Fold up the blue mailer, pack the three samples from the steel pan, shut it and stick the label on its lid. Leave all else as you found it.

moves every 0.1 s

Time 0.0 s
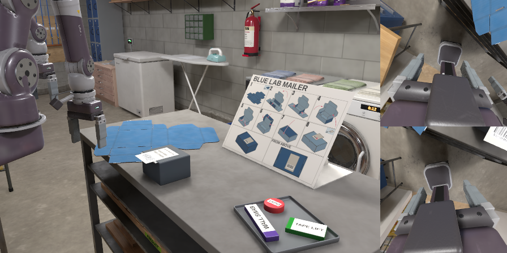C517 R424591497500600500587500451094e417467476 L370569556500600501587500451094e345462515

R500499499 L500499499
B502502498
B508507492
B515515483
B523523474
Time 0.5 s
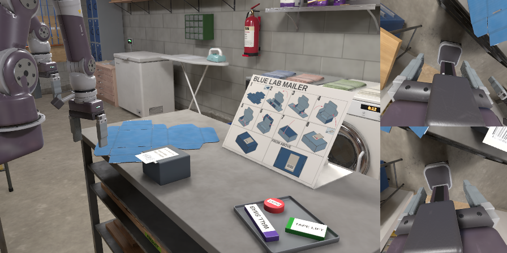C517 R424590499500600501586500448094e417467478 L373569560500600501586501448094e346462519

B531529466
B538534459
B543539454
B547543450
B550545446
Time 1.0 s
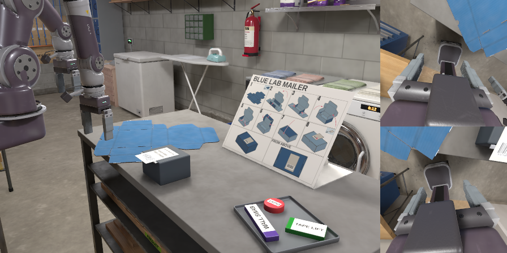C517 R427590517500600500576500435094e416467495 L386569585500600501576500435094e352462547

B552547444
B552547444
B551546445
B549543448
B545541452
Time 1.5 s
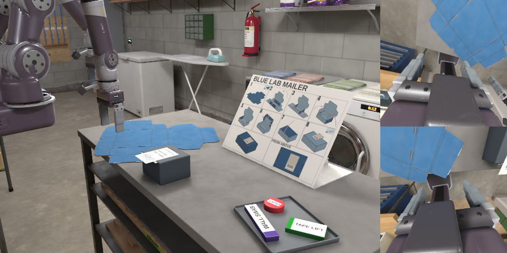C517 R434591537500600500562500422094e420467517 L408569612500600500562500421094e367462581

B539536457
B533531464
B526525471
B519518479
B511510488
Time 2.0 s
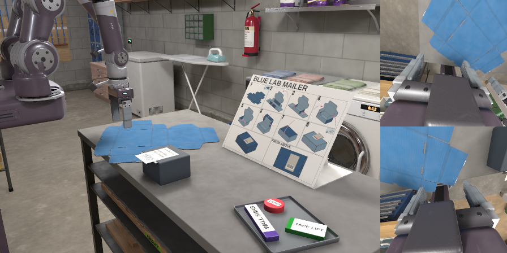C517 R440591547500600500553500415094e424467530 L422569625500600500553500415094e379462599

hold
hold
hold
hold
hold
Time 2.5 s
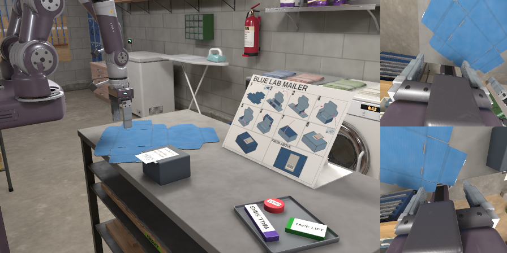C517 R440590546500600500553500415094e424467531 L422569624500600501553500415094e380462601

R499508519500511500500 L509517496500509500500
R497517535500523500460 L517534490500517500460
R496521542500528500460 L522542487500521500460
R497521542500528500460 L522541488500521500460
R496524540500528500460 L521541487500522499460
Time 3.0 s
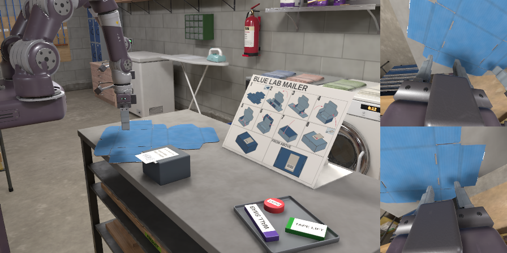C517 R440599562500600499520499402052e425476544 L431585620499600500528500404052e393472602

R496527536501526500460 L521541486500522499460
R497535523501517500479 L520542487500521499477
R498539511 L518544489500519499500
R499527502 L511546492500512499500
R499511500 L505545496
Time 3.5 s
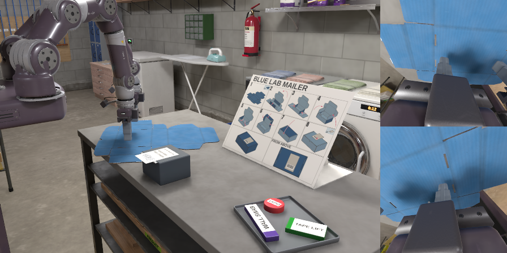C517 R439615573499600499495499400000e427492555 L441611615499600500495500400000e407491602

R499508499 L500535498
R499513499 L499524498
R499514499 L499515499
R499511499 L500510500
L499505500
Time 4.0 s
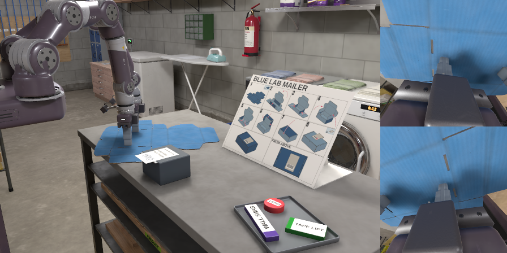C517 R439620573500600500495500400000e428496557 L441620615500600500495500400000e410501603

hold
hold
L500503499
R501502499 L500502500
R505502500500498500500 L500502500500498500500
R511502500500496500500 L501502500500496500500
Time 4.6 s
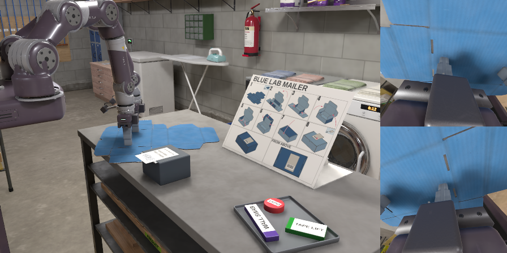C517 R439620573500600500496500400000e429497557 L441620615501600500496500400000e410501604

R519502500500494500500 L501502500500494501500
R525502501500493500500 L502502500500493501500
R528502502500492500500 L502502499500492500500
R528502503500491500500 L502502498500491500500
R527502503500491500500 L502502498500491501500
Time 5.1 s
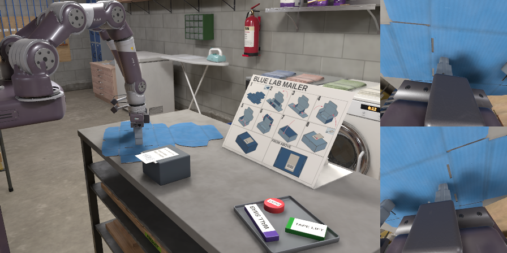C517 R449620574499600500507500400000e435499554 L442620615501600500507500400000e411502603

R527502503500492500500 L503502497500492501500
R527502505500492499500 L504502496500492500500
R526502506500492499500 L504502495500491500500
R526502506500492499500 L504502494500491500500
R525502506500492500500 L504502494499492500500
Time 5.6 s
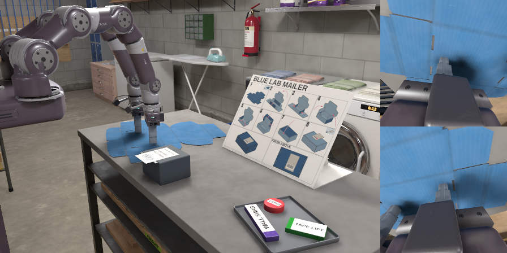C517 R463620577500600500522500402000e441503552 L444620613500600500523500403000e412502602

R521502506500493500500 L504502495499494500500
R515502505500495500500 L503502496500495501500
R508502503 L502502497
hold
R500502500500500499500
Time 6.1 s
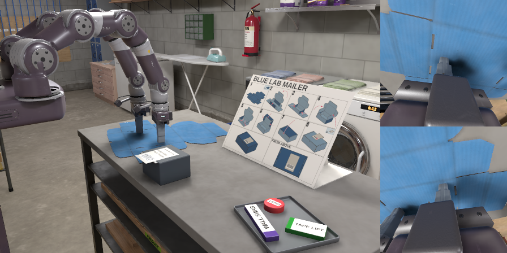C517 R471620579499600500531500405000e444506552 L445620612500600500531500405000e412503601

hold
hold
hold
R500502500
R503502502500498500500 L499502498499499500500
R506502506500496500500 L499502498499497500500
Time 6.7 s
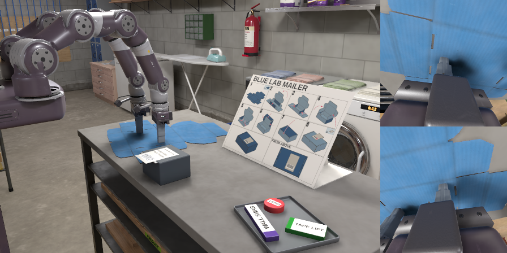C517 R471620579500600499532499405000e444506552 L446620612500600500532500405000e412503601

R510502512501494500500 L497502499500494500500
R513503516501493500500 L497502499500492500500
R513503518500492500500 L496502498499492501500
R512503518500492500500 L496502498499492501500
R509503515500494500500 L497502498500493500500
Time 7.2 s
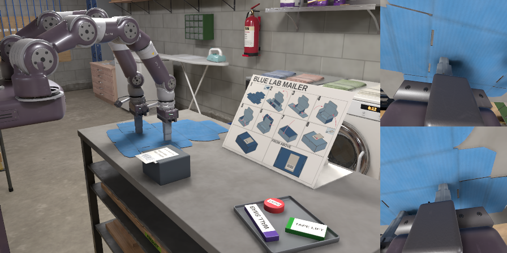C517 R477620585500600499543499410000e445511554 L445620611500600500542500409000e412503601

R506503512501495500500 L498502498500495500500
R503503508
hold
hold
hold
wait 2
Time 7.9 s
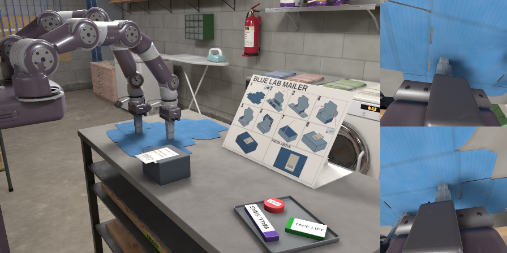C517 R480620589500600500548500412000e445514554 L445620611501600500548500412000e412502600

R499503503500499500500 L497502498500499501500
R499503505500497500500 L495502496500497501500
R499503507500496500500 L494502495499496500500
R498503507500496500500 L494502495499497500500
R498503505
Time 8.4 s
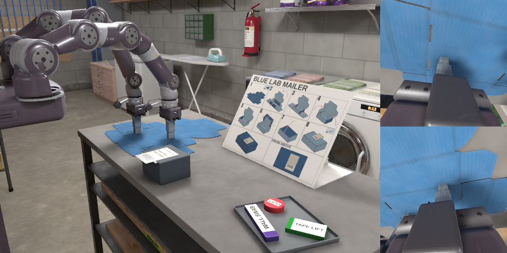C517 R480620591500600499552499415000e445515555 L443620609501600500552500415000e412501600

L497502498
hold
hold
R498494501 L498494499
R497488498 L496487500
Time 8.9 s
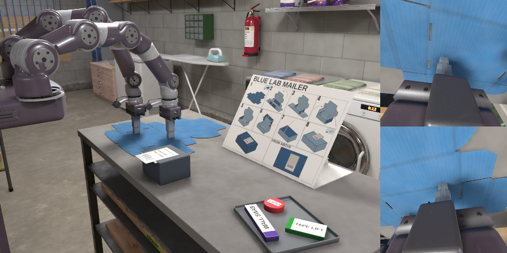C517 R480619591500600499553499415000e445515555 L443619609500600500552500415000e411501600

R492487481 L484486507500500500500
R484492461 L468492514
R480496452 L460495518
R481497451 L459497519
R482498451 L460497519
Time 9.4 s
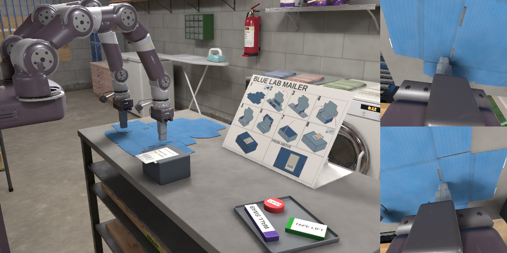C517 R473616574500600500553500415000e445501548 L428616616500600500552499415000e405493606

R482498451 L461498519
R481498451 L461498519
R481498451 L463498517
R481498451 L476498511
R482498454 L491498504
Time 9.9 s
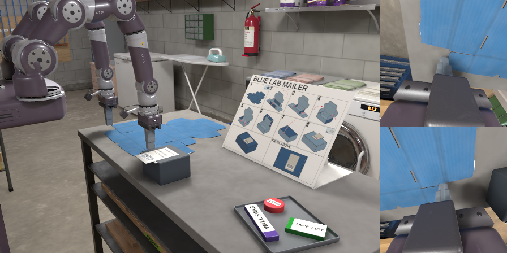C517 R462615546500600500553500415000e446492537 L410615625500600500552499415000e396490616

R489498470
R496499488
L500500500
R499500501500500500500
hold
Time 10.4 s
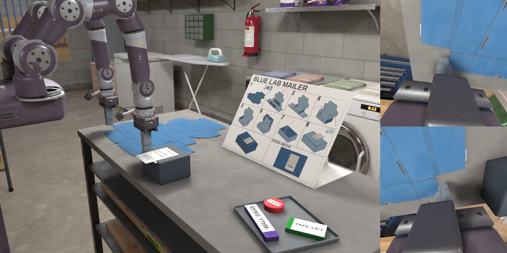C517 R461615542500600500552500415000e446490533 L410615626500600500552500415000e396490616

hold
hold
hold
R499499499
R499499498
L499499499
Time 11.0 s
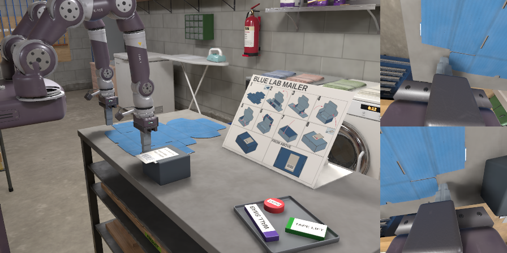C517 R461615541500600500552500415000e446490533 L410615626500600500552500415000e396490616

hold
hold
hold
R499508500 L498508500
R499516500 L497516500
R498516500 L497516499
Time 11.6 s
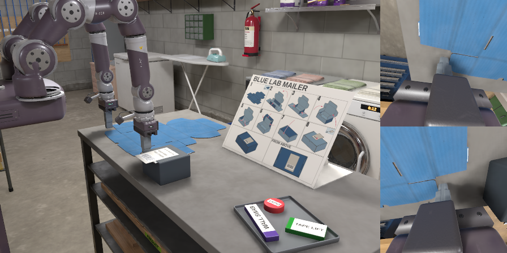C517 R461619541500600500552500415000e448493534 L409618625500600500552500415000e397493617

R499511500 L499511499
R499505500 L499505499
hold
hold
R498501501 L500500498
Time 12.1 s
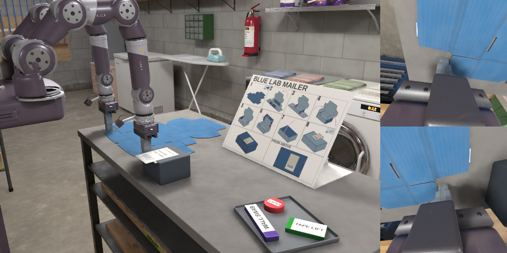C517 R461621541500600500552500415000e448496534 L409621625500600500552500415000e398496617

R497500503 L501500496
R496500504 L502500495
R497499504 L502499495
R498493503 L502493496
R498486502 L501486497
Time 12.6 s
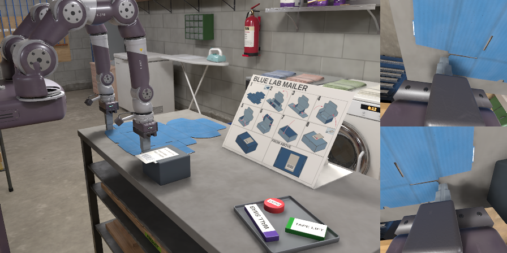C517 R460620543500600500552500415000e447495535 L410620624500600500552500415000e399495616

R496479504 L502479495
R493475507 L504475492
R491473512 L508473487
R490477513 L509477485
R500496500 L500496500
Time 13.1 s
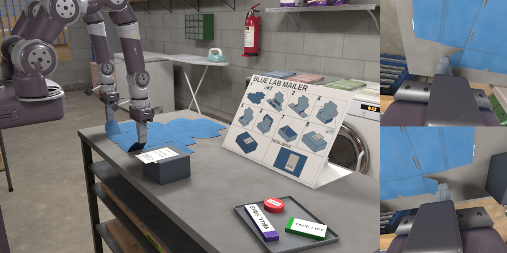C517 R457608547500600499552499415000e441485536 L413608619500600500552501415000e396484610

R510517484 L489517516
R511528483 L489528517
R505528491 L494528508
R499519498 L498519500
R496508502 L501508496
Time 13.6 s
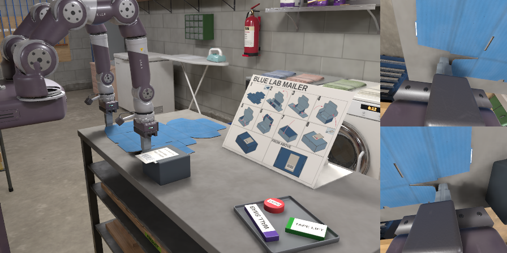C517 R460620542500600500552500415000e448494535 L410620625500600500552500415000e398494617

R495494504 L502494494
R495483506 L503483492
R493477509 L506477490
R491476513 L508477487
R489478516 L510478483
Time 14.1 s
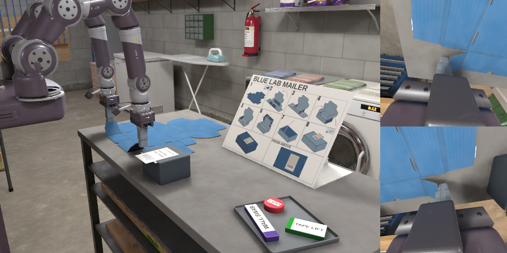C517 R457612546500600500552500415000e442488536 L412612620500600500552500415000e397488611

R487482520 L513481480
R484489524 L515489475
R482497528 L517498471
R480509530 L519509469
R479519530 L519518470
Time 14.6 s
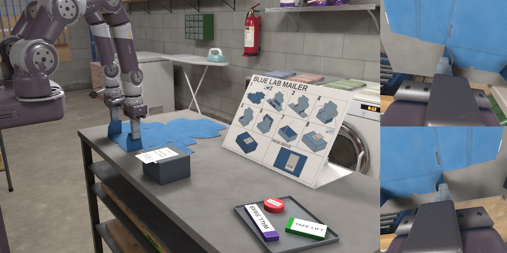C517 R448610561500600499552499415000e434485544 L422610605500600500552500415000e401485600

R483528525 L515528474
R488530517 L510529482
R496502503 L502502495
R505469491 L494469508
R512454478 L485455520
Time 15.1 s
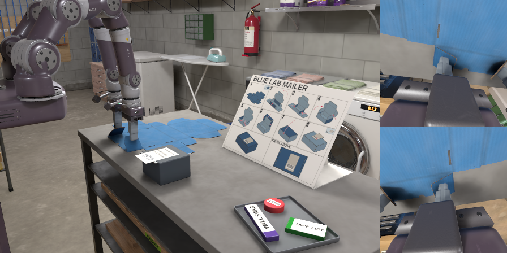C517 R446612566500600500552500415000e431489549 L425612601500600500552500415000e404488595

R519460471 L482460529
R534478478 L495478539
R547496491 L513496546
R553508502 L525509547
R554512508 L530512545
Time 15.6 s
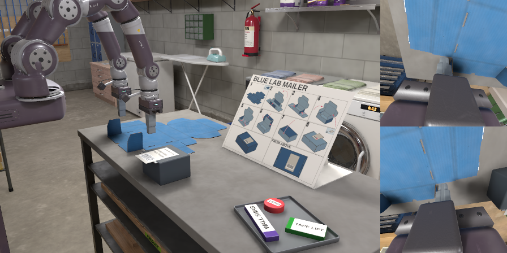C517 R464604558499600500552500415000e440484539 L426603621500600499552499415000e398484607

R551513509 L531513542
R549513510 L531514540
R549514511 L531515539
R550515512 L532515540
R550515512 L533515540
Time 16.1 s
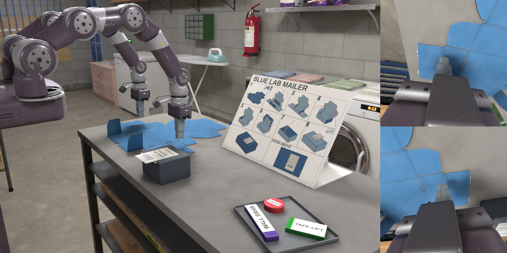C517 R493612565499600499552500415000e452501540 L445612644499600499552500415000e404501618

R547515511 L531516538
R530517507 L519518524
R511518502 L506519508
R500515499 L499515500
R498510499 L498510499
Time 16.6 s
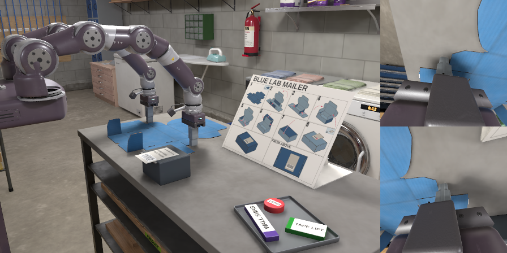C517 R503620568499600499552500415000e458518540 L452620652499600500552500415000e407518622

R499505499 L499505500
hold
hold
R498501500 L501502498
R496500501 L503500497
R495499503 L503500496
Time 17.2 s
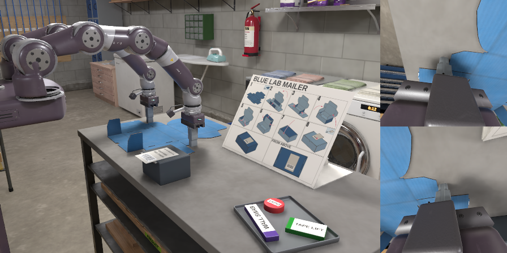C517 R503621568500600500552500415000e458518540 L452620651500600500552500415000e408519622

R496498503 L502499496
R497493502 L501493496
R497486501 L500486496
R496479504 L502478494
R493474507 L504474491
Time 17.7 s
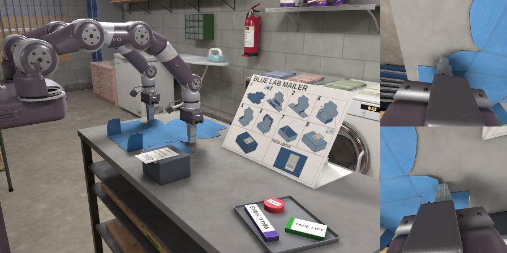C517 R501616569500600499552499415000e456514541 L453616650500600501552501415000e408515620

R490473513 L508473486
R490478514 L508478485
R499497500 L499497499
R510517483 L489517516
R511528482 L488528517
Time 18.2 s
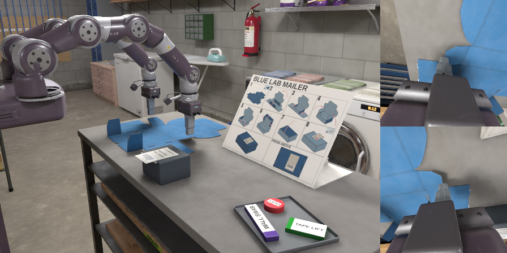C517 R500610571500600499552499415000e456510541 L455610648499600500552501415000e407512620

R505528491 L494527508
R499519498 L498519499
R496508502 L500508496
R495494505 L502494494
R494483506 L504483492
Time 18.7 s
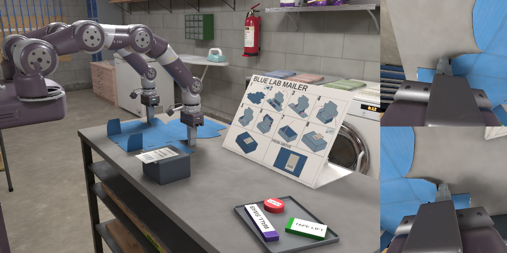C517 R502619569500600500553500415000e457516541 L453619650500600500552500415000e408517621

R493477509 L506477489
R491476512 L507476486
R488477516 L509477483
R487480519 L511481479
R484488524 L514488475
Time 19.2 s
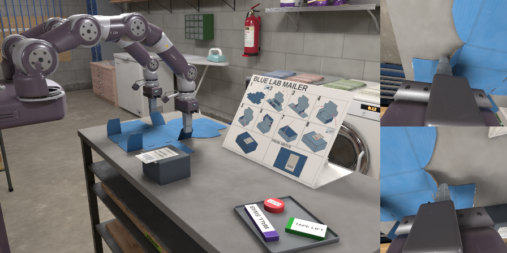C517 R498609575500600500552500415000e452508544 L457608644500600500552500415000e409509616

R482497528 L517497471
R480509530 L518508469
R480518530 L518518469
R483529525 L515529474
R488530517 L510530482
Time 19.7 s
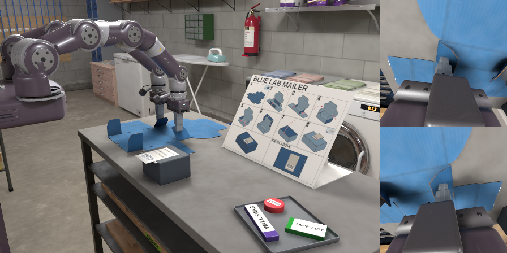C517 R488614592500600499552499415000e447516553 L467614628499600500552501415000e415516607

R496502503 L501503495
R504468491 L494469508
R512453478 L485453521
R516459467 L478458528
R513477460 L470476529
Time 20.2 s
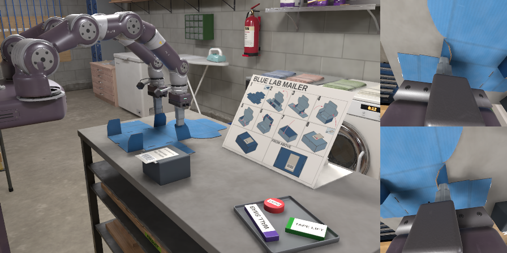C517 R491603586500600500552500415000e448505549 L463603633500600500552500415000e411506610

R506494456 L463494525
R501505454 L459505521
R499509454 L458509519
R498512454 L458512518
R497514455 L459514517
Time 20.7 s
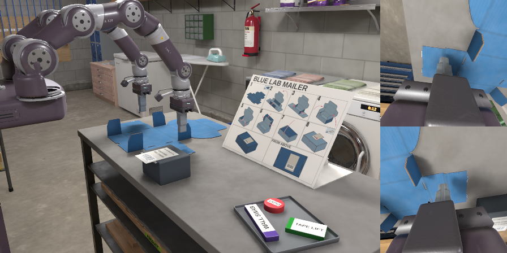C517 R492605565500600500553500415000e452497537 L445604644500600500552500415000e402498618

R497515456 L460515516
R497515457 L460514517
R498514457 L460515516
R497515460500501500500 L463515515
R497517475 L476517509
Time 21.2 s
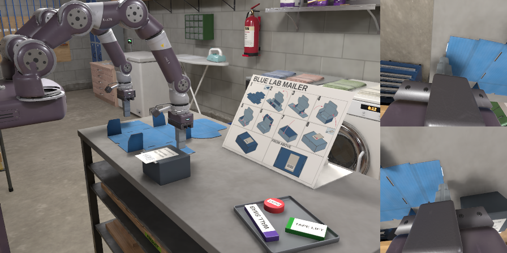C517 R491614540500600500552501415000e456498526 L423614654500600500552500415000e394499628

R498519491 L491518502
R499516499 L500516499
R500511501 L500511499
R499505500 L500505499
hold
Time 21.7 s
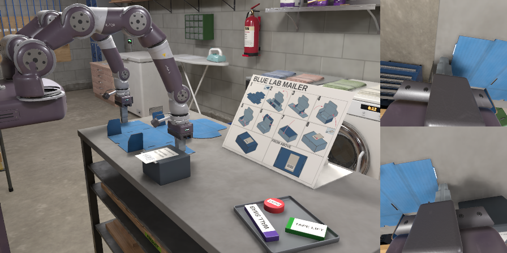C517 R491621538500600500552500414000e458503526 L421621655500600500552500415000e395504629

hold
R498493500 L499493499
R499486499 L499485499
R501482497 L499482499
R500487495 L498487498
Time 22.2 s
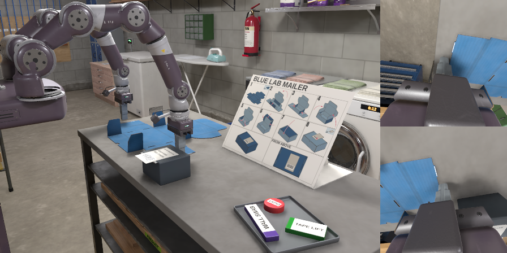C517 R491617538500600500552500414000e457500525 L421616655500600500552500415000e394500629

R500500497500499500500 L498500498
R500513499 L499512498
R500516501 L500516499
R499511501 L500512499
R498505500 L500505499
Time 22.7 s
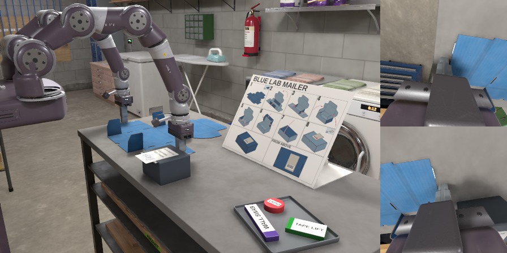C517 R491621538500600500553500415000e459503525 L421621654500600500552500415000e395504629

R498501499
hold
hold
R497500501 L500500497
R496499502 L501499496
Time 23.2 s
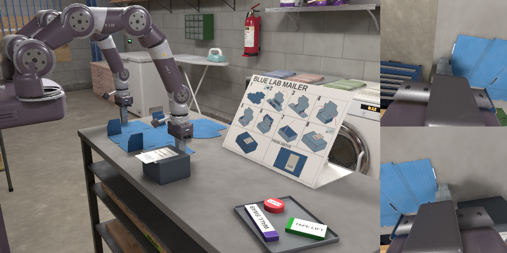C517 R491621538500600500553500415000e459503525 L421621654500600500552500415000e395504629

R496499503 L501499495
R497498503 L501498496
R498493502 L501493497
R498487502 L501487497
R496480504 L501481495
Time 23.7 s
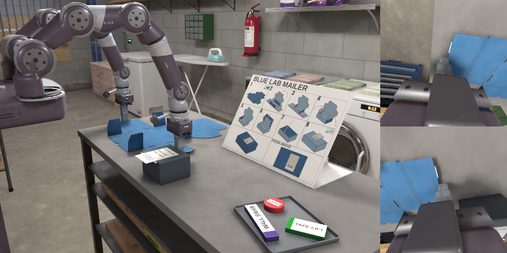C517 R490618539500600500552500415000e457501526 L422617652500600500552501415000e395502628

R494476507 L503476492
R491475512 L507475487
R490479513 L508479486
R499497500 L500497499
R509516485 L490516514
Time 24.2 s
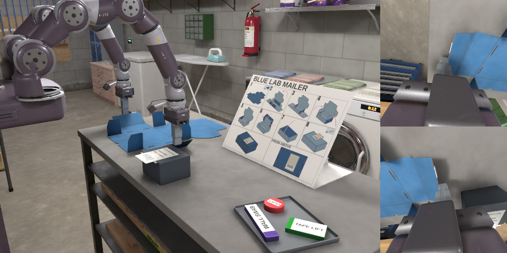C517 R489611541500600500552500415000e454494527 L423610650500600501552501415000e395494624

R510526484 L489526515
R505526491 L494525508
R499517498 L498517500
R496507502 L501507496
R495495505 L503495494
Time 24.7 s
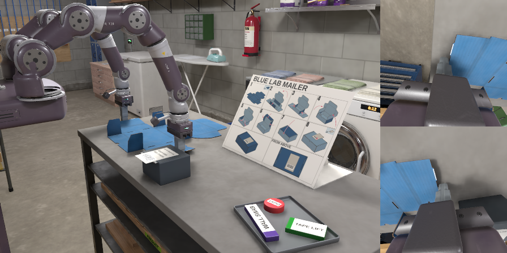C517 R491620539500600500553500415000e458502526 L422620653500600500552500415000e395503628

R494486506 L503485493
R493479509 L505479490
R491478513501500501500 L507478486498500499500
R488480516507500505500 L510481482492500495500
R486485519514500510500 L511485480485500491500
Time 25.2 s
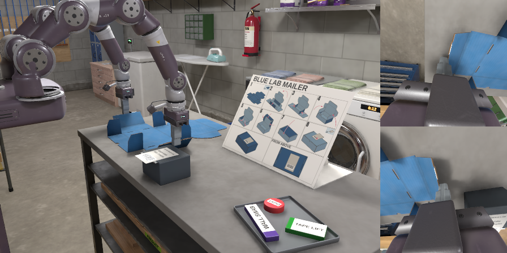C517 R487610544498600503552504415000e454495527 L425610648502600496552496415000e394495625

R485494522518500512500 L513494477482500489500
R486502522519500512500 L514502477481500489500
R490510516520500512500 L510511484481500488500
R495517507518501510500 L504517493483499489500
R500520498505501502500 L498520500495499497500
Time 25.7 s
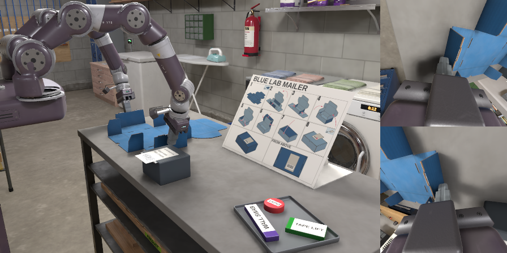C517 R482614552478591535547541422000e459502521 L430613640521591464548459423000e391502631

R502520494491500494500 L495520505509500505500
R501516495483500490500 L496515504517501510500
R500511498481500488500 L497510500519500511500
R498505502481500488500 L501505496519500511500
R496501506483500488500 L504501493518500511500
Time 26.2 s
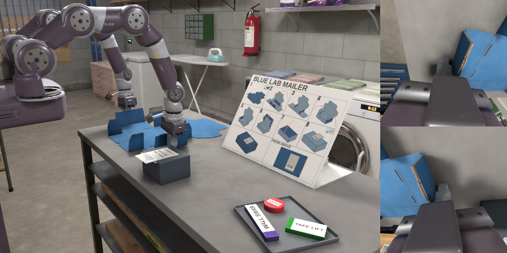C517 R483620551495600507552508415000e456503530 L429620640504600492552491415000e398503625

R497499506489500492500 L504499495512500507500
R498498504 L502498497
R498492502 L501492498
R497486502 L502486497
R497480504 L503480495
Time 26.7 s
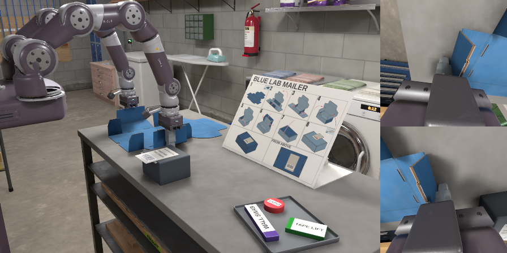C517 R482617553499600500552500415000e452499535 L431616639500600499553499415000e401500619

R495477507 L504477492
R493476511 L506476489
R490477514 L508477486
R488479517 L511479482
R489483516 L510483483
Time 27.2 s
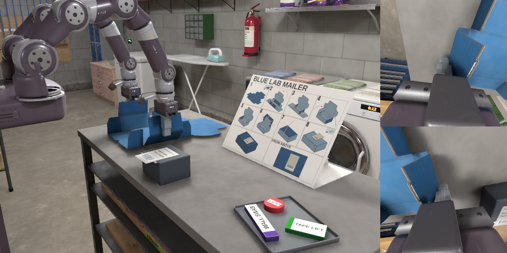C517 R477605560500600500552500415000e447491537 L435605632500600500552500415000e400491613

R500494498 L498494500
R513502478 L486502521
R521494466 L479494534500500500500
R522480465 L478481535
R514481476 L484481522
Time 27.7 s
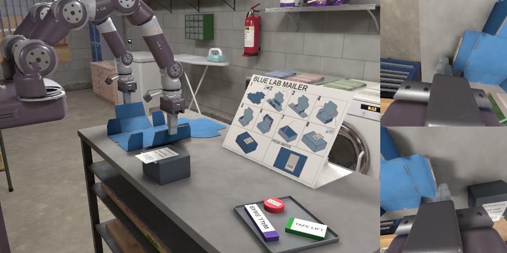C517 R485601548499600500552501415000e449487530 L428600644500600499552499415000e395488618

L492491508
R500499497
hold
hold
hold
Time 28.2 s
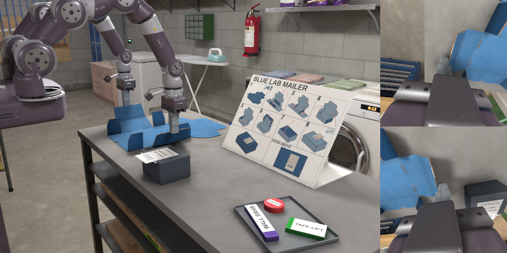C517 R486600547499600500552500415000e449486528 L427600645500600500552500415000e394487619

R495479509500487499500 L491481490500511499500
R490463520501473499500 L485466482500523499500
R481469532503466500500 L486470476500530499500
R474488540505464501500 L490486474500533500500
R472499545506463502500 L494497474500534501500
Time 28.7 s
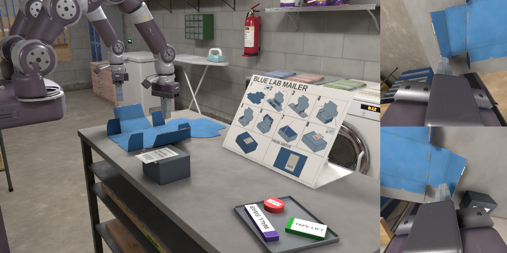C517 R477590561499600504587503451000e442479533 L422589635501600500510500400000e389476612

R472504546507464502500 L497501473500535501540
R471509546509467502500 L497501472500534500540
R470515544512469501500 L495500471499534500540
R470520542515471501500 L494500471499534500540
R472524542517473501540 L495501472500534500540
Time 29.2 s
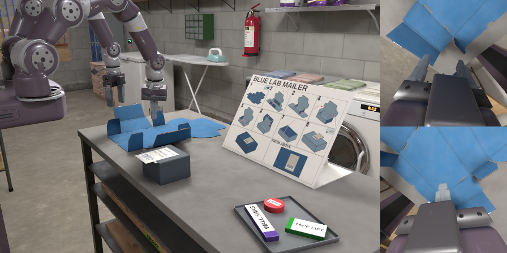C517 R463597585491598520599508507000e438485543 L420590620500600500449500414080e389473605

R473526542517474501540 L496506473500533500515
R473526543517474500540 L497513475499531500500
R472526543517474500540 L497528480499526500500
R473526540516476501540 L496539485500520500500
R479526532511485501519 L497529492500512500500
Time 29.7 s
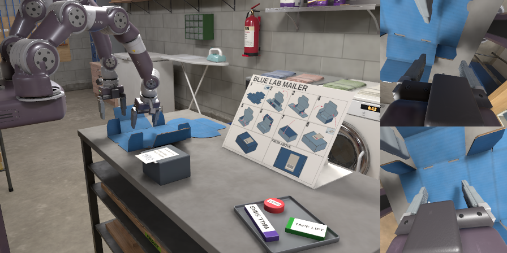C517 R451610605478590537588502548086e437502552 L419601611500600500417500445084e395479601

R486526522 L498510497
R491521511502499500500
R495515503
hold
R499504498
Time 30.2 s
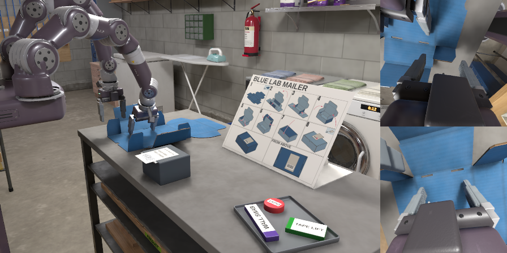C517 R447619611476588540585500553094e436512556 L418604610500600500415500448084e397481601

hold
hold
R499506499 L501514498
R499508499 L502527497
R500509499 L503524498
R500511499 L506511502
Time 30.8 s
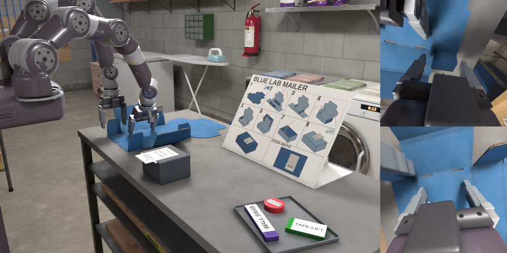C517 R447619611475588541585500553094e436513556 L419611609499600500415499448084e401488602

L509497506500500499500
L512488507
L517483509
L522483511500499500500
R499511499 L526486513
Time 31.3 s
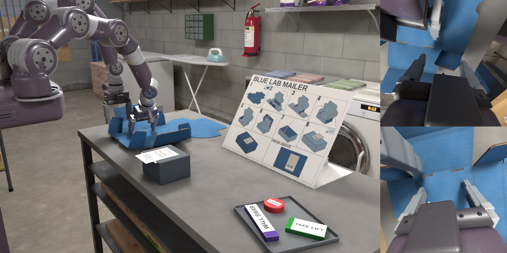C517 R447619611476588541585499552094e436513556 L425607612499600499415499447086e400486602

L527490514
L526495515
L526499516
L525504516
L524507515501500498491
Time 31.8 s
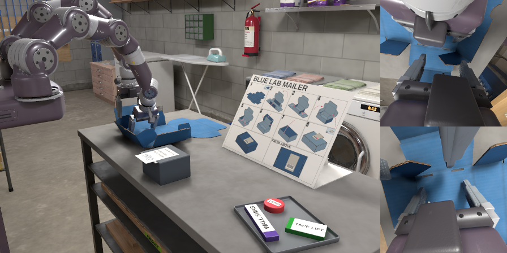C517 R447619611476588541585499552094e436513556 L437603619498600499415498447085e403488605

L518508511
L511506507501500498469
L505504503
L501504501
L499505500
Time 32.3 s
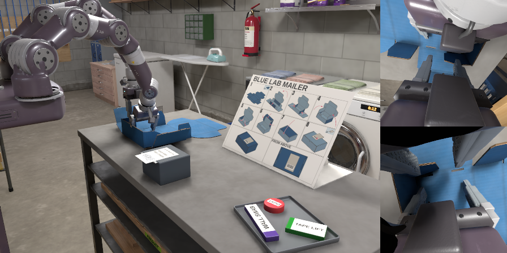C517 R447619611476588541585500552094e436513556 L441605622499600499415499447054e404492606

L499506500501500499500
hold
hold
R502501493496500498500
R506491487493500496500
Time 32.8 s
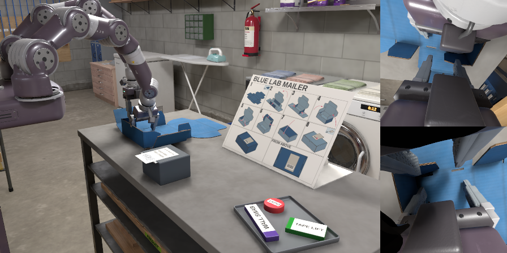C517 R447619611476588540585500552094e436512556 L442605622500600500415500447054e404492606

R509481484492500495500
R510472483491500494500
R510464477487500492500
R509459470484500490500
R499467464482500489500
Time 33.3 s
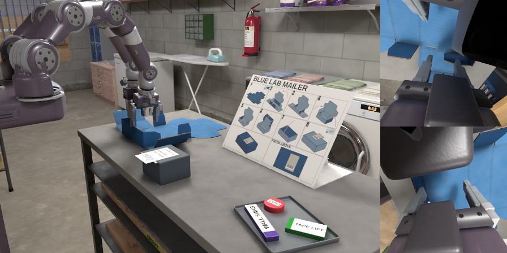C517 R452604599488597521585500552094e433494553 L442605622499600499415499447054e404492606

R489483462483500489500
R489511476486500492500
R494534493490500495500
R497543507
R497540515
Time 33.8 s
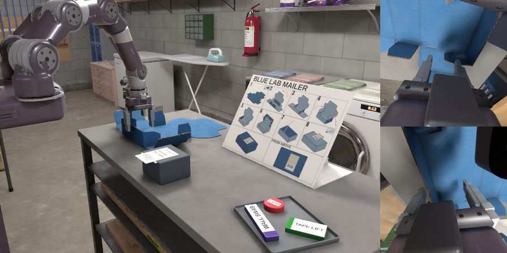C517 R449611591499600500585501552094e428497558 L442605622499600499415499447054e404492606

R499529513500500499500
R500519507
R501513503
R500511501
R500510500
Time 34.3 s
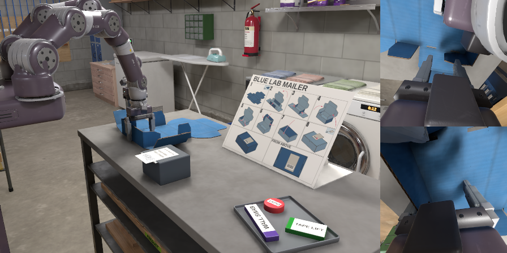C517 R449620595501600501585499552093e428506562 L442605622500600500415500447053e404492606

hold
hold
hold
R500509500 L502492502500500500531
L507480506
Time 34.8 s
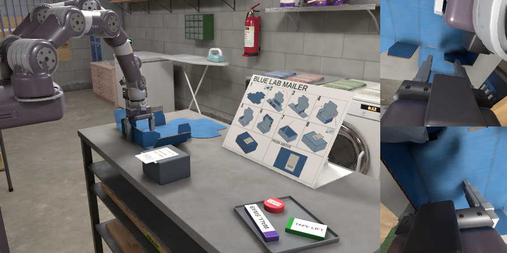C517 R449621595502600502585497552094e428506562 L442603622500600500415500447065e404491606

L520482513
R499510499 L529492519
L534499522
L535499523
L535499523500501500500
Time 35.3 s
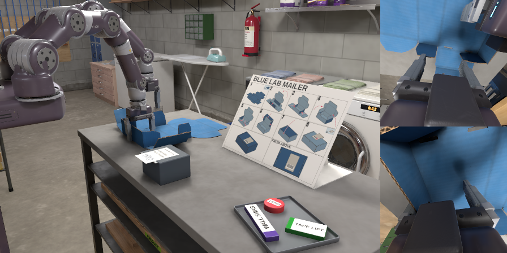C517 R449621595502600502585497552094e428505562 L455598631500600500415500447084e408497609

L532503522
L520523514
L506542504
L496540498
L493523496
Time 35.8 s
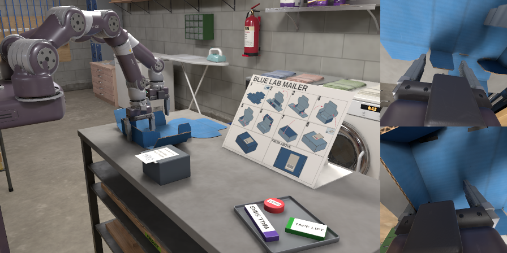C517 R449621595502600502585497552094e428505562 L463610636499600500415499448084e412515612

L491503494
L489490493
L484485490
L480485486
L476488484
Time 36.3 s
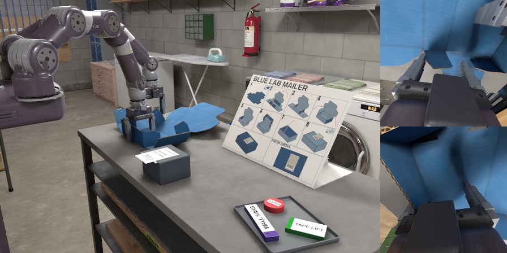C517 R449621595502600502585497552094e428505562 L459607633502600501415502448086e410504610

L474493483
L474498484
L473502484
L474506485
L476508486498500503491
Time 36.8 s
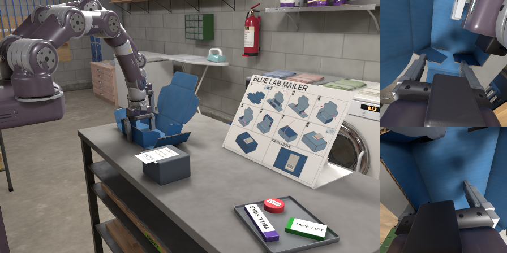C517 R449621595502600502585497552094e428506562 L448602625503600501415503448085e405493606

L482508489
L489505493498500502478
L494505497
L499505500
L501508500
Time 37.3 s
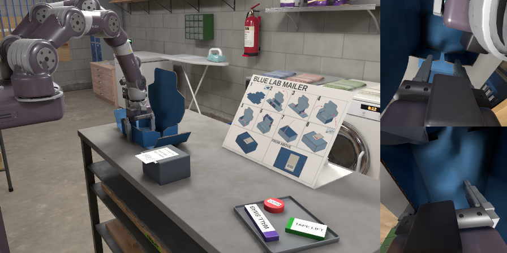C517 R449621595502600502585497552094e428506562 L442604621501600500415501448054e404491606

L501510500
hold
hold
hold
R502488494
R505466488
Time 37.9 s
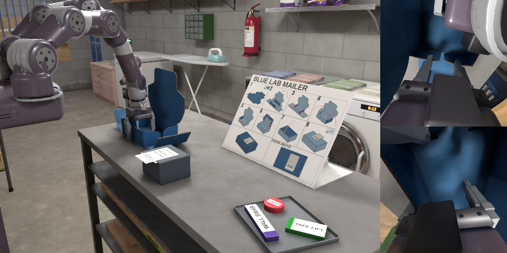C517 R449619594502600501585498552094e428504561 L442604621501600500415501448053e404491605

R510449485
R512449480500503501500 L500509499500500501500
R522460473501515500500
R531473465501526499460
R536480461502531498460
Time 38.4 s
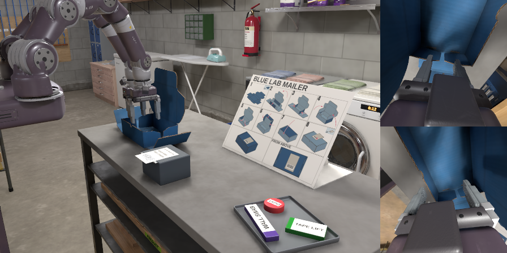C517 R458598582502600502594497535080e431485548 L442604621501600501415501448053e404491605

R538482460502532498470
R539487459503532498500
R540492459503531498500
R541496459504530498500
R542498460504530498500
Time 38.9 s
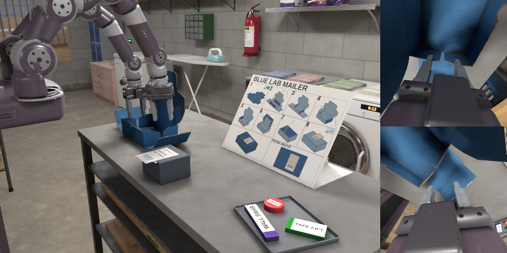C517 R475592563507600506599494485050e439480533 L442604621501600501415501448053e404491605

R542499460504530498500
R541501461505530498500
R536511466506531500500
R530523474508532502500
R519538487511532504500 L500510500
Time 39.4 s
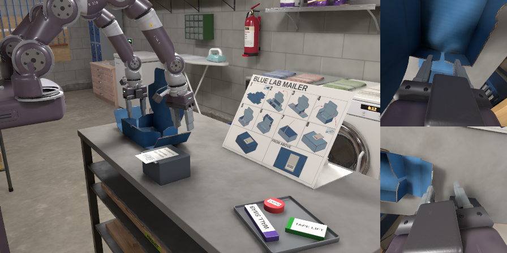C517 R495595543512599511577498436050e450485521 L442604621501600501415502448053e404491605

R509546497513529505500
R503532501509518504500
R501512501
hold
R500500501
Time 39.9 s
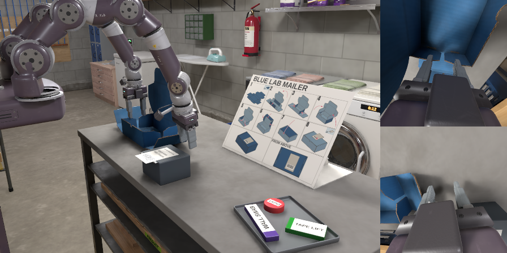C517 R498609541511597521552513415050e456495518 L442604621501600501415502448053e404491605

hold
R501501501500501500500
R498503506504501503500
R492507516511500507500
R488504523515500509500
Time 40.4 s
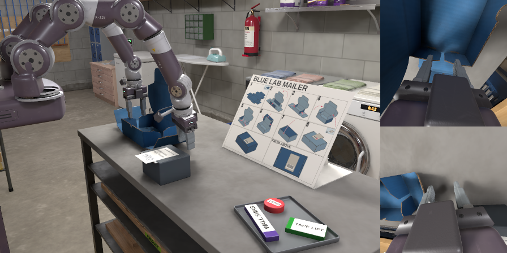C517 R496611545505595530550524417050e456498518 L442604621501600501415502448053e404491605

R488496524514500508500
R488489523512500507500
R487487523511500507500
R484487527509500506500
R480487535e493490515 Le502508502
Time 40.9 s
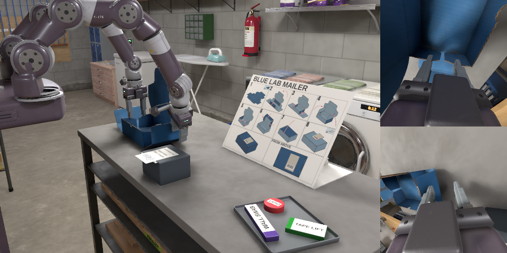C517 R489605558495587548546545423049e455498518 L442604621501600501415501448053e404491605

R477490539503500502500
R476497540504500502500
R478502537504499503500
R481503532
R484504527
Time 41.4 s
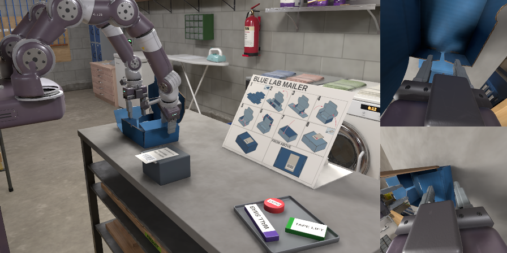C517 R478603576492585552545550426050e450496528 L442604621501600501415502448053e404492605

R487502522498500500500
R491505515495500497500
R495512509490499494500
R498518504486499492500
R499521502484500491500
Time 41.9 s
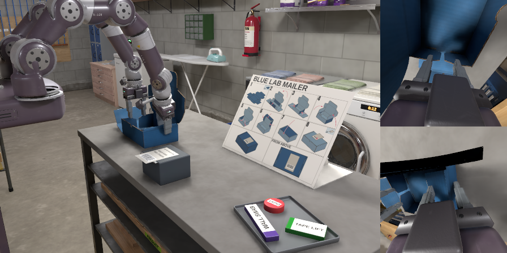C517 R474608581500592538549533419050e446496537 L442604621501600501415502448053e404492605

R501518500485500490500
R504513497485500491500
R506509496487500490500
R506507497494500488500
R506505498501500487492
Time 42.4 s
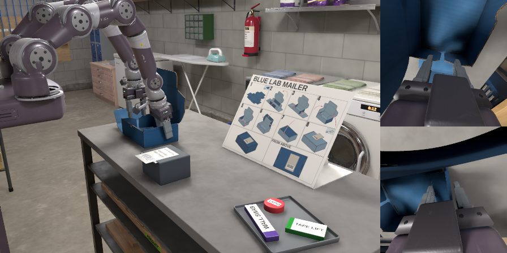C517 R476613580518596520552508415050e444496548 L442604621501600501415502448053e404491605

R505502498504501489500
R503501497505501492500
R502502497506500494500
R501502496506500494500
R502502496507500491487
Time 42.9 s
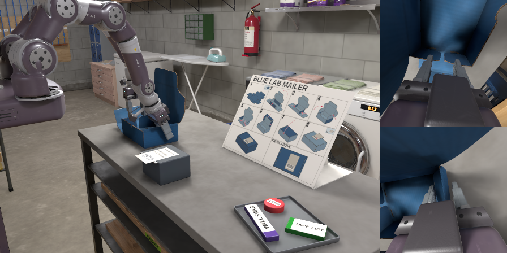C517 R477614579532590530553509415031e437499542 L442604621501600501415502448053e404492605

R502503496507500488478
R502503496504502484500
R502503495500503483490
R502505495497502489500
R501508497
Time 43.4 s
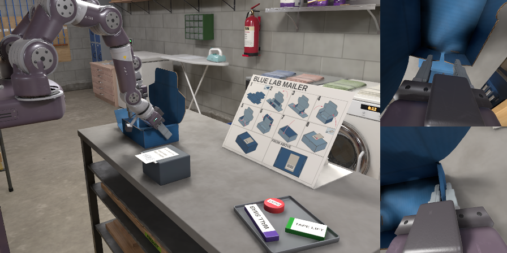C517 R478613578553578533552501415015e433503544 L443604621502600501415502448054e404492605

R500512497498501500500
R500515497
R500515497
R500513498499500501490
R500511498
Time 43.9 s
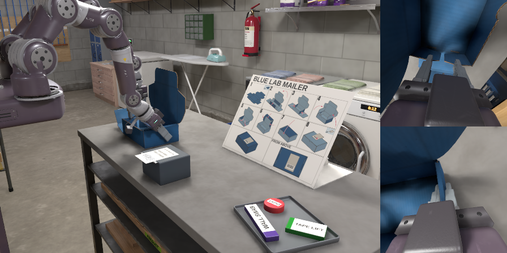C517 R478615577553578532551501414013e434505544 L443604621502600501415502448053e404492605

R500511498499500500493
R500511498499500500494
R500512498499500500494
R500514498
R500517498
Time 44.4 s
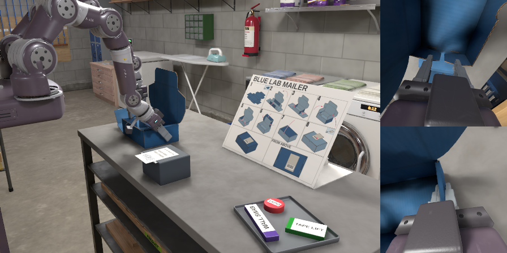C517 R478616577553578532552500414012e434505545 L443604621502600501415502448053e404492605

R500518498
R500519498500500501510
R500520498500500501503
Re482523483
R502515498
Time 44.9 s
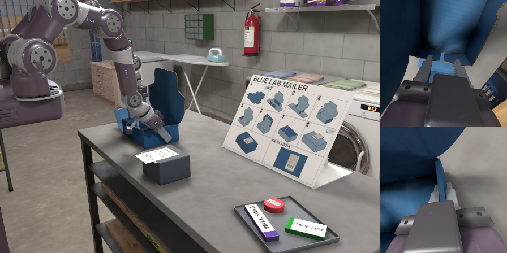C517 R478617578551580533552502415017e434505544 L442604621502600501415502448053e404492605

hold
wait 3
R502510497499501497492
R502507497499501497492
R502506498500501497492
R501507499500500497493
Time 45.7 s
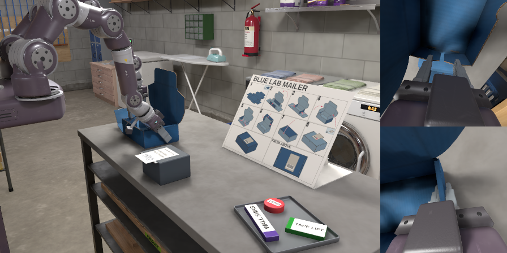C517 R478617577551580531551501414013e434505544 L442604621501600501415501448053e404492605

R501509499501500497493
R501512499501500498497
R501513499
R501515499
R501515499501500497510
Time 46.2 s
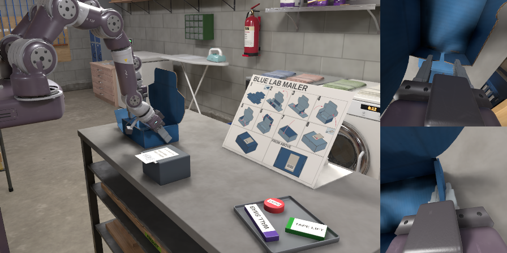C517 R478617577551580531551501414014e434505545 L442604621501600501415502448053e404492605

hold
hold
hold
R502514499501500497492
hold
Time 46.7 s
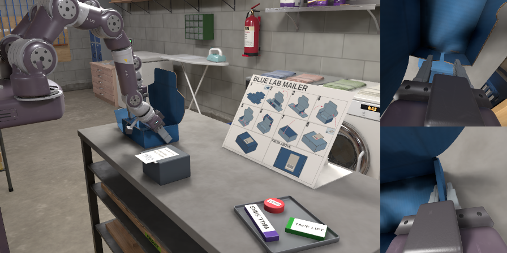C517 R477617577550581530551501414015e434505545 L442604621501600501415501448053e404492605

R502514499
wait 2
R502510499 L500505498
R502506499 L501499497499499501500
L500484502500493500500
R502506499 L498468510500485499500
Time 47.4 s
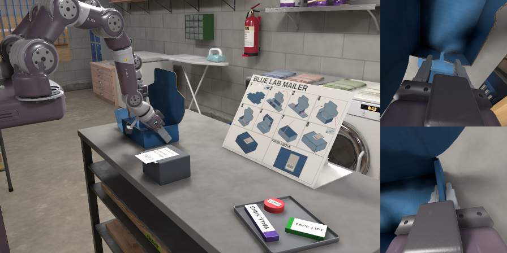C517 R477617577550581530551500414015e434505544 L442604621500600500415500447054e403490605

L493466521501476497500
L487477529500470496496
L484489535500467495500
L484497538500466495500
L484500538500466495500
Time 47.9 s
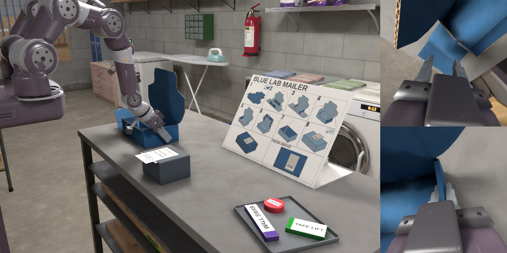C517 R478617577551580531551500414015e434505545 L436591637508600503456506410050e394481612

L484500538499466495500
L484500537499466495500
L484502536499467495500
L488511531498468495500
L492522523495468494500
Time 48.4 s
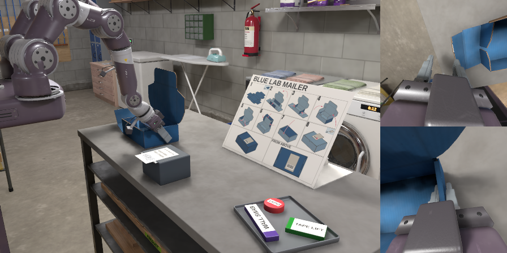C517 R478617577551580531551500414015e434505545 L428593656515599506516504401050e387483622

L498535512492469493500
L502542504490472493500
L503530500493483495500
L502512499
L501501498
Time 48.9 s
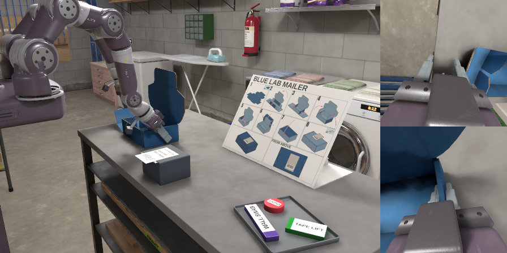C517 R478617577551580531551500414015e434505544 L428608660523597501552488415050e388495630

hold
hold
L501500499500500500500
L504501493496500497500
L509503483488500493500
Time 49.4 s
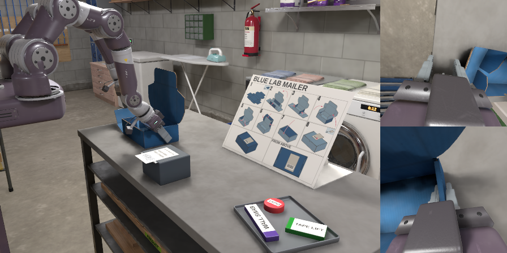C517 R478617577551580531551500414015e434505545 L429608658526597497551484416050e388496630

L513502478485500490500
L514496478486500491500
L513492479488500492500
L512491480490500493500
L515491475492500495500
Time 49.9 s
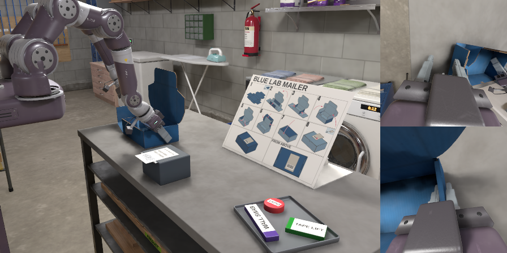C517 R478617577551580531551500414015e434505544 L435605647539589476547458422050e386498631

L520489466495500497500
L524490461496500498500
L524496460496501498500
L522502463497501498500
L519504467498501499500
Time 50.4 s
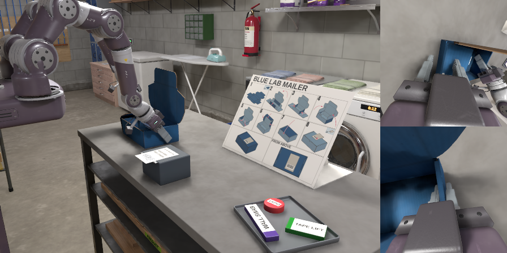C517 R478617577551580531551500414015e434505545 L447602629543585470545451425050e392496622

L516503472
L513502477501501501500
L509506484505500504500
L505513490510500507500
L502517496513500509500
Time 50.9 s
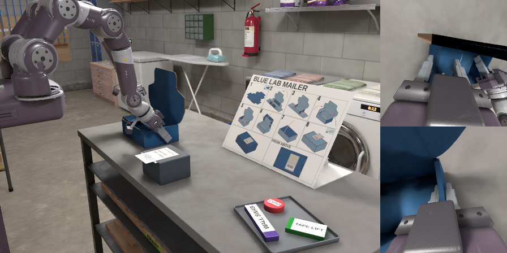C517 R478617577551580531551500414015e434505545 L451605620537590479548462421050e397496614

L500520498515501510500
L500518501516501510500
L498513504516500509500
L498508506515500505500
L499505506514500498500
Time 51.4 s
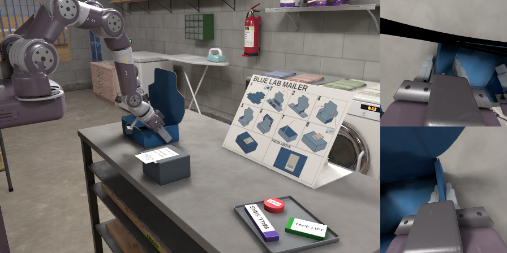C517 R478617577551580531551500414015e434505545 L451612622524597504551491414050e407496607

L500503506512500494492
L499502505508500492500
L498502503505500492500
L496502502504500492500
L496502502504500491487
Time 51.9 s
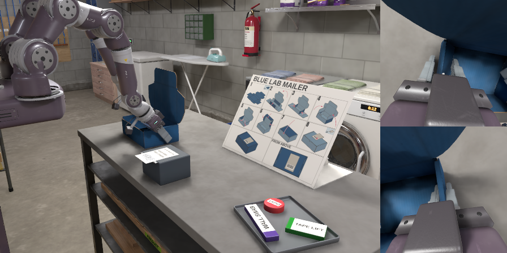C517 R478617577551580531551500414015e434505545 L451613623538591516550494414031e397501601

L496502503506500489500
L496502503508499488490
L496502503512498490500e491508489
L497502505513498493491e501505493
L496505505508498498500e506504498
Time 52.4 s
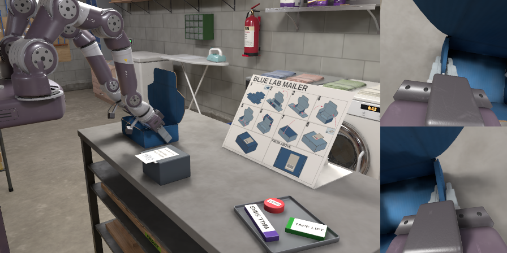C517 R478617577551580531551500414016e434505545 L450613624554579531551499414016e386508595

L498508502e508504502
L497511502e508506503
L497514501500500501496e507508503
L497514501e506509503
L497512501500500502490
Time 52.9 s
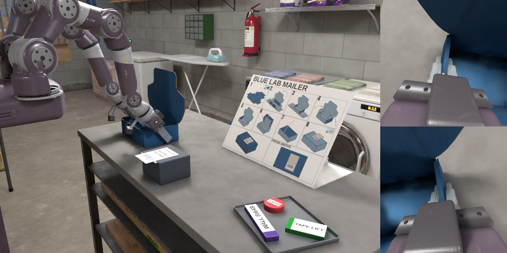C517 R478617577552580531551500414016e434505545 L450615625554578532552499415013e389509596

L497510501
L498511500500500501494
L498511500499500501494
L498512500499501501494
L498515500
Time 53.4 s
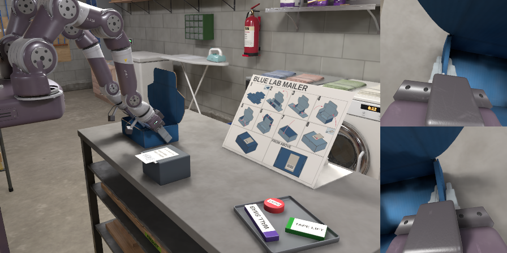C517 R478617577552580531551500414016e434505545 L450615625554578532552500415012e389509596

L498517500499501501510
L498518500
L498518501
L499514501
hold
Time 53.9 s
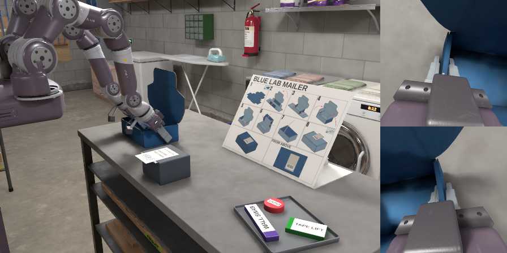C517 R478617577552580531551500414016e434505545 L449617625552580531552499414022e390510596

hold
L499513502502500498500
L500513502502500498493
hold
hold
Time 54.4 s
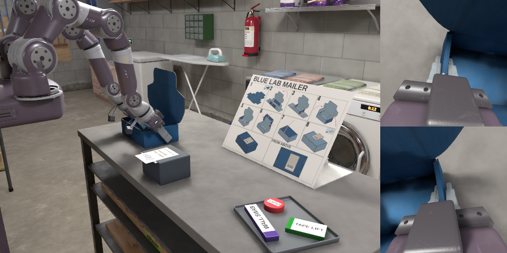C517 R478617577552580531551500414016e434505545 L450617624552580530551499414017e390510596

L499513503
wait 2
L499509503503500498491
L499506503503500498491
L499506502503500498492
L499507502503500498493
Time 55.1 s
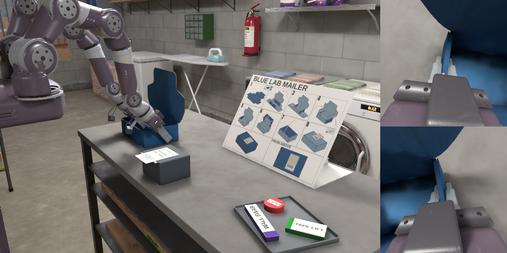C517 R478617577551580531551500414016e434505545 L449617624551581530552499414013e390509596

L500509502503500497493
L500511502502501497497
L500513501
L500514502
L499515501502501498510
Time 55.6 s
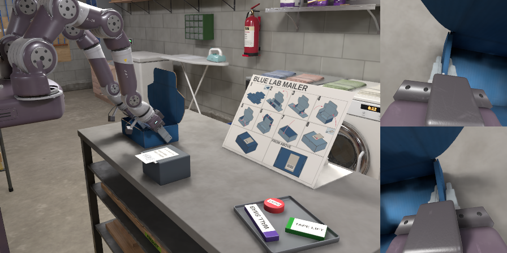C517 R478617577552580531551500414016e434505545 L449617625551580531552500415014e390509596

hold
hold
L500515502502500497500
L500515502502500497492
hold
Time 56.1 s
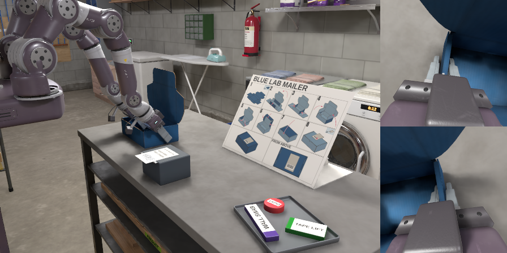C517 R478617577552580531551500414016e434505545 L449617624551581530552499414016e390510596

hold
L500514502
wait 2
R501500498501500498518 L500502502503500497519
R501493499502499499500 L500490501502500497500
R500487503505497503500 L501484498497501495500
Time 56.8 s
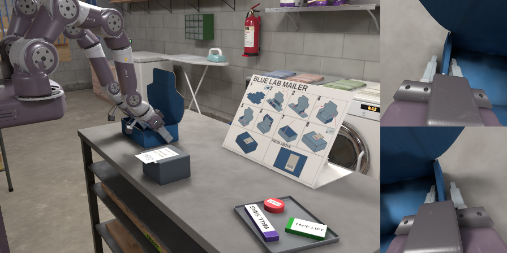C517 R478616577551580531551501414034e434504544 L449616625551581530552499414034e390508596

R497482505507495509500 L500481494491502496500
R492478499500496513500 L493479493490502505500
R491476493492498513500 L489476495492501513500
R493479492490500511500 L491478496494500513500
R495484493492500509500 L493483497495500511500
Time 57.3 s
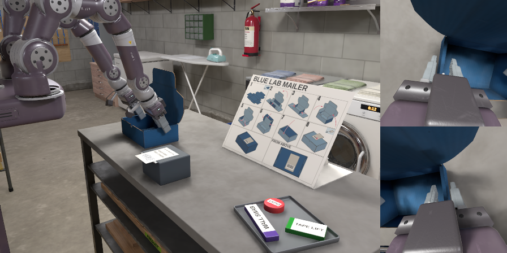C517 R475605577534589531554508416034e434492538 L447604623543589518551492414034e384498597

R495486494493500508500 L493485498496500510500
R495486494493500507500 L492486499496500510500
R496488491493500507500 L489488501497499509500
R499492487493500506500 L489490504497500509500
R501493486493500506500 L488493506497500509500
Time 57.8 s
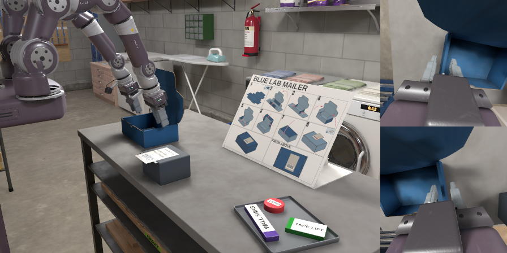C517 R474599572522595520553505416034e433485536 L442598623528595512552496415034e384491597

R501493485493501506500 L487494506497500509500
R507492475496508506500 L481490513499505507500
R514490462499518504508 L473485523501512505510
R518490453500522503500 L468482528502516503500
R519492451500519502500 L467481529502518503500
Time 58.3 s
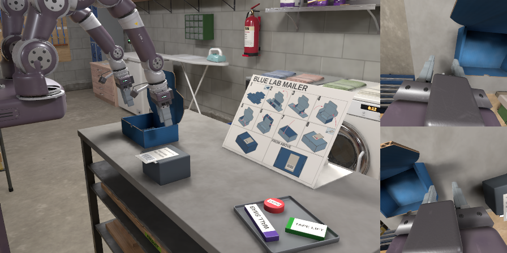C517 R479595557516598511535505406042e436481529 L431592633518598509540501408044e379486602

R521495450500512501500 L467481530502518503500
R521498450 L468481530503518504500
R521500449499502500500 L468482530503517504500
R521500449 L468482530503517503500
R521500449 L467481530503518503500
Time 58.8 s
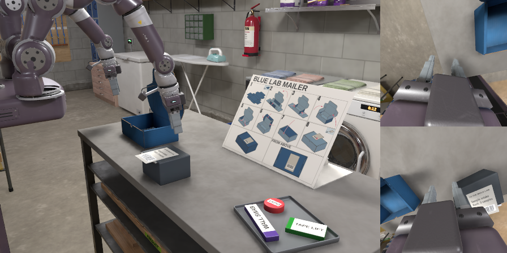C517 R489593534515598509524506403042e442480514 L416583647516599507512505401044e369480607

R520500449 L467481530503518504500
R520500449 L467481531503518504500
R521501450 L467482531502518503500
R521501450 L476487522502513502500
R521501450 L489494510
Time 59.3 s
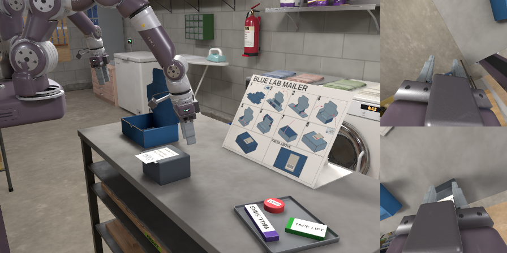C517 R501594505515598509524506403042e448483499 L399573663513599507479509403044e361477611

R521500449 L498498502501501501500
R521501449
R519503454500504500500
R516506462500511501500
R511507473500520502500
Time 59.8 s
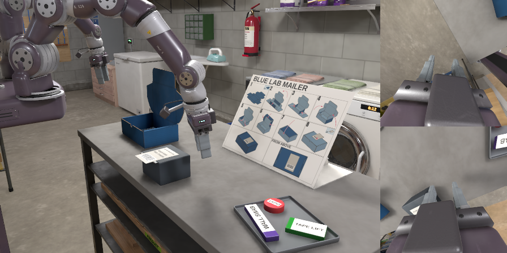C517 R510595481515598509517506402042e453490486 L399573664512599507478510403044e362477612

R507506483500529503500
R505506489500534503500
R505507491500535503500
R504508491500534504500
R504508491501534504500
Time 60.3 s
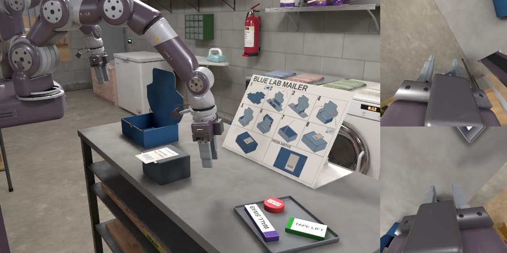C517 R514599475512599503466507406042e457495484 L399573664512599507478510403044e362477611

R504508490501535504500
R503508491501535504500
R504508491501535504500
R504508491501535504500
R503508491500534504500
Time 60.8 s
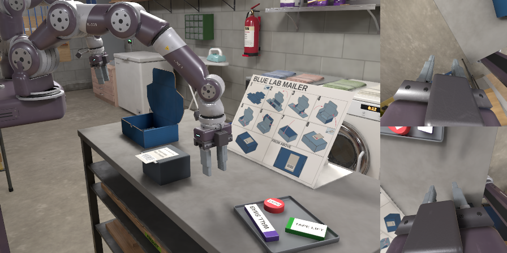C517 R516604469504600500413503450042e461503482 L399573664512599507478510403044e362477611

R504508492500534504500
R503505494500525502500
R500502497500511501500
hold
hold
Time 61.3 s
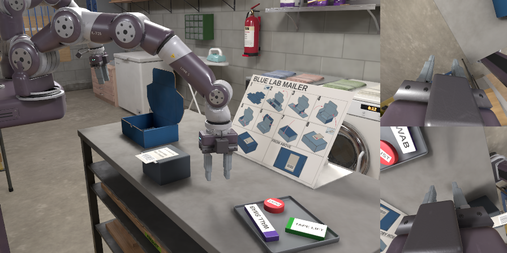C517 R518607467499600500402499483042e463509481 L399573664512599507478510403044e362477611

hold
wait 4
L498500500
R498498501
L498500500
hold
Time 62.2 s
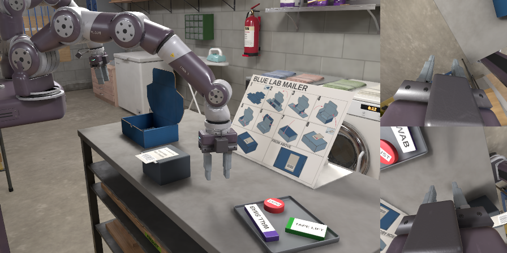C517 R517606467499600500402499482042e463508481 L399573664512599507478510403044e362477611

hold
hold
B500494500
B502482500
B503467500
R502502496501500500500 B504454500
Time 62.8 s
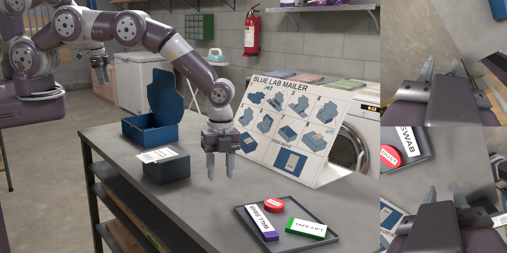C517 R521605463500600499402500482042e467508475 L402574660513599507478509403044e366477606

B505446500
L501498496 B506444501
B505448501
B504457500
B503470500
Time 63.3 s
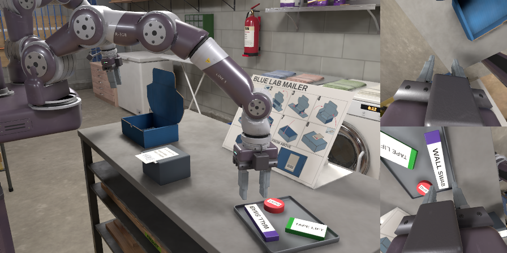C517 R539607439499600500402499482042e484508454 L420573636512599508478510403044e382477585

B501486500
hold
hold
R498498501
hold
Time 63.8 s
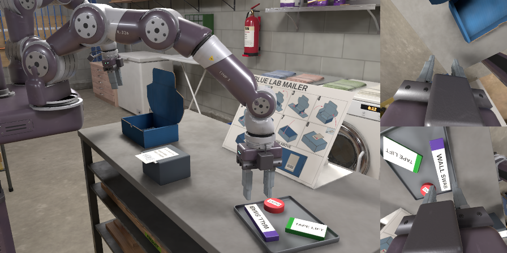C517 R539605438500600500402500482042e486508451 L420573635512599507478510403044e384477582

hold
hold
hold
hold
R498513501
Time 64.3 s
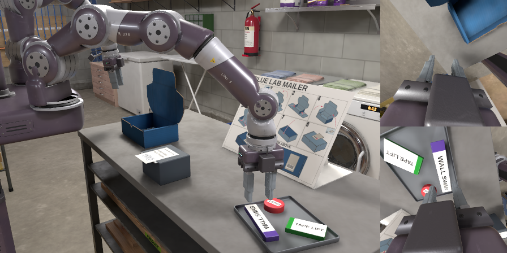C517 R540606437500600500402500482042e486508451 L421573634512599507478510403044e384477582

R499527499500499499500
R499529499
R499521499
R499512500
R498505500
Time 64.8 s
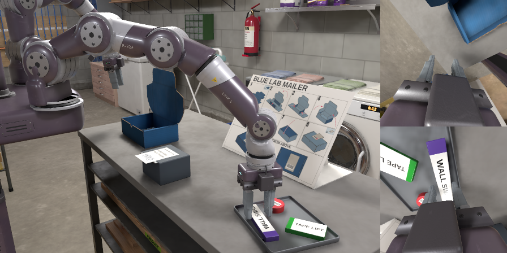C517 R540618437500600500402500481042e487517450 L421573634512599507478510403044e384477582

R498501501
R498501500
R499500500
hold
R499498500500500500484
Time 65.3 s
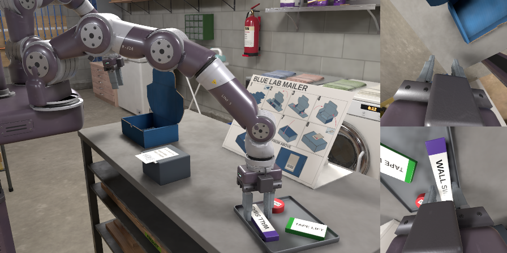C517 R540619437500600500402500481042e487518450 L421573634512599507478510403044e384477582

hold
R499499500
hold
hold
hold
R499480500500500499500
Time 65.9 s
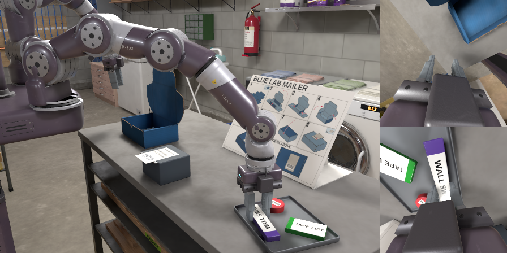C517 R540619437500600500402500481031e488518450 L421573634512599507478510403044e384477582

R499461500
R499451501499500498500
R497453503
R491457512500499499500
R485465522500497500500
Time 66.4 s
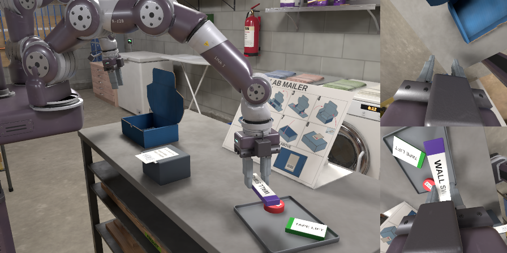C517 R539598439504600499402503481031e483499453 L421573634512599507478510403044e384477582

R478478535500496500500
R473491544500496501500
R470497548500495501500
R469498549501495501500
R469499548501495501500
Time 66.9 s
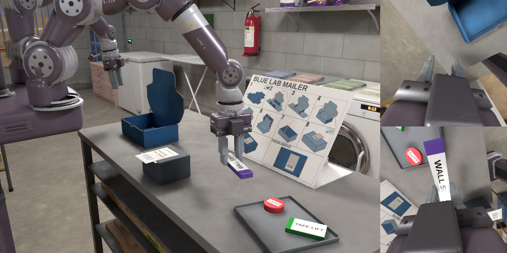C517 R525593463503600499404503472031e476486465 L421573634512599507478510403044e384477582

R470499547501495501500
R470499547500495501500
R470499548500495501500
R470499548501495501500
R470499548501495501500
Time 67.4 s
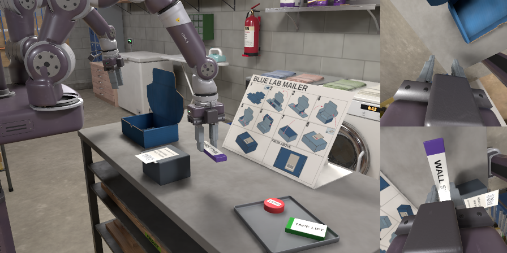C517 R512593486503600499406502465031e469480479 L421573634512599507478510403044e384477582

R470500548501495501500
R470500548501495501500
R470499547501495501500
R471499547501495501500
R471499547501495501500
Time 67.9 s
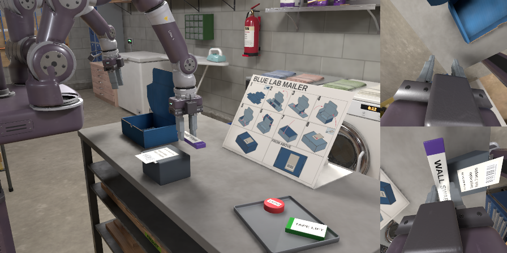C517 R496593513502600499410501456031e461478493 L421573634512599507478510403044e384477582

R471499547501495501500
R470499547501495501500
R471500548501495501500
R471500548501495501500
R470500547501495501500
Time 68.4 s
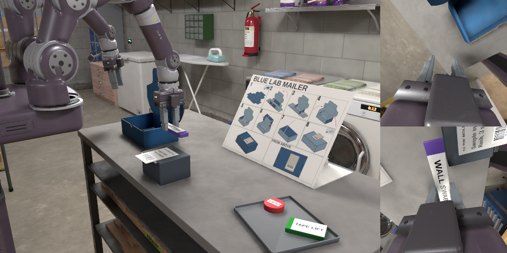C517 R482593538501600499415500448031e453479507 L421573634512599507478510403044e384477582

R470500547501495500500
R471500547501495500500
R471502547501495501500
R471503547501495501500
R471504547501495500500
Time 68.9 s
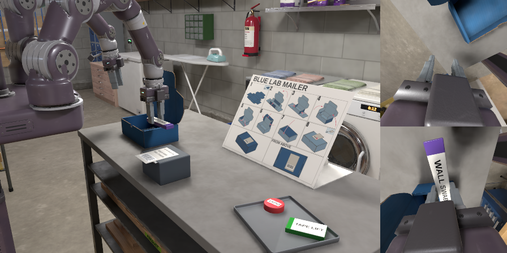C517 R467594563501600499420500441031e445485521 L421573634512599507478510403044e384477582

R471504547501495500500
R471504546501495500500
R471504546501495500500
R471504547501495500500
R472507545501495501500
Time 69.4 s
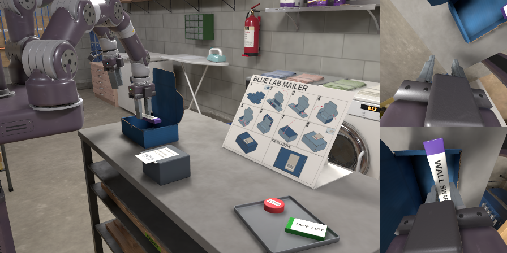C517 R453596588501600499425500434031e436495535 L421573635512599507478510403044e384477582

R479519533
R487532520501498500500
R494541508
R497542502
R499534499
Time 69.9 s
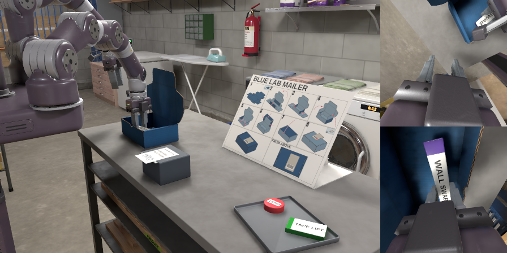C517 R448612596500600499427500432031e433514542 L421573635512599507478510403044e384477582

R499522499
R499511498
R499505499501500500510
R500502498500500500508
hold
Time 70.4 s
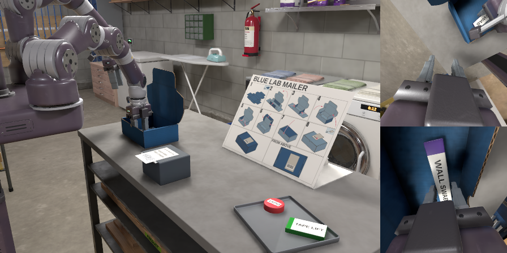C517 R448619596500600500427500432039e433519543 L421573634512599507478510403044e384477582

hold
hold
hold
R499499499
hold
R500499498
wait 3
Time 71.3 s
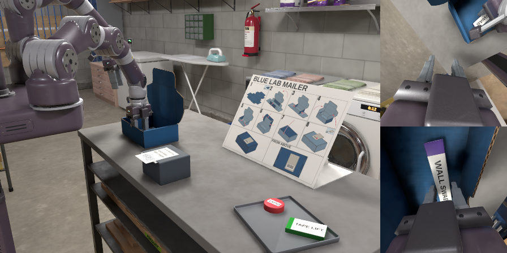C517 R448619596500600500427500432039e433519543 L421573635512599507478510403044e384477582

R500477499
R500455498
R503445495
R507451487500499500500
R517467474499498499500
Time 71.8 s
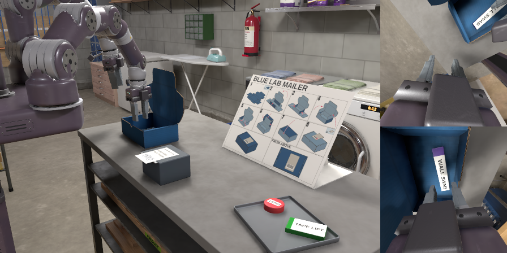C517 R450599593501600501427501431039e434503539 L421573634512599507478510403044e384477582

R526484461498498499500
R531492454498498498500
R532494452498498498500
R531494452498498498500
R531494453498498498500
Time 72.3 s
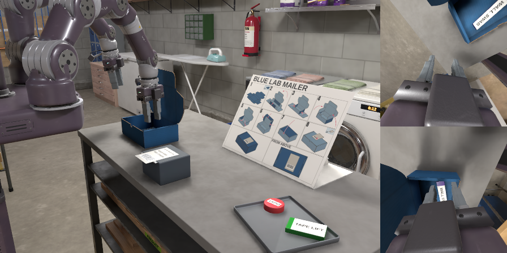C517 R464595572503600498430501429039e441489528 L421573634512599507478510403044e384477582

R531494453498498498500
R531495453497498498500
R531496453497497498500
R532497453498497498500
R532497453498498498500
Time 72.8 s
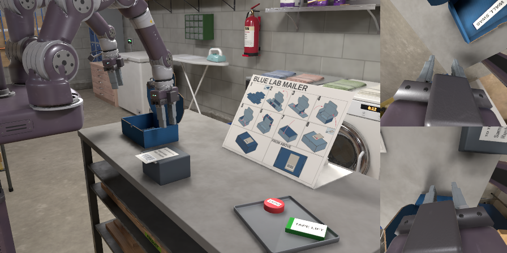C517 R482593546507600495433501425039e449483516 L421573635512599507478510403044e384477582

R531498453498498497525
R531499453498498497500
R531499453498497498500
R532499453498497498500
R532499453498498497500
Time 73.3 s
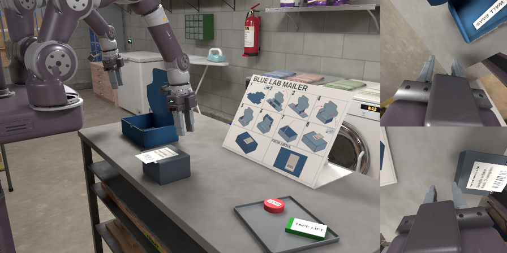C517 R498593522510599493437501423039e458480503 L421573634512599507478510403044e384477582

R531499453498498497500
R531499453498498498500
R531499453498498498500
R532499453498498497500
R532499453498497497500
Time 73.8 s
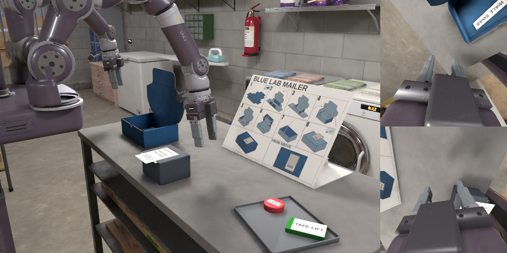C517 R512593500514599492439502420064e466481490 L421573634512599507478510403044e384477582

R531499454498497497500
R531499454498498497500
R531499453498498498500
R532499453498498498500
R532499453498498497500
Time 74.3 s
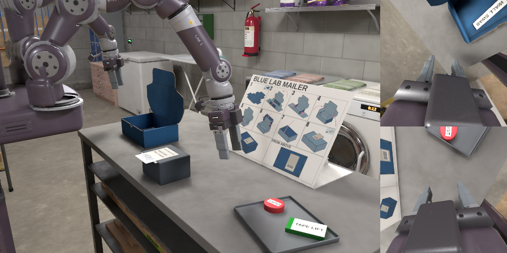C517 R530593474518598490443501418064e474484477 L421573634512599507478510403044e384477582

R531499453498498497500
R531499453498498497500
R531499454498497497500
R531499454498497497500
R531498453498498497500
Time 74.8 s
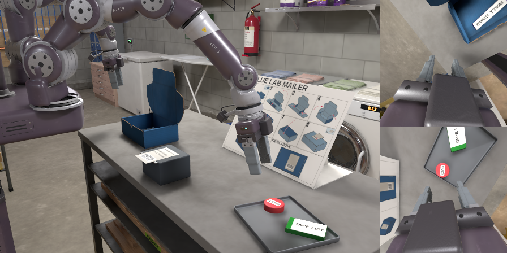C517 R546593450522597488447501415064e481491464 L421573634512599507478510403044e384477582

R532498453498498498500
R532499454498498498500
R531500454498498497500
R530504455498498497500
R528512459498498497500
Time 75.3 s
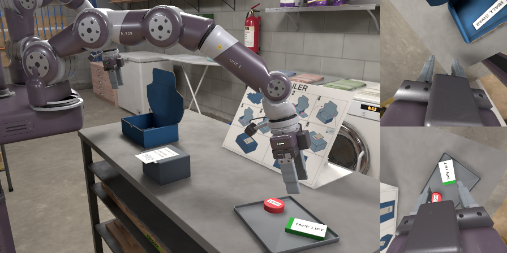C517 R562595427525596487450501413064e487506451 L421573634512599507478510403044e384477582

R518529472498498498500
R507541487
R501530496
hold
R499499500
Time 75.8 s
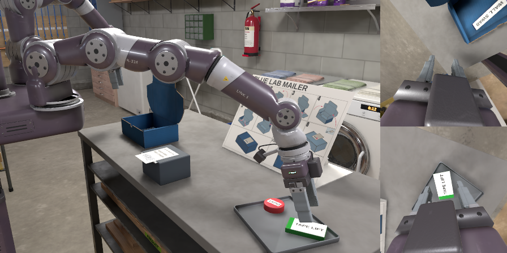C517 R566607421526595486452500412064e490524447 L421573634512599507478510403044e384477582

hold
R497501501
R492511505502500502500
R486521510503500505500
R488523508
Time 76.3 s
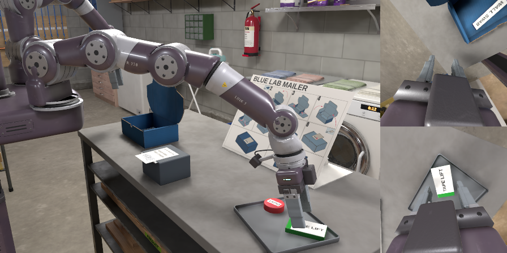C517 R562614424522597488452500412064e490526448 L421573634512599507478510403044e384477582

R494518503
R498511501
R499505500
R499502500
hold
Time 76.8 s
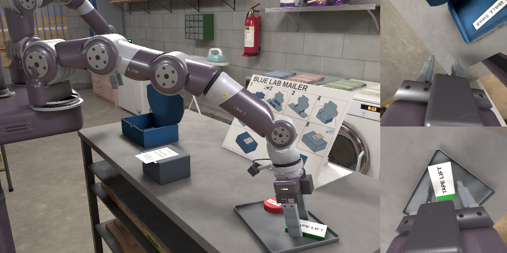C517 R562619424522597488452500412064e490531448 L421573634512599507478510403044e384477582

hold
R499499500500500500480
hold
hold
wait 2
R498499501500500500494
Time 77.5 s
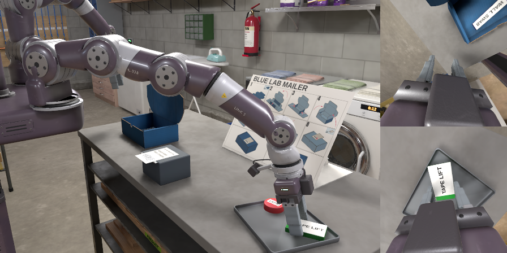C517 R562619424522597488452500412049e490532448 L421573634512599507478510403044e384477582

hold
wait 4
R498499501
hold
hold
hold
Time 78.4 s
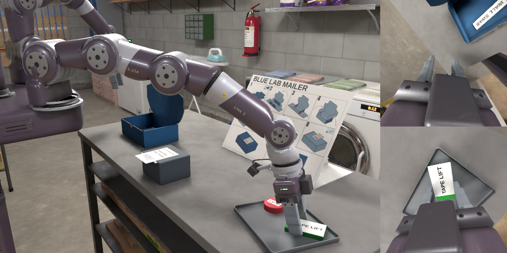C517 R562619424522597488452500412049e490531448 L421573634512599507478510403044e384477582

R497478503
R494459508
R487455521500498500500
R478466534500495501500
R473476543500493501500
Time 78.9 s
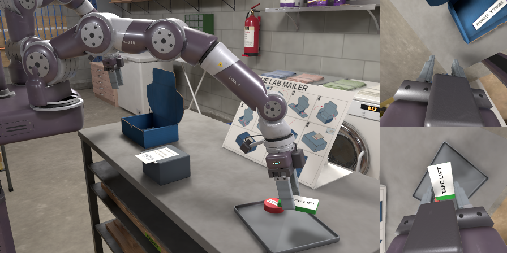C517 R558606430523597488453500411049e488510452 L421573634512599507478510403044e384477582

R471484547501492501500
R470488548501492500500
R469488548501492500500
R469487548500492501500
R469487548500492501500
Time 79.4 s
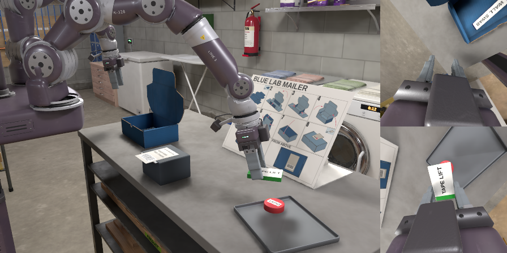C517 R542598457524597492468500405049e480492465 L421573634512599507478510403044e384477582

R470488548501492501500
R470490548501491500500
R470492548500491500500
R469493548500492500500
R468495548501492501500
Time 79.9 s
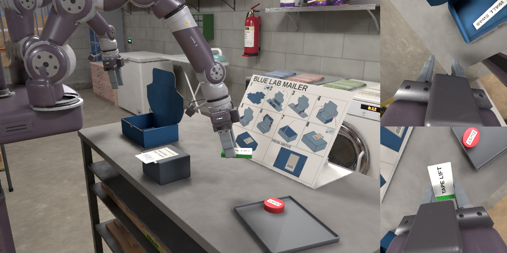C517 R528593482525597495482499402049e471483478 L421573634512599507478510403044e384477582

R468498548501492501500
R468499548501492501500
R469499548501492500500
R468499548501491500500
R468499548501491500500
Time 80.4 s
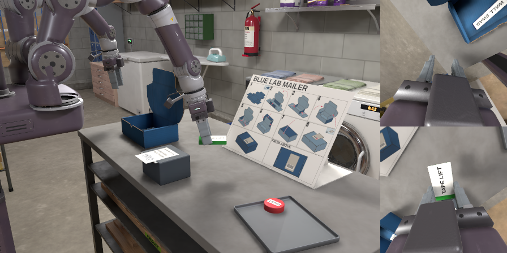C517 R512593507525597499496500400049e462480492 L421573634512599507478510403044e384477582

R468499548501492500500
R468499548501492501500
R469499547500492501500
R469500547500492501500
R468500547501492500500
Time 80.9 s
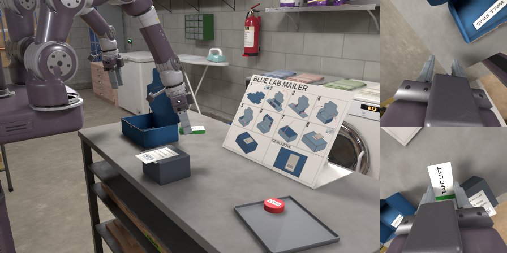C517 R496593532525597502511499401049e452480504 L421573634512599507478510403044e384477582

R468499548501491500500
R469499548501491500500
R469500548501492501500
R470501549501492501500
R471502549501492500500
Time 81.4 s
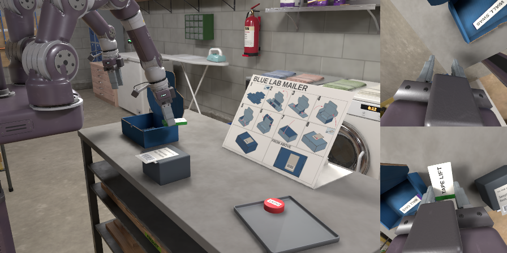C517 R481593558524597505525499403049e443484517 L421573634512599507478510403044e384477582

R472502549502492500500
R472503549501492500500
R472503549501491500500
R472503550501491500500
R472502550501492501500
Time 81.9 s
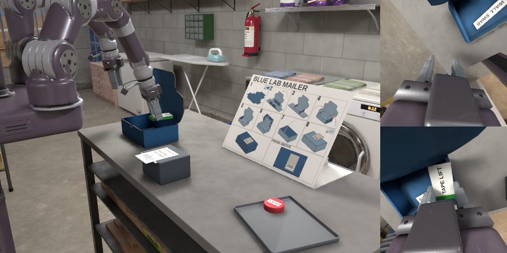C517 R467595584523597509539499408049e436493530 L421573635512599507478510403044e384477582

R472503549501492501500
R472503549502492500500
R473505547502492500500
R478516538501493500500
R484529526501495500500
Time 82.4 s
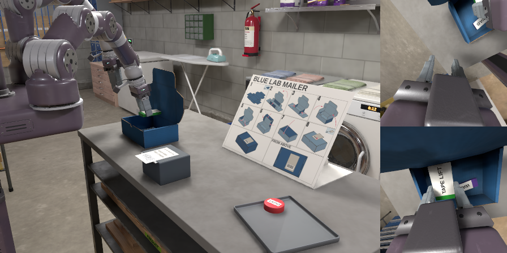C517 R454600608521597512551499414049e429509542 L421573635512599507478510403044e384477582

R492540513
R497542504
R500534499
R500522499
R500511499
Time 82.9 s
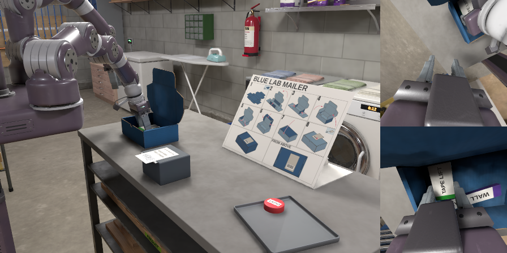C517 R452617611521597513553500415049e428526545 L421573635512599507478510403044e384477582

R499505499501500500510
R499500499501500500508
R500500498
hold
hold
hold
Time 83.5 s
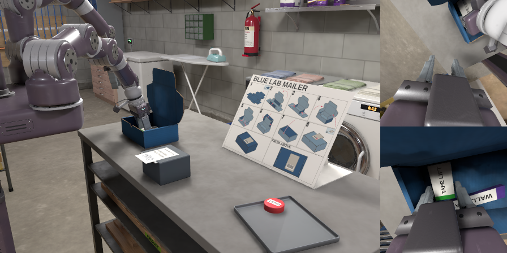C517 R452619611521597513553500415057e428527545 L421573635512599507478510403044e384477582

R500477499
R500454498500500500500
R502444494500501500500
R506451485499504500500
R515467471500508501500
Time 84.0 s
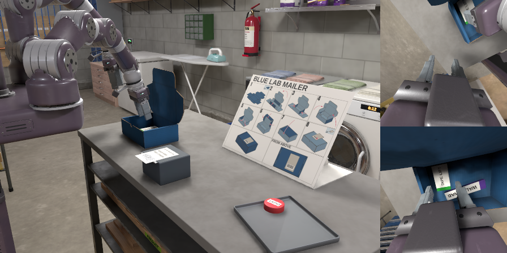C517 R453600609521597513551500414057e428510542 L421573634512599507478510403044e384477582

R523484457500512501500
R527493450499514501500
R527494449499515500500
R526495449500515500500
R526495449500514501500
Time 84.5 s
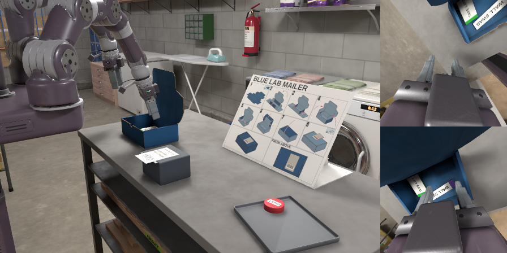C517 R466595585523597509529502404057e435494531 L421573634512599507478510403044e384477582

R527495449499514501500
R527495449499515500500
R527495449500515500500
R527496449500514501500
R528497450499514501500
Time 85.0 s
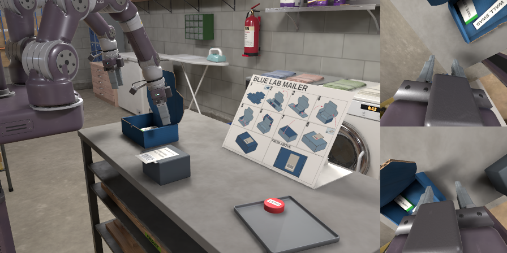C517 R480593559522597504504503400057e443485518 L421573634512599507478510403044e384477582

R529497450499515500500
R530498451499515500500
R530499451500514500508
R530499451500514500500
R530499451500515500500
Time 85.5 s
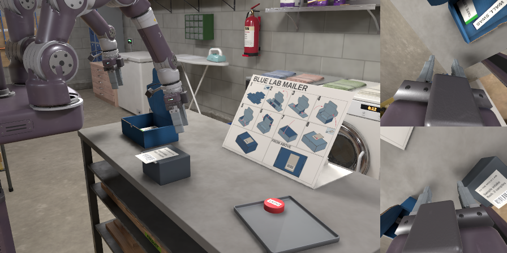C517 R495593534521598498479503402065e452482506 L421573634512599507478510403044e384477582

R530499451499515500500
R530499451499515500500
R530499452500514500500
R531499452500514500500
R531499452499515500500
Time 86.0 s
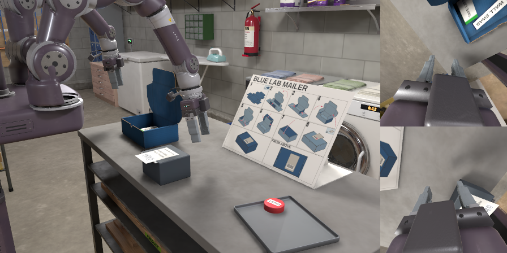C517 R511593509519598493455502411065e462482494 L421573634512599507478510403044e384477582

R530499451499515500500
R530499451500514500500
R531499452500514500500
R531501452499515500500
R532504453499515500500
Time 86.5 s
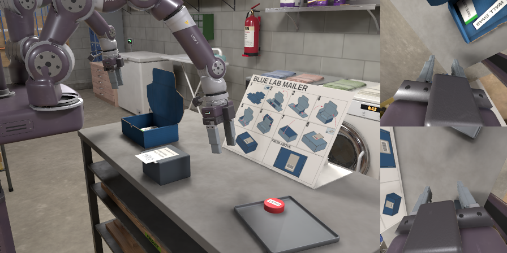C517 R525593487515598489435502424065e472486481 L421573634512599507478510403044e384477582

R532509454500514500500
R532513455500514500500
R533515456499515500500
R533516457499515500500
R533517457500514499500
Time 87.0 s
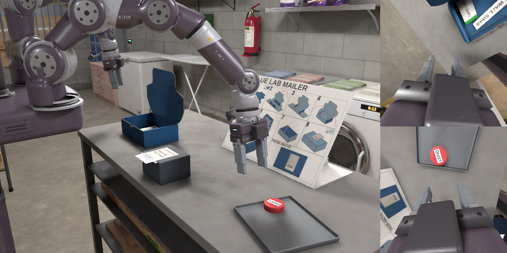C517 R543600461509598485416500445065e484500470 L421573634512599507478510403044e384477582

R531517460500513499500
R522513470500509499500
R511508483
R504503493
hold
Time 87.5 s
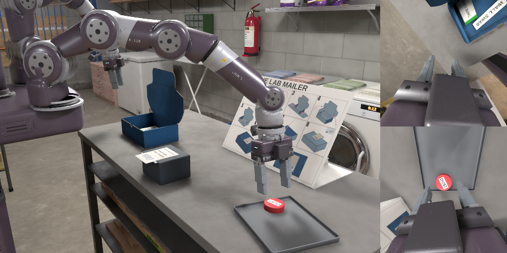C517 R552607448508599485410500456065e489514463 L421573634512599507478510403044e384477582

hold
hold
hold
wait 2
R500498500
hold
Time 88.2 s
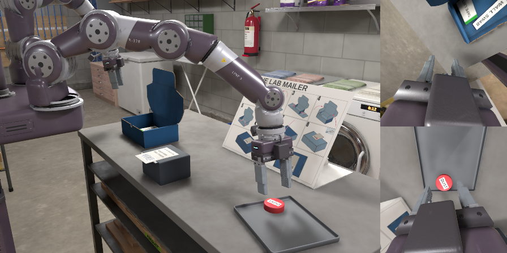C517 R553607448508598484410501456065e489514463 L421573634512599507478510403044e384477582

hold
hold
R499513499
R499525499
R499527499500500501500
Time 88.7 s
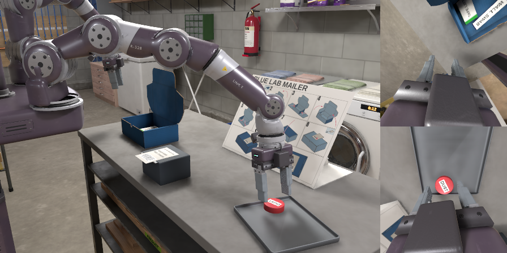C517 R553613448508598484410500456065e490518462 L421573634512599507478510403044e384477582

R499519499
R499512500
R498506500
R499501500
R499500500
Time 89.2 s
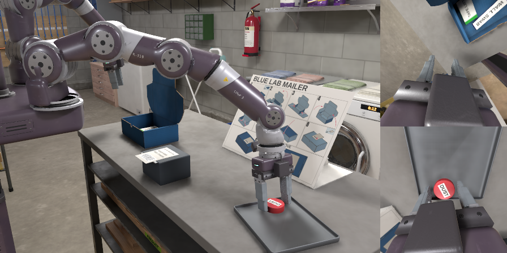C517 R553618448507598484410500456065e491524462 L421573634512599507478510403044e384477582

R499500500
hold
R498499500500500500480
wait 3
R499499500500500500494
hold
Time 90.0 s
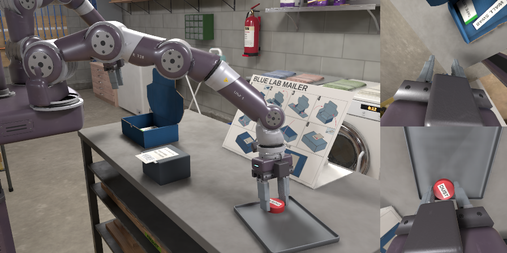C517 R553619448507598484410500456050e491525462 L421573634512599507478510403044e384477582

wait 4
R498499500
hold
hold
hold
R497478503
R494459507500499499500
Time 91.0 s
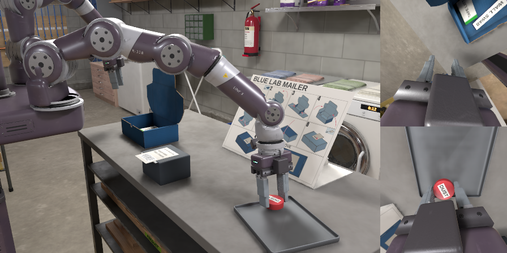C517 R553616448507598484410500456050e490522463 L421573634512599507478510403044e384477582

R486454518500495499500
R476464529500490501500
R470472537500486501500
R467478541500484501500
R466482543500484501500
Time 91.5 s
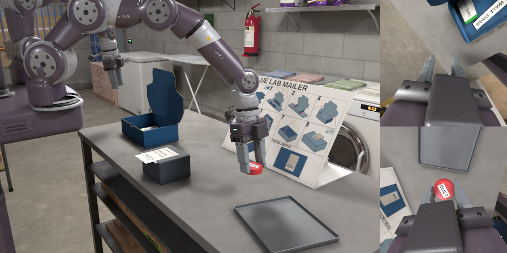C517 R540598465512598485421500438050e482498471 L421573634512599507478510403044e384477582

R466484543500484501500
R466486544501483501500
R466489545501483501500
R467493546500484500500
R468496547500484500500
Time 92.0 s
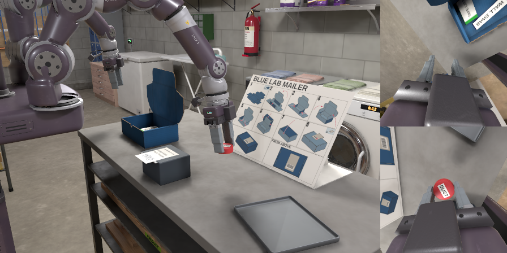C517 R523593489515598489443500418050e471485482 L421573634512599507478510403044e384477582

R468498547501483501500
R468499547501483501500
R469500547501484501500
R469499547501484500500
R469499547501483500500
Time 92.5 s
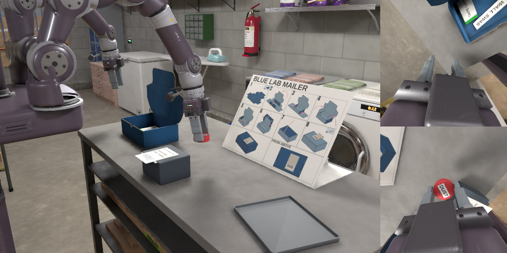C517 R508593513518598494469499405050e462482495 L421573634512599507478510403044e384477582

R469499547501483501500
R469499547501483501500
R468500548501483500500
R468499548501484500500
R469499547501484501500
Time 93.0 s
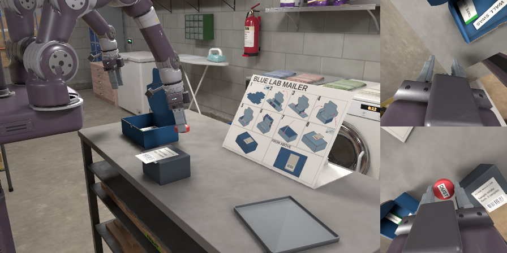C517 R494593536519598498495499400050e453482507 L421573634512599507478510403044e384477582

R470500547501483501500
R471501548501483501500
R473502550501483500500
R475503550501484500500
R476504551501484500500
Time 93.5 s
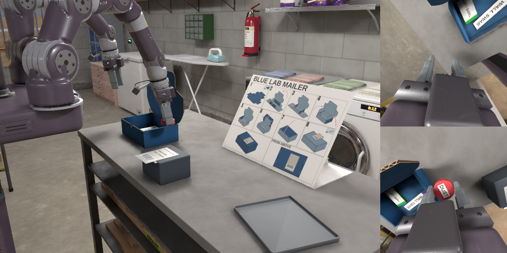C517 R479594564518598504527499404050e445486520 L421573635512599507478510403044e384477582

R478505552501484501500
R479505552501483501500
R480508550501484500500
R484518539501488500500
R489530527502492500500
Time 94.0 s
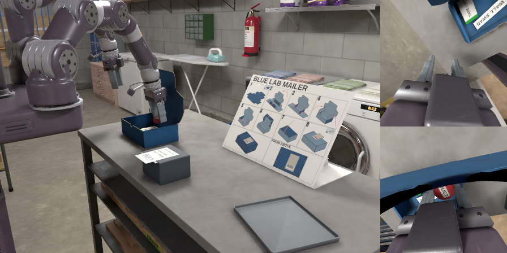C517 R470601588515599507550499414050e440498533 L421573635512599507478510403044e384477582

R494540513502495500500
R497543504
R499534500
R500521499
R500510499
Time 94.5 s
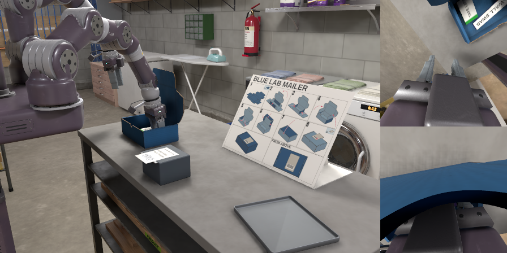C517 R469617590515598509553500415050e441513538 L421573635512599507478510403044e384477582

R500505499500500500510
R500501499500500500508
R500500499
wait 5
R500499497
hold
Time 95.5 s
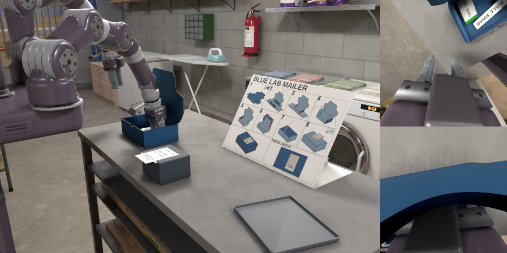C517 R469619590515598509553500415058e441515538 L421573635512599507478510403044e384477582

hold
hold
R500477499 L509496497501504500500
R499456498 L518493497501509501488
R495445495 L522491496501511501500
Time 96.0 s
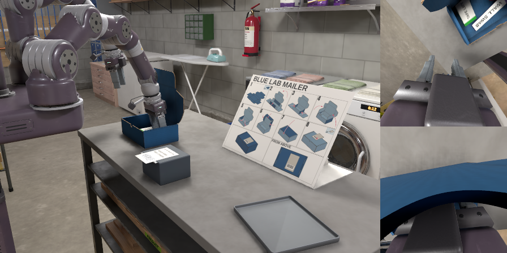C517 R469610590515598509553500415058e441508536 L424572634512599507472510405036e386477582

R493448491500498500500 L521492495502511500500
R498455488498488499500 L521492496502511500500
R505462487496476499500 L521492496501511501500
R512467487495469498500 L522492497501511501500
R516469486494466498474 L522493497502511500500
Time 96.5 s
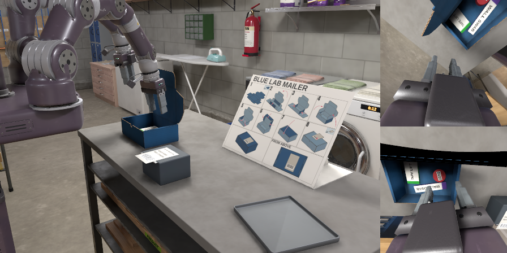C517 R470589585515598510575496434058e440489529 L436568633511599507454512412032e391477582

R516469486494466498500 L522492496502511500500
R515469485495466498500e504489493 L521492496501511500500e512499503
R516469485495466498500e505485484 L522494499501510500500e514501505
R516470486495466498500e503492491 L522496502501509500500e515502507
R517472488495466497500e504496493 L521498505e516503509
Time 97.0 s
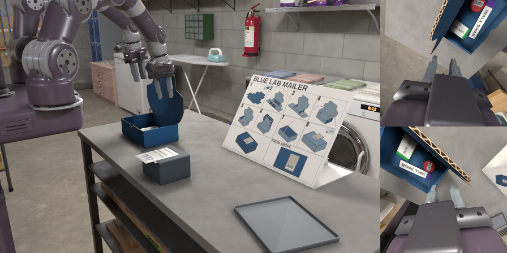C517 R478573578512599509599488491032e442481521 L448565632512599507438513423032e398478584

R520476492495468497500e503499493 L520501508501502500500e516505511
R529485503497478498500 L520502510
R535495513499490500500 L518502510
R525501512 L511502506
Re506509505 Le504498504
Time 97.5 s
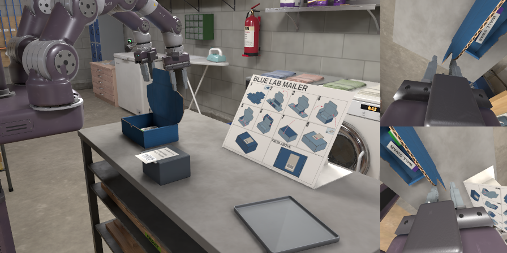C517 R492567580511599508596487524032e449486522 L457567637512599507436513424032e405482589

R500499499
hold
R499499497500500499500
hold
hold
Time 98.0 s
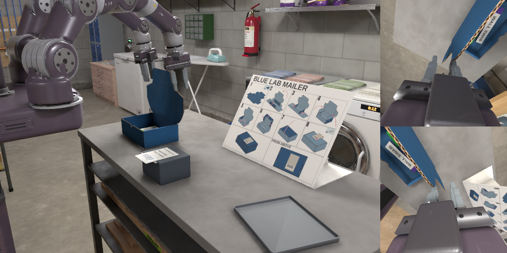C517 R492567580512599508596486524032e449486522 L457567637512599508436514424032e405480589

hold
R499499499
L499497498
L500496498
L500497498
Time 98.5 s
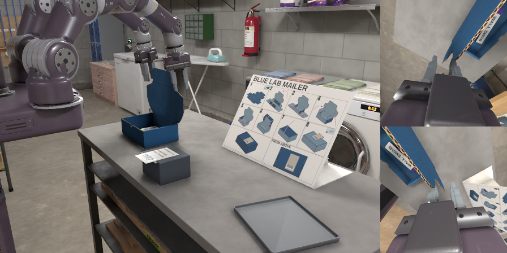C517 R492567580512599508596486524032e449486522 L457566637512599508436514424032e405480589

hold
hold
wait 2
R500499497 L500499497 B500501500
R501499496 L501499496 B500502500
R502499495 L502499495 B500504500
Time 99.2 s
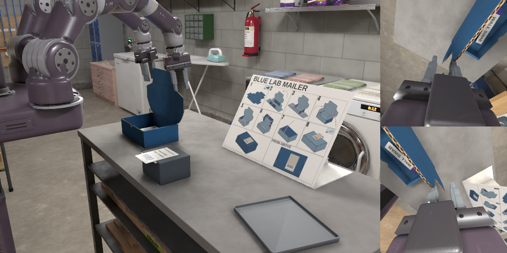C517 R493567580512599508596486524032e449486522 L457566637512599508436514424032e405480589

R503499494 L503499494 B500506500
R504499493 L504499493 B499508500
R504499492 L504498492 B499509500
R504499491 L505498491 B499510500
R505498490 L506499490 B500511500
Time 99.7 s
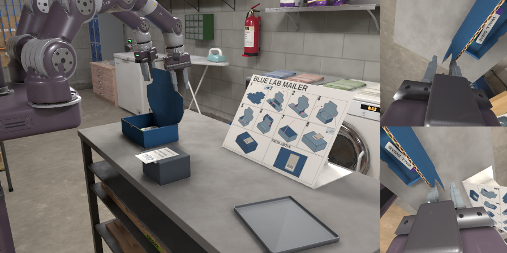C517 R492567580512599508596486524032e447484523 L457566637512599508437514424032e403480590

R507499489 L507500488 B500513500
R508499488 L507499488 B500514500
R508499487 L507499488 B499515500
R508499486 L507499486 B499515500
R508499485 L508499485 B499516500
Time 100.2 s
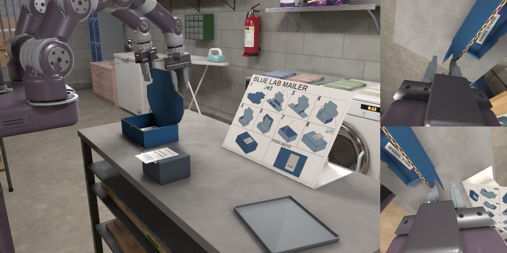C517 R493567580512599508596486524032e445483526 L457566637512599508437514424032e401479593

R508499485 L509499485 B499517500
R509499485 L510499486 B499517500
R509499486 L509499486 B499517500
R510499486 L509499485 B499517500
R509499485 L509499485 B499517500
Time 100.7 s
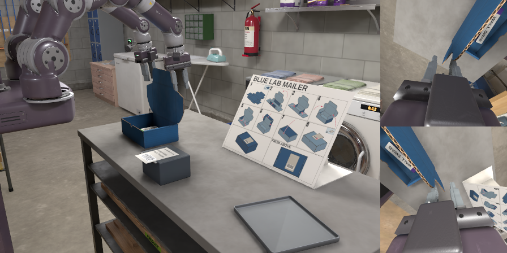C517 R493567580512599508596486524032e442481529 L457566637512599508437514424032e398479597

R509499485 L508499485 B499517500
R508499486 L508499486 B499517500
R508499486 L508499486 B499516500
R508499487 L508499487 B500515500
R507499488 L508499487 B500514500
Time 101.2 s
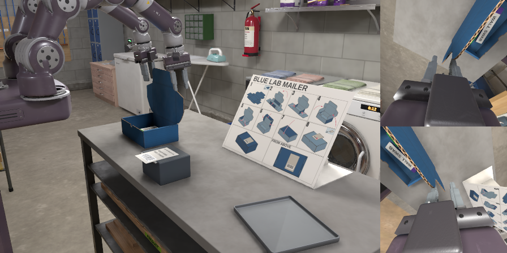C517 R492567580512599508596486524032e439480533 L457566637512599508437514424032e396479601

R507499488 L507499489 B499513500
R506499489 L506499490 B499512500
R505499490 L505498490 B500511500
R505499492 L504498491 B500510500
R504500493 L504499493 B499508500
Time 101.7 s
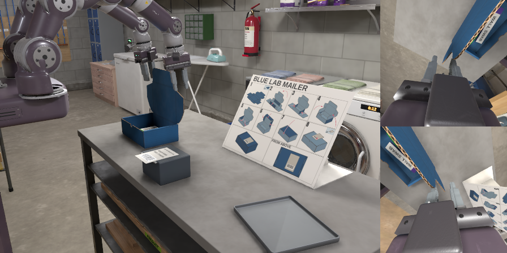C517 R492567580512599508596486524032e437480535 L457566637512599508437514424032e394480604

R503499494 L503500494 B499506500
R502498494 L502499495 B500505500
L501499496
L500499498 B500502500
R500500499
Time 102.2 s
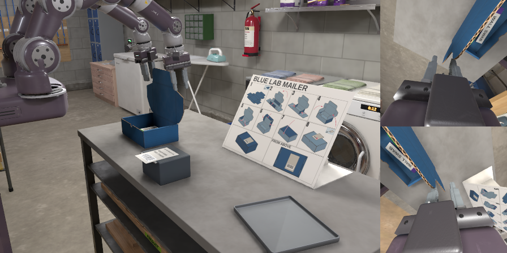C517 R492567580512599508596486524032e437480536 L457566637512599508436514424032e394480605

hold
hold
R499500498 L499500499
R497507496501501499500 L498508496501500499500
R496516494501502498500 L497518494501500498500
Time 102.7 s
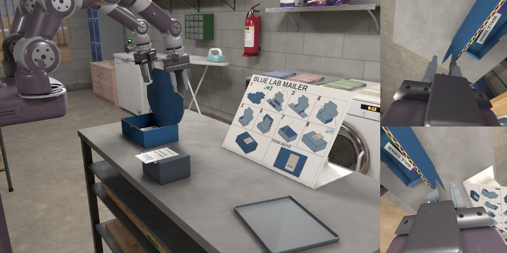C517 R492569580513599509596485523032e436480536 L457569636513599508437515424032e393480605

R496521495501506499500 L496522495500495498500
R498520497502513500500 L498521497499488498500
R499513499504523502500 L499513499497477498500
R498505499505532503500 L498505499496468497500
R496499498505537503500 L496501497495463497500
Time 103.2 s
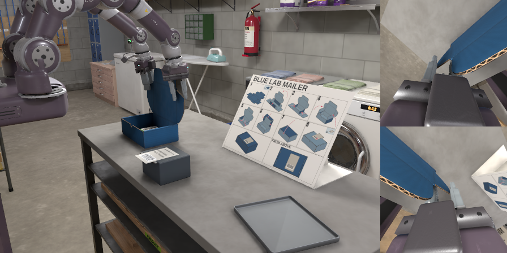C517 R491577579514599509599487491032e437483537 L456576636514599509463514408033e394483605

R493498497505538503500 L494499495495462497500
R489499496505536503500 L492498492495464497500
R487499497505534503490 L492499490495466497491
R486499500505532503490 L493499488495468497500
R486498502505529503485 L495498486496471498484
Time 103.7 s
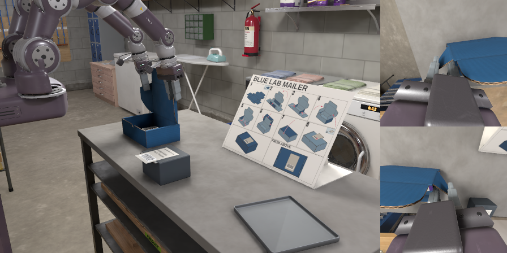C517 R485576578515599509571496429022e434480536 L453576631514599509530504405018e392480603

R486498504504526503500 L498498486496473498500
R488498506503524502491 L500499486496475498491
R489499508503521502500 L502499487497480498500
R492499507502517501495 L502499490498484499500
R494499506502513501500 L504499492498487499495
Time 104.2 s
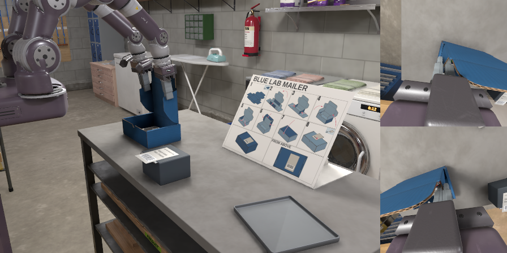C517 R481576581515599509542502409003e431479537 L454576625514599509561498421008e392479599

R497499504502510501500 L503499495499490499500
R498500502501506501500 L501499498499494499500
hold
R499499500
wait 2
R499499499
hold
R498499500
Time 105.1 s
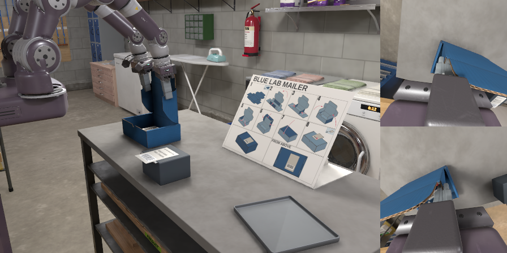C517 R480576583514599509534503406003e431479538 L455576624514599509568497427002e393480599

hold
hold
hold
R502498494500500500540e500503495 L496497505500500499540e495502502
R505493489500500500540 L489497508499501499540
R500475492501500500540 L473501499497507500540
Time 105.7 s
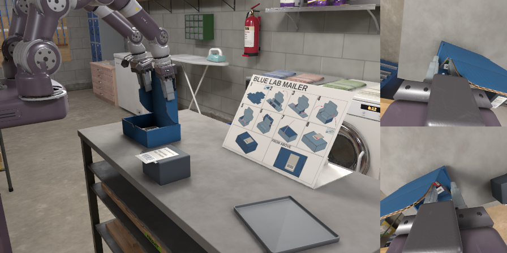C517 R481575581514599508534503406043e430480536 L453576626514599509568497427041e391480599

R493456501501499499523 L461508488495513501525
R485453514501494495500 L459520486491512500500
R481457526502489492460 L466531490487509500500
R481461535503486490460 L476541496484505499500
R484466538503486490460 L484546500484502499474
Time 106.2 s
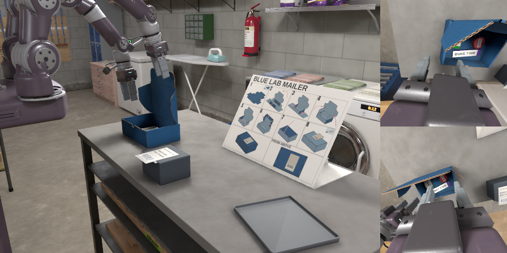C517 R474554589523596514546502411036e420470534 L436588621515598488554482418066e386482605

R492480543502490493464 L490540500488501499500
R498494544501494496500 L494529499
R500501528 L497515499
R500501509 L498504499500500500500
L499499498
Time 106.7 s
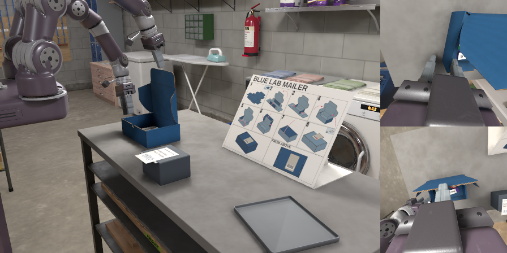C517 R473549607528594518555499417000e419472541 L433602622515596477553473420040e389492611

R499499497501500500500
hold
hold
hold
hold
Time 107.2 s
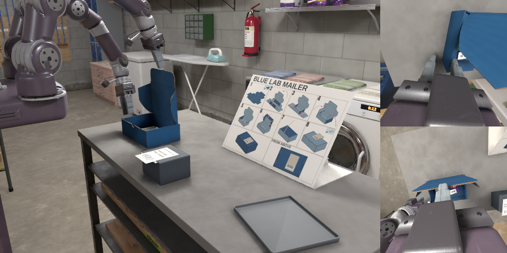C517 R473549606528594519555500417000e419472541 L433602622515596477553473420040e389492611

R500504500 L499504498
R501508501 L499510497500499500500
R501508501 L500512498
R500506500 L500510499
R497504498 L499508500
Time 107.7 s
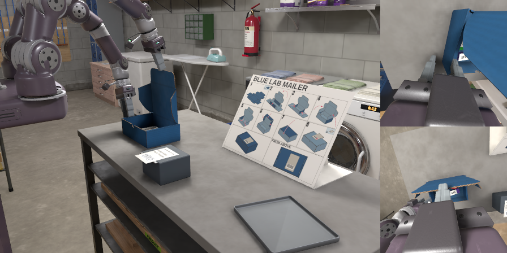C517 R473552607529594519555500417000e420474542 L433605621516596477553472420040e390494612

R494505496
R490508493499499501500
R486511490498499502500
R480516486497500504500
R477522484496500505500
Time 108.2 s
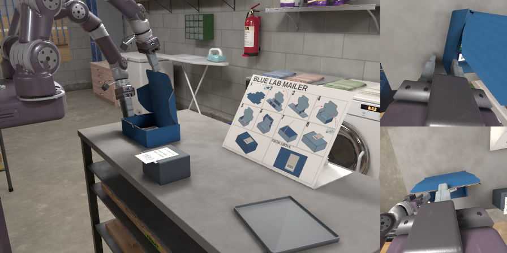C517 R468552603528594519556500417000e417471539 L433605621517596476553471420040e390495612

R480530485496500506500
R485537489495500507500
R492537494495500507500
R497534498495500507500
R502529501495500506500
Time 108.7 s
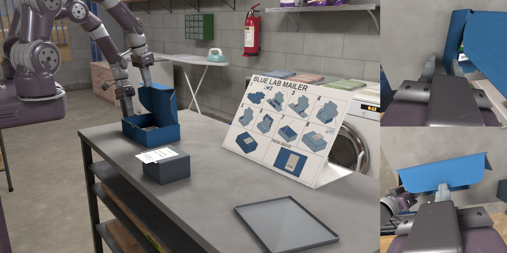C517 R459566598518598513556500417000e419475542 L433605621517596476553471421040e390495612

R506524503496500506500
R508519505496500506500
R509516506496500506500
R509512506496500505500
R509509506497500504500
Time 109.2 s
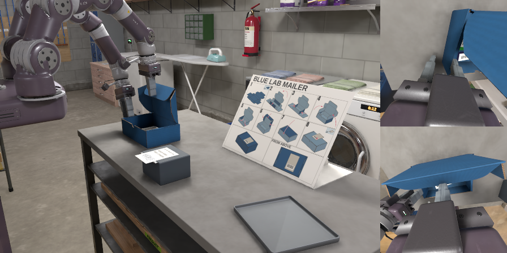C517 R463577600507600505556500417000e426484549 L433605621517596476553471421040e390494612

hold
hold
hold
R486492488
R475485475500498500500 L499504500
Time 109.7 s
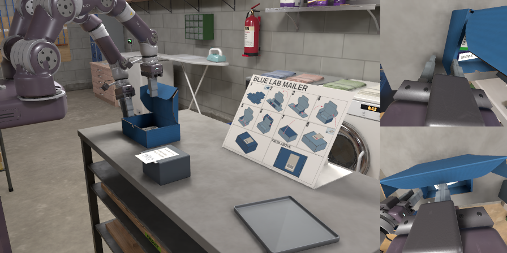C517 R464578600505600503556500417000e426484549 L433605621517596476553471421041e389494612

R483483466499489499500 L499488500503502501500
R501487463499479498500 L499469502504506501500
R515490461499472497500 L500459503508515500500
R521492460499468496500 L499459502512524500460
R524493460499467496500 L499462502515529500500
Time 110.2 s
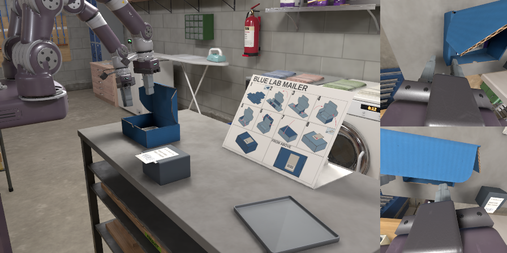C517 R463571581508600505582496444000e422473535 L433591623513598483536480409035e386484607

R525493463499467495500 L499462503515530499500
R526494468498466495500 L499463504514530499500
R528495476498466496500 L500464505514530500500
R531496492497466496500 L503468507514531500500
R533498507496467496500 L509474509512531500500
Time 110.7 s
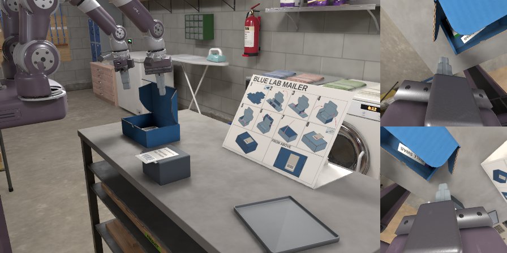C517 R477569567511599508599489501000e427471528 L433572625511599504483505402000e379472599

R534500516496467497500 L519484514508532501500
R533503518497468497500 L528494520505532502500
R527515518498476497500 L532500522504532502500
R518526516499485498500 L532503521504531502500
R508520509 L526515515503523501500
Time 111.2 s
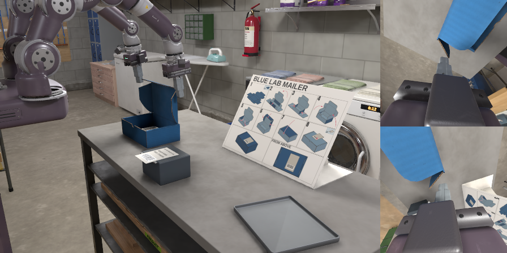C517 R492575576510599508588487546000e438482535 L448569635511599508431513428000e388477603

R502507503500498499500 L520526508502513500500
L511520503501506499500
hold
hold
L499500499500499500500
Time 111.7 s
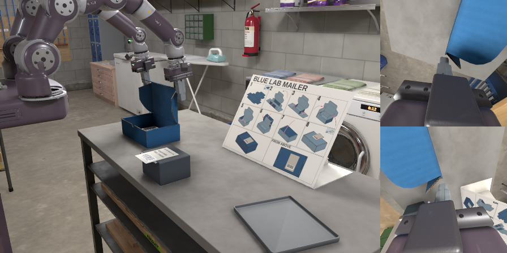C517 R493577577511599508587487548000e439484536 L453576637512599508423514438000e393484606

hold
hold
hold
hold
L498499499
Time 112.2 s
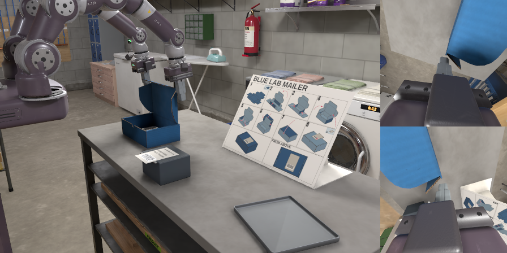C517 R493577577511599508587487548000e439484536 L454576637511599508423514438000e394484606

hold
hold
hold
R494499509 L505500492
R489499517 L511500485
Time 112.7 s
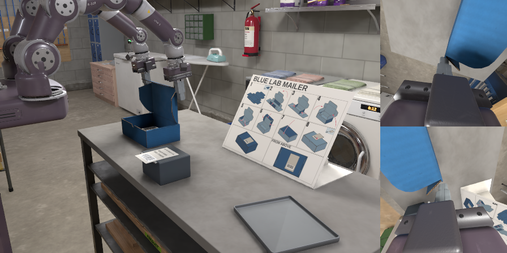C517 R492577579511599508587487548000e439484537 L455576635511599508423514438000e394484605

R488499517 L510499484
R491499511499500501500 L506499488499500501500
R493500505499500502500 L502500492498500502500
R493501501499500503500 L499502493498500502500
R485503495497500505500 L490503487497501504500
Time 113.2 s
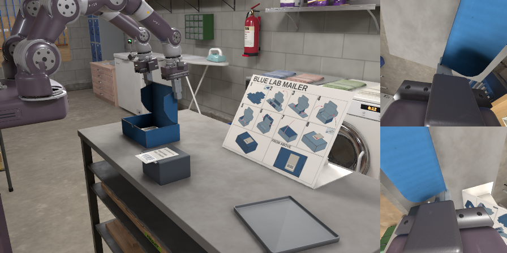C517 R489577582508600506587490548000e438485540 L456576632509599506423511437000e396485604

R475505488496500507500 L480506480495501507500
R467509483496499507500 L472510474495500507500
R463514481497499505500 L468514472496500505500
R463519480498500503500 L468519472
R465524481 L470523474499501502500
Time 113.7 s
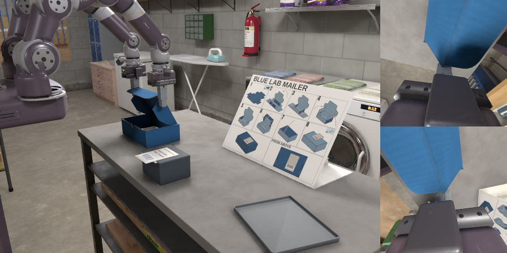C517 R475582573501600501588499548000e434481537 L442581622501600501422501437000e392481601

R469529484 L473528476
R472532486499499501500e493510500 L477532479e501503495
R476536488e496508501 L481535482e506512497
R480536491 L485535485
R487523496 L491523489
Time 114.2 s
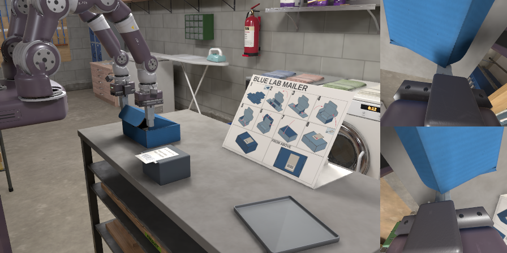C517 R462600565500600500588500548000e432485537 L430600613500600500422500437000e392485599

R493509500 L497508494
L500500496
hold
hold
hold
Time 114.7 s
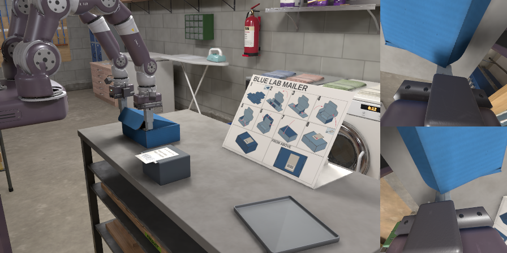C517 R461601564500600500588500548000e432486538 L429601613500600500422500437000e392486599

R498499502
R498499501501500501500 L501499498
R501499497506500505500 L498498503
R505498494512500508500 L495495508
R509500498516500510500 L496480510
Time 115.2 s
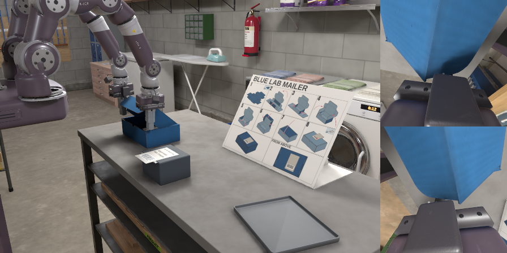C517 R463601563492599511588502548000e435487534 L428599615500600500422500437000e391486600

R511503505515500510500 L501463509
R508502505510500506500 L505454507
R503500502 L506453506500500500540
L506453504500500500540
L508455502500500500540
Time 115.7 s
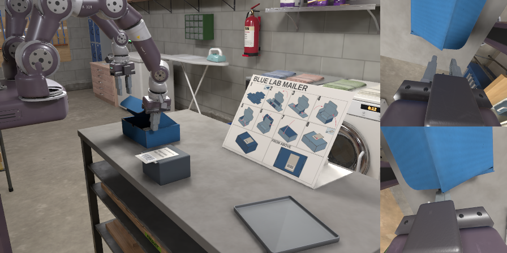C517 R466602565484596523588503548000e440490530 L431576618501600500422501438043e384474598

L514467498503502496532
L521482493506505492500
L524493489508506490500
L524497488508506489500
L515499491505504492500
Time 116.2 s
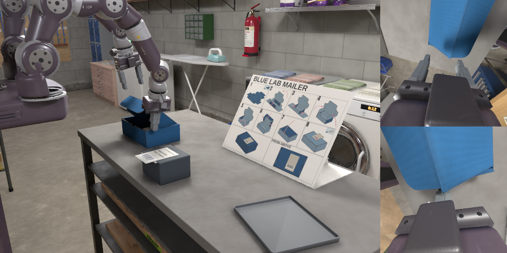C517 R466602565485596523588503548000e440490530 L442569614516598511418519446066e381470592

hold
hold
hold
hold
R499501500 L500509490
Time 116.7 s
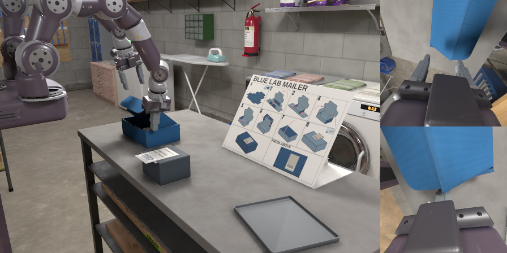C517 R466602565485596523588503548000e440490530 L443569614517598511419521446066e381470592

R498504500 L500518480
R498505500 L500523476501501500500
R499505500 L500522477
R499504500500501500500 L501522481
R499504500 L502521486
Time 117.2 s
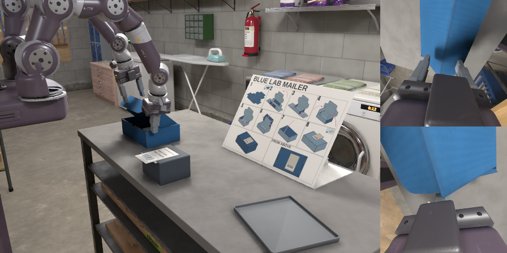C517 R466604565485596523588503548000e441492531 L444580603517598512418521447066e386475588

R499504500 L502517493
L504512500
L506511504
L506512505
L504515503
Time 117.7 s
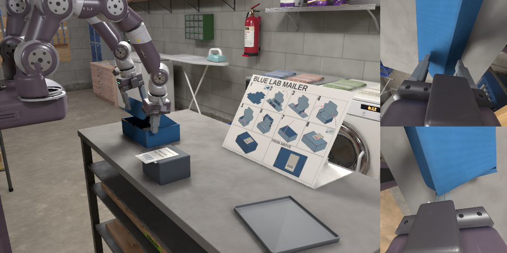C517 R466604565484596524588503548000e441492530 L446589603517598512418521447066e391480588

L501519501
L496523498
L493524496
L493516496
hold
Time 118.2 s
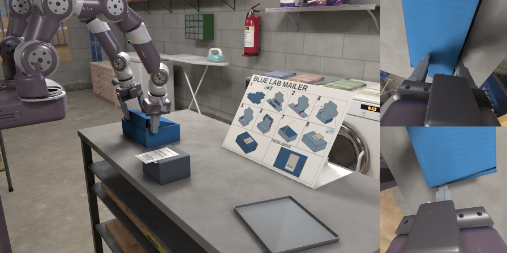C517 R466604565484596524588503548000e441492530 L445598602518598512418522447066e394486588

L498502500
hold
L498501500499500502500
L497501500496500507500
L496503499493500512500
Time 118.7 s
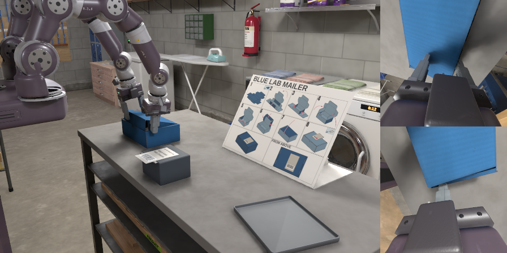C517 R466604565484596524588502548000e441492530 L444598602513599509417515446066e395486589

L496507498491500513500
L496510497491500512500
L497510498493500510500
L498509499496500507500
L498507499498500504500
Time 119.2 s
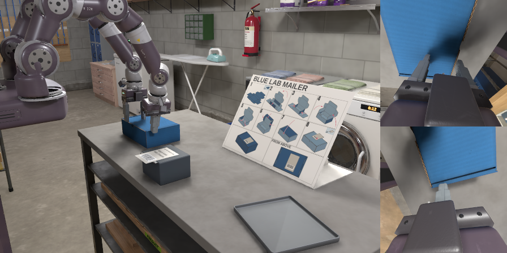C517 R466604565484596524588503548000e441492530 L443603601496600498416495446066e402492593

L499504500498500502500
hold
hold
R500491498495494493500 L500487503500496500500
R502479495490489487526 L503472507501490499500
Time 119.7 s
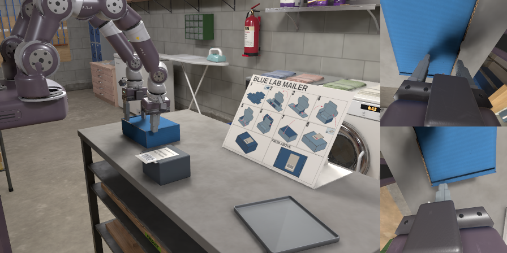C517 R466602565489598519585499552000e440491531 L444600602496600497418495442066e402492593

R503470494488487484500 L506471514502480496500
R502470493489488483500 L507481518503473493460
R503478494496493483500 L509488521504468491460
R505487495505499484500 L511490522504467491460
R506493494510502485500 L512491523504468491473
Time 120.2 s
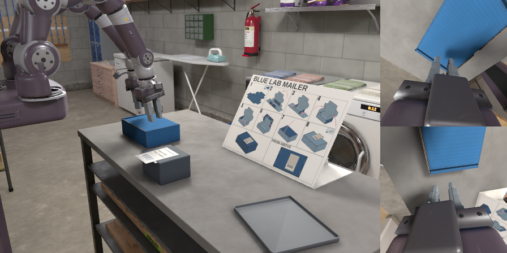C517 R468591562516598513576479561026e429479530 L449591612510599504458508410005e397485596

R506495493512502486500 L511491521504470492500
R505495493512502486500 L507494513503481495500
R506494493512503485500
R506494493512503485500e494501490 L499499500500499499500
R506495493511502485500e498503493
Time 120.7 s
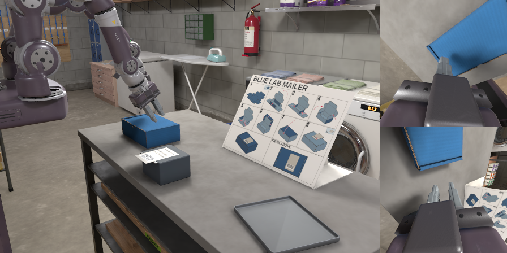C517 R471589559539587530570451552026e423477523 L452589617514599509480512403000e396484597

R506495493511503484500
R506495493511503484500
R505495493511503484500
R504496491510503484500e508515500
R501496484509502486500e512515499 Le499502499
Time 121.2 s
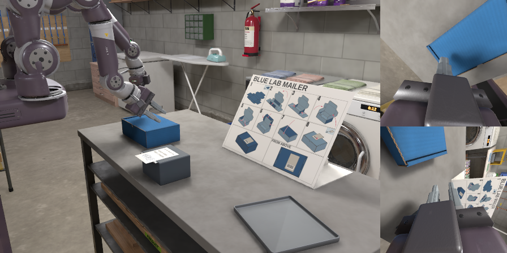C517 R474587554565563543552423535026e423482521 L452589617515598509480512403000e396484597

R498497477508501488500e510515491 Le499501500
R491500465506501492500e510514481
R486501455504501494500e516512470
R492502451504500496500e521512460
R502503452503500496500
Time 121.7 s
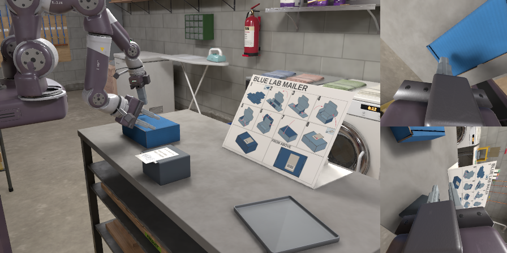C517 R471587536572552547543414528026e431489509 L452589617515598509480512403000e396484597

R504502457502500497500
R500502463501500497500
R496501467501501498500
R494501468501501498500
R490501469501500498500
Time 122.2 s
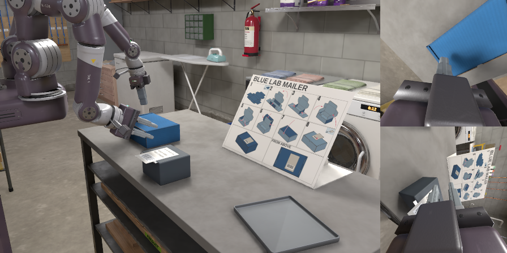C517 R470589514574546548539411525026e432493486 L452589617515598509480512403000e396484597

R485501470502500498500
R483501471502500498500
R481501471501500498500
R473501470501500498500
R466502469502500497500
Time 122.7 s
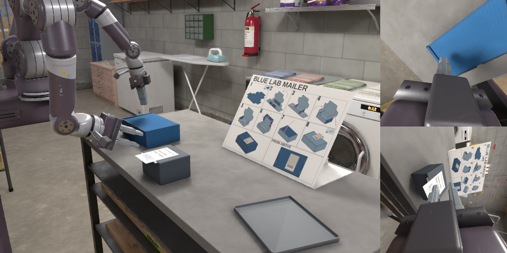C517 R461589500576543549536410523026e421497465 L452589617514599509480512403000e396484597

R469503464503500496500
R476503460502500496500
R486502473
R495501490500500500500
hold
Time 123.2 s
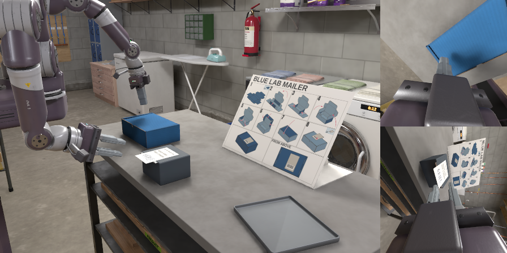C517 R450591486578537551531407520026e405501452 L451589616515598509480512403000e396484597

hold
hold
hold
hold
R499499501 L499499501
hold
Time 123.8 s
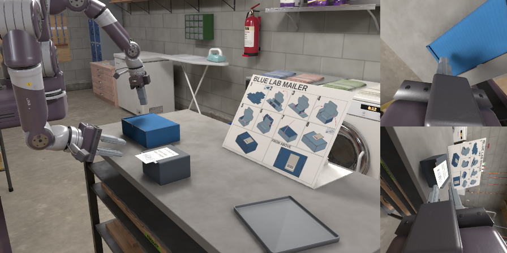C517 R450591486578538550531407521026e406501452 L452589616515598509480512403000e396484597

hold
hold
R506507504503500495500
R512514507507500490497
R515517509509500488500 L499500500
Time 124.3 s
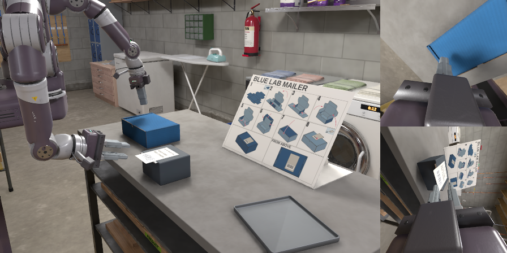C517 R454595488580527553523404515023e408508450 L452589617515598509480512403000e396484597

R515517509508501488500
R515518509507501488500
R514517510507501489500
R514511511505501493500
R514505511
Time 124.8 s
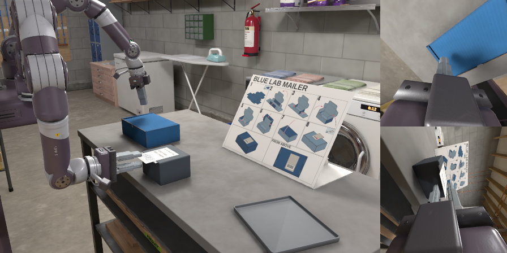C517 R462602492583507555506400504023e417531451 L452589617515598509480512403000e396484597

R510501508
R504500504
R500499501
hold
R499499501500500500477
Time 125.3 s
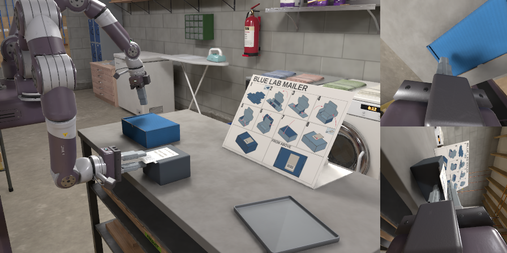C517 R465603494584507554506400504023e421531453 L452589617515598509480512403000e396484597

R499499501
hold
hold
hold
hold
R497479503
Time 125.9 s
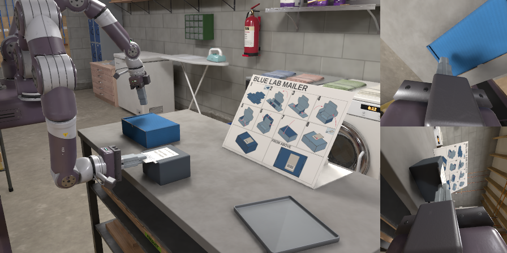C517 R465602494584506554505400504000e421531453 L452589617515598509480512403000e396484597

R496460507
R499464520
R507481533
R519494540500499500500e541497538
R527499542e547499550 Le499502499
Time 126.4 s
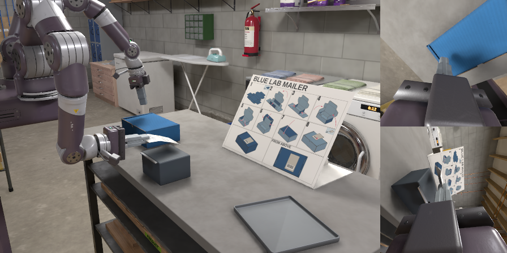C517 R468590506584508554507400504000e430519464 L451589617515598509480512403000e396484597

R523500543499500501500e540500557
R514499543
R509498543
R506499543
R500499543
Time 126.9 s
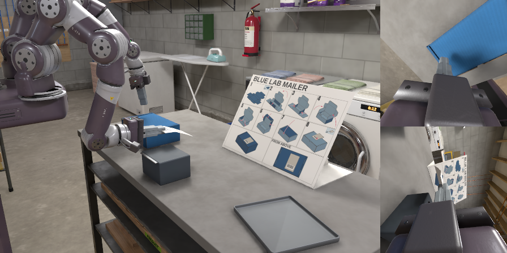C517 R478590528583509555507400504000e445519494 L452589617515598509480512403000e396484597

R492499544
R488499545499500500500
R487499544
R484499536
R481499528
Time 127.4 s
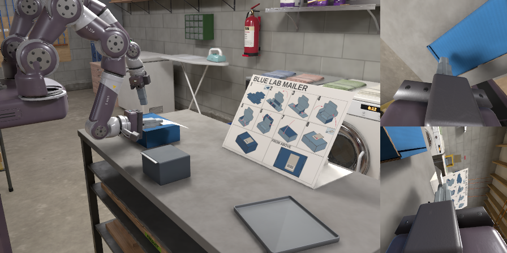C517 R474590549583509555508400505000e439519527 L452590617515598509480512403000e396484597

R480499524
R480499524
R479499527499500501500
R478499532
R481500542
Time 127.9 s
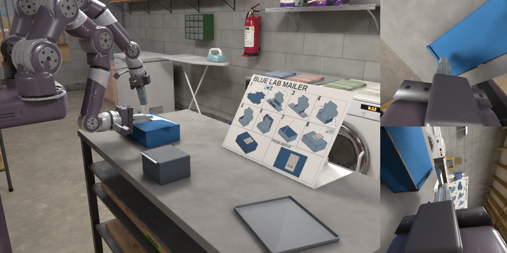C517 R463590565583510554509401505000e422517546 L452589617514599509480512403000e396484597

R483502549
R479504550
R475505544
R482503527
R492501509
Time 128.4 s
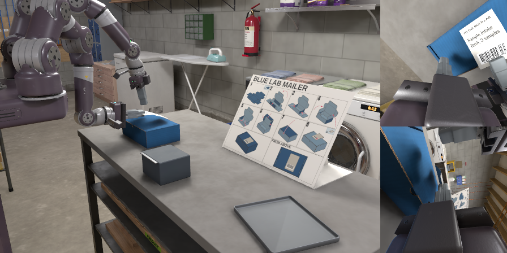C517 R453592588584510554509401505000e404518557 L451590617515598509480512403000e396484597

R499500500
hold
hold
hold
hold
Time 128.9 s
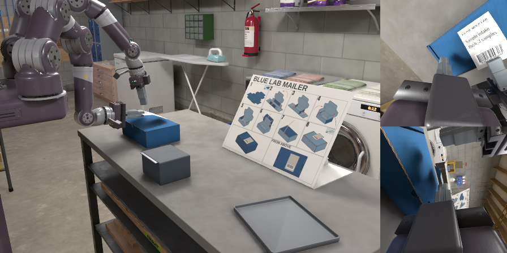C517 R453592588583511554509401506000e404518557 L452590617515598509480512403000e396484597

hold
R500499498
hold
hold
hold
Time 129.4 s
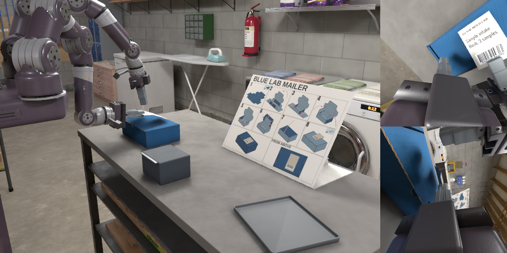C517 R453592588583511554509401506000e404518557 L452590617515598509480512403000e396484597

R498504498500499500500 L512504486
R497509498500498500500 L526508472
R498514498 L533511465
R500515499 L532512465
R500510499 L526519470
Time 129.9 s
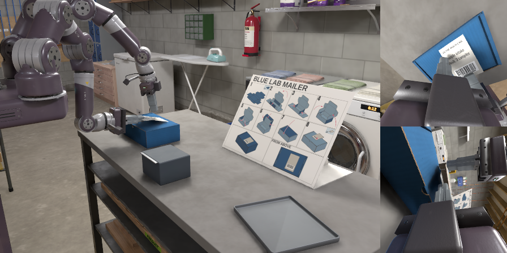C517 R453598588582511556509401506000e404523558 L465595603514599510480512403000e404492590

L519525477
L510523487
L503517495
L500509499
hold
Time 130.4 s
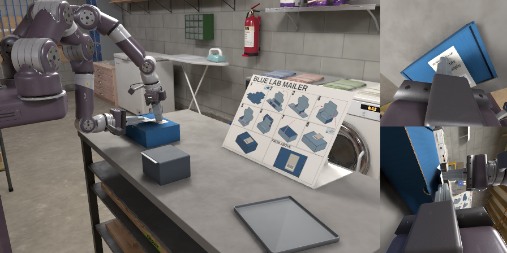C517 R453599588582511556509401506000e405524558 L469602598514598509480512403000e409500587

hold
R496498498500500500513
R493498495500499499500
R488497488501493498500
R488497481501487498500 L500504500
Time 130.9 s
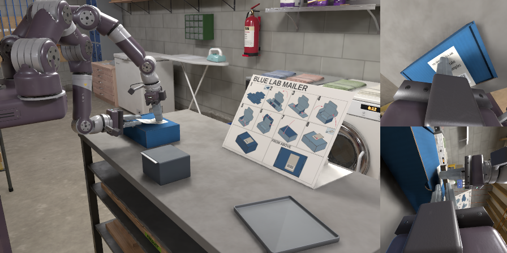C517 R450598585581510558508400506013e404525557 L469602598514599509480512403000e409500587

R503493473501487500500 L500498500
R522488468500491502500 L498491499
R534485467498498503500 L491487494
R538485469497503504500 L483487488
R539485472497505504500 L479498486
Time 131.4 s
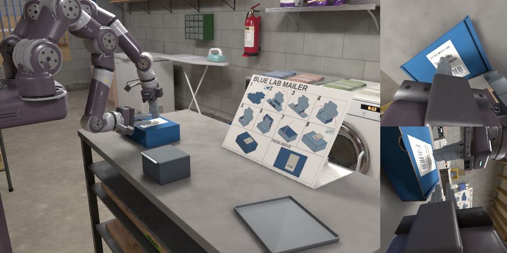C517 R463592569574515566512401510013e427518543 L465598595515598509480512403000e406495586

R541485474497506504500 L482510489
R543486475496506504500 L489517494
R544486475496506505500 L496516498
R544486475496507505500 L499503500
R540487476496506504500 L498495499
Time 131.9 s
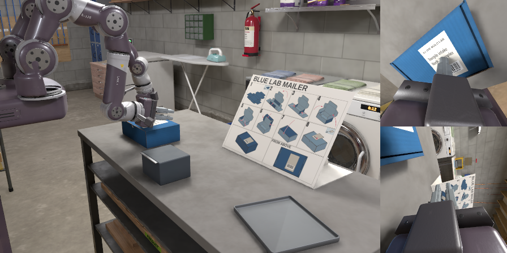C517 R486585555579525556521403515013e442503525 L461603593515598509480512403000e406496584

R526491485498504503500 L492487495
R508496494499502501500 L485483491
L479493488
Re501501502 L480505489e492500493
L488514493
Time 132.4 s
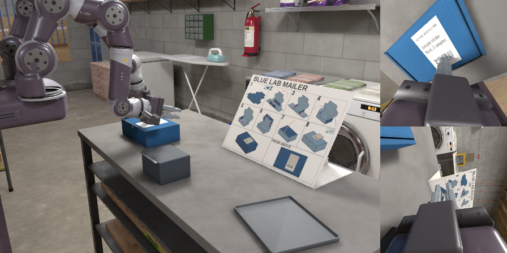C517 R490584552580528554523404516013e443499521 L454601588515598509480512403000e401491582

L496514497
L499509500
R499499500
hold
hold
hold
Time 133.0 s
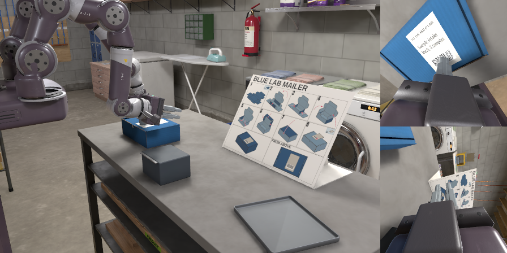C517 R490584552580528554523404515013e444499521 L454603588515598509480512403000e401493581

hold
R499499501
R499499502
hold
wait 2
R501493496 L495485503
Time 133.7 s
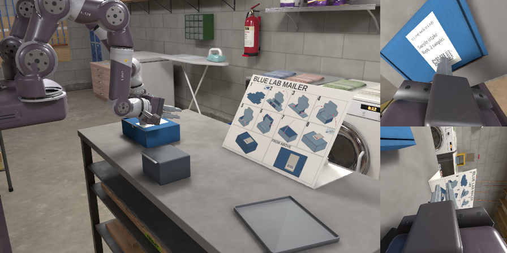C517 R490584553580528554523404515013e443499521 L454603588515598509480512403000e401493582

R503487492500500500540 L490469507
R503484490500500500540 L481466516
R502483490500500500536 L469476524501500500540
R502484491 L464482529500500501540
R503485491 L464483530500500501540
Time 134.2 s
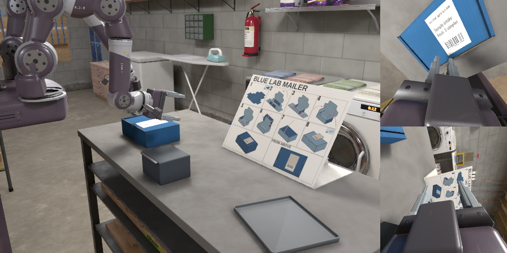C517 R492576548580528554523404516070e442492515 L443590597515598509480512403037e391480586

R505485491 L465484530500499500533
R505484490 L465483530
R503484490 L464483529
R503484490 L464483529501500501500
R504484490 L464484530
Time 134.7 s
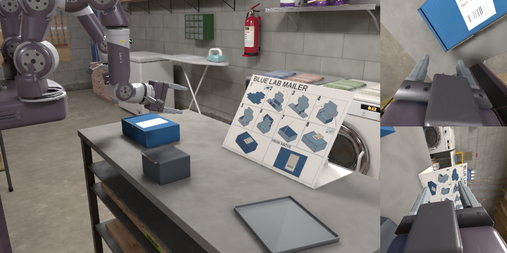C517 R495569543580528554523404516070e440485510 L425582613515598509480512403070e377471593

R504486491 L467484528
R502490495 L478490518
R500496498 L491496507
hold
hold
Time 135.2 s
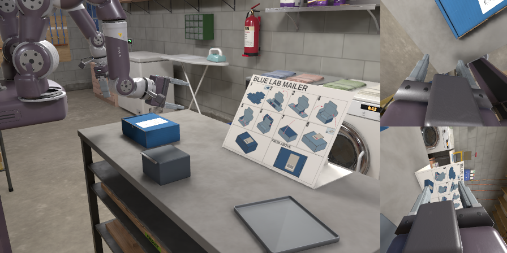C517 R496565540580528554523404516070e438481507 L416578620515598510480512403070e370467595

hold
hold
hold
R498499499
hold
hold
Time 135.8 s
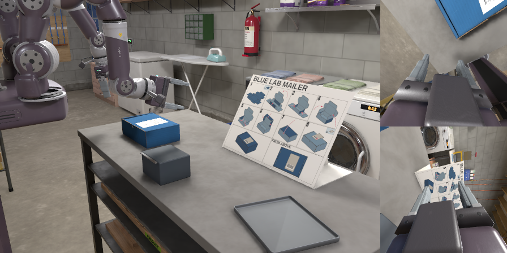C517 R496565540580528554523404516070e438481507 L416578620514598510480513403070e370467595

hold
hold
hold
hold
hold
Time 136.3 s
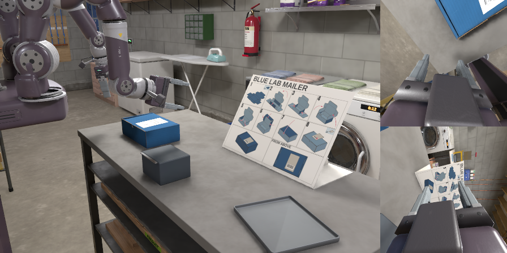C517 R496565540580528554523404516070e438481507 L416578621514598510480513403070e370467595

hold
hold
hold
hold
hold
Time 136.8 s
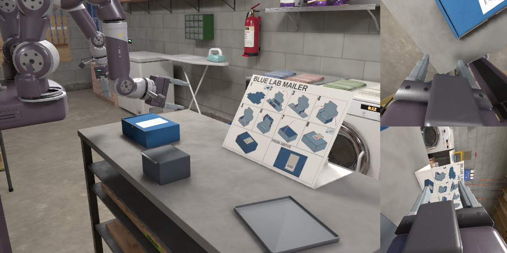C517 R496565540580528554523404516070e438481507 L416578621514598510480513403070e370467595

done
